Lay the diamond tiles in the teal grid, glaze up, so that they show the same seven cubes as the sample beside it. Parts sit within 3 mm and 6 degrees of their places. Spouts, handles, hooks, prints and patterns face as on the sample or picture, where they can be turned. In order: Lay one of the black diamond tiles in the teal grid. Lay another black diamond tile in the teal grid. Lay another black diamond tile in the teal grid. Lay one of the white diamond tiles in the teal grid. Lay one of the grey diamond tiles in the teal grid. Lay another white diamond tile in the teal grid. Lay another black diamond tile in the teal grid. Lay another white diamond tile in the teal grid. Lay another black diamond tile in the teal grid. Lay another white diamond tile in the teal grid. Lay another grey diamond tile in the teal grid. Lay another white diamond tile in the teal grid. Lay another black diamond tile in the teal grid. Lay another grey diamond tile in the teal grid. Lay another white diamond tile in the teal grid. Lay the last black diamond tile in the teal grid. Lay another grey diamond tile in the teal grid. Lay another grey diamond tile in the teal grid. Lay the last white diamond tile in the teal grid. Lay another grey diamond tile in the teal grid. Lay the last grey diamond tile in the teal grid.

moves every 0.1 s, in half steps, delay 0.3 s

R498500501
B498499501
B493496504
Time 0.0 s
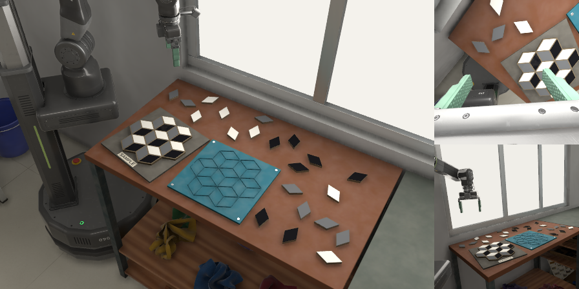C543 R462714586500600500528500404110e383615612

B485491507
B477486511
B469482514
B463478517
B458475520
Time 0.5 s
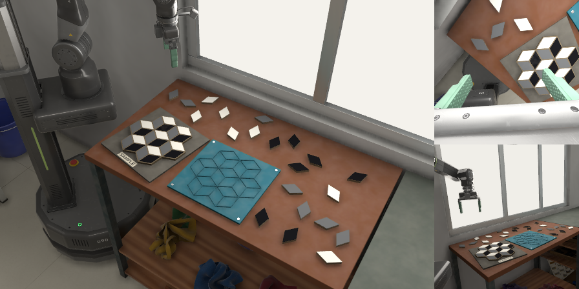C543 R459714585500600500529500404110e381615610

B453471523
B448469525
B444466527
B442465528
R499498498 B440463529
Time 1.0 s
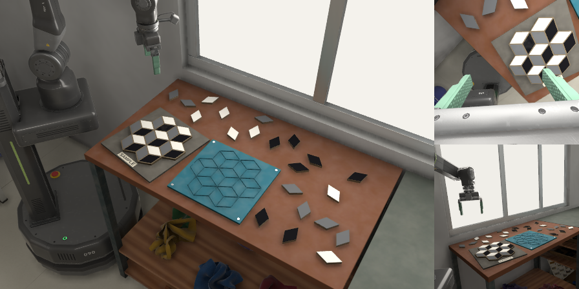C543 R444714573500600500536500407110e365615594

B439463530
B439463530
B441463529
B443464528
B445467527
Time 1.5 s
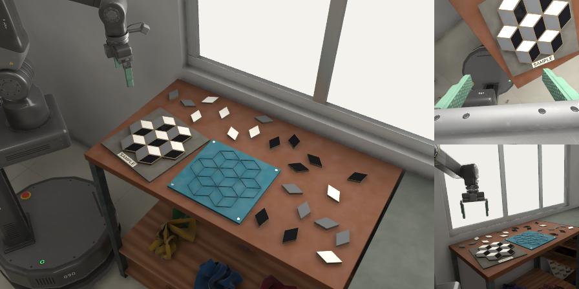C543 R423714554500600500546500411110e343615568

B449469525
B454472522
B459475519
B465479517
B471483514
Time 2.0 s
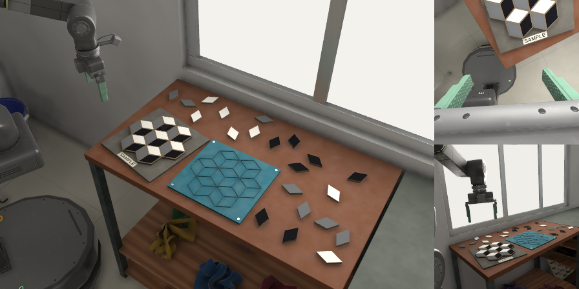C543 R405714535500600500555500416110e324615540

B478488510
B486492507
B494496503
hold
hold
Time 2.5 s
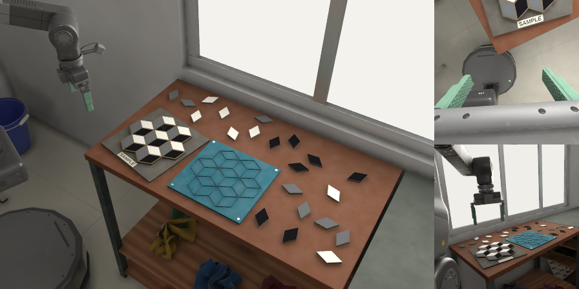C543 R397714524500600500559500419110e314615523

hold
hold
hold
B500498501
B501492502
B502485504
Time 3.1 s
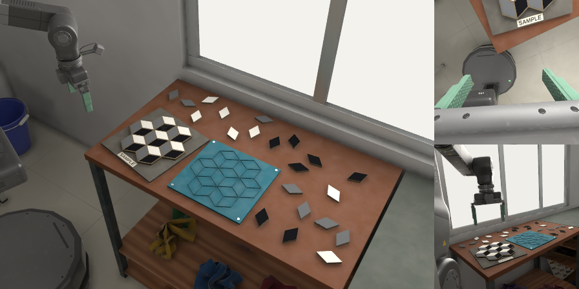C543 R396714524500600500559500419110e313615522

B503479506
B504473508
B505466510
B506460511
B507455513
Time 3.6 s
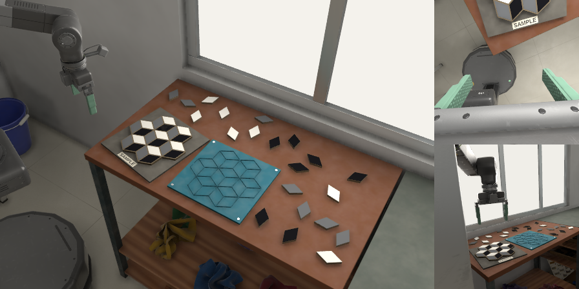C543 R401714521500600500560500420110e317615518

B508451515
B508446516
B509442517
B510437518
B510434519
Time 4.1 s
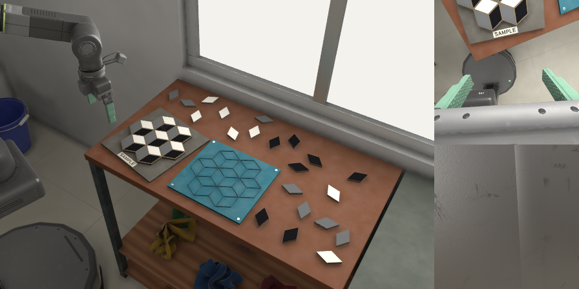C543 R419714508500600500564500423110e337615500

B511432520
B511430521
B512428521
B511427521
B512426521
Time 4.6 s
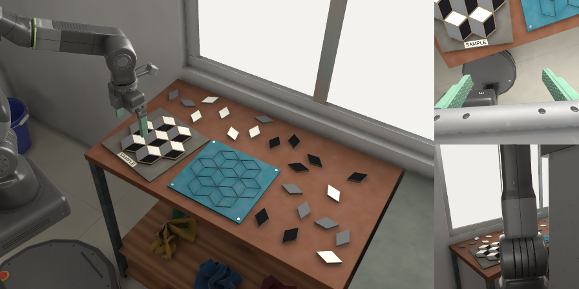C543 R442714494500600500569500428110e357615483

B512426522
B512427521
B511429521
B510432520
B510434520
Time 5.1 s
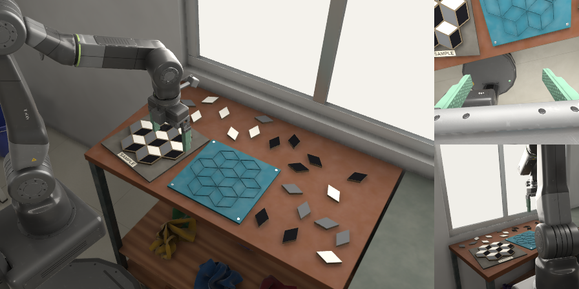C543 R475714478500600500575500434110e394615457

B510437518
B510440517
B509444516
B508448515
B507454514
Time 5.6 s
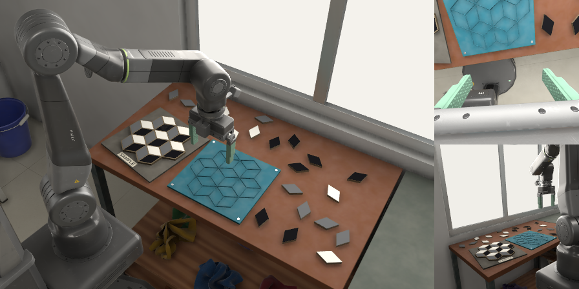C543 R500714467500600500579500439110e418615443

B506459512
B505465510
B504471509
B503477507
B502483505
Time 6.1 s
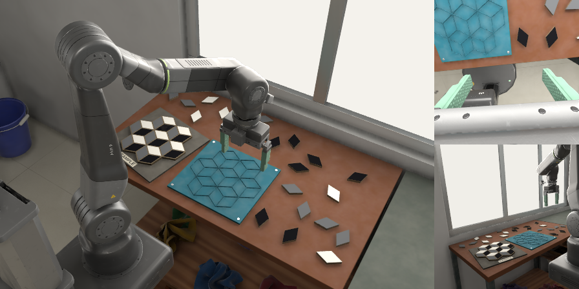C543 R520714460500600500582500443110e441615432

B502490503
hold
hold
hold
hold
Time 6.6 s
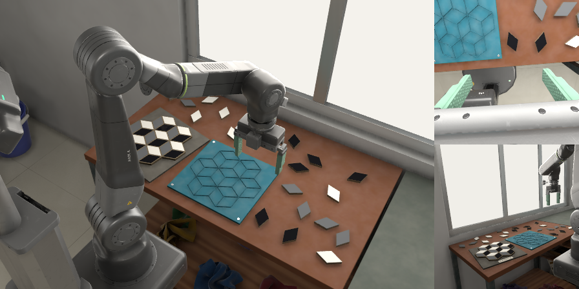C543 R528714458500600500584500445110e450615427

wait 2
R500500500500500500460
R502506499500498500460
R506516494500496500460
R518536487500492500500
R529558483500488500500
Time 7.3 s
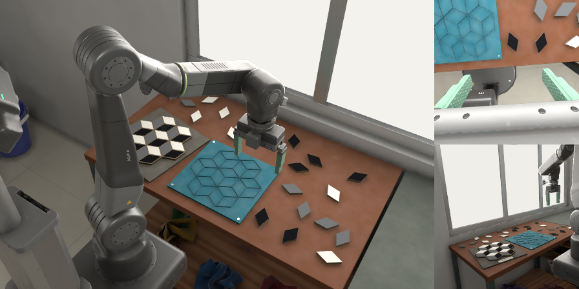C543 R527714458500600500584500445110e450615427

R538576477500488500462
R542584473499488498500
R544588472499488498500
R544588472500486500500
R542586473500486500500
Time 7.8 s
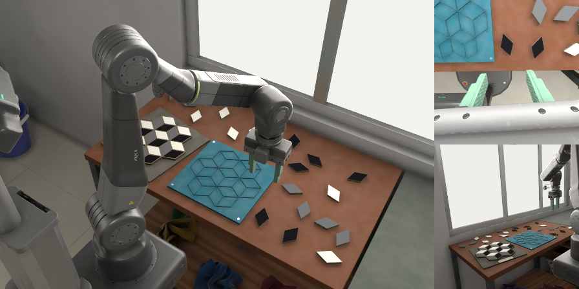C543 R533726455499600500588501452053e460616432

R542586473501486497500
R542584473501488497500
R538578475499488498500
R533564481499488498500
R523550484500488500500
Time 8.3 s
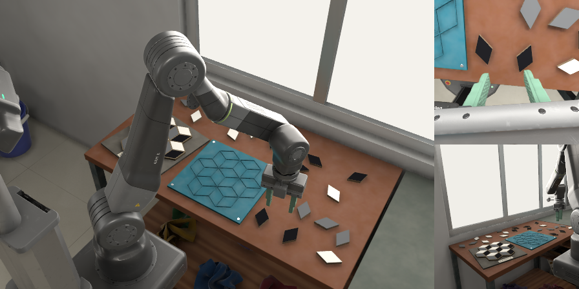C543 R545750447500600500593500463053e482624438

R513530490
R506512494499496498500
R502502499
hold
hold
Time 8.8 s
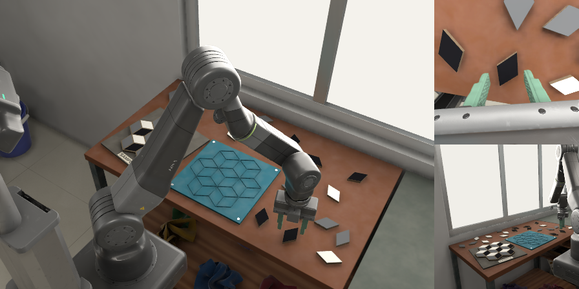C543 R553766442499600500596501472053e498633440

R497498499
hold
hold
R496496500
R495496499
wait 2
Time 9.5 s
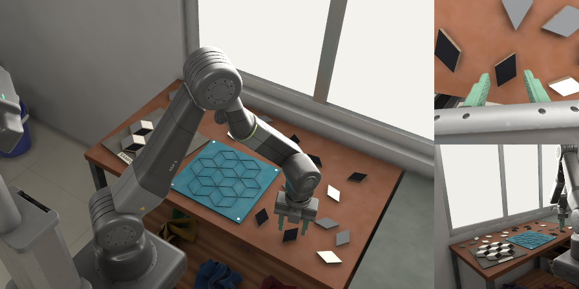C543 R554766442500600499596500473053e498634440

R498498501
hold
R498502501
R498512501503500501500
R498520501
R497524499
R497520499
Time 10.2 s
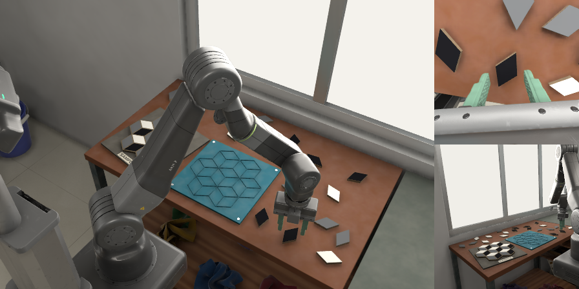C543 R553767442500600500596500473053e498634440

R497514499
R497510499499500498473
hold
R498500501
hold
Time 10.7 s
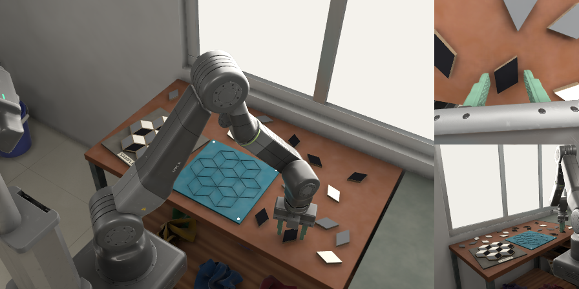C543 R553772442500600500596500473053e501636441

hold
hold
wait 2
R497488499
R496474500
R486460508500504500500
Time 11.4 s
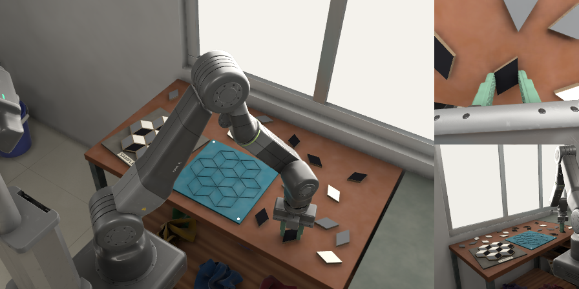C543 R554773442500600500596500473035e502637441

R473452516500508500500
R451454531500510500500
R429462545501512502500
R415478553501514502500
R411492558500516500500
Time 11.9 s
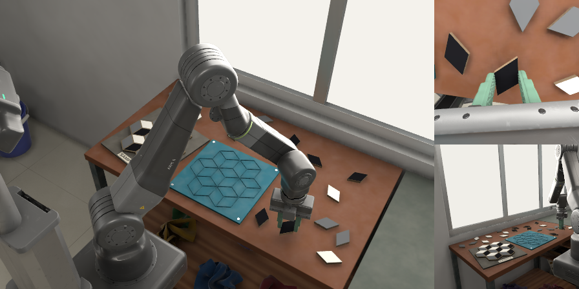C543 R550764444501600500595499470035e495632441

R408502560500516500500
R408506560500516500500
R410510556501514502500
R415516553501514502500
R431518544503514501500
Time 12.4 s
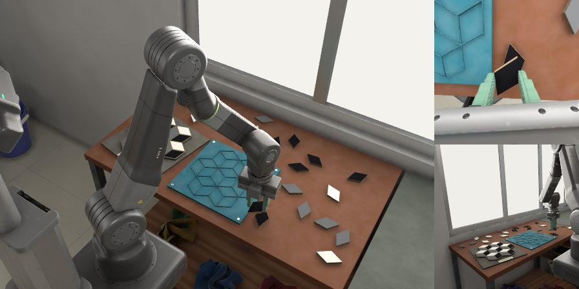C543 R527761460500600500590499457035e479625446

R446518535502512499500
R468514521500508500500
R483510510501504502500
R495504503501502502500
R498500501
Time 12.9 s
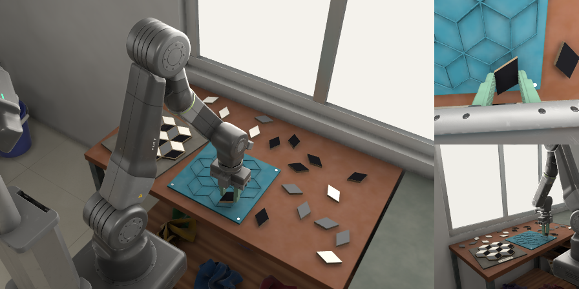C543 R509765472501600500584499446035e471624453

hold
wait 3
R501500497
hold
hold
hold
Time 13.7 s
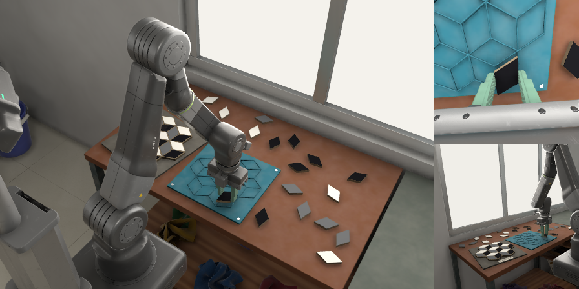C543 R508766473500600500584500445035e471625455

R500506500
R500514500
R498518501
R497516499
R500512500
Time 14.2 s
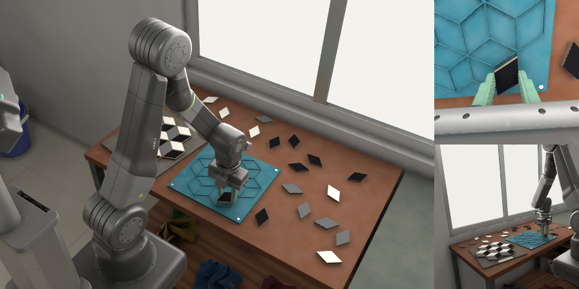C543 R509767473500600500584500445035e471625455

R499508498500500500510
R499502498500500500507
hold
hold
hold
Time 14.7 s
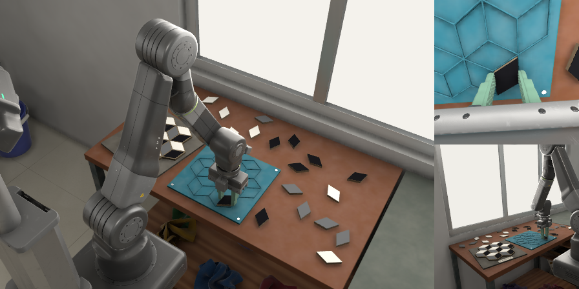C543 R508771473500600500584500445035e474627459

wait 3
R498490501
R500480500502502499507
R509468492501504497500
R523460484500508500500
R545464473500512500500
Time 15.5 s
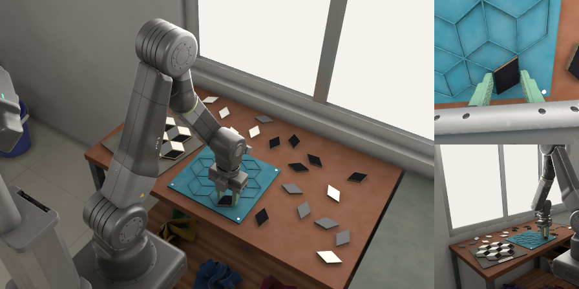C543 R508770473500600500584500445042e473627458

R566476463500516500500
R578494456500516500500
R578510456500516500500
R566518463497516499500
R551518472497514499500
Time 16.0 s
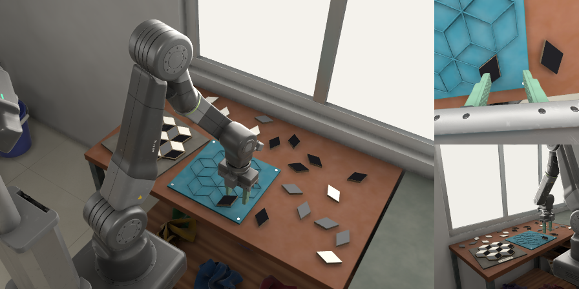C543 R518762467500600501578500438049e473624450

R531514482499510498500
R514508489
R502504496500502500500
hold
hold
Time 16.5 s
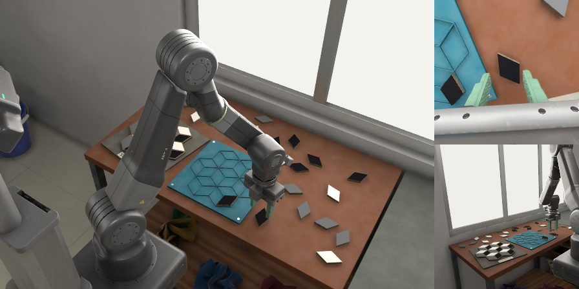C543 R534766459500600500570500428049e485629448

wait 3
R497498499
hold
hold
R498498501
hold
R497500499
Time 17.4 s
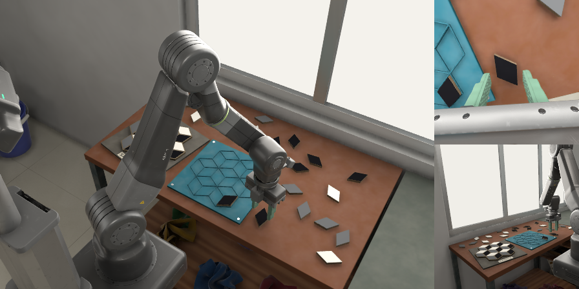C543 R534766458500600500569500428049e486629448

R497508499
R497516499
R499522498
R499524498
R497520499
R497512499502500499476
R497506499
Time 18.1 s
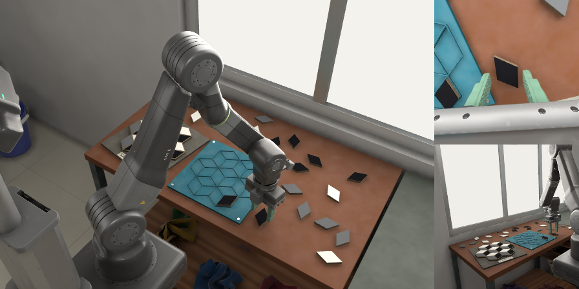C543 R534769458500600500569500428049e488631450

hold
hold
hold
hold
hold
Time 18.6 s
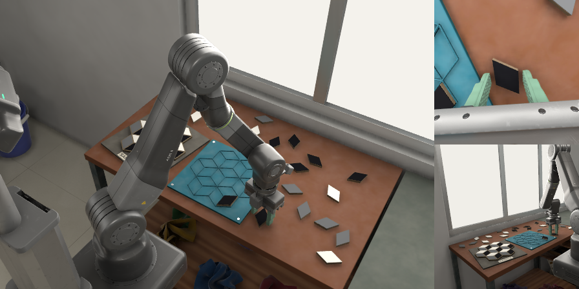C543 R534773458500600501569500428049e491632451

hold
hold
R500488500
R498476501499502498500
R494460506499508498500
R486452515500514500500
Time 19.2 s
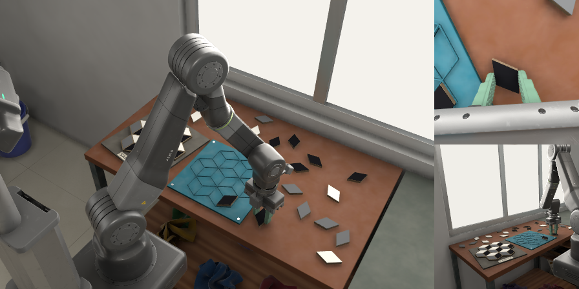C543 R534772458500600501569500428035e491632451

R475454529500522500500
R466462541500530500500
R461476551500534500500
R460490554501534502500
R458498555501534502500
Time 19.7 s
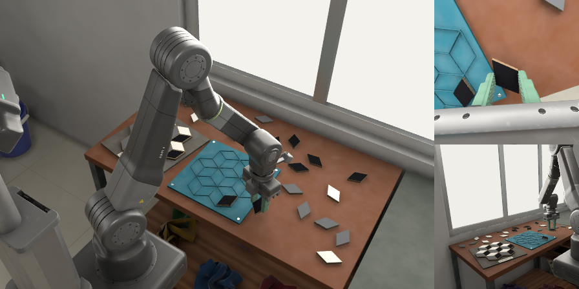C543 R531762463501600500559499419035e482627448

R458500555500534500500
R457504556500534500500
R458508555500534500500
R460512554502534499500
R463514550503532501500
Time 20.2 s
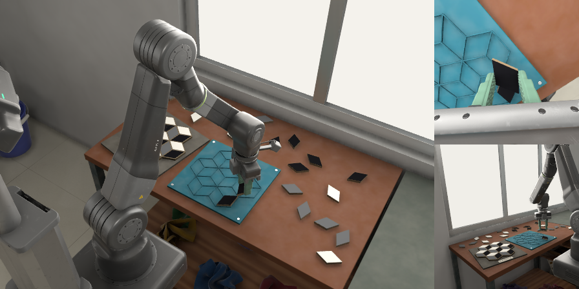C543 R520760478501600499531499405035e474625453

R467516543503530501500
R475518532500528500500
R485514518500520500500
R493508509500510500500
R497504502
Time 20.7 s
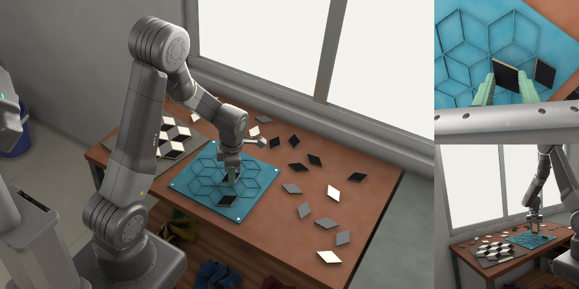C543 R511764491501600500501500400035e470627462

hold
hold
hold
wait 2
R500498496
hold
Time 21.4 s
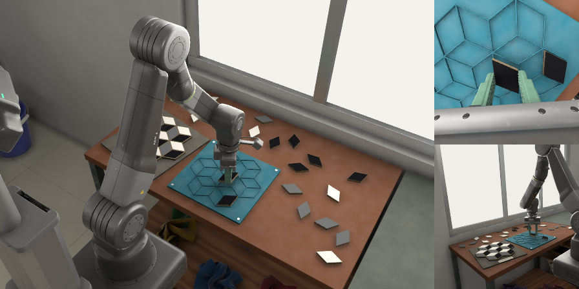C543 R509766493500600499494499400035e470629465

R501498497
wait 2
R497506499
R497514499
R499516498
R499516498503502501500
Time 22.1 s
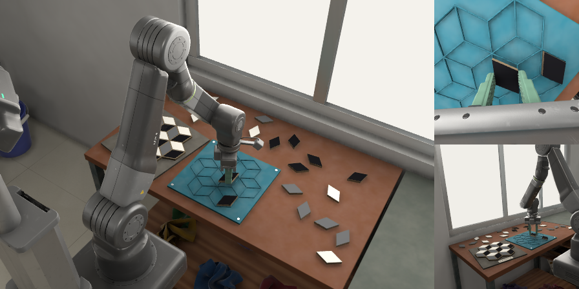C543 R510766493500600499494499400035e470629465

R499512498
R499508498500500500510
R499502498500500500507
R497500499500500500500
hold
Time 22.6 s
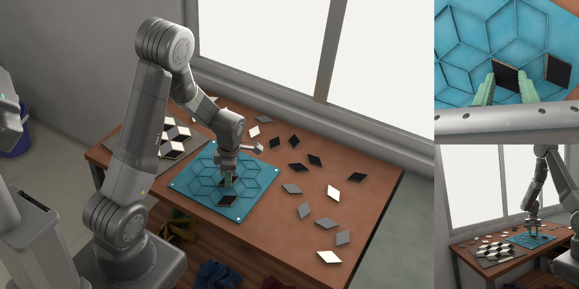C543 R510770493500600500494500400035e472631467

hold
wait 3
R500488500
R502478499500500500510
R510466501500498500500
R524462505500496500500
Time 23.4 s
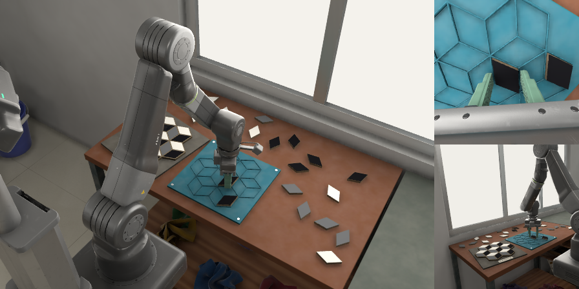C543 R509771493500600500494500400042e472631468

R548462513500494500500
R571468521500494500500
R587482525500492500500
R594494528500492500500
R594498528499492498500
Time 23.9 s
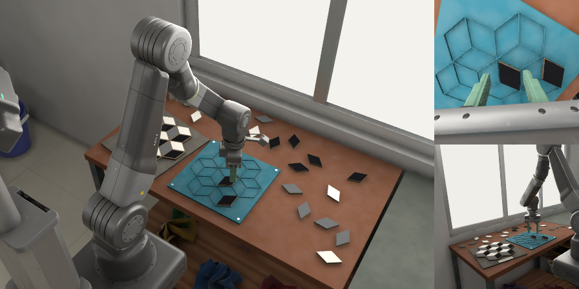C543 R515762494500600500497500400052e471628463

R594500528499492498500
R594502528502492499500
R594506525502492499500
R592510525500492500500
R585516526499492498500
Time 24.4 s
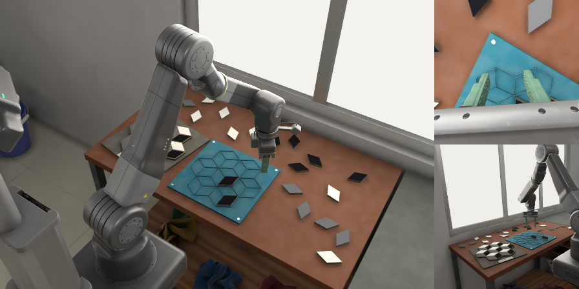C543 R540760502500600499504499400052e484636467

R569518522501492497500
R551516516502494499500
R531512509502496499500
R516508504
hold
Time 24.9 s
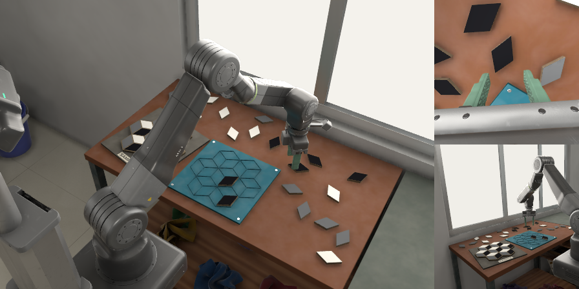C543 R563764508500600500511500401052e498649473

hold
hold
R497500499
hold
R496500500
hold
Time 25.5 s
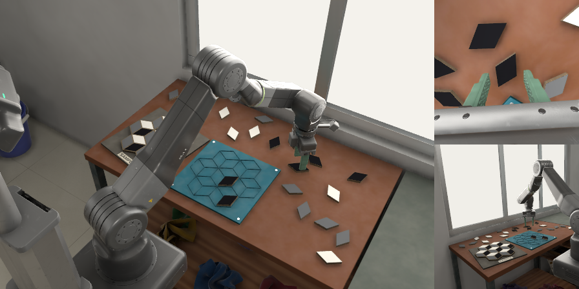C543 R568766509500600500513500401052e502653474

hold
hold
R497506499
R497516499
R499522498
R500522500
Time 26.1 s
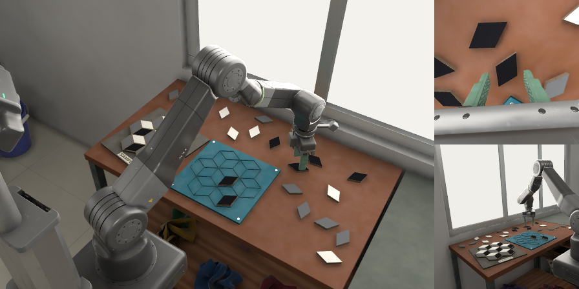C543 R568766510500600500513500401052e502653474

R499518498
R497512499500500500473
R497506499
hold
hold
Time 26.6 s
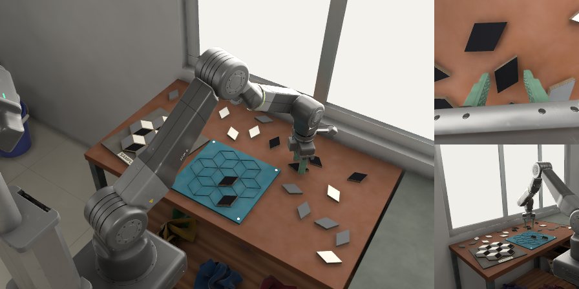C543 R568772510500600500513500401052e503655475

hold
hold
hold
hold
hold
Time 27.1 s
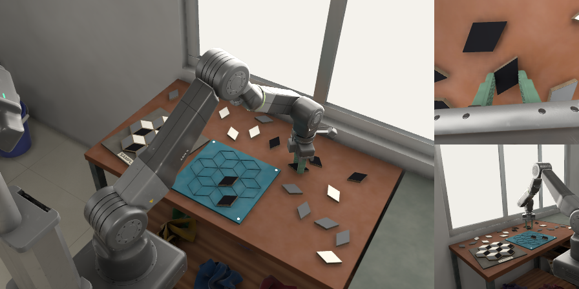C543 R568773510500600500513500401035e504656476

hold
hold
hold
R499496498
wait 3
R498488501
R496474500
R486460499500492500500
R474452499500484500500
R450452502500476500500
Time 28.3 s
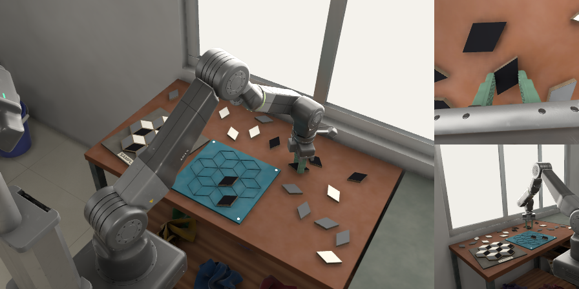C543 R568772509500600500513500401035e503655475

R427462502500468500500
R411478504500464500500
R407490504498466501500
R405496505498466501500
R404498504500464500500
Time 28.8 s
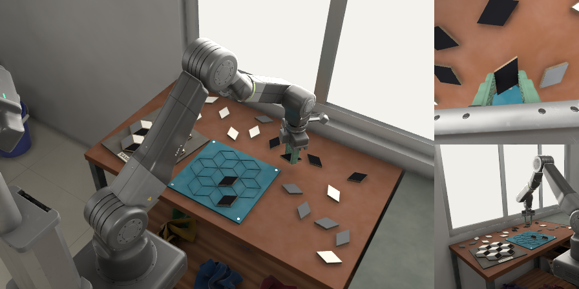C543 R558761510500600501530500405035e494646472

R403502502500464500500
R406506503500464500500
R409512503501466502500
R413516503501466502500
R428516504500468500500
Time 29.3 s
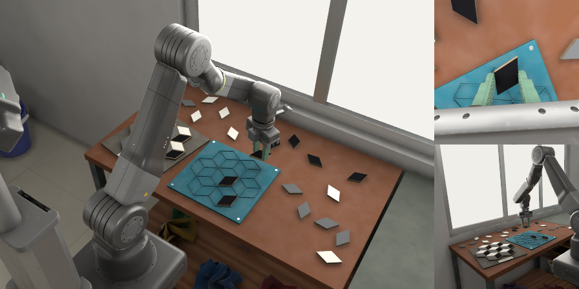C543 R533760512501600500559500419035e480637472

R445516502500472500500
R468512501500480500500
R483508499500490500500
R492504498500496500500
hold
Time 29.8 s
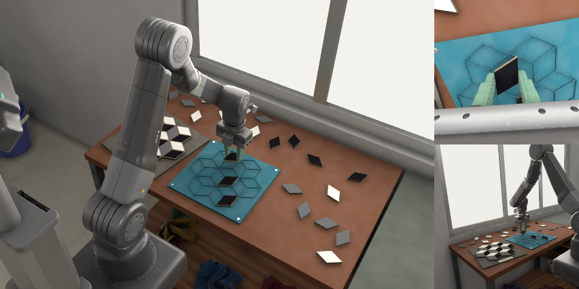C543 R513764513501600500581500441035e470633473

hold
hold
hold
R502500499
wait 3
R499504498
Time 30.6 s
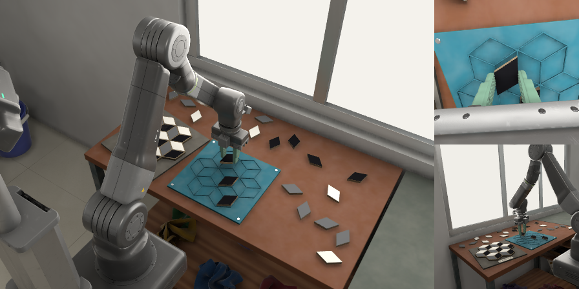C543 R511766513501600500583500445035e470634474

R499512498
R499518498
R499518498
R499512498
R499506498501500502510
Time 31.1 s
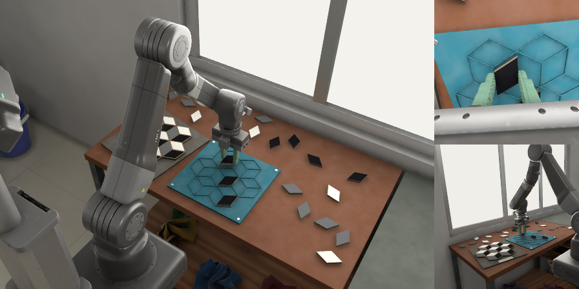C543 R511768513501600500583500445035e470634475

R499502498501500502507
R499500498500500500500
hold
hold
hold
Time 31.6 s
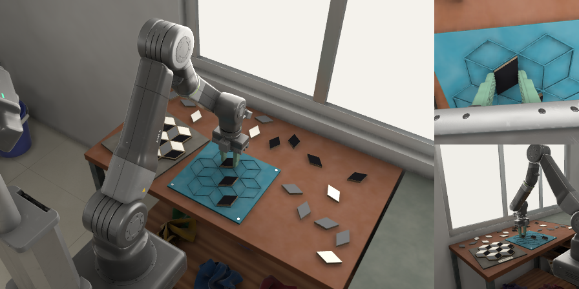C543 R511770513500600500583500445044e471636477

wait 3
R499490498
R498478501500498500510
R499466510500496500500
R503460524500494500500
R505462548500490500500
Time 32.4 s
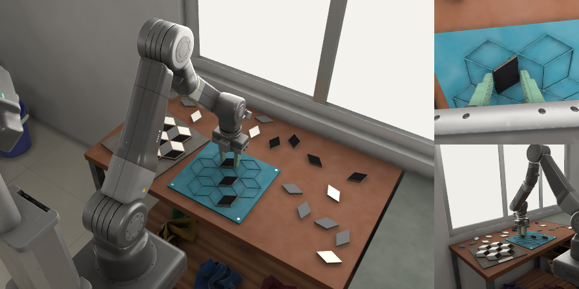C543 R511770513500600500583500445042e471636476

R505470571500488500500
R506486587500486500500
R507500594500486500500
R509510593500486500500
R507514586502486499500
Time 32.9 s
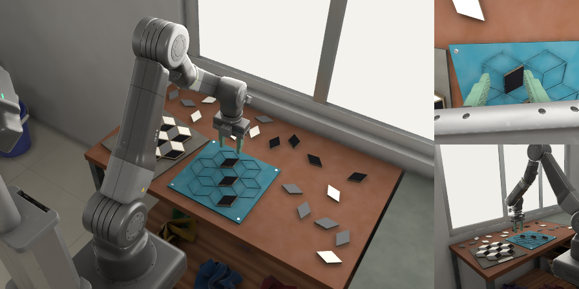C543 R512761523500600500587500451052e469635476

R504516570502488499500
R504516554502488499500
R503514533500492500500
R502508515501496502500
R500502504
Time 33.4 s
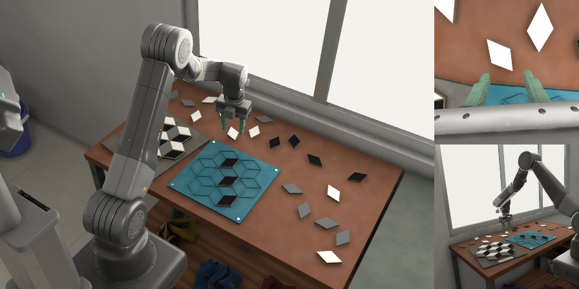C543 R514764546500600500593500462052e470646490

R499500498
hold
hold
R499506498
R499516498
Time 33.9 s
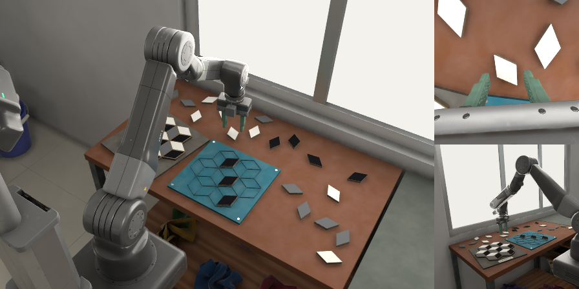C543 R515766551500600500594500466052e471650493

R499524498499502498500
R501524497
R499518498
R502512499502500499473
R500506500
R499502498
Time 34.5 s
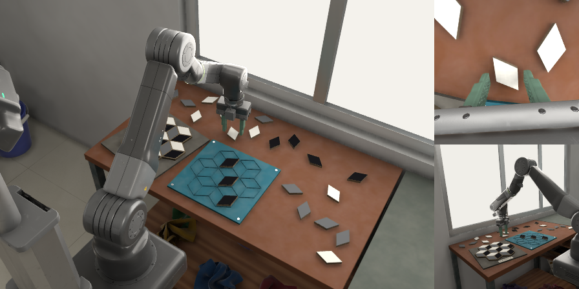C543 R515771551500600499594500465052e472652495

R499500498
hold
hold
hold
hold
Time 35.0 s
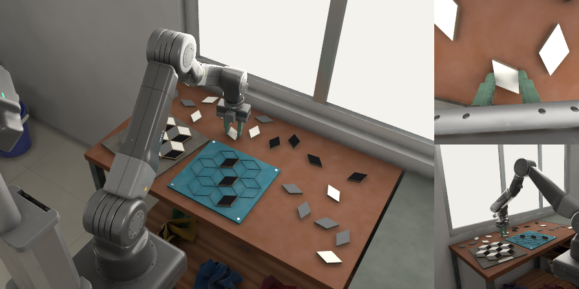C543 R515772551501600500594499465035e472653496

R499488498
R498476497501498502500
R497460490501492502500
R491452482500486500500
R482452466500478500500
R472460454500470500500
R468476442500466500500
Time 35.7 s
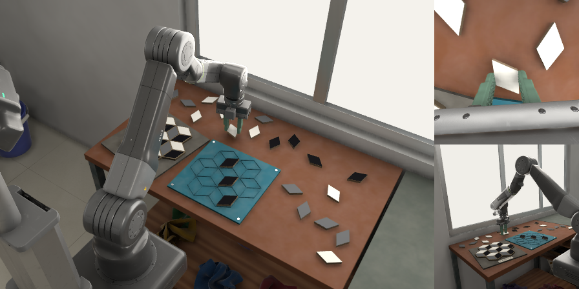C543 R514767550500600501595500469035e471650493

R466490439498466501500
R466498439498466501500
R466500439500466500500
R465502437500466500500
R465504437500466500500
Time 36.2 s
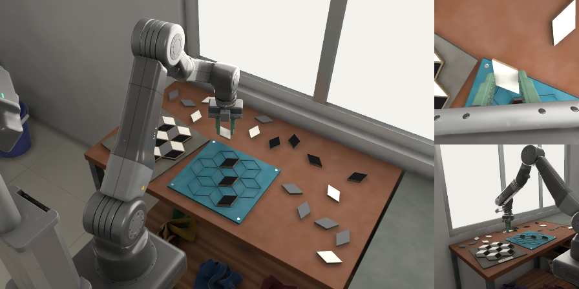C543 R506760537500600500600500497035e466639483

R466510439500468500500
R468516442500468500500
R474518453500468500500
R480516463500472500500
R488512477500482500500
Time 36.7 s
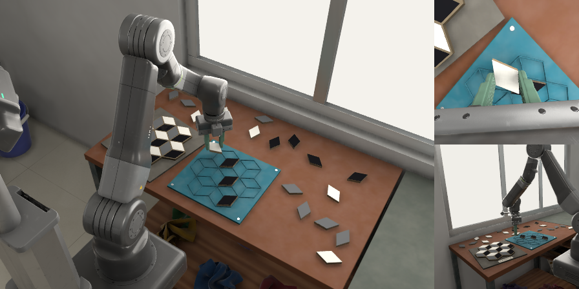C543 R497762521500600501596500528035e461632475

R493508488500490500500
R497504495
hold
hold
hold
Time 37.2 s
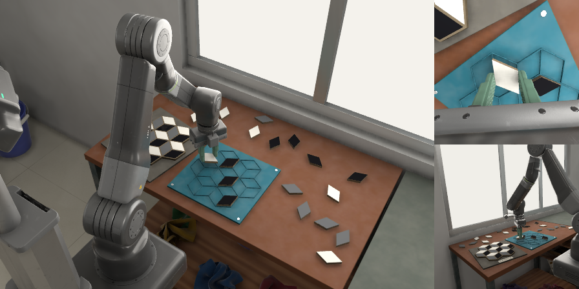C543 R493766514500600500589500545035e460631474

R499506498
R499514498
R499518498
R499516498
R499512498
R499506498500500500510
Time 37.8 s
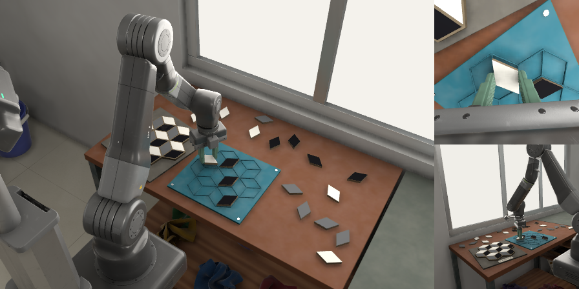C543 R493768514500600500589500545035e461632475

R499502498500500500507
hold
hold
hold
hold
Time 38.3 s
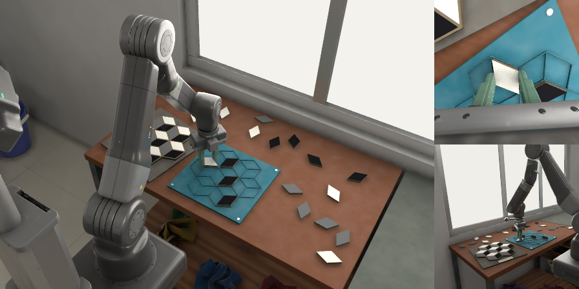C543 R493771514500600500589500545043e461633477

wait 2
R499488498
R498478501500500500510
R497466511
R493462523
R485462549500498500500
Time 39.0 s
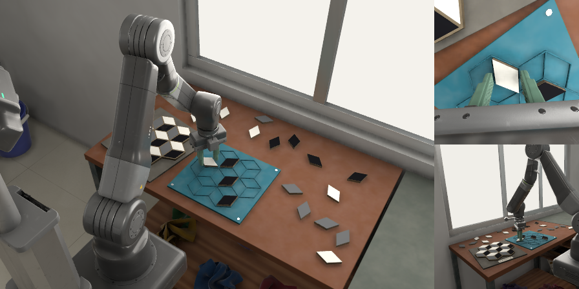C543 R493769514500600500589500545042e461633477

R479468573
R476482589
R473492595
R471498596500498500500
R473500595
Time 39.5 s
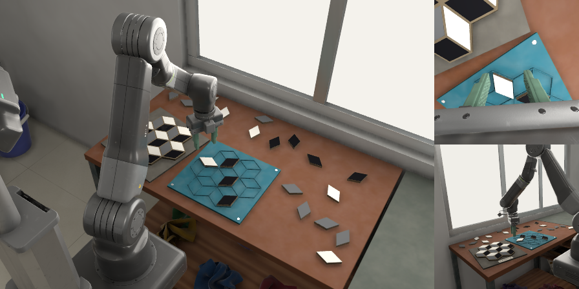C543 R490760527500600500589500546052e457631476

R473500595
R473498595502498499500
R473498595
R473500595
R473502595501498502500
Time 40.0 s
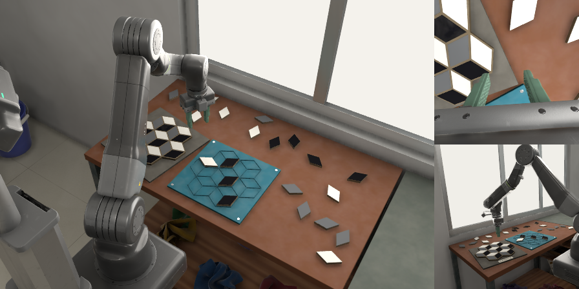C543 R483760554500600499589500547052e454640489

R473506595
R474510593
R475516587
R481516570502498499500
R485516553
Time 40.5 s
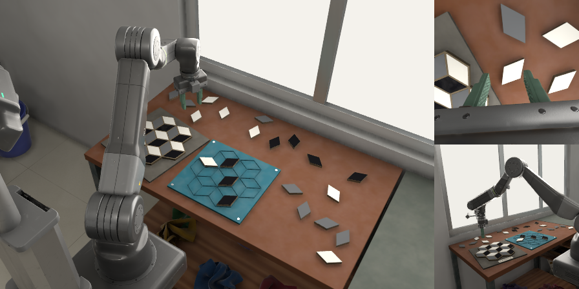C543 R476761580500600499588500548052e450654503

R491512531
R497508514
R499502503
hold
hold
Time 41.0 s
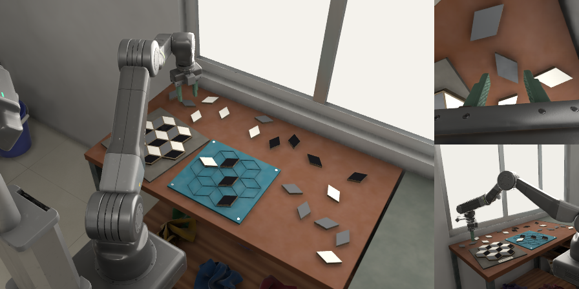C543 R472766595500600500587500549052e448669513

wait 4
R502496496
hold
hold
hold
R500508500
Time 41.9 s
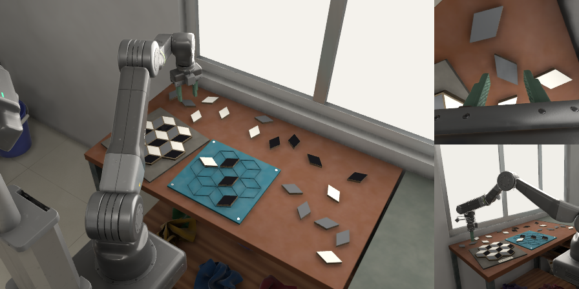C543 R472766595500600500587500549052e448670514

R500516500
R499522498
R501522497
R501518497
R501512497500500500473
R501506497
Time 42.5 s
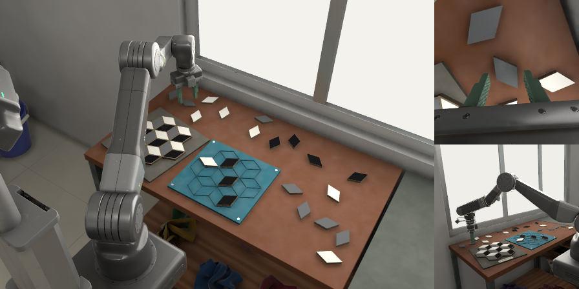C543 R472769596500600500587500549052e448671515

hold
hold
hold
hold
hold
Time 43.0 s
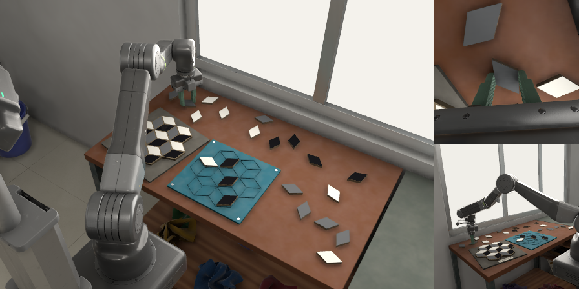C543 R472772595500600500587500549035e448673516

R501488497
R500476496
R501460486501506502500
R504452472500514500500
R511450444500524500500
R514460417500532500500
R516474402500534500500
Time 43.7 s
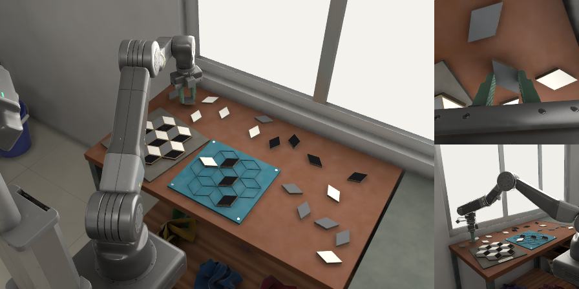C543 R472767594500600500589500546035e448670514

R515490396500534500500
R516498395498534501500
R516498395498534501500
R516498395500534500500
R515498393500534500500
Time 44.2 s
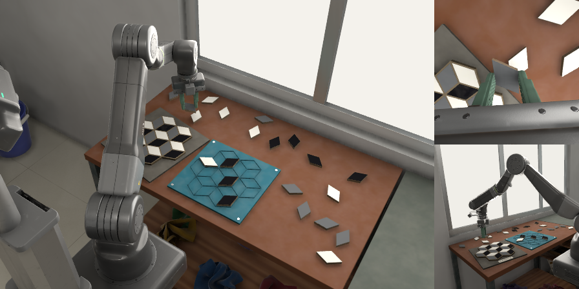C543 R475760571500600501598500518035e449651500

R516498395500534500500
R516498395498534501500
R516502395497534499500
R516506395499536498500
R514510398500534500500
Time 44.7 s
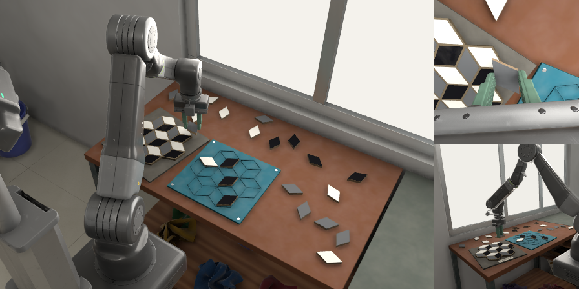C543 R479760543500600501599500487035e451637485

R514514403500534500500
R513518420500532500500
R510516438500528500500
R505514462498518501500
R502508480498510501500
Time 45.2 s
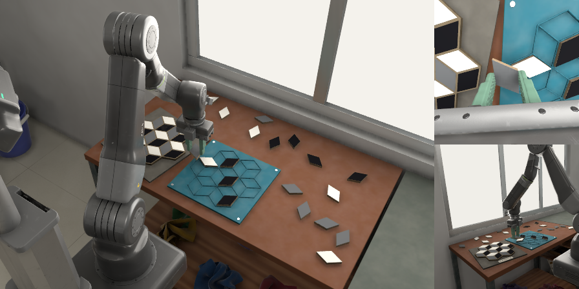C543 R483763516500600500590500456035e453629473

R500504493
hold
hold
hold
hold
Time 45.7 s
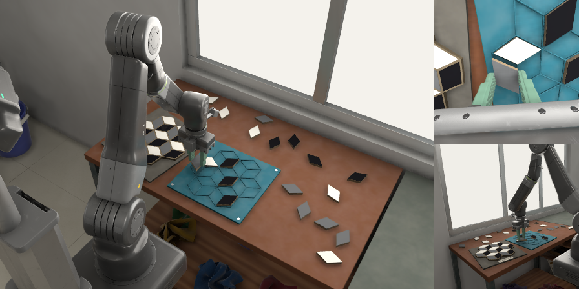C543 R484766509499600500584500445035e455628471

hold
R498500501
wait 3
R498506497
R498512497
R499516498
R499516498502500499500
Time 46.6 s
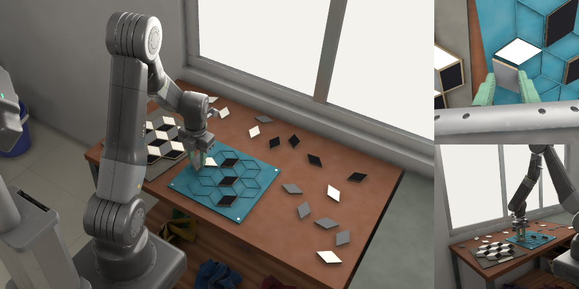C543 R484766510500600500584500445035e455628472

R499512498
R499508498500500500510
R501504497500500500507
hold
hold
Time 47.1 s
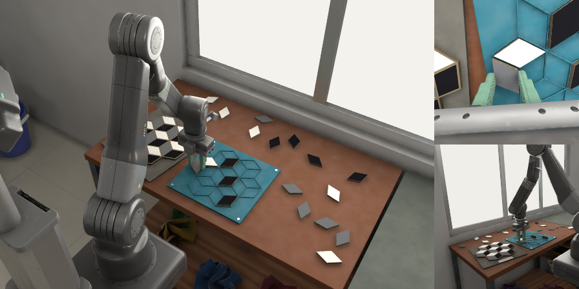C543 R484770510500600500584500445035e456630475

hold
R499498498
hold
hold
hold
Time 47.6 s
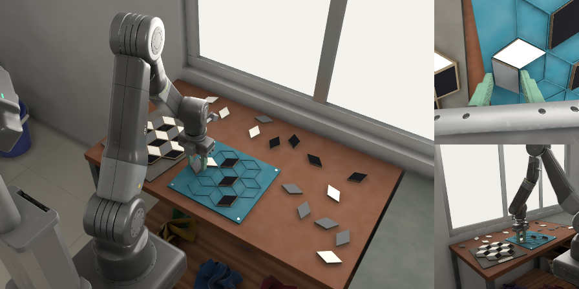C543 R484771510500600500584500445042e456631475

R500490500
R501478502500500500510
R500466512
R502460527
R505462555500502500500
R507470582
R508484600500502500500
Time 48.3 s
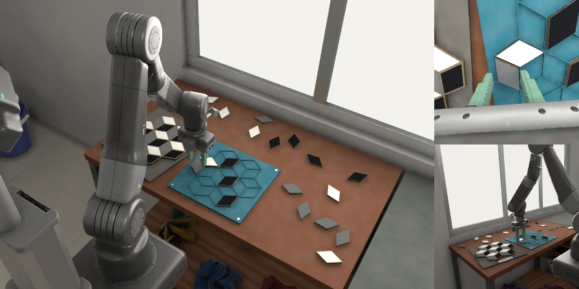C543 R484765512500600500584500445043e455629472

R510494606
R509498609500502500500
R509498609
R510498606502502499500
R510498606502502499500
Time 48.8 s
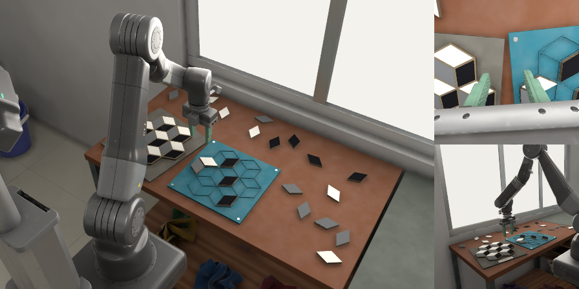C543 R487760536500600500583500444052e455633479

R509498609
R509500609
R510504606500502500500
R510506606
R511510605503502501500
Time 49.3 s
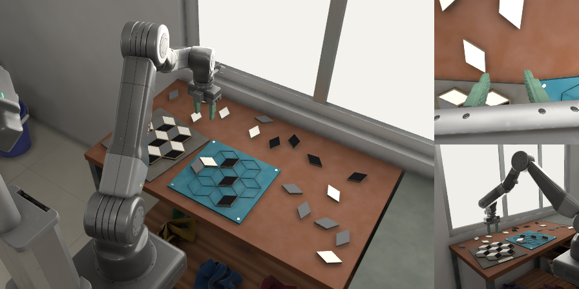C543 R490760565500600499582499443052e457647495

R510514599503502501500
R507516582
R505516562502502499500
R504512537
R503508517
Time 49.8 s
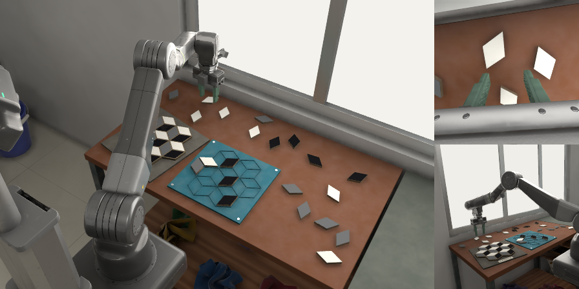C543 R493763593500600499581500441052e459669512

hold
hold
R499498498
hold
R501500497
R501508497
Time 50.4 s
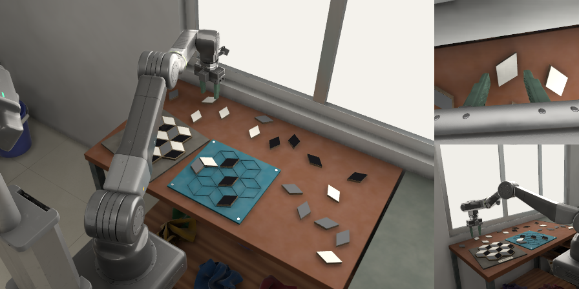C543 R493766600500600500580500440052e459681518

R501516497
R501522497
R501522497
R501516497
R501510497500500500473
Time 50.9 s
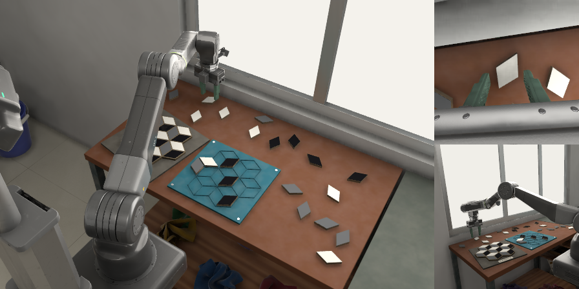C543 R493768600500600500580500440052e459682518

R501506497
hold
hold
hold
hold
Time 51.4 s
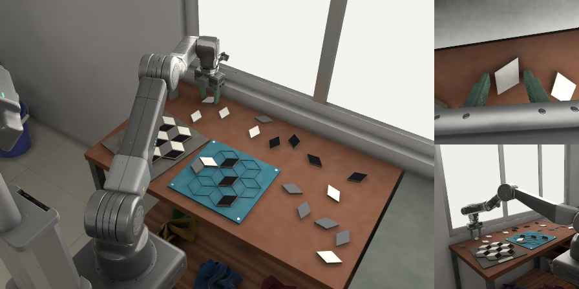C543 R493773600500600499580499441044e459685519

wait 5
R502486496
R501474495
R505458485503506501500
R512450469502514499500
R523450442500522500500
R534462417498528501500
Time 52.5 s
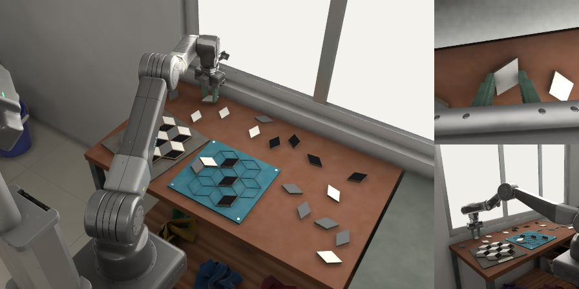C543 R494770600500600500580500440035e459683518

R541476401500530500500
R543490393500532500500
R544496390500532500500
R543498393498532501500
R543498393498530501500
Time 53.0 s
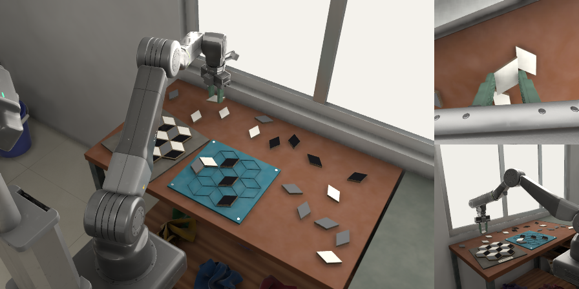C543 R500760584500600500566500425035e462663507

R543498393500530500500
R544498390499532498500
R543498393499532498500
R543502393500532500500
R543506393500530500500
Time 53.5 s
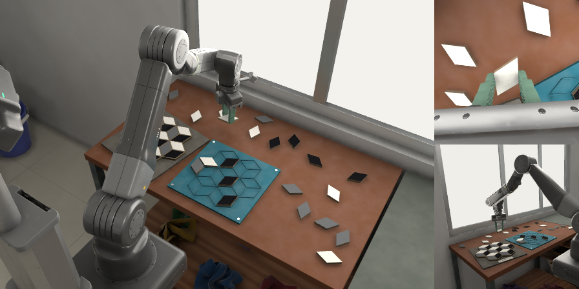C543 R511760555500600500542501409035e468648492

R542512395498530501500
R539514402498530501500
R531516419499530498500
R523516437499526498500
R514514461500518500500
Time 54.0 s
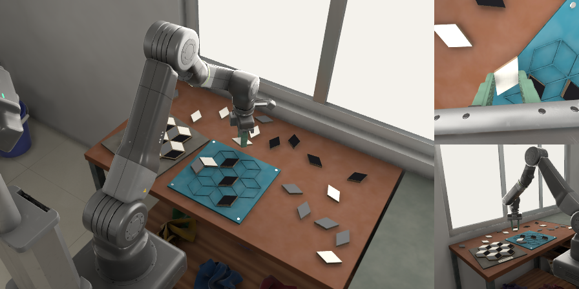C543 R523762526500600500514500401035e475639479

R508510481500510500500
hold
R499500498
hold
hold
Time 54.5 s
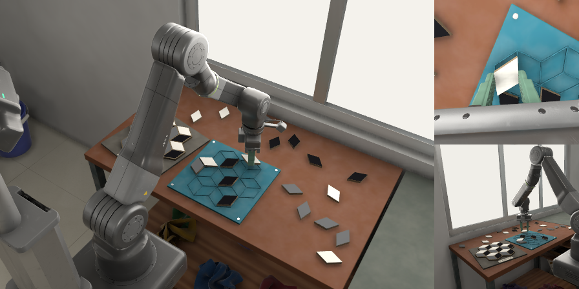C543 R528766512500600500494500400035e480638474

hold
hold
R498500501
hold
R497498499
R497498499
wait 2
R499506498
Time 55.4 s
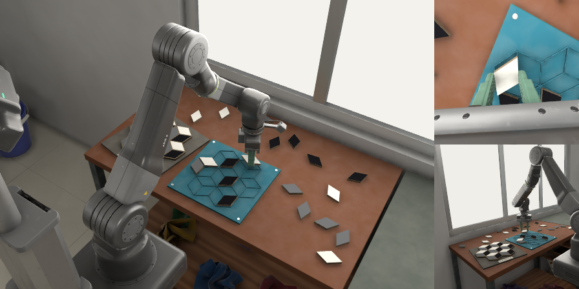C543 R528766512500600500494500400035e480638474

R499512498
R497516499
R497516499
R499512498
R499506498500500500510
R499502498500500500507
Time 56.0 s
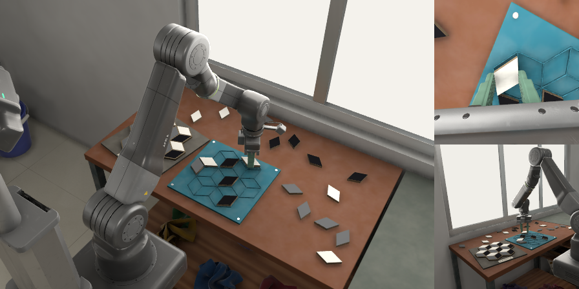C543 R528769512500600500494500400035e481640476

hold
hold
hold
hold
hold
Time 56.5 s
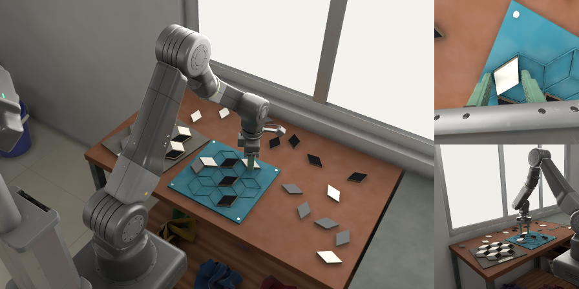C543 R528771512500600500494500400042e481640477

hold
R499490498
R502478499500500500510
R512466500500504500500
R527458502500508500500
R555460507500514500500
R580468508500516500500
R597482510500518500500
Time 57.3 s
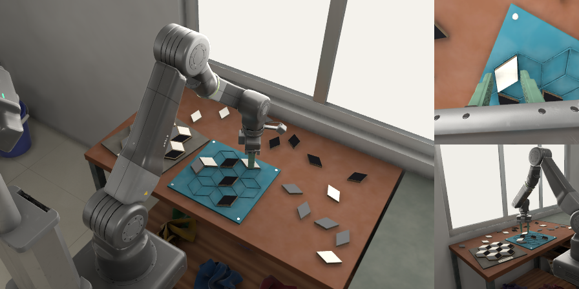C543 R529767512500600500493500400044e480639475

R602492511500518500500
R605502512500518500500
R605506512502518499500
R602512511501518497500
R597516510499518498500
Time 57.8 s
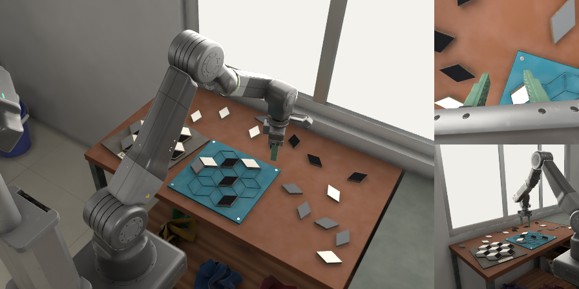C543 R551760515500600500478500402052e490644474

R580518508500518500500
R560516506502516499500
R535510505501510497500
R515506502501506497500
R503504501
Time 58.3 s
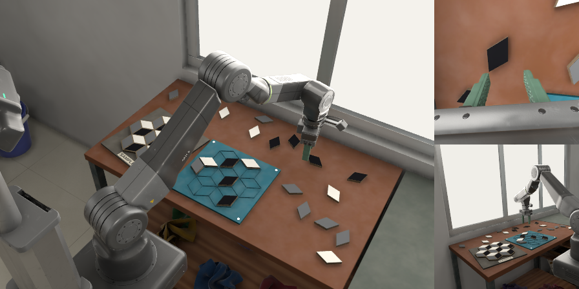C543 R577764517499600499462499407052e506661478

hold
R497498499
hold
hold
hold
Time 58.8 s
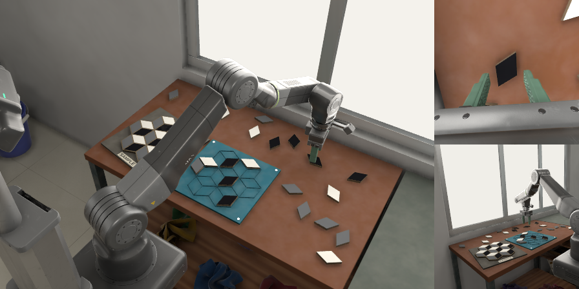C543 R582766518500600500457500410052e509665478

R499506498
R499516498
R499522498
R497522499
R497518499
R497512499500500500473
R497506499
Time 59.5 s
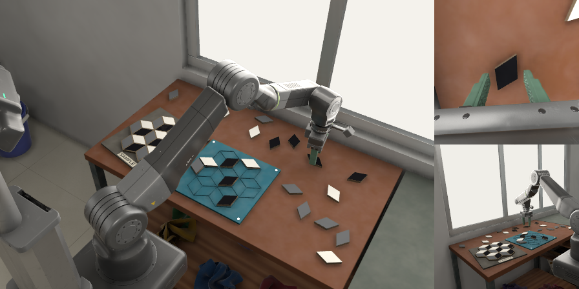C543 R582770518500600500457500410052e510666479

hold
hold
hold
hold
hold
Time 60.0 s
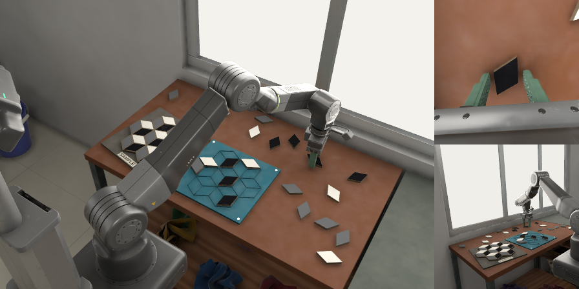C543 R582773518500600500457500410040e511668479

hold
R497486499
R497474499
R488460496500494500500
R475452489500484500500
R452452482500474500500
R432462476500468500500
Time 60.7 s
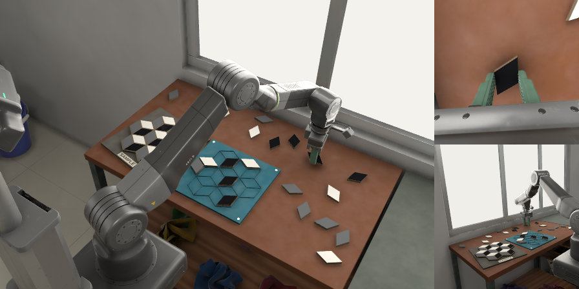C543 R582769518500600500458500409035e510667479

R419478469498464501500
R414490465498464501500
R411496465500464500500
R410496466500464500500
R411498465500462500500
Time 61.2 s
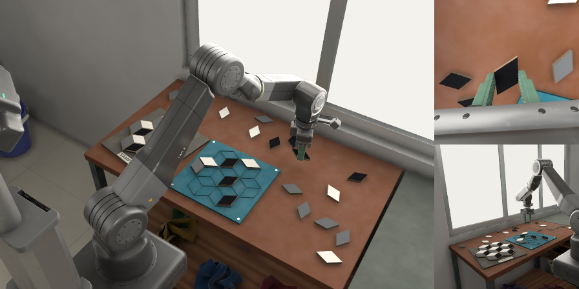C543 R566760512500600500484500401035e500652474

R412498466498462501500
R412498466498464501500
R412498466500464500500
R411498465501464502500
R411498465501464502500
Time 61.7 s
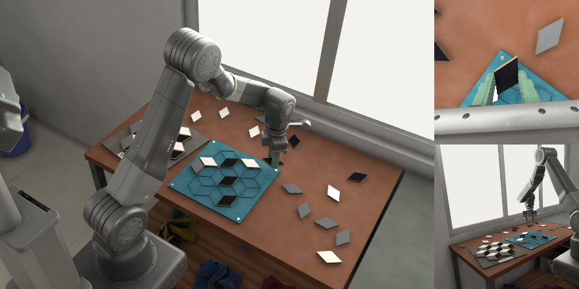C543 R541760502500600500521500402035e484636467

R411498465500464500500
R412500466498464501500
R412502466498464501500
R412506466500464500500
R414510465500464500500
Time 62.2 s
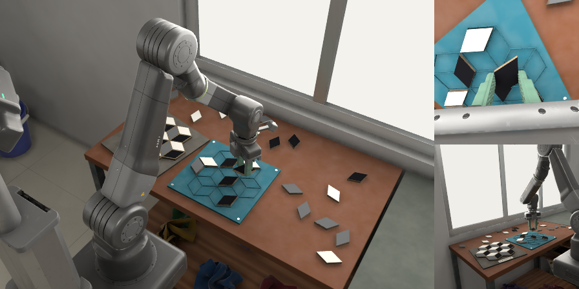C543 R519760494501600500550500413035e474629462

R420516468500464500500
R435518473501466502500
R450518479501470502500
R468514486500480500500
R483508494498490501500
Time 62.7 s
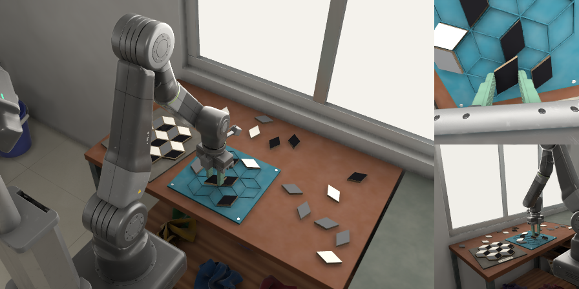C543 R497763486501600500576499435035e462624458

R493504497
R499502498500498500500
hold
hold
R500506500
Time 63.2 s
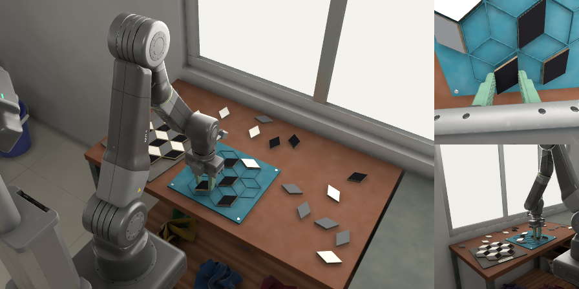C543 R491766484500600500583500445035e460624460

R500512500
R500518500
R499518498
R499512498
R499506498500500500510
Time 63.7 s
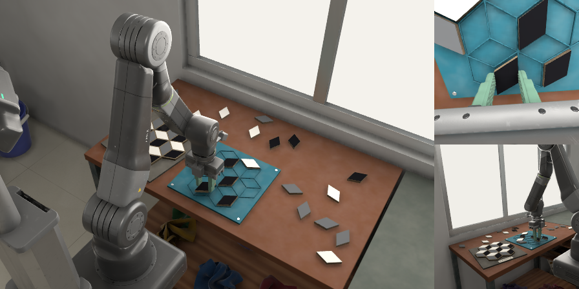C543 R491768484500600500584500445035e461625461

R500502500500500500507
hold
hold
hold
hold
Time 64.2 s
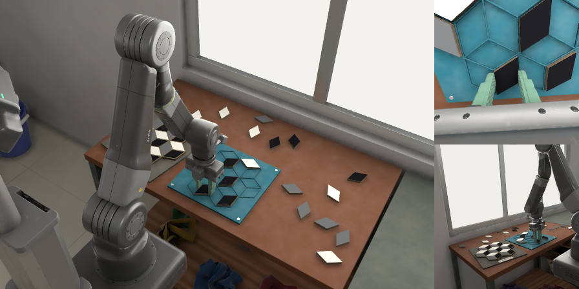C543 R491771484500600500584500445035e462626464

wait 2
R499490498
R498480501502500499510
R500466512502502499500
R503460524500504500500
R507460551500504500500
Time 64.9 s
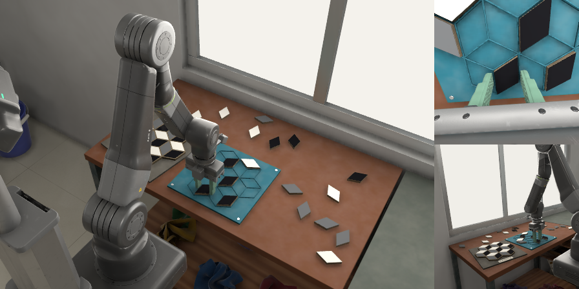C543 R491769484500600500584500445042e461625462

R511468577500506500500
R514482597500506500500
R514494601500506500500
R515500603500506500500
R515500603501506502500
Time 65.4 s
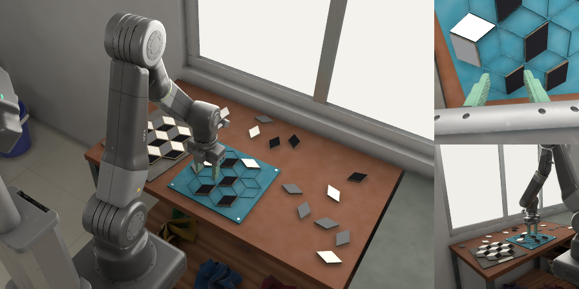C543 R493761494501600500582500443052e458623460

R515500603501506502500
R514498601500506500500
R516498600502506499500
R515498603502506499500
R515498603502506499500
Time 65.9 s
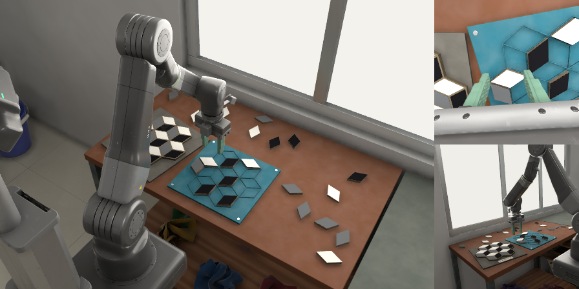C543 R497760522500600500578500438052e461631474

R514500601500506500500
R516502600500506500500
R516506600503506501500
R515512598503506501500
R513516592502506499500
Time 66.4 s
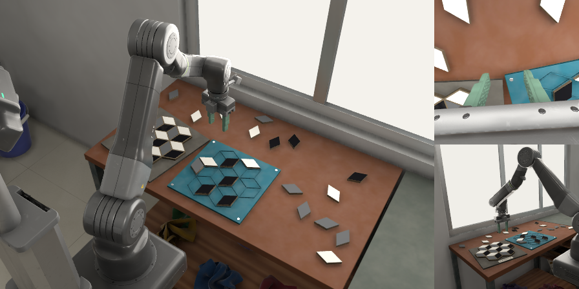C543 R502760553500600499574499433052e464646493

R511518577502504499500
R509516558502504499500
R506512534
R502508515
R500502504
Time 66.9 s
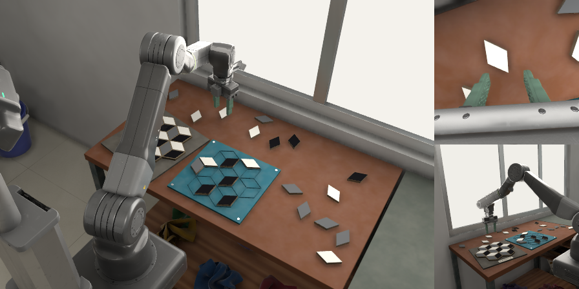C543 R506764575500600500571500430052e466660504

hold
R501498497500502500500
hold
hold
hold
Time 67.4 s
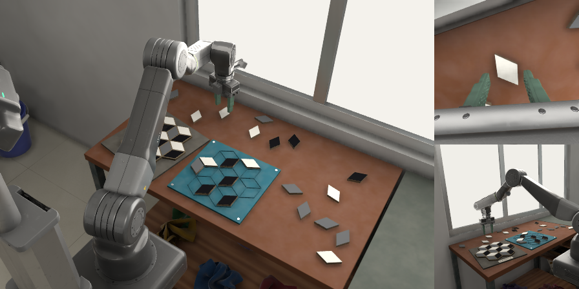C543 R507766581500600500570500429052e466666508

hold
hold
R501498497
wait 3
R501508497
R501516497501498502500
R501524497
R499524498
R499518498
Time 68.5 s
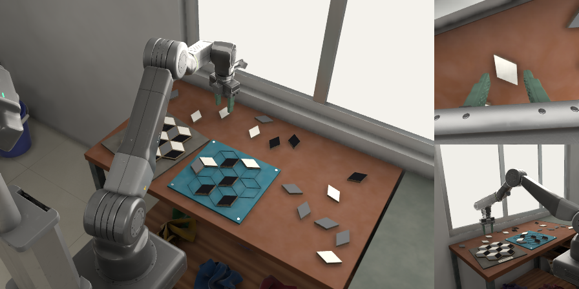C543 R507766580500600500570500428052e467666508

R500510500500500500473
R501506497
hold
R501500497
hold
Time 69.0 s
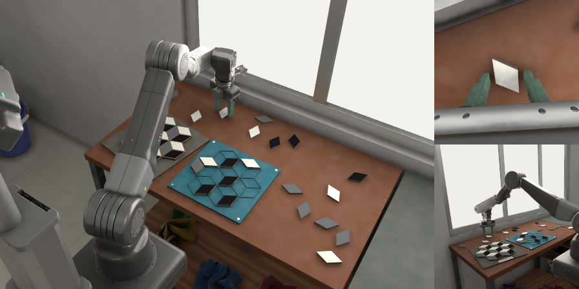C543 R507772580500600500570500429052e467669509

hold
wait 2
R499488498
R500474496
R500458488502492499500
R501450474502482499500
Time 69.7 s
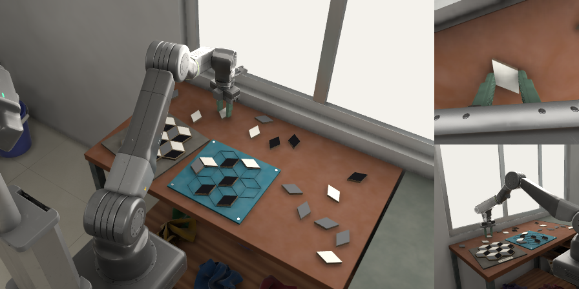C543 R507773580500600500570500429035e467669509

R502452450500472500500
R505460427500466500500
R506476413500462500500
R505490406498460501500
R504498405498460501500
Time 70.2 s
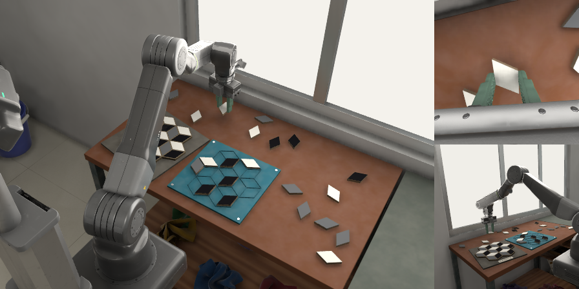C543 R507763575500600500579500438035e467660504

R505498404500460500500
R505498404499460498500
R505498404499460498500
R505498406500460500500
R505498406500462500500
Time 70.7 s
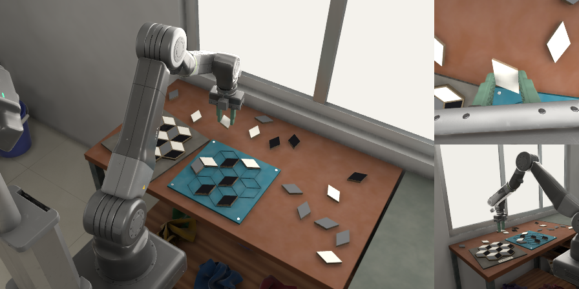C543 R508760551500600501595501470035e467645490

R504502405498462501500
R504506405498460501500
R506512408500460500500
R504516414499460498500
R504516428499464498500
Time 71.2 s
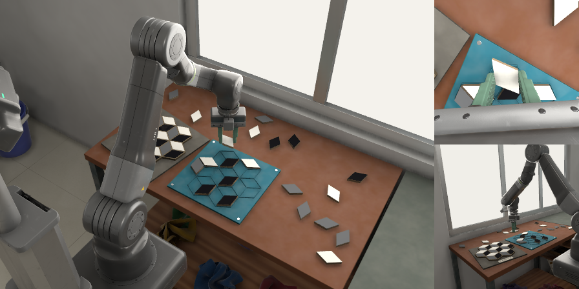C543 R509760525500600500600500507035e467635477

R502516445500468500500
R501514467500478500500
R499510482500488500500
R499504494
hold
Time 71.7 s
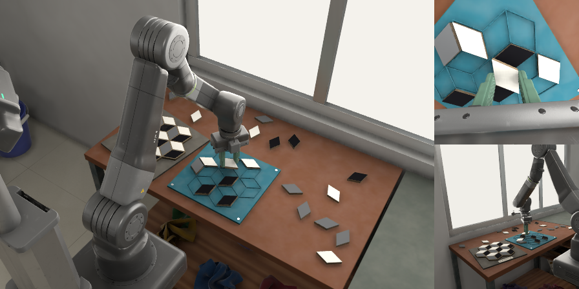C543 R510765505500600500592500540035e469631469

R499498498
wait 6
R497506499
R497512499
R499516498
R499516498
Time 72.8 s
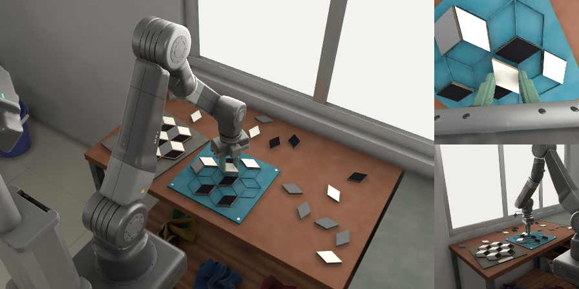C543 R510766503500600500589500545035e470631469

R499512498
R499506498500500500510
R499502498500500500507
hold
hold
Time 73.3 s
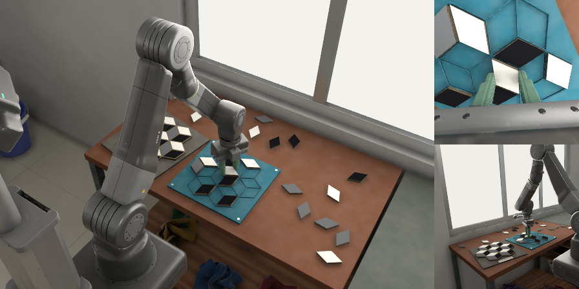C543 R510770503500600500589500545035e472633472

hold
hold
hold
hold
R499490498
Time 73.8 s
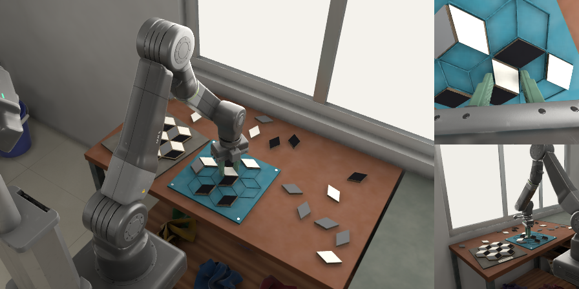C543 R510771503499600500589500545042e472633472

R500478500500500500510
R509466507499504498500
R520460518499510498500
R540462536500516500500
R561468555500520500500
R572482566500522500500
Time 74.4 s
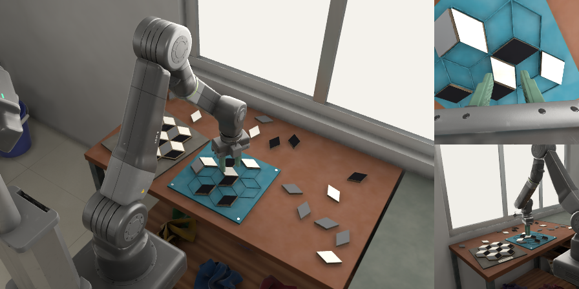C543 R511765504500600500590500543044e470632470

R575494571500522500500
R577502570500524500500
R579506569502524499500
R576512569502522499500
R571516567502522499500
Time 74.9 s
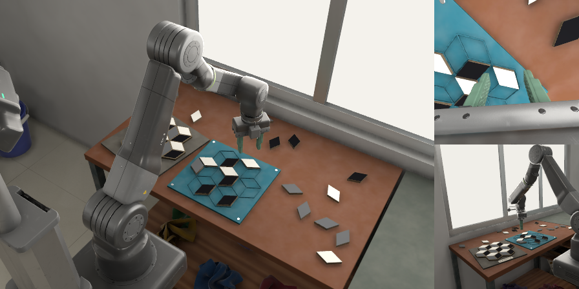C543 R529760520500600499597501525052e477637475

R559518556502520499500
R545516541502518499500
R526512524500512500500
R512508512500506500500
hold
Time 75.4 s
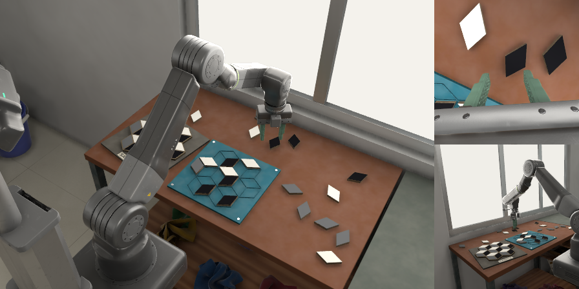C543 R548764537500600500600500505052e489653486

hold
hold
R500508500
R500516500501502497500
R499522498
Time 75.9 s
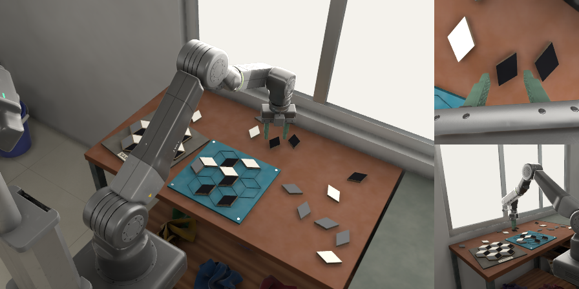C543 R551766539499600500600501501052e491657488

R497522499500500500500
R499520498
R499512498500500500473
R499506498
hold
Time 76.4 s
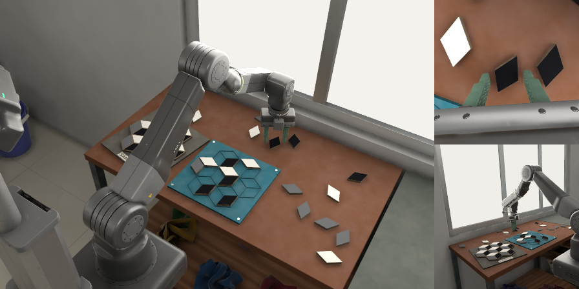C543 R551771539500600500600500500052e492659490

hold
hold
hold
hold
hold
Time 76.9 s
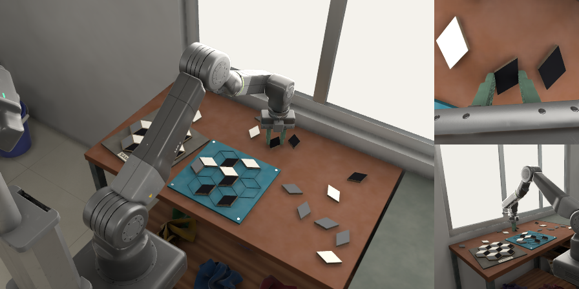C543 R551772539500600500600500500035e493660490

R497488499
R496476498
R492460486500506500500
R484450473500516500500
R469452448500526500500
R457462428500532500500
R448480412500534500500
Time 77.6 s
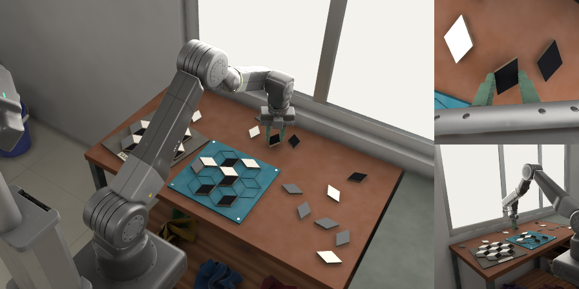C543 R550767538500600500600500497035e491657489

R444498406500534500500
R445510407498534501500
R448514412498534501500
R454518427500532500500
R464518444500528500500
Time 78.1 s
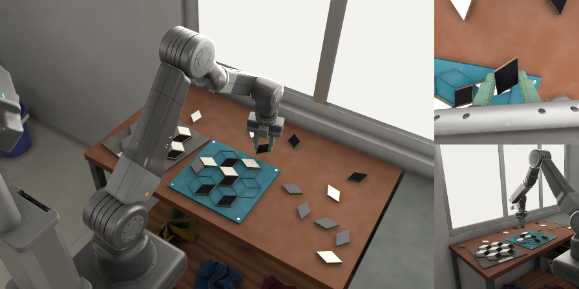C543 R537761517501600500595500468035e483641476

R479512466498518501500
R490508483500510500500
R496504493500504500500
hold
hold
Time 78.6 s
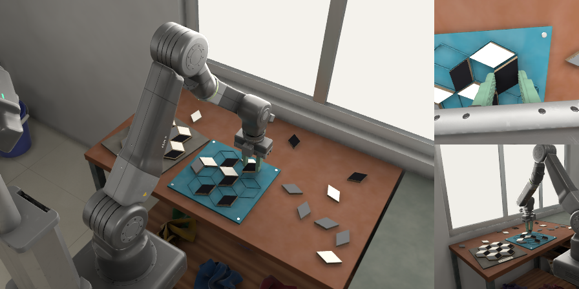C543 R528766502500600500584500446035e480635469

R497504499
R497512499
R499518498
R499518498
R499512498
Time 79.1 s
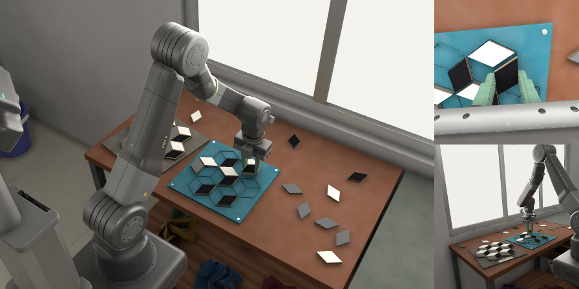C543 R528767502500600500584500445035e480635470

R498506501500500500510
R499502498500500500507
hold
R499498498
hold
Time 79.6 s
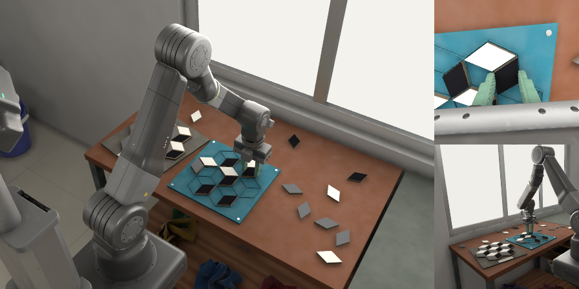C543 R528771502500600500584500445035e482637472

hold
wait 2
R499488498
R502478499500500500510
R511466496502498499500
R525460492500494500500
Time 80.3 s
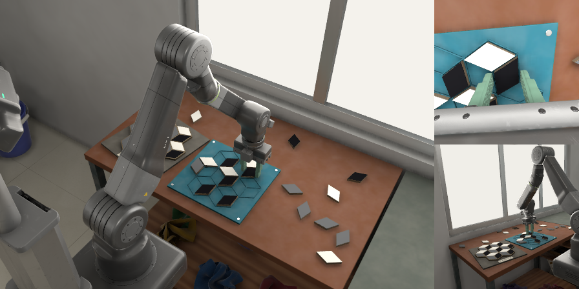C543 R528770502500600500584500445042e482637472

R553462483500490500500
R578470474500488500500
R594482467500486500500
R601492466500486500500
R603498466500486500500
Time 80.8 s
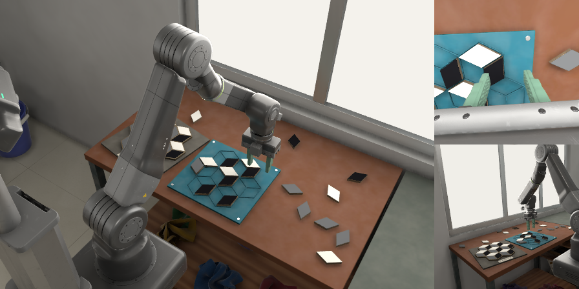C543 R536762499500600500586500450052e482635467

R603500466500486500500
R603502466499486498500
R603506466499488498500
R600510468501488497500
R594516470502486499500
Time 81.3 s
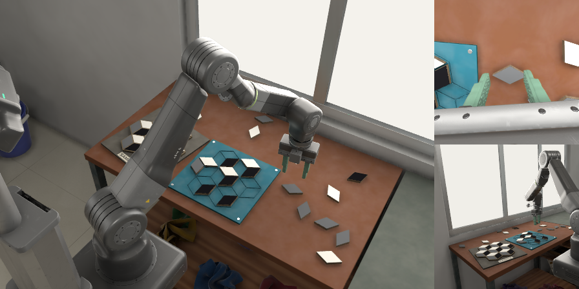C543 R564760490499600500592501462052e496641463

R578516474500486500500
R559516481499488498500
R533512489
R515508494501496497500
R505502497
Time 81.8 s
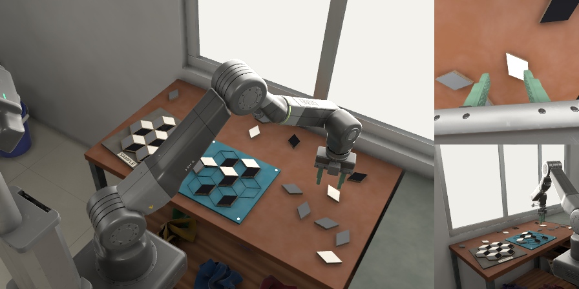C543 R588764482499600500596501473052e513654460

R499500498500500500500
hold
hold
hold
hold
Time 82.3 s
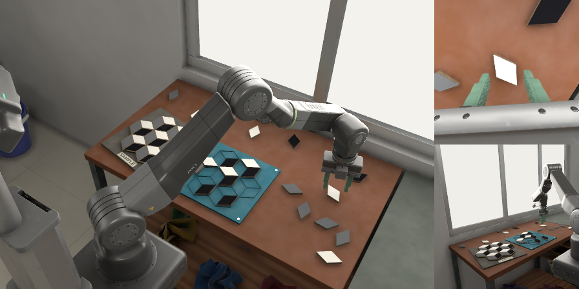C543 R592766481500600500597500476052e516658460

hold
R497496502
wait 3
R497508499
R497516499
R497522499
R497522499
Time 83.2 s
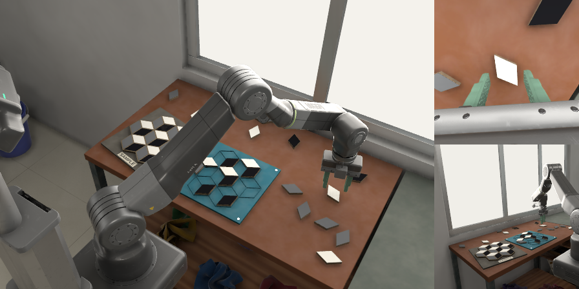C543 R592766481500600500597500476052e516658460

R497518499
R497512499500500500473
R497506499
R499502498
hold
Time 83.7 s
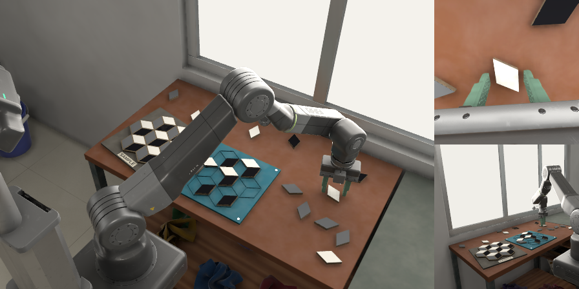C543 R592771481500600500597500476052e518660461

hold
hold
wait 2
R497486499
R496474500
R485460502500494500500
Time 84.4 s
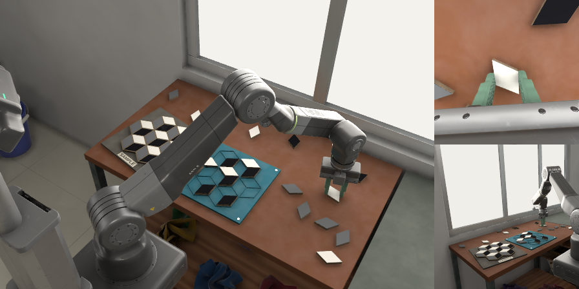C543 R592772481500600500597500476035e518661461

R470452504500488500500
R442452509500480500500
R417460513500474500500
R402476515500470500500
R394490514500470500500
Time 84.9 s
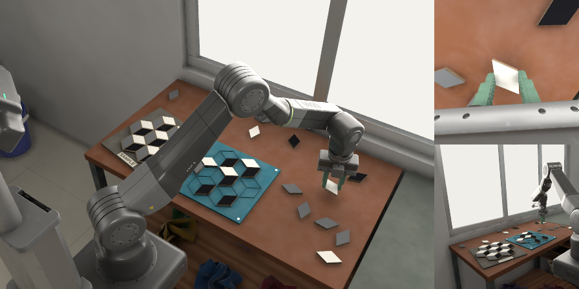C543 R588764482500600500598500481035e514656460

R392498514500470500500
R393498515500472500500
R393500515500472500500
R393506515501470502500
R394512514501470502500
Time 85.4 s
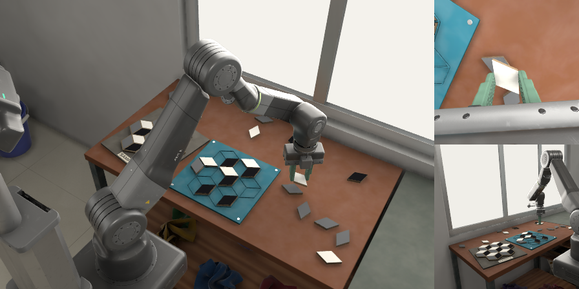C543 R561760486501600500600499509035e498641460

R402516515500472500500
R418516512500474500500
R437516507500476500500
R461512505501484502500
R480508502500490500500
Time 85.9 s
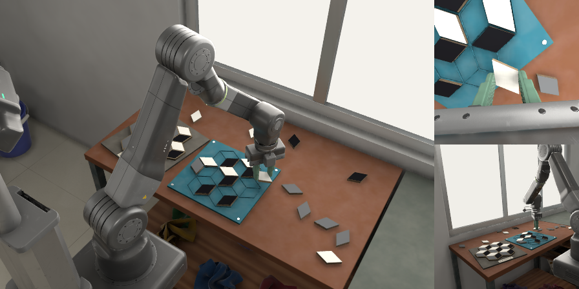C543 R534763491501600500594499535035e483633462

R493504500
hold
hold
hold
hold
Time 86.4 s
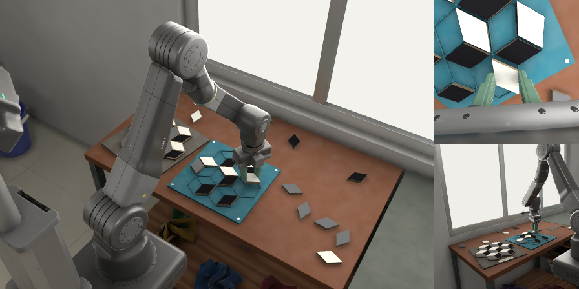C543 R527766492500600500589500545035e480632464

hold
R501500497
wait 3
R497504499
R497512499
R498516501
R498516501
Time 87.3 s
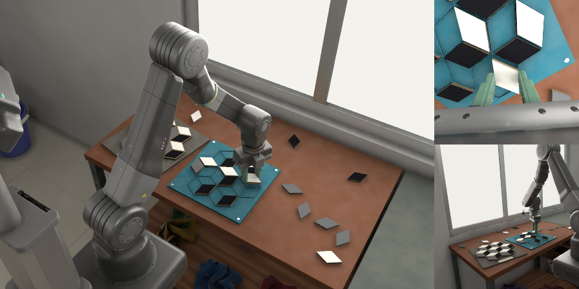C543 R527766492500600500589500545035e480633465

R499512498
R499508498500500500510
R499502498500500500507
hold
hold
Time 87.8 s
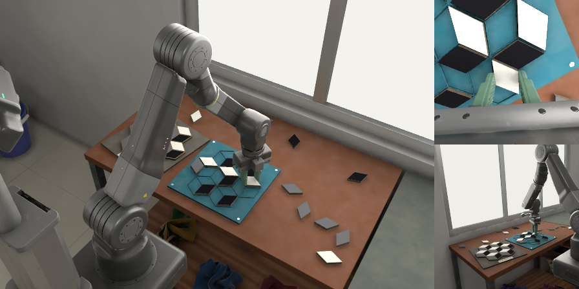C543 R527770492500600500589500545035e482635467

hold
hold
hold
hold
R499488498
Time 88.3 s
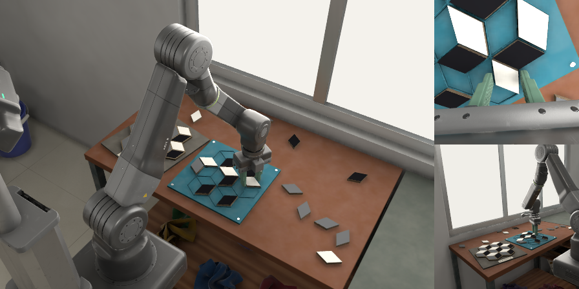C543 R527771492500600500589500545042e482635467

R502478499500500500510
R512466497500498500500
R526462494
R557466489500496500500
R584476485500494500500
R600494480500494500500
R600508480500494500500
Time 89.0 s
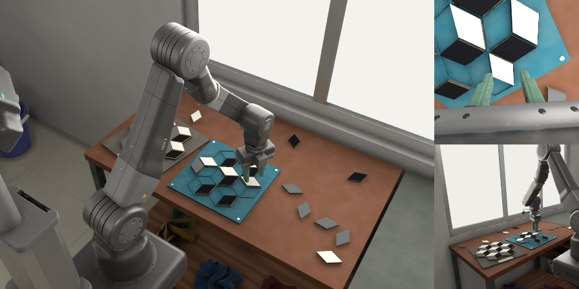C543 R530764492500600500589500546042e481632464

R586516484500494500500
R566516489
R537512492501496497500
R517508497
R504502500
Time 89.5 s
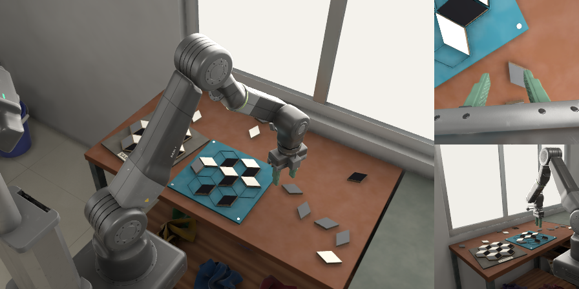C543 R554764487499600500586501551052e494639462

R500500500500500500500
hold
hold
hold
hold
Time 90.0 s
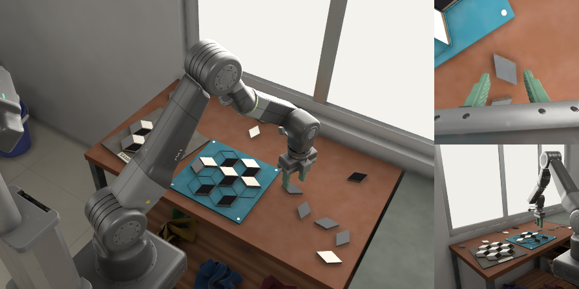C543 R560766486500600500585500552052e498642462

R496498500
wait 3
R499508498
R499516498
R497522499
R497522499
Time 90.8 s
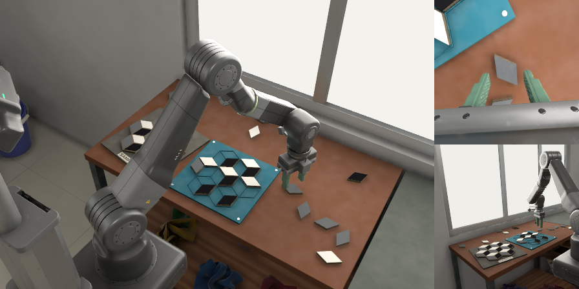C543 R560766486500600500585500552052e498642462

R497516499
R497510499500500500473
R497506499
hold
hold
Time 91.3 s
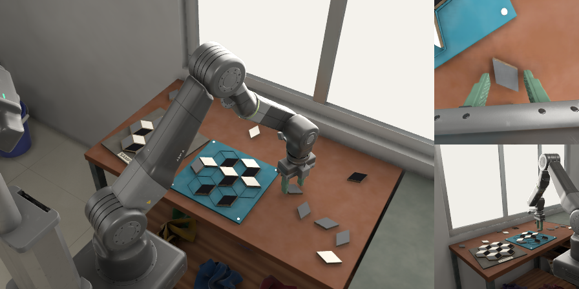C543 R560771486500600500585500552052e500645464

hold
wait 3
R497488499
R497476499500502500500
R492462502500508500500
R485452506500516500500
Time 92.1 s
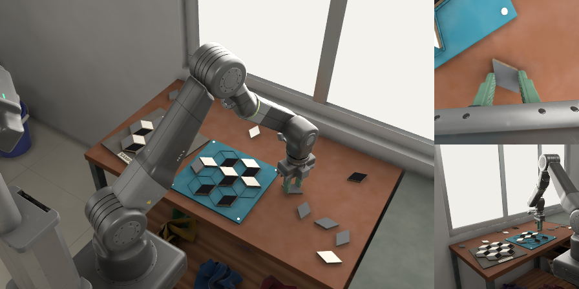C543 R560772486500600500585500552035e501645464

R472454512500524500500
R460462519500530500500
R452478524500534500500
R450490525500536500500
R449498524500536500500
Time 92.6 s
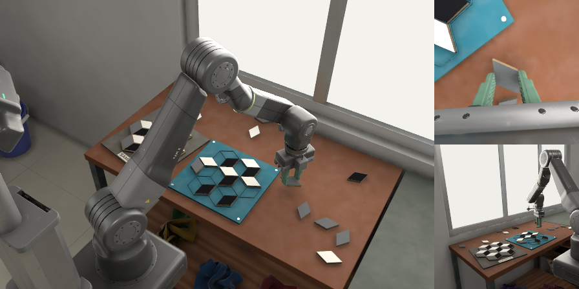C543 R557763487500600500591500542035e495640462

R449498524500536500500
R447498525500536500500
R448498526500536500500
R450498525500536500500
R449500524500536500500
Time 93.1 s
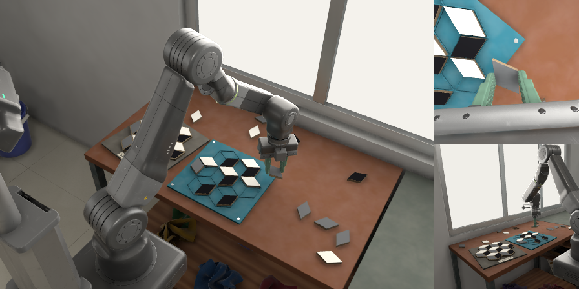C543 R544760494500600500599500511035e487635464

R449502524500534500500
R449506524501534502500
R452510524501536502500
R455514522500536500500
R461516516500532500500
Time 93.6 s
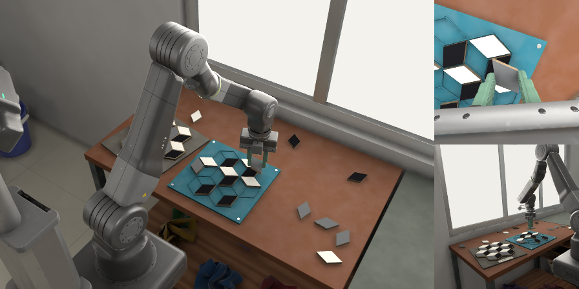C543 R531760501500600499598500478035e479633467

R469516514502528499500
R481512507500520500500
R490508503500510500500
hold
hold
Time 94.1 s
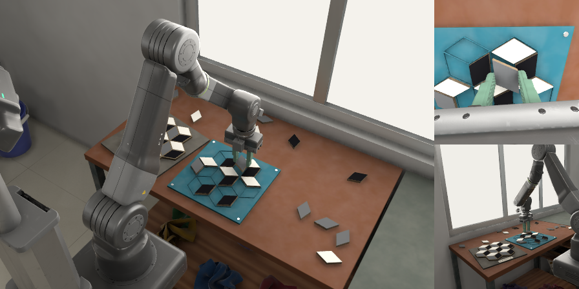C543 R520764507500600500586500449035e475634471

hold
R499498498500502500500
R499500498
R500504500
R500510500
R499514498
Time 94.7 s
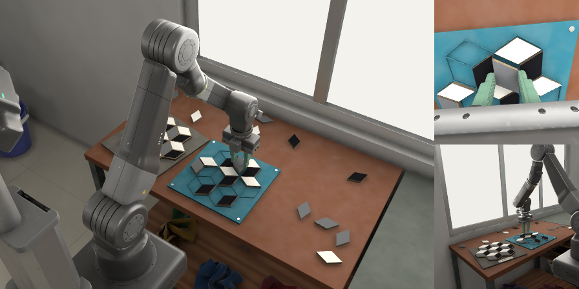C543 R519766508500600500584500445035e474634472

R499514498
R499510498
R500506500500500500510
R499502498500500500507
hold
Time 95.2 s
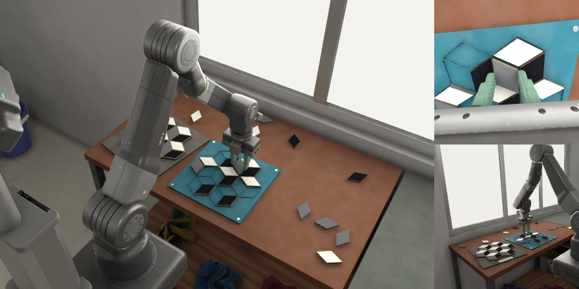C543 R519768508500600500583500445035e476636473

hold
hold
hold
hold
hold
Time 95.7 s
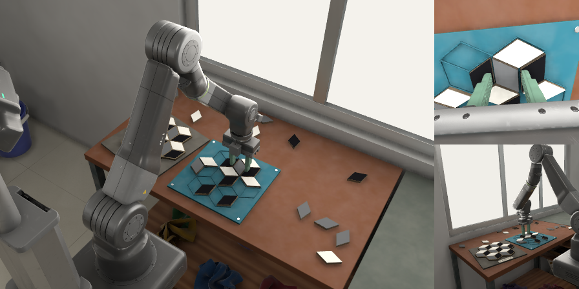C543 R519769508500600500583500445044e476636474

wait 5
R501490497
R500482500502500499510
R503470510502504499500
R507464524500508500500
R513464546500512500500
R519472568500514500500
R523484582500516500500
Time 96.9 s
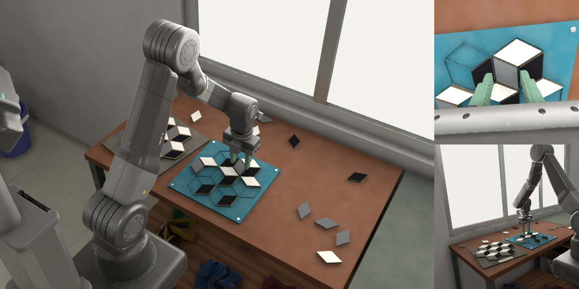C543 R520766508500600500583500444042e475635472

R525494588500516500500
R526502590500516500500
R527506589500516500500
R526510587502516499500
R525514581502516499500
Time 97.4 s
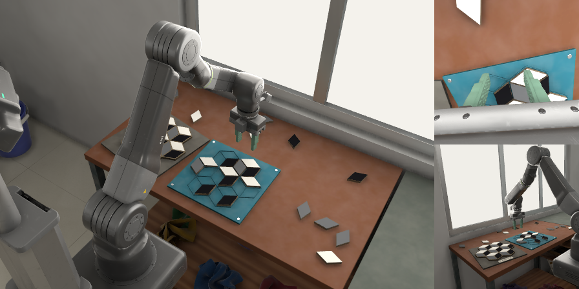C543 R525760527500600500575500433052e476639479

R519518568502516499500
R515518552502514499500
R509512530502510499500
R504508514
hold
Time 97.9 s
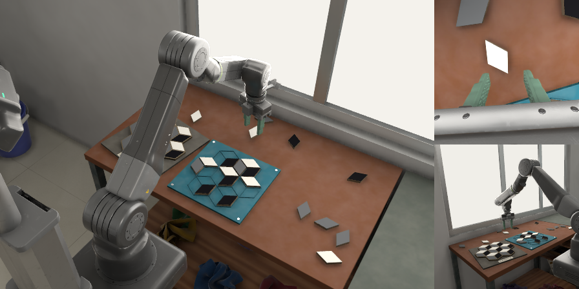C543 R533764549500600499564499423052e481653492

R500500500
hold
hold
R499508498
R499516498
R500522500
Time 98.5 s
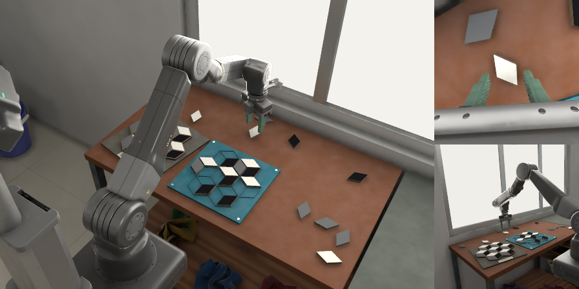C543 R534766553501600500560500420052e482657495

R500524500
R499520498
R499512498501500502473
R499506498
hold
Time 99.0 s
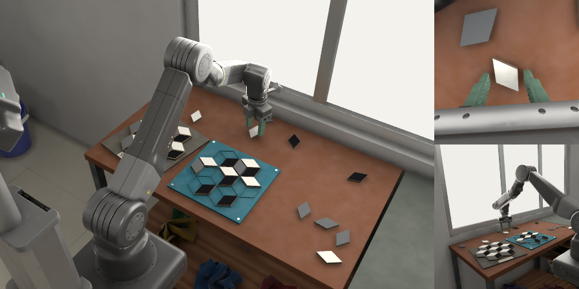C543 R534771553501600500560500420052e482660496

hold
hold
hold
hold
hold
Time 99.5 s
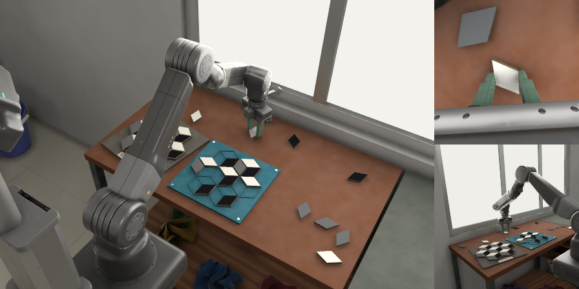C543 R534773553500600500560501420035e483661497

R499488498
R499474498
R497460495500492500500
R492452491500484500500
R487452482500474500500
R482460474499464498500
R476476468499460498500
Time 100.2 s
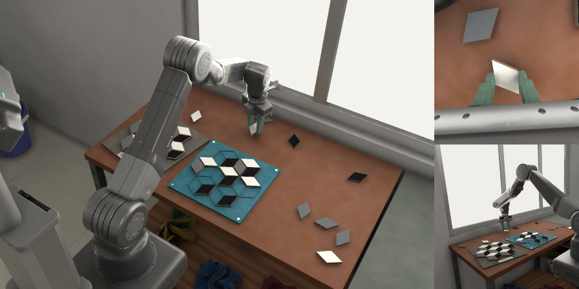C543 R534767553500600500563501423035e482658495

R475490466498460501500
R476498468498462501500
R478500467500462500500
R475498466500462500500
R474498464500462500500
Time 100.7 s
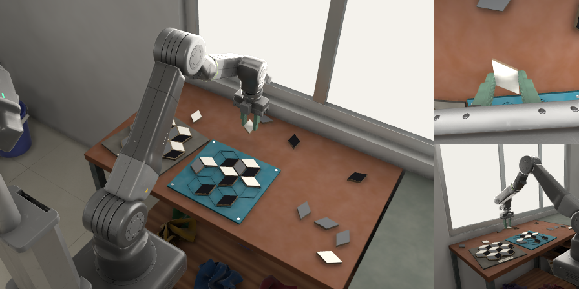C543 R528760546500600500585500448035e478649489

R475498466500460500500
R475498466500460500500
R476498468500462500500
R475498466500462500500
R475502466500460500500
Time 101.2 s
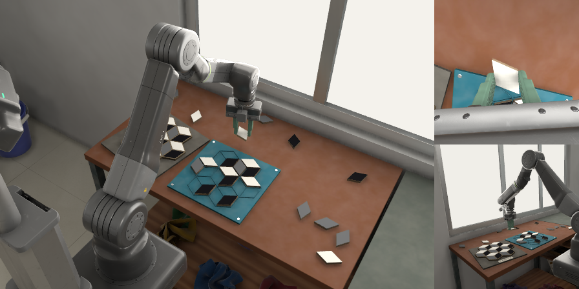C543 R522760537500600500598500482035e474643484

R475506466500460500500
R476512468500462500500
R479516468498462501500
R482518474498464501500
R486516480500468500500
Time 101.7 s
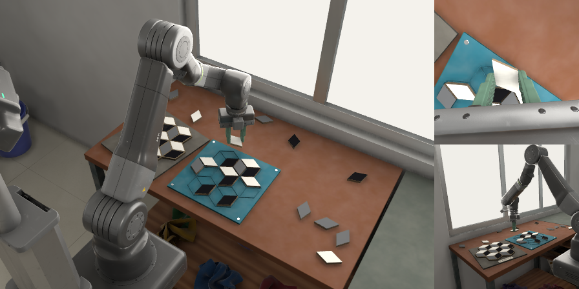C543 R515761529500600500598500518035e471638480

R490512487500480500500
R496508493500490500500
R498504497500496500500
hold
hold
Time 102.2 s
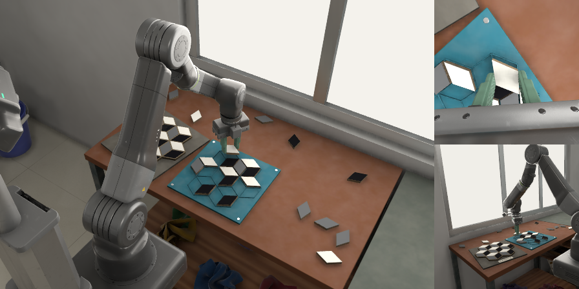C543 R511766524500600499590500543035e470637479

R499506498
R499512498502498499500
R499516498
R499516498
R499512498
R500506500500500500510
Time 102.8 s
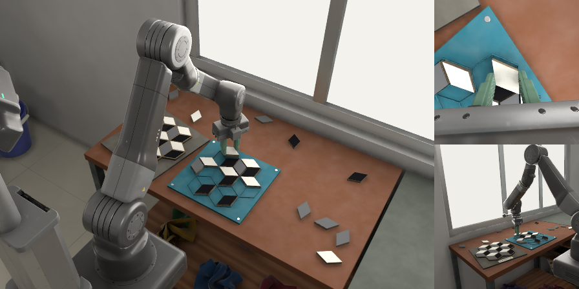C543 R511768523500600500589500545035e470638480

R499502498500500500507
hold
hold
hold
hold
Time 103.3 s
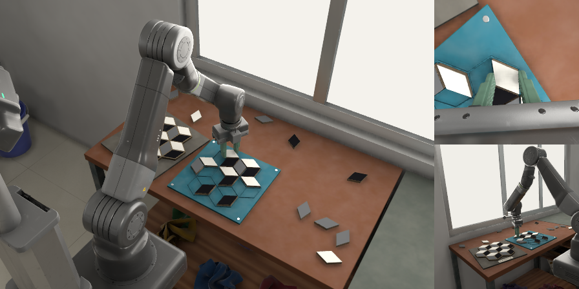C543 R511771523500600500589500545044e471639482

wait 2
R500488500
R502478499500500500510
R510466501
R525460506500502500500
R549462515
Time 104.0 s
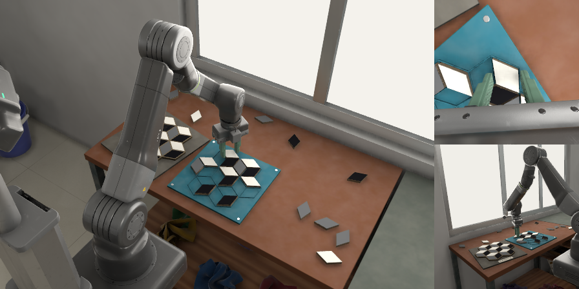C543 R511769523500600500589500545042e471639481

R569470522501504502500
R584482527
R589492528500504500500
R592498529
R591500527
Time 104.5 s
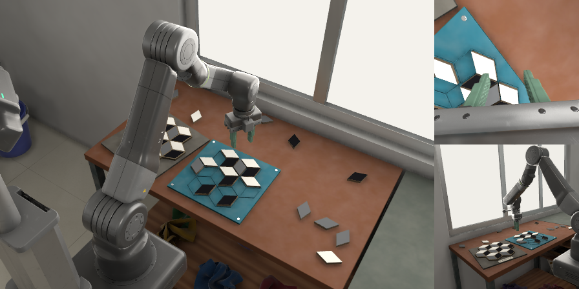C543 R523761527500600500590500543052e474638479

R591502527502504499500
R590506530
R589512528499504498500
R584516527
R567516523502502499500
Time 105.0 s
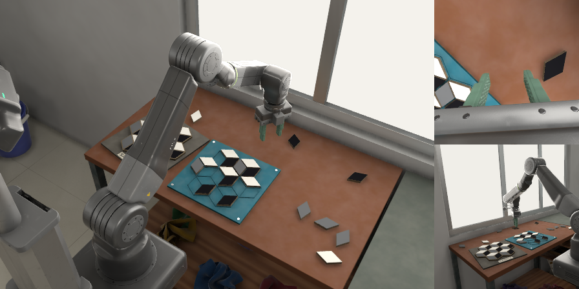C543 R548761535499600500591500541052e488650484

R551516516502502499500
R531512509
R515508505
hold
hold
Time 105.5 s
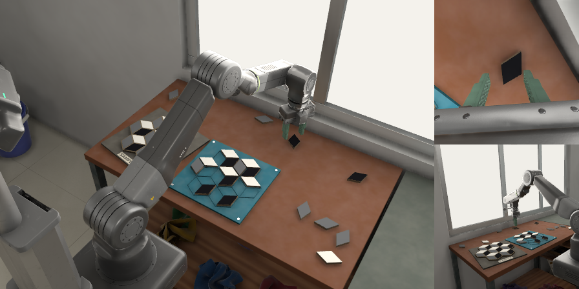C543 R567765541500600500592500539052e500666489

hold
R497508499500502500500
R497516499
R499522498
R499522498
R499518498
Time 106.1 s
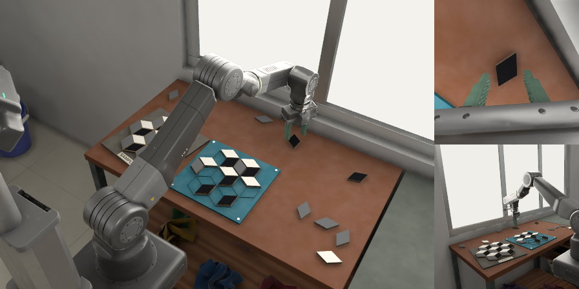C543 R568766541500600500592500538052e501669490

R497510499500500500473
R498504501
hold
R499500498
hold
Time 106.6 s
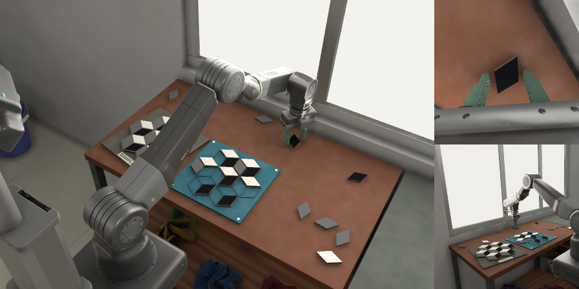C543 R568772541500600500593500538052e502672491

hold
hold
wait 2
R497488499
R496476498
R487460494502506499500
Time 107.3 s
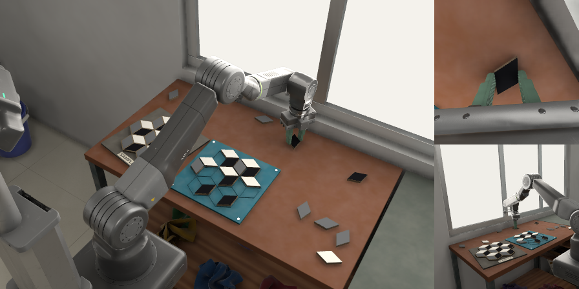C543 R568772541500600500592500538035e502672491

R476452487502514499500
R451452476500522500500
R430462465498528501500
R414476458498530501500
R410490454500530500500
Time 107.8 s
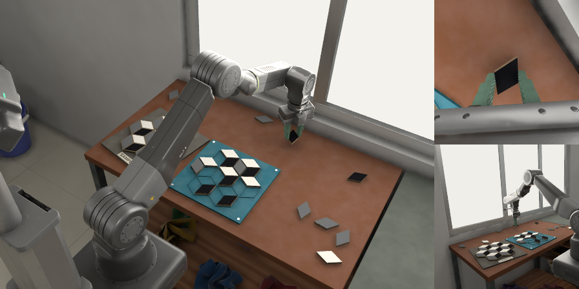C543 R565764539500600501595500531035e499665489

R409498452500530500500
R407498453500530500500
R407498453498530501500
R409498452498530501500
R409498452500530500500
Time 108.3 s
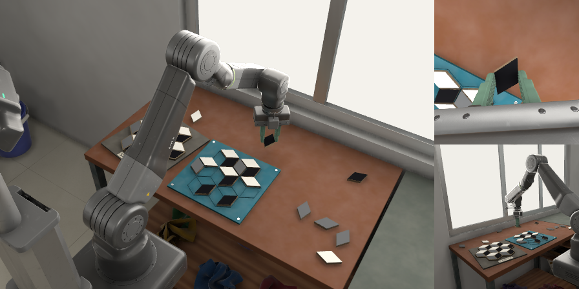C543 R542760528500600500600500504035e486647481

R409500452500532500500
R409502452501532502500
R410506454501530502500
R412510455498530501500
R416514457498530501500
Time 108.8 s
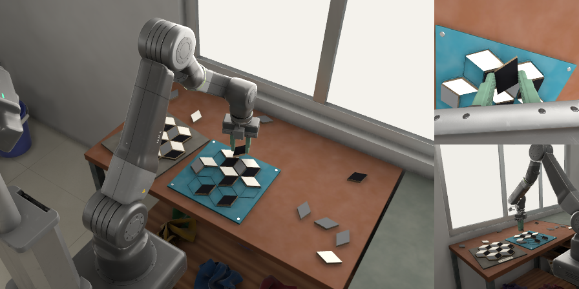C543 R517760516501600500597499475035e472634474

R429516463500528500500
R446514472500524500500
R468512482501516502500
R485508490501510502500
R495504496
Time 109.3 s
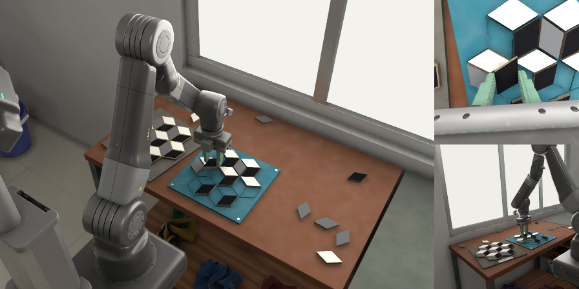C543 R496764506501600500587499450035e461628469

hold
hold
hold
R500504500
R500510500
R499514498
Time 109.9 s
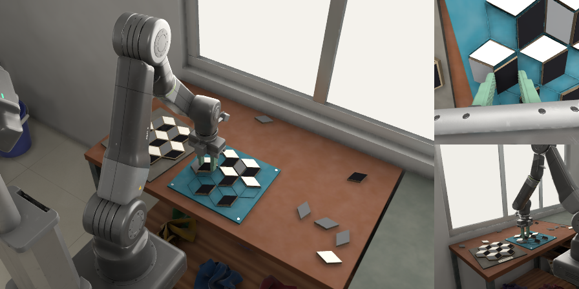C543 R493766504500600500583500445035e460628469

R499514498
R499510498
R499506498500500500510
R499502498500500500507
hold
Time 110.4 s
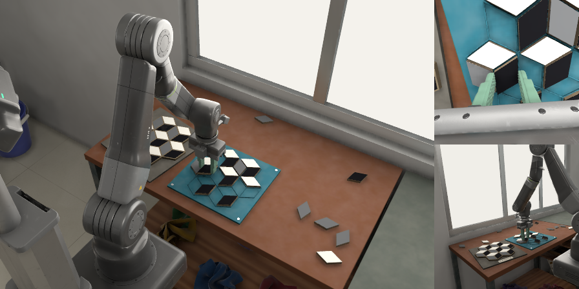C543 R493769504500600500583500445035e461629471

hold
hold
hold
hold
hold
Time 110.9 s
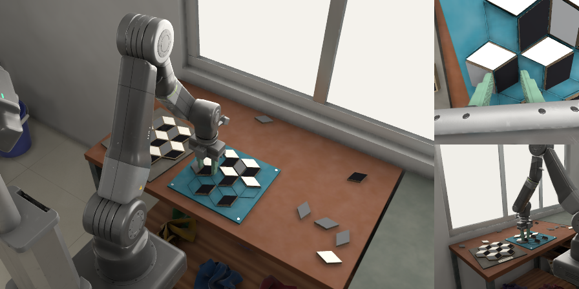C543 R493769504500600500583500445042e461630472

R499490498
R498480501500500500510
R494470510500502500500
R489464525500504500500
R481466551500506500500
R472472575500508500500
R468484591500508500500
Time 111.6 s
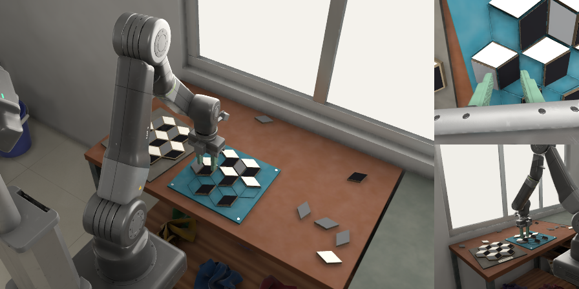C543 R492765506500600500583500444048e460628469

R465494598500508500500
R463500599500508500500
R463500599500508500500
R465498598500508500500
R465498598503510501500
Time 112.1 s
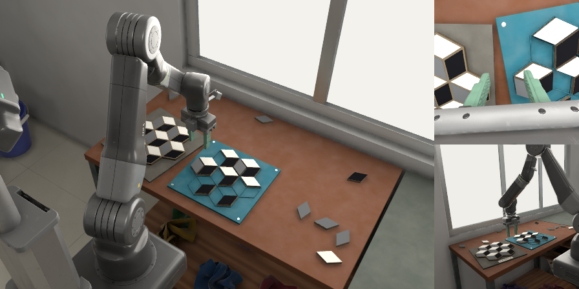C543 R485760528500600499579500438052e454630475

R463498599503510501500
R463498599502508499500
R465498598500508500500
R465498598501508502500
R465500598503508501500
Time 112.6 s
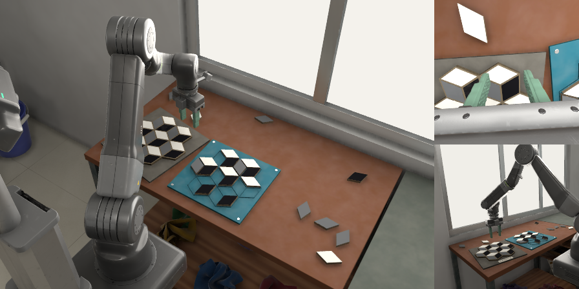C543 R475760555500600500573499432052e450640489

R465500598502508499500
R465502598500510500500
R465506598501510502500
R468512594503508501500
R469514588503508501500
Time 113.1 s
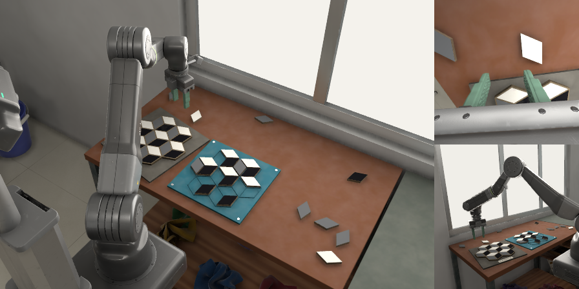C543 R466760582501600499568499426052e445654503

R474516574502508499500
R480516556502506499500
R487510533503504501500
R495506515501504502500
R499502503
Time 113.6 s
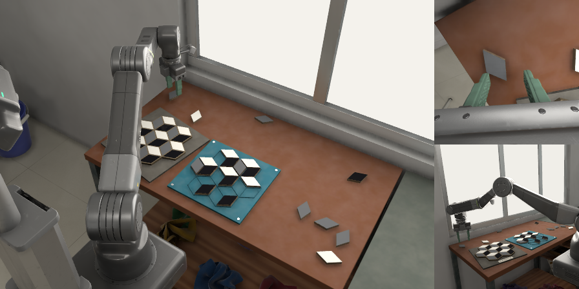C543 R458764606501600499562499421052e441677518

R500500500
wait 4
R502496496
hold
hold
hold
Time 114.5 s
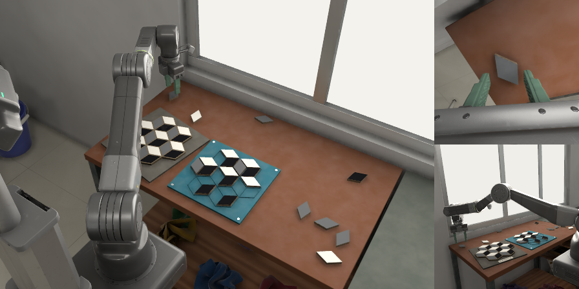C543 R457766609500600500560500420052e440684521

R501506497
R501516497
R501522497
R501522497502498499500
R501516497
R499508498500500500473
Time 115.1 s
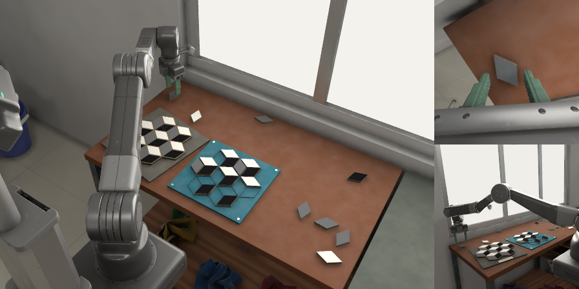C543 R457768609500600500560500420052e440685521

R501504497
R501502497
hold
hold
hold
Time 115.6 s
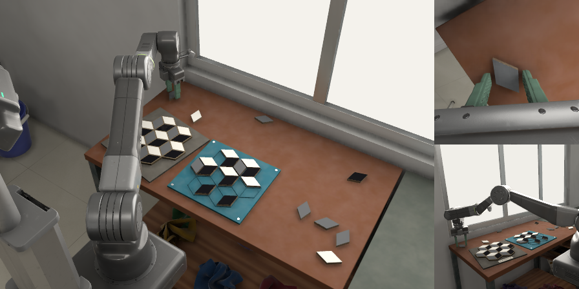C543 R457772609500600499560499420037e440687522

hold
R501488497
R502476496
R506460487502498499500
R514452473500496500500
R527452447500494500500
R538462424500492500500
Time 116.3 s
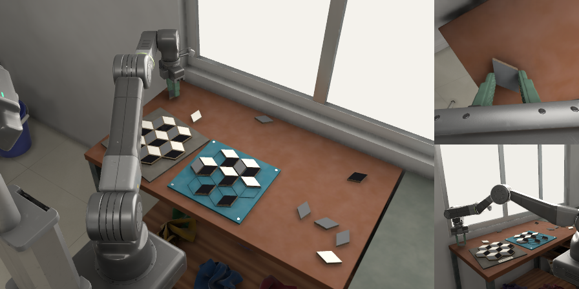C543 R458769609500600500560500420035e440686521

R545474408500490500500
R549488403498490501500
R549498403498490501500
R549498403500490500500
R548498401500490500500
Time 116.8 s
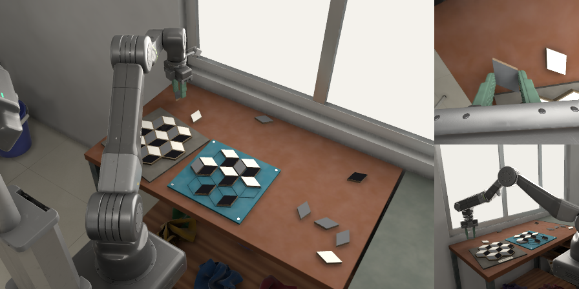C543 R466760591500600500566500425035e444664511

R550496400500490500500
R551498402499490498500
R549498403499492498500
R549498403500492500500
R551498402500490500500
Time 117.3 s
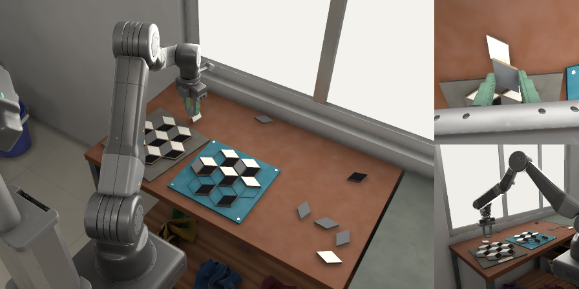C543 R479760565500600501573501431035e451648497

R551500402498490501500
R549504403498490501500
R547510407499490498500
R544514411499492498500
R536516425500492500500
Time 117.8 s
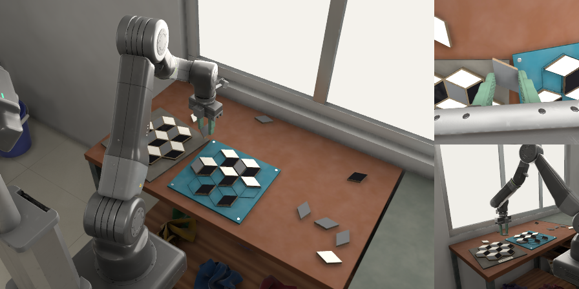C543 R492761539500600500578500438035e457637484

R529516443500492500500
R516512465
R508508481499498498500
hold
hold
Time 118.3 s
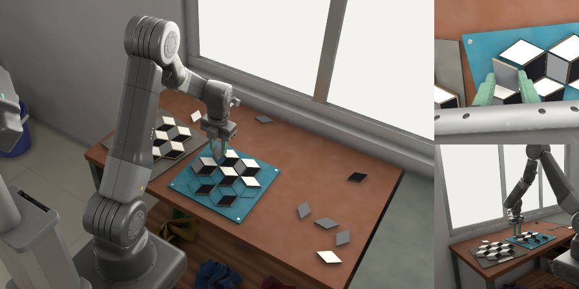C543 R502765520500600500583500444035e464633476

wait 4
R497500499
hold
hold
hold
R499504498
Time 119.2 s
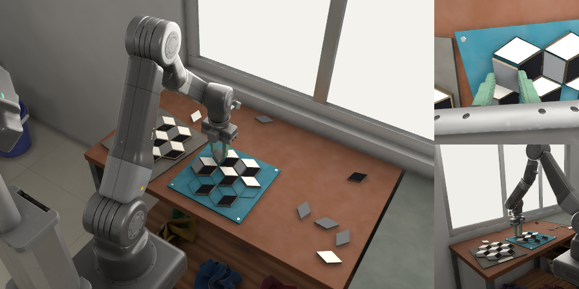C543 R502766519500600500583500445035e465634476

R499510498
R499514498501498502500
R499514498
R501510497500500500500
R499506498500500500510
R500502500500500500507
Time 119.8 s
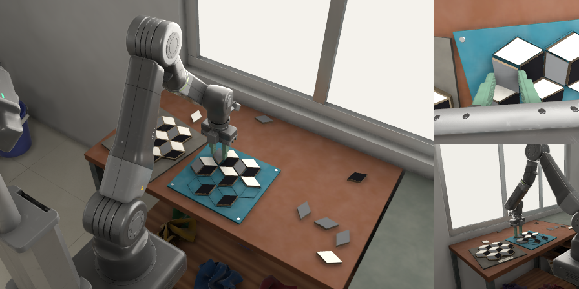C543 R502768519500600500584500445035e465635478

hold
R499498498
hold
hold
hold
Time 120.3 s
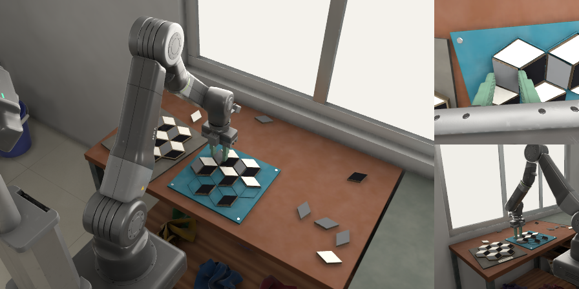C543 R502770519500600500584500445035e466636479

hold
R499490498
R500482500500500500510
R496470509500502500500
R490464522500504500500
R479464547502504499500
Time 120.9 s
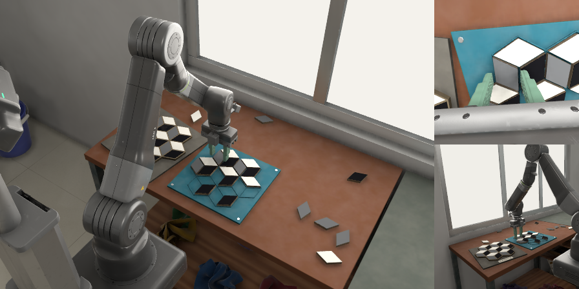C543 R502768519500600500584500445042e466635478

R471472569502506499500
R466484583500508500500
R465494589500508500500
R463498590500506500500
R463498590500506500500
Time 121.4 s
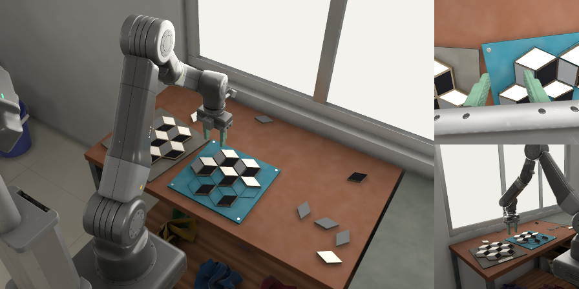C543 R498760531500600500581500442052e461634478

R463502590500508500500
R463506590501508502500
R466512588503506501500
R468514582502506499500
R473516568500508500500
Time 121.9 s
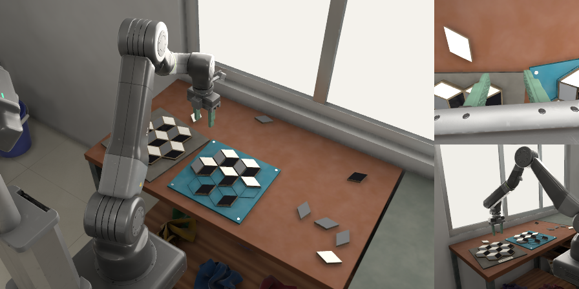C543 R488761556500600499577499436052e456642490

R479516550
R488514531503504501500
R494508513
R499502503
hold
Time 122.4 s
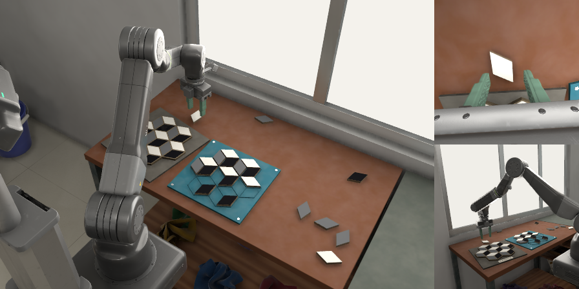C543 R481765574500600499574499432052e453654502

hold
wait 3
R502498496
hold
hold
hold
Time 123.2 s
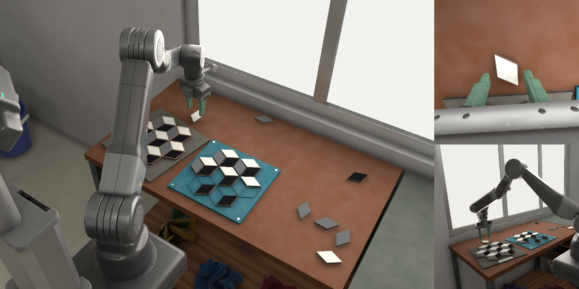C543 R481766576500600500573500432052e452655504

R499506498
R499516498
R501522497
R501522497
R501518497500500500500
R499512498500500500473
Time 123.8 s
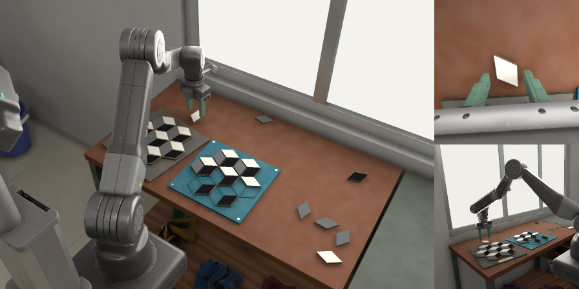C543 R481768575500600500573500432052e453656504

R499506498
R501502497
hold
hold
hold
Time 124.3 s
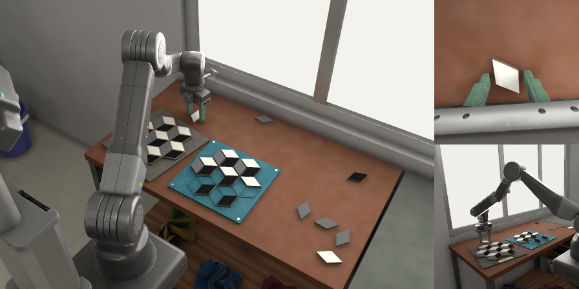C543 R481772575500600500573500432046e453658506

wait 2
R501488497
R501474497500498500500
R502458487500492500500
R504452472500484500500
R508452447500474500500
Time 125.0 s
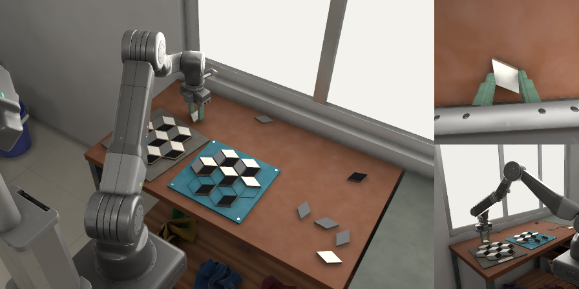C543 R481771575500600500573500432035e453658506

R512462423500466500500
R515476407500462500500
R516490402500462500500
R515498400498462501500
R515498400498462501500
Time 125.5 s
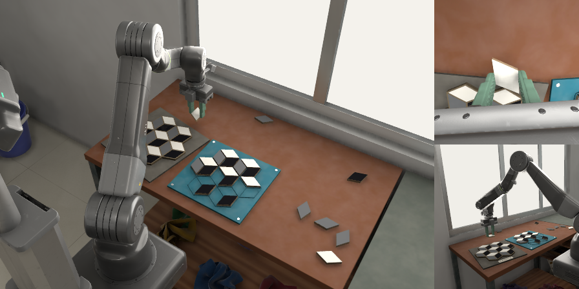C543 R483761563500600500586500449035e453647496

R515498400500462500500
R514498398499462498500
R514498398499460498500
R515498400500460500500
R515502400500462500500
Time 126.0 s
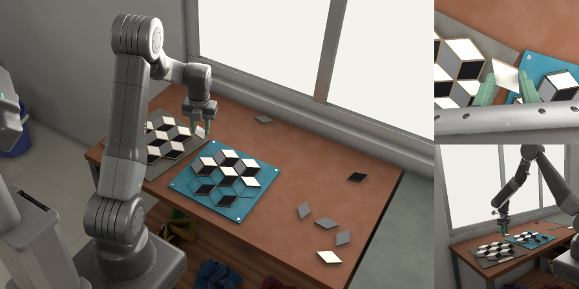C543 R486760536500600501598500483035e455635482

R513506401498462501500
R514512403497462499500
R513516408499462498500
R510518424500464500500
R507516442500470500500
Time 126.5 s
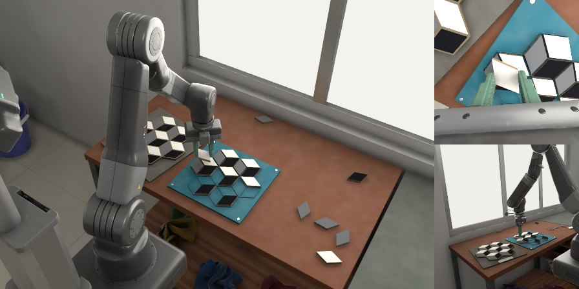C543 R490761510499600500598500519035e457627469

R505512465500480500500
R501508483500488500500
R500504493
hold
hold
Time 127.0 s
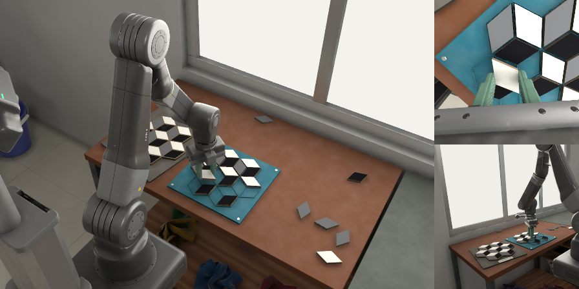C543 R492765494500600500590500544035e460625464

hold
hold
R500500500
R498500501
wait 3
R499506498
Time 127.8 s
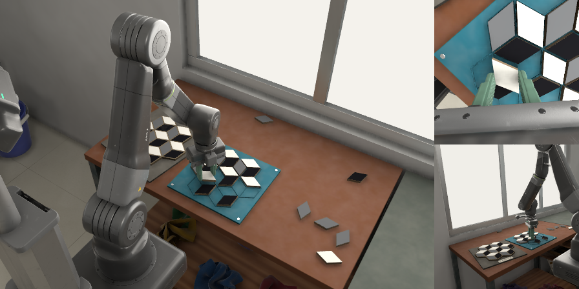C543 R492766494500600500589500545035e460626464

R499514498
R501518497
R501516497
R499512498
R499508498500500500510
R499502498500500500507
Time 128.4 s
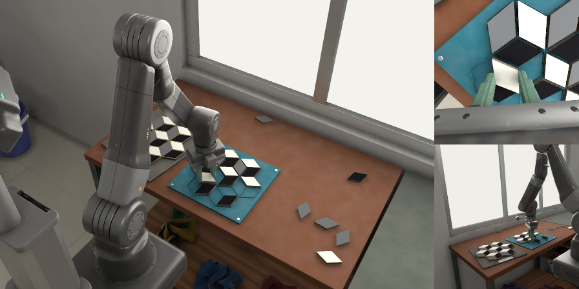C543 R492769494500600500589500545035e461627467

R500500500
hold
hold
hold
hold
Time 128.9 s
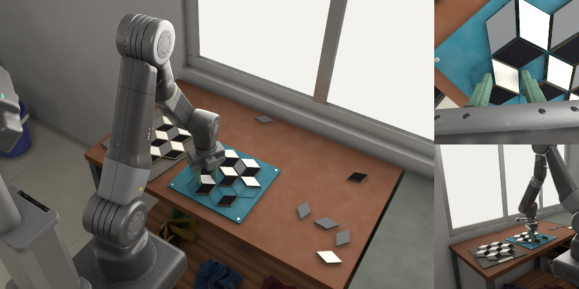C543 R492771494500600500589500545045e462628468

hold
R499490498
R501478497500500500510
R511466498500506500500
R528460500500512500500
R555462502500520500500
R579468504499526498500
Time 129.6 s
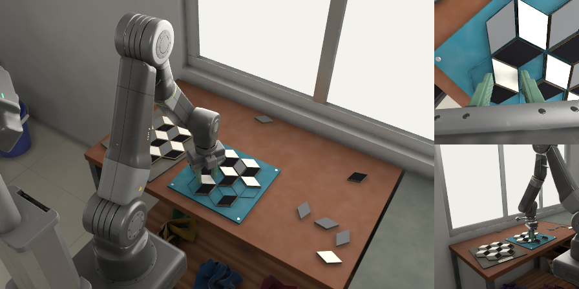C543 R492769494500600500589500545042e461627467

R598482504499530498500
R605494505500530500500
R605500505500530500500
R605500505500530500500
R605498505499530498500
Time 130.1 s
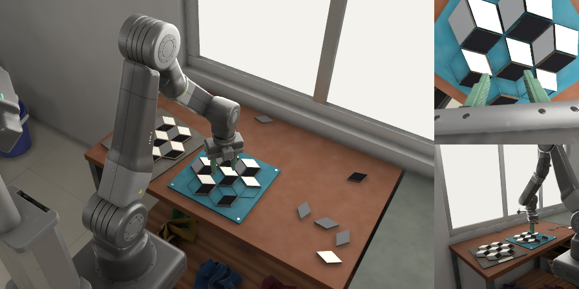C543 R508760495500600500596500527052e467626461

R605498505501530497500
R603498504501530497500
R604498503500530500500
R605498505500528500500
R605500505499528498500
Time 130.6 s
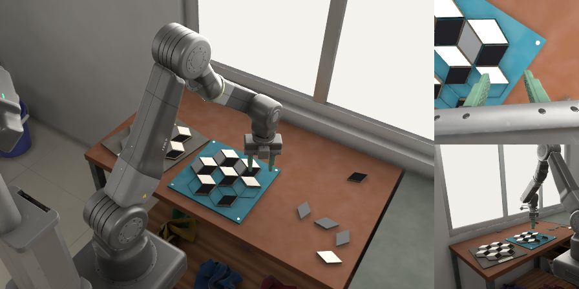C543 R537760496500600500600500499052e483634464

R604500506501530497500
R604498506502530499500
R604498506500530500500
R604500506499530498500
R603502504501530497500
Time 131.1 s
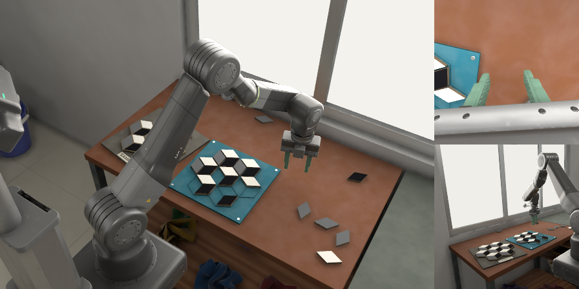C543 R566760497500600500596500472052e499645466

R603504504501528497500
R601510505500528500500
R596516505500530500500
R579518504501528497500
R558514503501524497500
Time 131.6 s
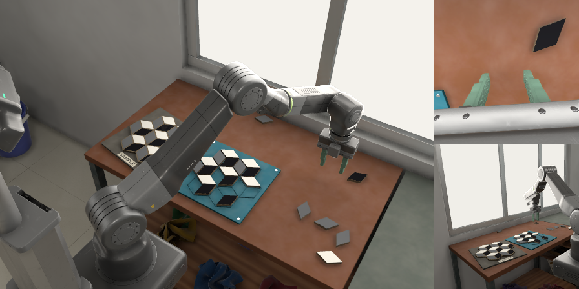C543 R594761498500600500585500447052e516663468

R534510503501516497500
R517508501502508499500
R505502501
hold
R497498499499500498500
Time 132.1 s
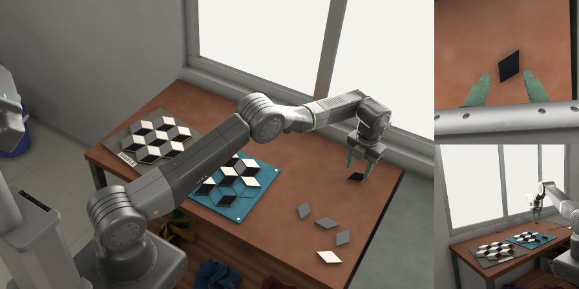C543 R613766499500600500570500429052e528686469

hold
hold
hold
hold
hold
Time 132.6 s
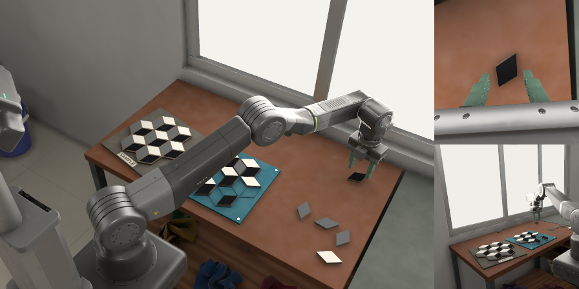C543 R614766499500600500569500428052e528688469

R496496500
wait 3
R497506499
R497516499
R499524498
R499524498
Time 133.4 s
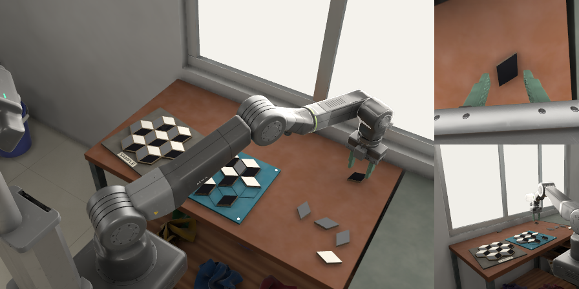C543 R614766499500600500569500428052e528687470

R497518499
R497510499500500500473
R497504499
hold
hold
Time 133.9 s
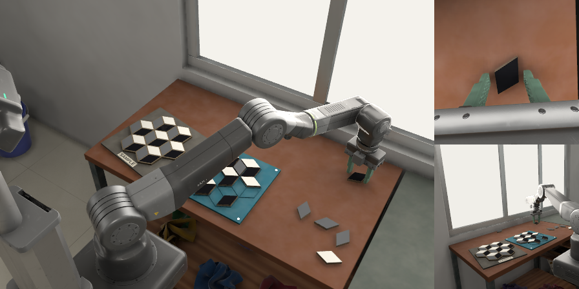C543 R614772499500600500569500428052e529690470

R497498499
hold
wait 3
R497486499
R495474499
R485458498
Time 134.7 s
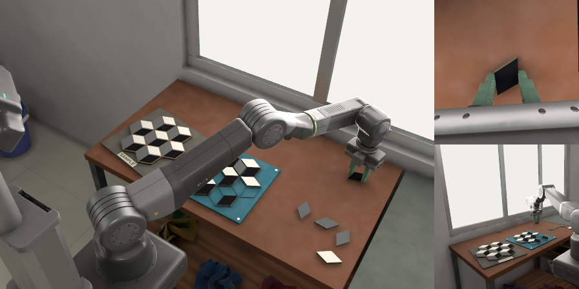C543 R614773499500600500569500428035e529690470

R471450494500498500500
R442450488500494500500
R417460482500492500500
R399474479500492500500
R393490478500494500500
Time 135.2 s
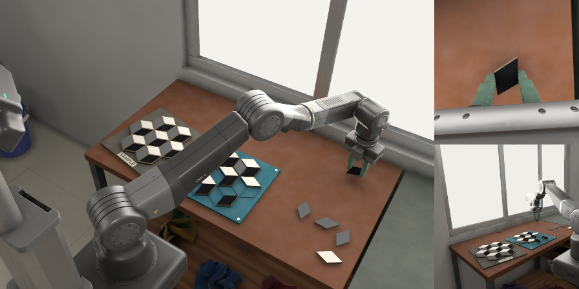C543 R610764498500600500570500429035e526682469

R392498479500494500500
R391498477499492503500
R392498476499492503500
R391498477500494500500
R392498479500494500500
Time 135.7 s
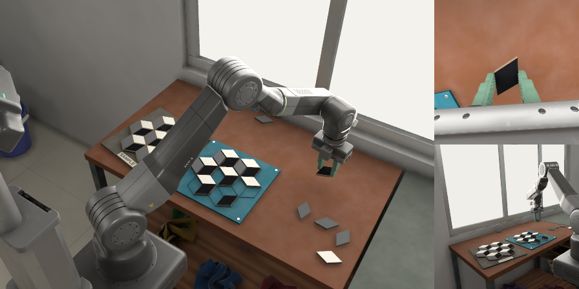C543 R583760493501600500575500434035e510655465

R392498479498492501500
R393502478498492501500
R393506478501494502500
R395510476501494502500
R402514480500492500500
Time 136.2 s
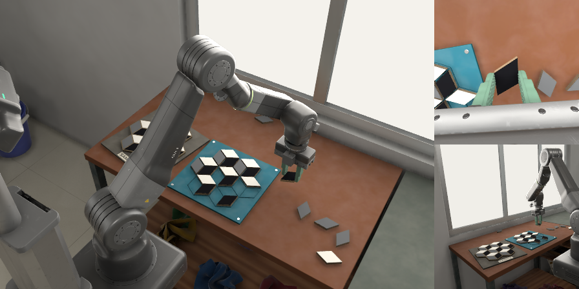C543 R555760487500600500579499439035e494639461

R418518484500492500500
R436518487
R460512491498498501500
R481508495498498501500
R493504497
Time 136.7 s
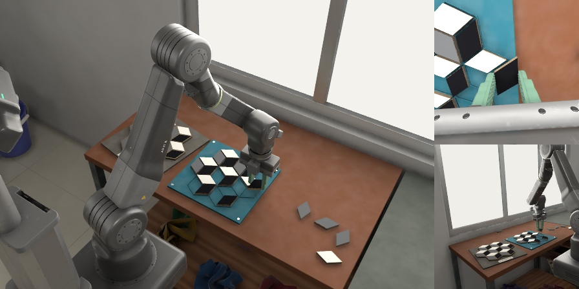C543 R530764483500600500583500444035e482631459

hold
hold
hold
hold
hold
hold
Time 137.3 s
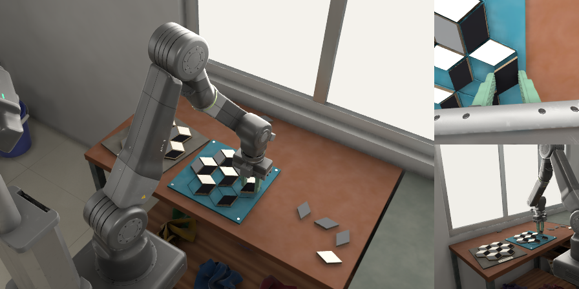C543 R526766482500600499583500445035e480630460

hold
R500506500502500499500
R500514500
R497518499
R497516499
R497512499
R499508498500500500510
R499502498500500500507
hold
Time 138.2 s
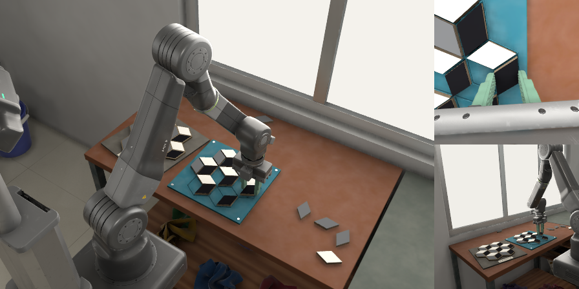C543 R527769482500600500583500445035e482632461

hold
hold
hold
hold
hold
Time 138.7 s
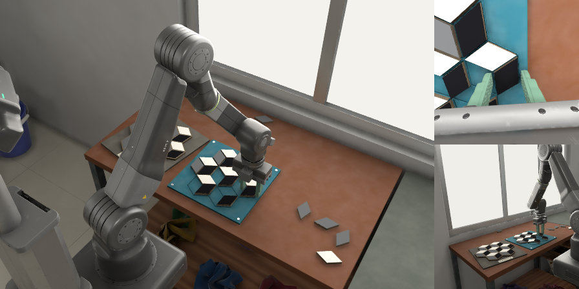C543 R527771482500600500583500445042e483633462

R497490499
R502478499500500500510
R510466494500504500500
R525460487500508500500
R550462479500514500500
R577470468500518500500
R591486462500518500500
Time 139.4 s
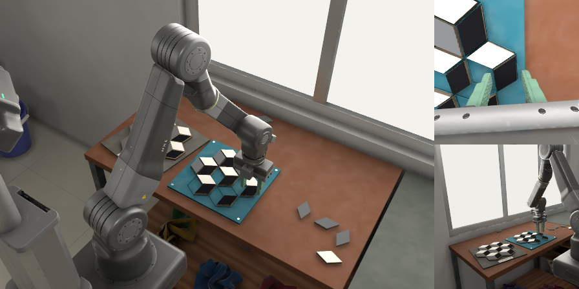C543 R528767481500600500583500444052e481631460

R596500459500520500500
R596510459500520500500
R590514460499520498500
R574516468499518498500
R555516474499516498500
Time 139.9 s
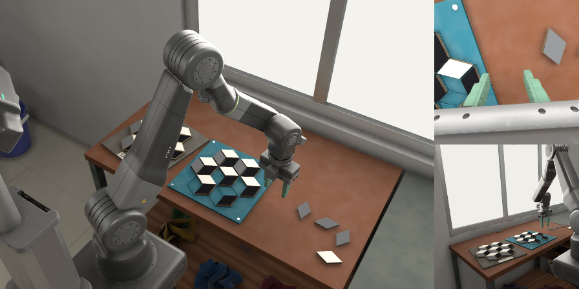C543 R548761473500600500573501432052e490633454

R533514485501510497500
R516508492501506497500
R503502498500502500500
hold
R497498499
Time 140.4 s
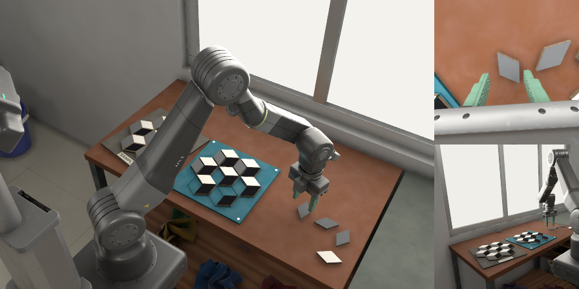C543 R566765465500600500562500422052e502640451

hold
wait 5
R497506502
R497514502
R497522499
R498522497
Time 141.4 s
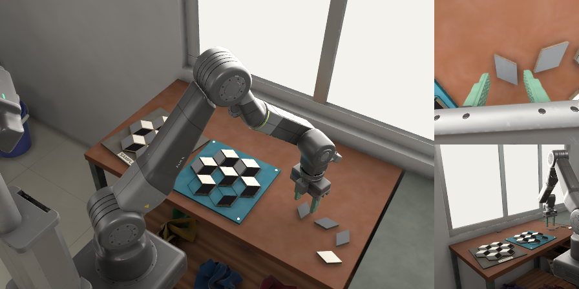C543 R566766465500600500562500421052e503641451

R496518498
R497510499499500498473
R498504501
R497502499
R497500499
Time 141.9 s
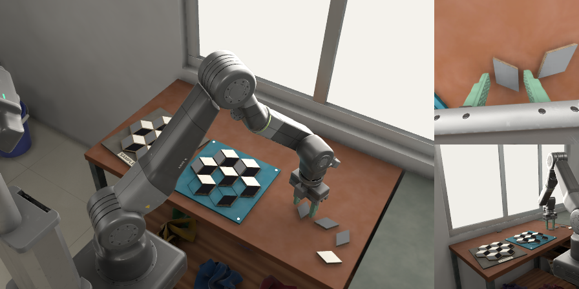C543 R566772465500600500562500421052e505644453

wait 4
R497490499
R496476500
R486460504502498499500
R474452511500494500500
R448454522500488500500
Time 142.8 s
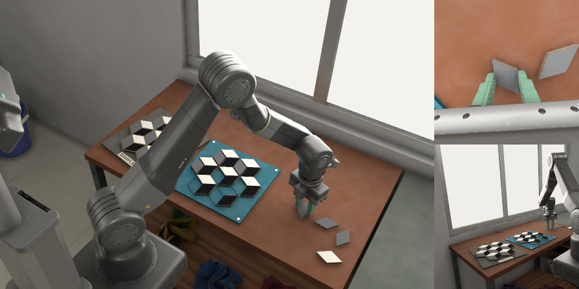C543 R566771465500600500562499421035e505643453

R424462533500484500500
R410478540500484500500
R404492541501484502500
R402500542501484502500
R402504542500484500500
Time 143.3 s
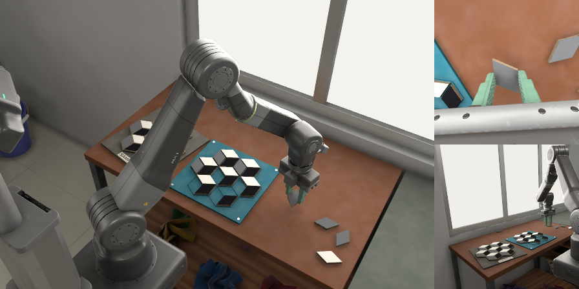C543 R556761470501600500568499426035e494635452

R405510543500484500500
R409514538501484502500
R425516531501486502500
R443516522500488500500
R466512513500492500500
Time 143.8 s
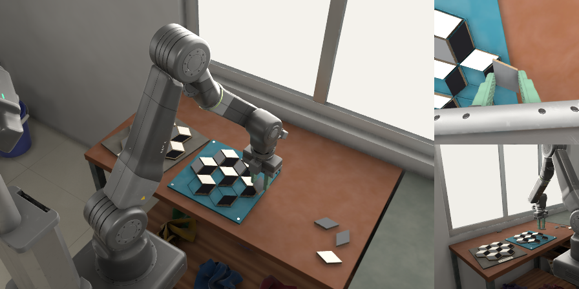C543 R531762482501600500578499437035e480629457

R484508508501496502500
R492504502501498502500
hold
hold
hold
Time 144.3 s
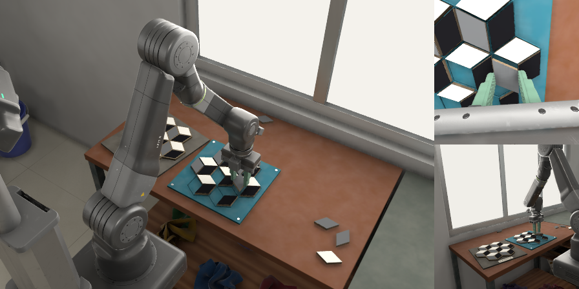C543 R518765487500600500583500445035e475629462

hold
hold
R501498497
hold
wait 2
R499506498
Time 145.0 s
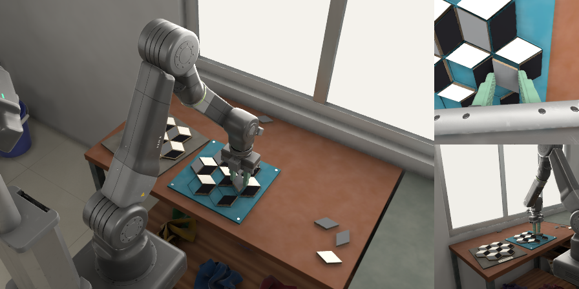C543 R518765487500600500583500445035e475629462

R499512498
R500514500
R498514501
R497510499
R499506498500500500510
R499502498500500500507
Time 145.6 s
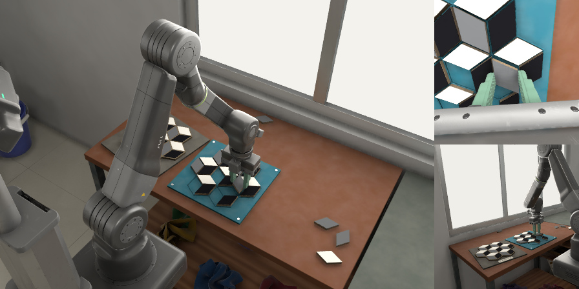C543 R518768487500600500583500445035e476630463

hold
hold
hold
hold
hold
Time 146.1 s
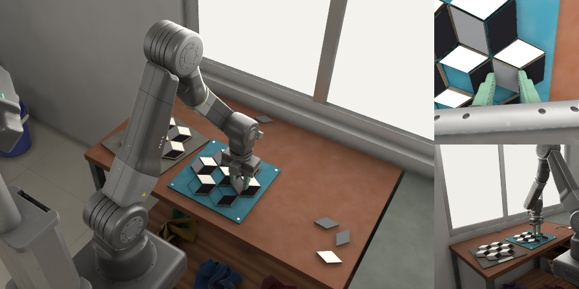C543 R518770488500600500583500445043e477631464

hold
R499490498
R501480497502500499510
R509470492502498499500
R521464485500494500500
R545466471499490498500
R567472456499488498500
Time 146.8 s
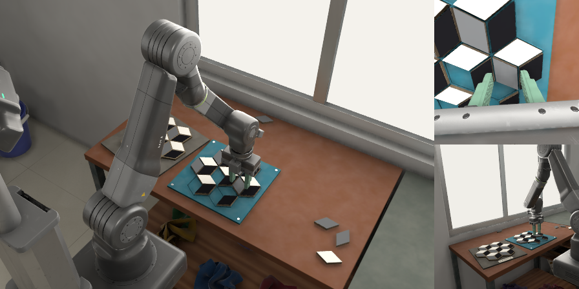C543 R518767487500600501584500445042e476630463

R580484447500488500500
R584494443500488500500
R586498442500488500500
R589498442500488500500
R589500442499488498500
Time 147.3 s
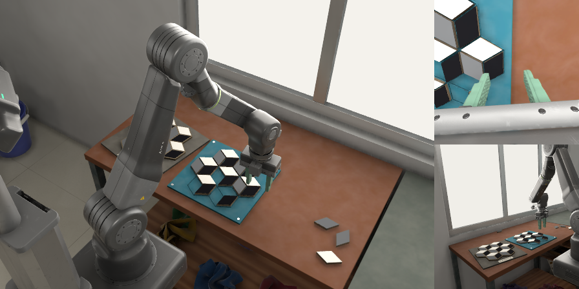C543 R534760477500600501588500453052e480628455

R587500443499488498500
R584498443499486498500
R586498442499486498500
R587502443499488498500
R586506444500488500500
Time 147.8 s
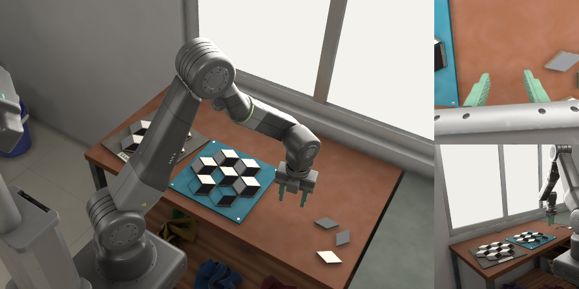C543 R558760461500600501593500464052e494634449

R582510446500488500500
R579514448499488498500
R565516457499488498500
R548516467499490498500
R528512481499494498500
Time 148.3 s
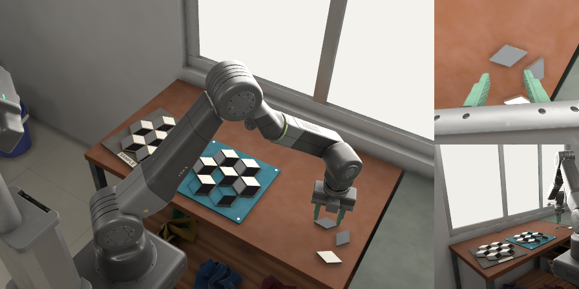C543 R581762446499600500597501475052e509643442

R513508490
R504502495502498499500
R499500498
hold
hold
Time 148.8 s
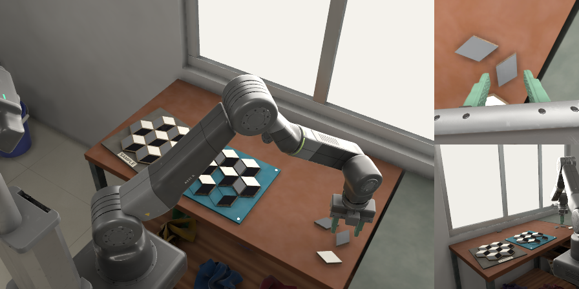C543 R591766440500600500598500482052e517650439

hold
hold
hold
R496498500
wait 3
R499506498
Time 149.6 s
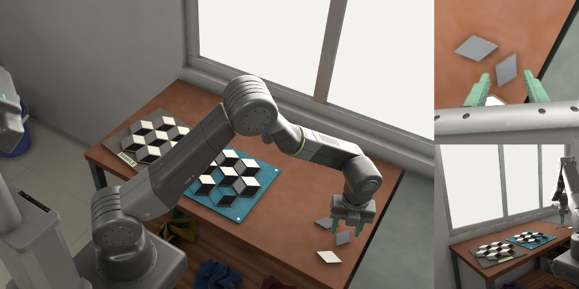C543 R591766440500600501598500482052e517650439

R499516498
R497522499
R498522501
R498518501
R497512499500500500473
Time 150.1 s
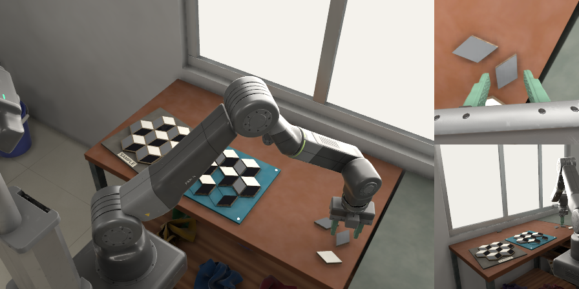C543 R591769440500600501598500482052e518651439

R497506499
hold
hold
hold
hold
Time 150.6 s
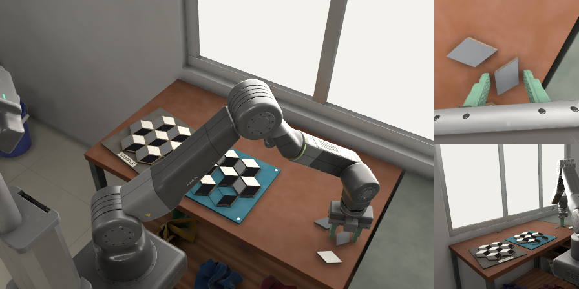C543 R591773440500600501598500482052e520653439

hold
R497498499
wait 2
R497486499
R496474500
R486460504499498498500
R471452510498492501500
R447452520500486500500
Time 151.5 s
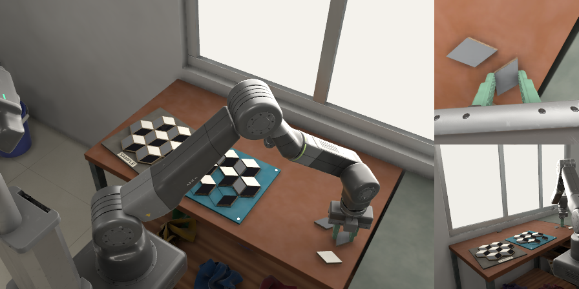C543 R591772440500600501598500482035e520653439

R425462531500484500500
R408476537500482500500
R401488538500482500500
R400496539500482500500
R401498541501482502500
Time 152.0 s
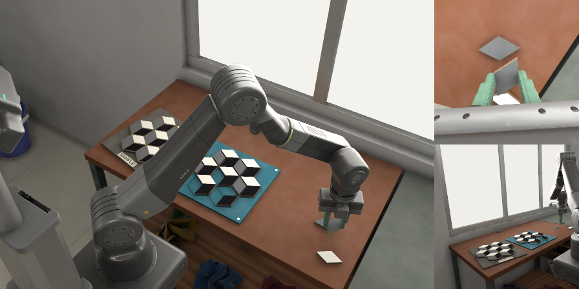C543 R581761444500600500600500491035e509643440

R401500541501482502500
R400498539500482500500
R400498539500482500500
R400498539501482502500
R400498539501482502500
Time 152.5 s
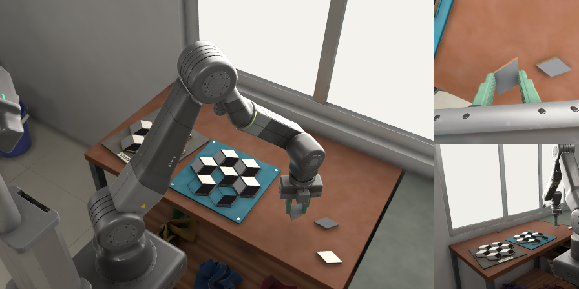C543 R555760455500600500600500508035e494632445

R400498539500482500500
R400502539500482500500
R403506540501482502500
R404512539501482502500
R410516537500482500500
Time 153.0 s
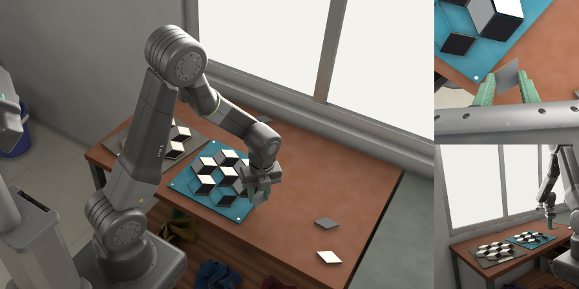C543 R528760466501600500597499524035e478625449

R424518529500482500500
R443518522501484502500
R466514513501490502500
R482510506
R492504502500498500500
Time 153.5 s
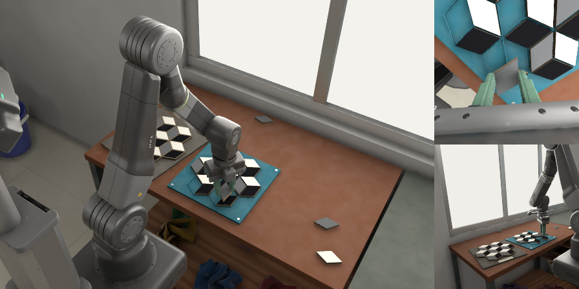C543 R505764476501600500592499540035e466623455

hold
hold
hold
hold
hold
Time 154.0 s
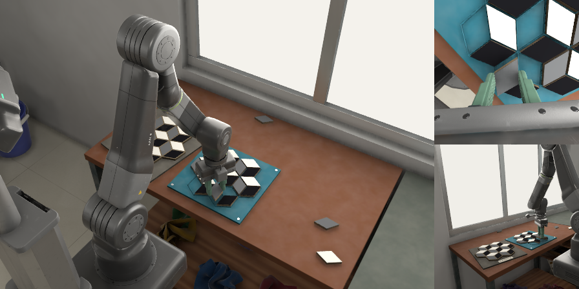C543 R500766478500600500589500545035e465624457

R502500499
hold
R501500497
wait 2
R498506501
R498514501
R498518501
R497516499
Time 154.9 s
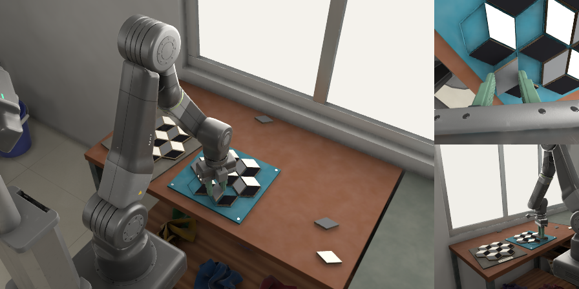C543 R500766478500600500589500545035e465624458

R499512498
R499506498500500500510
R499502498500500500507
hold
hold
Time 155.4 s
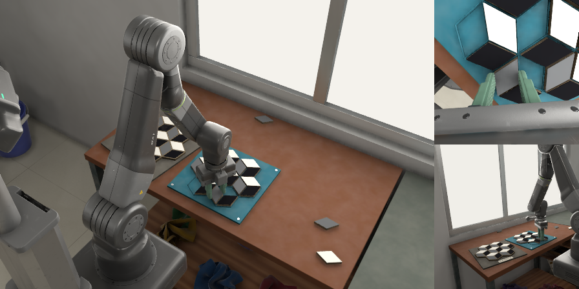C543 R500770479500600500589500545035e468626461

hold
hold
hold
hold
R500490500
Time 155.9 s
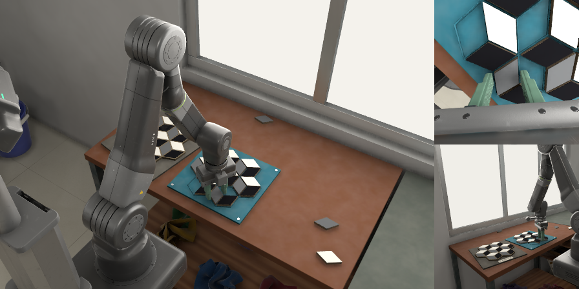C543 R500771478500600500589500545042e468627462

R501480497500500500510
R509468492
R521460485500498500500
R543460470
R564468455500498500500
R578482447500496500500
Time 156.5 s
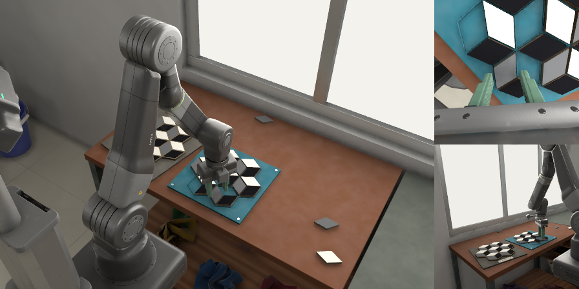C543 R501766477500600500589500545042e466625458

R583494444500496500500
R584500443
R583500441499498498500
R583500441499496498500
R584500443
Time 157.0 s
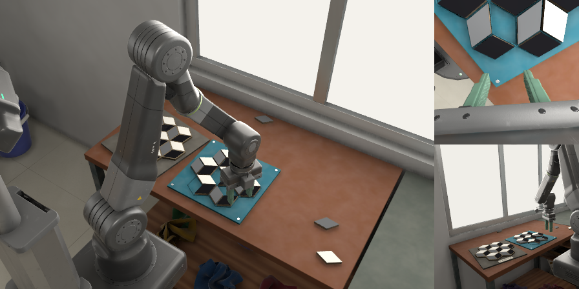C543 R520760465499600500588500548052e472623448

R584500443500496500500
R583500441
R583500441499498498500
R583500444499496498500
R583502444
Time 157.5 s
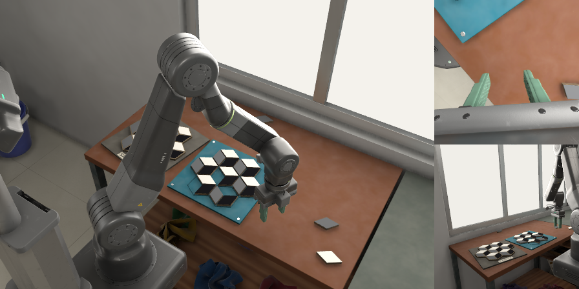C543 R542760449499600501586500550052e486627442

R582506442499498498500
R578510444499498498500
R574514449499496498500
R563516458
R548516467500498500500
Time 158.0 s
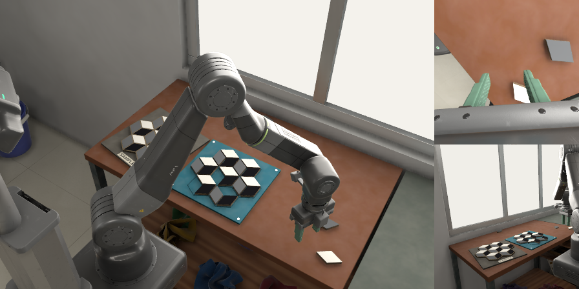C543 R565761433500600500585500552052e500634435

R527512479
R511508491
R501504497
hold
hold
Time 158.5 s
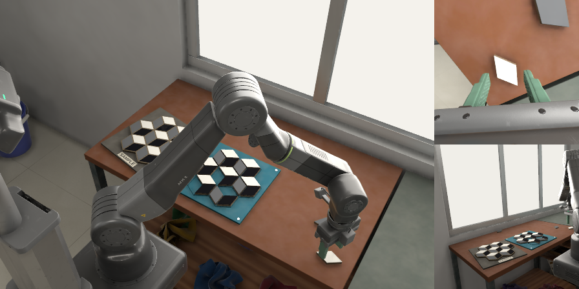C543 R578766424499600500584500554052e511642430

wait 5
R496506500499498498500
R496514500
R497520499
R497522499
R497518499
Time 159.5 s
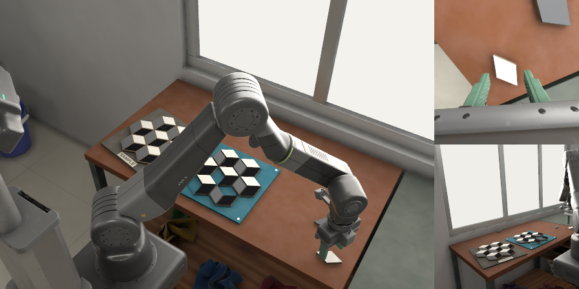C543 R578767424500600500584500555052e512643430

R498510501500500500473
R498504501
R498502501
hold
hold
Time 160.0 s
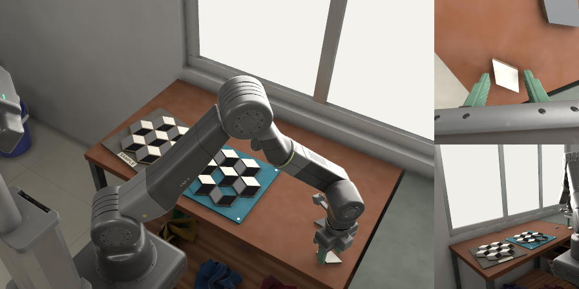C543 R578772424500600500584500555052e514646431

hold
hold
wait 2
R497488499
R496474500
R488460507
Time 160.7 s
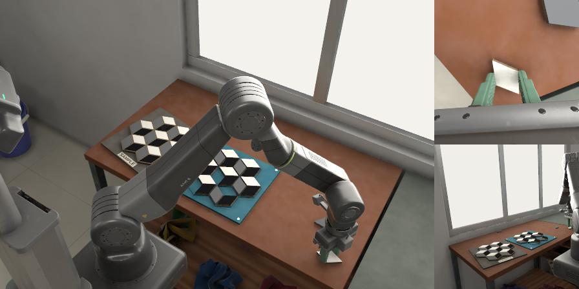C543 R578772424500600500584500555035e515646431

R476454519500502500500
R454454537
R434462553500504500500
R421478563
R414492567501504502500
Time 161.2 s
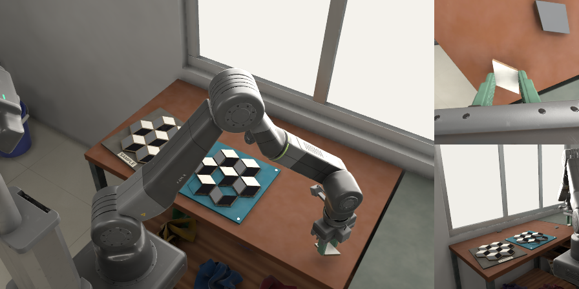C543 R575764427500600500584500554035e510641432

R414498570501504502500
R414498570500504500500
R414498570
R414498570502504499500
R414498570503504501500
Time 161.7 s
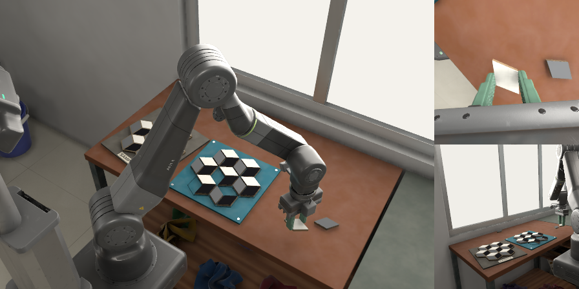C543 R552760447500600499586500551035e492630441

R413498568501504502500
R414502570
R414506570500504500500
R417510568
R421514563501504502500
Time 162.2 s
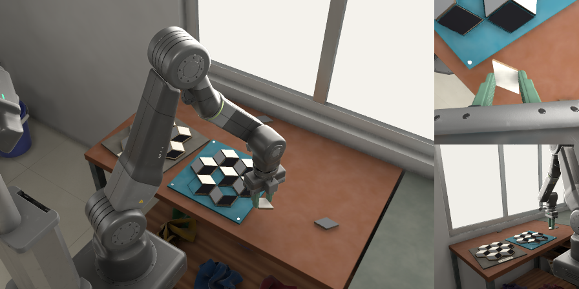C543 R531760464500600500588500548035e481626447

R434518553
R449518540503502501500
R470512525
R486508511500502500500
R495504503
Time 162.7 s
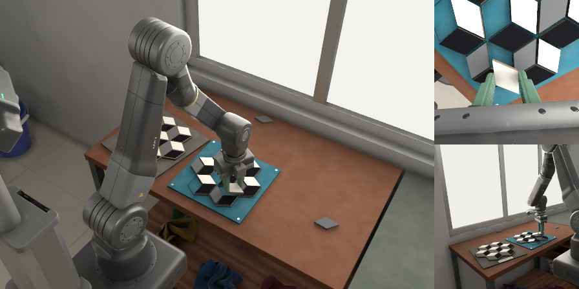C543 R512764480500600499589500546035e471626457

hold
hold
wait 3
R501500497
hold
hold
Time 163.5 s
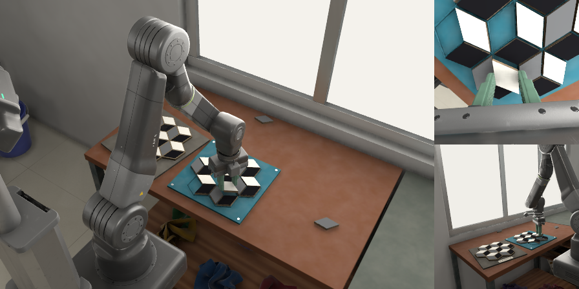C543 R509766483500600500589500545035e470626460

hold
R497504499
R497510502
R498514501
R498514501
R499510498
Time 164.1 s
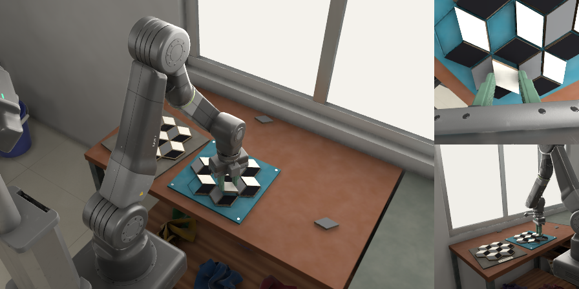C543 R509766483500600500589500545035e470627460

R499506498500500500510
R499502498500500500507
hold
hold
hold
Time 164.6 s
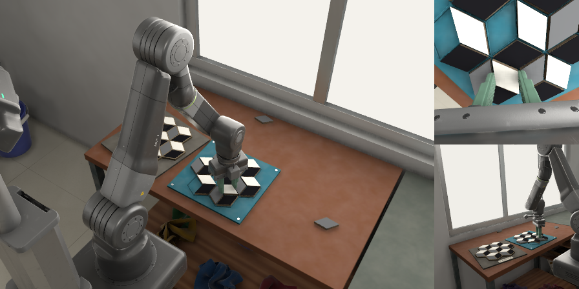C543 R509769483500600500589500545035e472628463

hold
hold
hold
R499490498
R502480499502498499510
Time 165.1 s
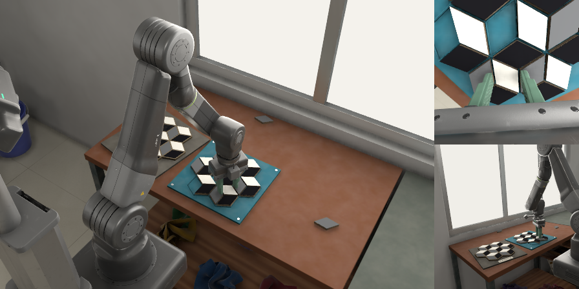C543 R509769483500600500589500545042e472628463

R510470494502496499500
R525464487500494500500
R552466478500490500500
R578472470500486500500
R591484462500484500500
R598494458500484500500
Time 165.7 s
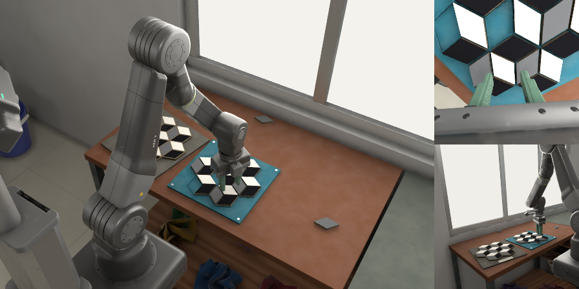C543 R511764482500600500588500547042e470626458

R601498458500486500500
R601500458499486498500
R600500457499484498500
R600500457499484498500
R599502459499486498500
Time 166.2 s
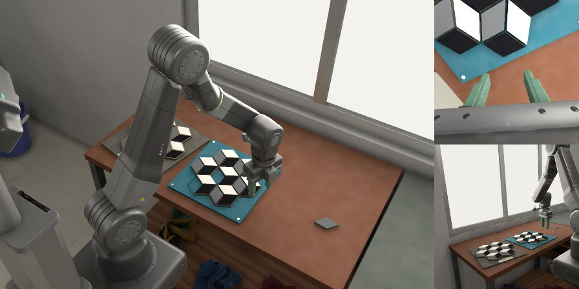C543 R536760472499600501581500559052e482628452

R599506459499486498500
R595510460500484500500
R589514461500484500500
R575516469501486497500
R556516476501488497500
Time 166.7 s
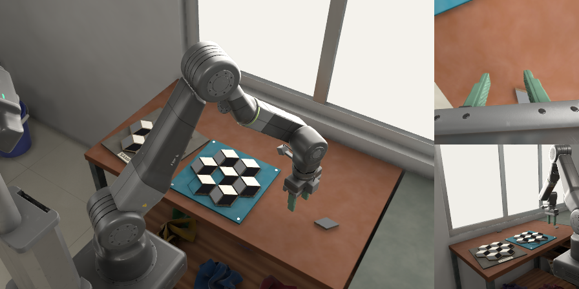C543 R563761461500600500572500570052e499637448

R533512485499492498500
R516508492
R503504498500498500500
hold
hold
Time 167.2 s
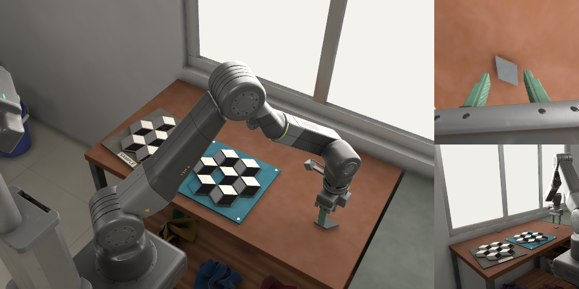C543 R581765453500600500563500578052e511646445

hold
hold
hold
R496496500
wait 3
R497506499
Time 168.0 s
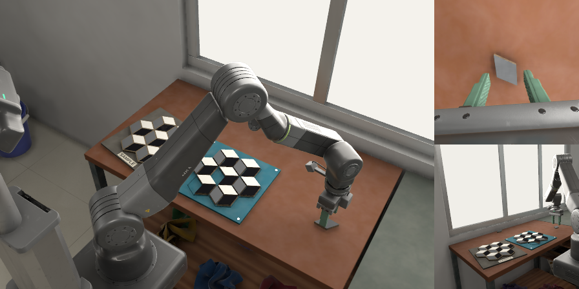C543 R581766453500600500562500578052e512646445

R497516499
R497522499
R497522499
R497518499
R497510499499500498473
R497504499
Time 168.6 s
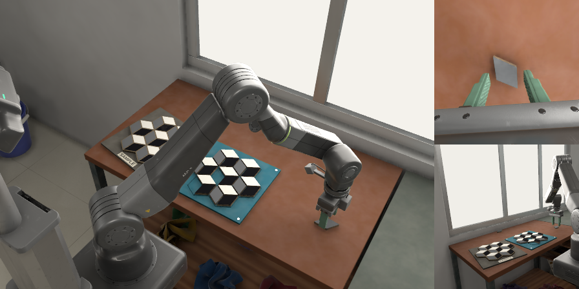C543 R581769453500600500562500578052e513648446

R497502499
hold
hold
hold
hold
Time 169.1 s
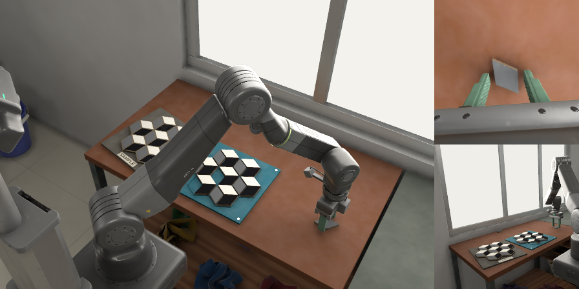C543 R581772453500600500562500578052e514649446

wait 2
R498488501
R497474502502502499500
R489460504502508499500
R477452509500516500500
R457454521500526500500
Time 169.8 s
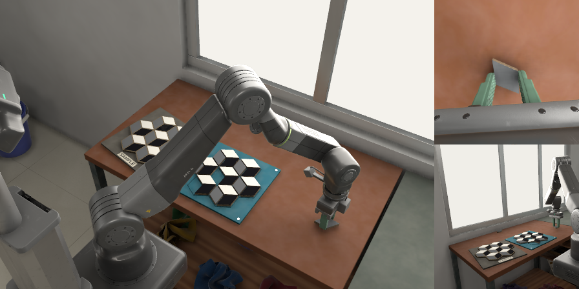C543 R581771453500600500562500578035e514649446

R439462534500534500500
R426478540500536500500
R422490542500538500500
R421496543501538502500
R421498543501538502500
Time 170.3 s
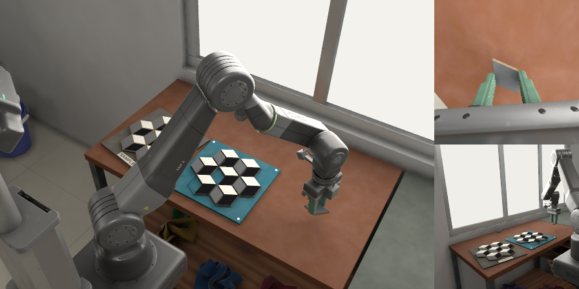C543 R571760458501600500578499563035e504640447

R421500543500538500500
R421498543500538500500
R420498541500538500500
R420498541501538502500
R421498543501536502500
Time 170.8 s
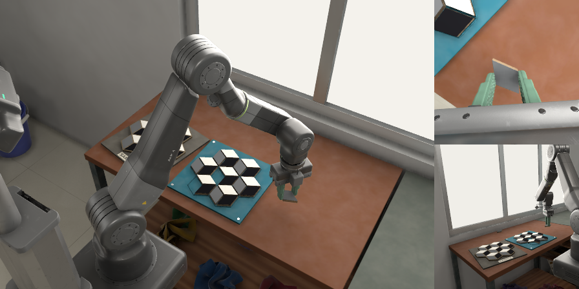C543 R549760472501600500596499529035e489632453

R421498543500538500500
R420498541500538500500
R420498541500538500500
R421502543501538502500
R421506543501538502500
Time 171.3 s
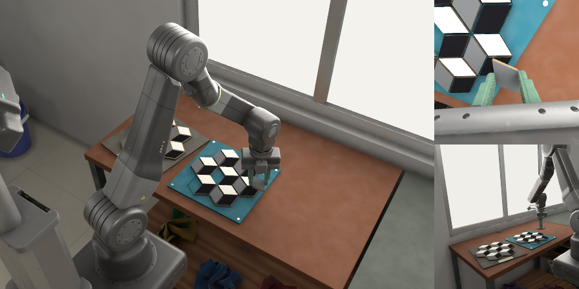C543 R530760482501600499600499497035e480629456

R424510541500538500500
R429514538500538500500
R440516531501534502500
R453516523503530501500
R472512515502522499500
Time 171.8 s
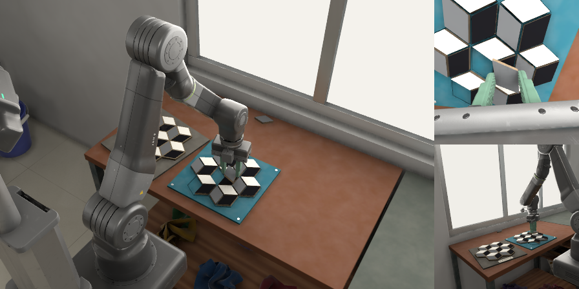C543 R509762494501600499593499463035e469627462

R485508506500512500500
hold
hold
hold
hold
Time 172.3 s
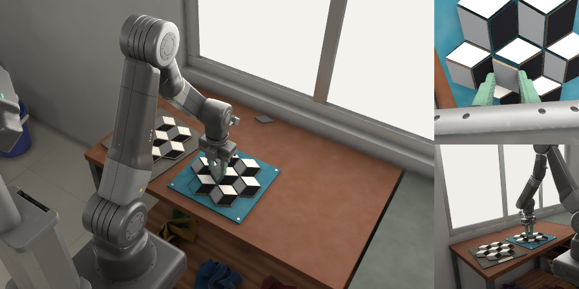C543 R501766499500600499584499445035e464628467

R499500498
R501500497
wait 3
R500506500
R500512500
R500514500
R499512498
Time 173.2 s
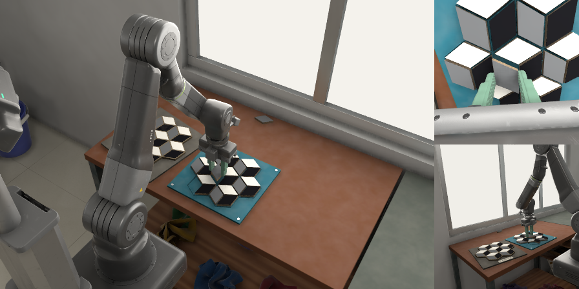C543 R501766499500600500584500445035e465628467

R499510498
R499506498500502500510
R499502498500502500507
hold
hold
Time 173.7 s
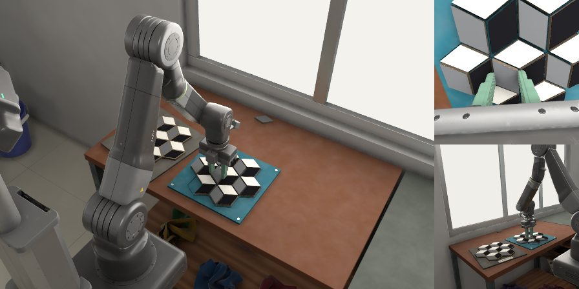C543 R501769499500600499584500445035e466630469

hold
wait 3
R499490498
R500480500500500500510
R505470509502504499500
R513464522502510499500
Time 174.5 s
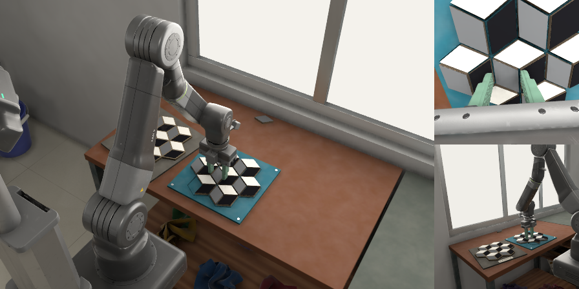C543 R501769499500600499583500445042e466630470

R527466545500516500500
R539472565500522500500
R545484580500524500500
R549494585500524500500
R550500587500524500500
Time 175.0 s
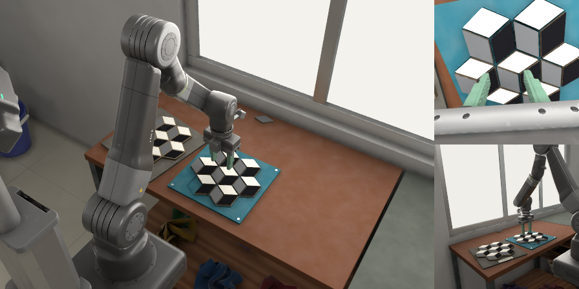C543 R505761506500600500578500437052e465628467

R550500587500524500500
R550498587502524499500
R550498587502524499500
R550498587502524499500
R550500587500524500500
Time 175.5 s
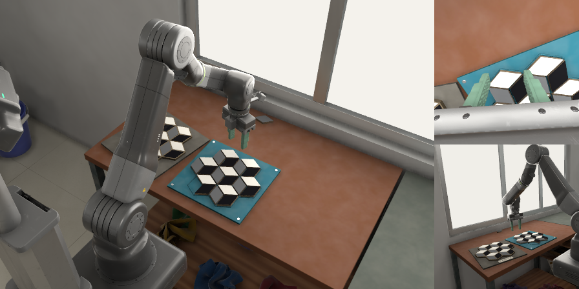C543 R519760529500600499562499422052e472637478

R550502587500524500500
R549506585502524499500
R548512583502524499500
R546516577502524499500
R539518565502522499500
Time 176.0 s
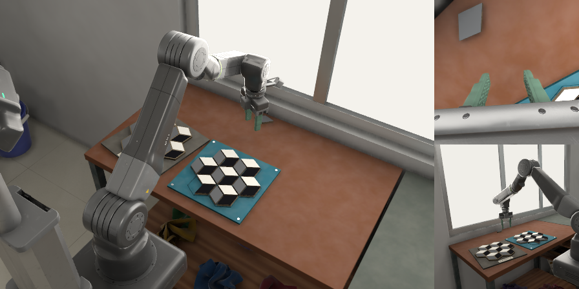C543 R533761552500600499543499410052e480653492

R528514551502518499500
R516512530502512499500
R508508514502508499500
hold
R500500500
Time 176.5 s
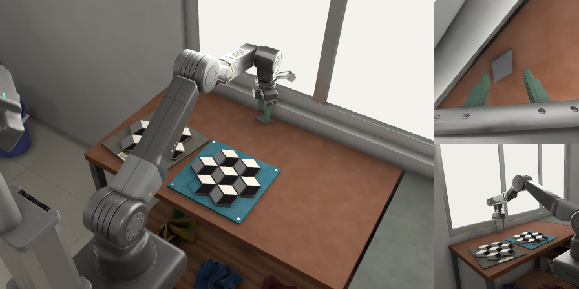C543 R543765570500600499524499403052e486673503

hold
hold
R499506498
R499514498
R499522498
R499522498
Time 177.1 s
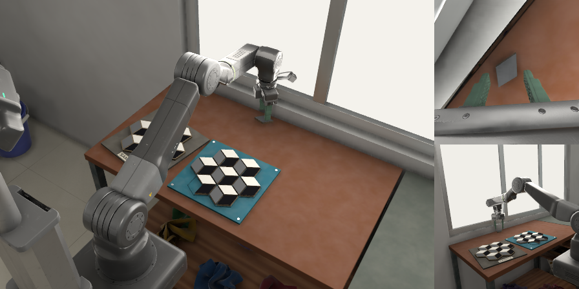C543 R544766571500600500522500402052e487676505

R498518497
R499512498500500500473
R499506498
hold
hold
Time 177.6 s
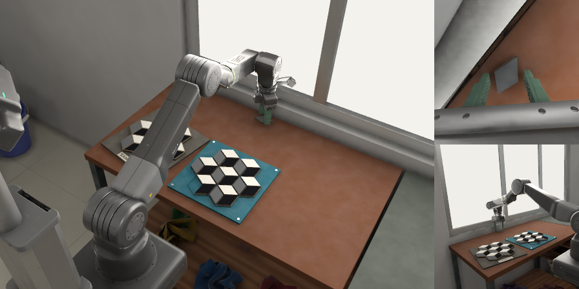C543 R544772571500600500522500402052e488678506

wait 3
R499488498
R498476497
R492460491500492500500
R487452482500482500500
R475452466500472500500
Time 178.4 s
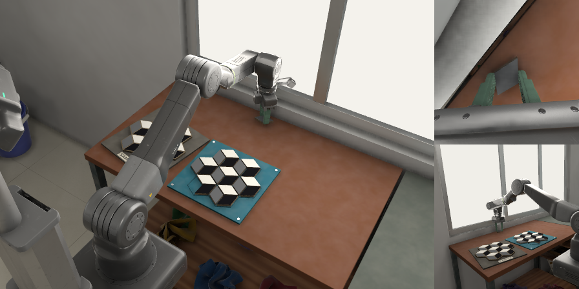C543 R544772571500600500522500402035e488678506

R462462448500466500500
R455476436500462500500
R453490433500462500500
R453498433498462501500
R451498434498462501500
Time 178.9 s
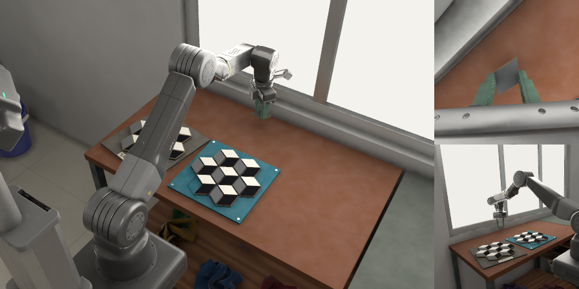C543 R539761564500600500540500408035e484665500

R451498434498460501500
R451498434500460500500
R451498434500462500500
R450498432500462500500
R452498431498462501500
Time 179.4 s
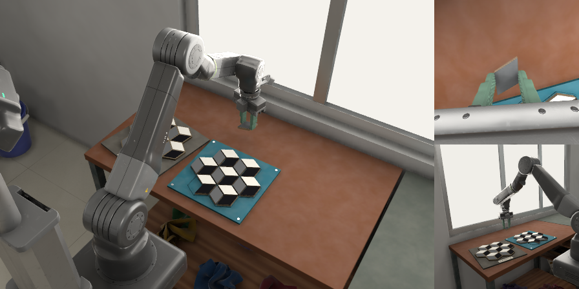C543 R526760547500600500570500428035e476648489

R453498433498462501500
R454498434500462500500
R451498434500460500500
R450498432500460500500
R451498434498462501500
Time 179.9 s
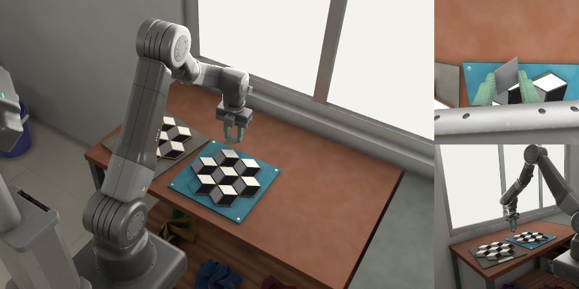C543 R513760529500600500591500458035e469637479

R453498433498462501500
R453500433500462500500
R451502434500462500500
R451506434500462500500
R454510434500462500500
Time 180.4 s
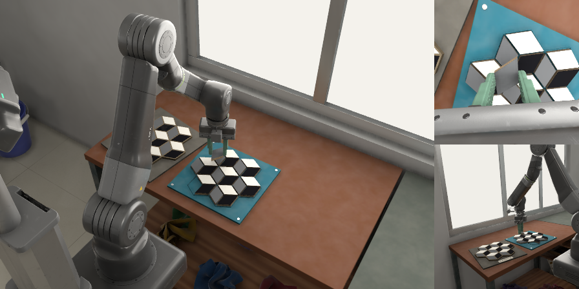C543 R500760512500600500600500493035e462629469

R456514438498462501500
R463516450498464501500
R472518461501468502500
R483514475501478502500
R492508486500488500500
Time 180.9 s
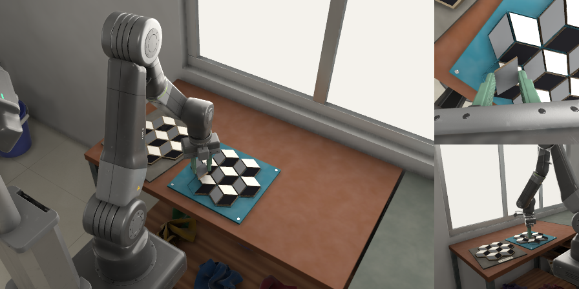C543 R487762495501600500596499528035e456624461

R497504495
hold
hold
hold
R500504500
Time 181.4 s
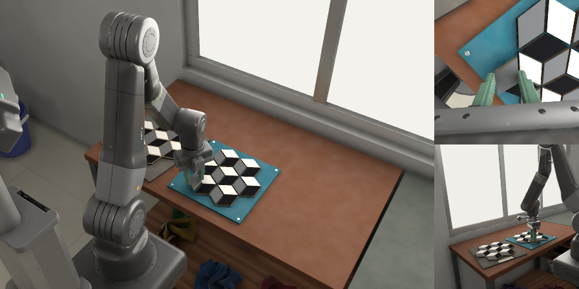C543 R483766489500600500589500545035e455623461

R498510501
R498514501
R500514500
R500510500
R500504500500500500510
R499502498500500500507
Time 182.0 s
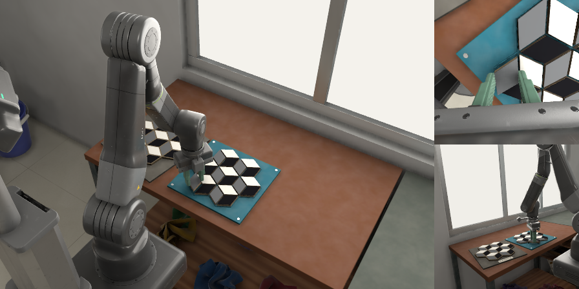C543 R483768489500600500589500545035e455625464

hold
hold
hold
hold
hold
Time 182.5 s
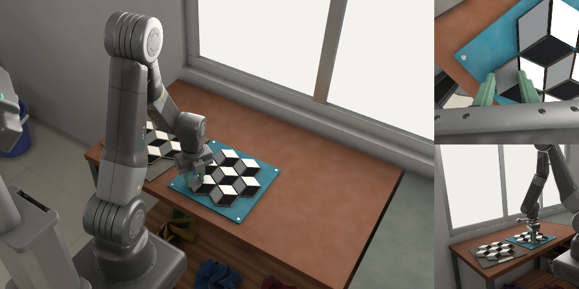C543 R483770490500600500589500545035e456626466

hold
R499492498
R499480498500500500540
R495456491500500500540
R492432486500500500540
R488412479500500500540
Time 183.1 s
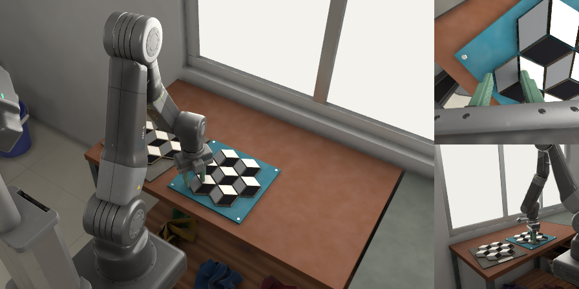C543 R483768490500600500589500545042e456625465

R486404476500500500540
R485404474
R486410476
R486424480
R489442486
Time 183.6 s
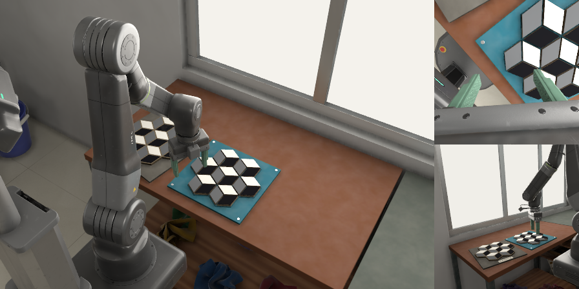C543 R480748485500600500589500545088e447617443

R495466491
R498484497
hold
hold
R500500500
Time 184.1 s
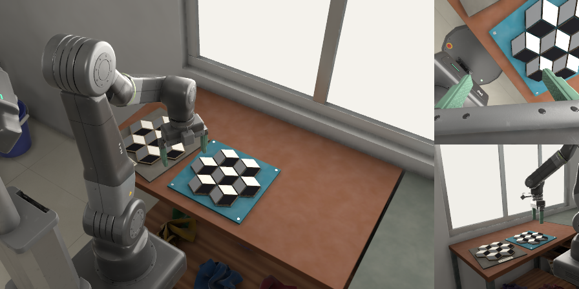C543 R477732481500600500589500545110e439614421

hold
hold
hold
hold
hold
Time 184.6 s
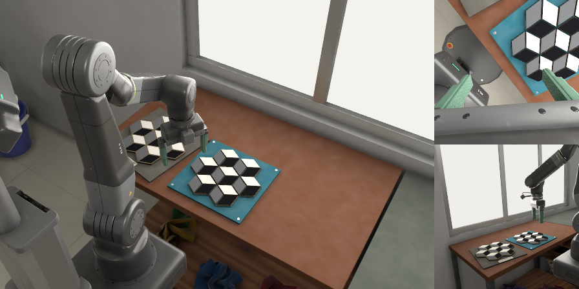C543 R477732481500600500589500545110e439614421

hold
hold
hold
hold
hold
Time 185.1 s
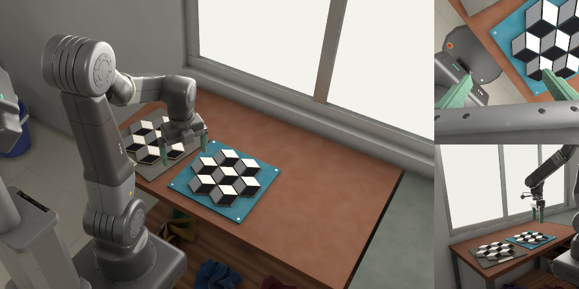C543 R477732481500600500589500545110e439614421

done
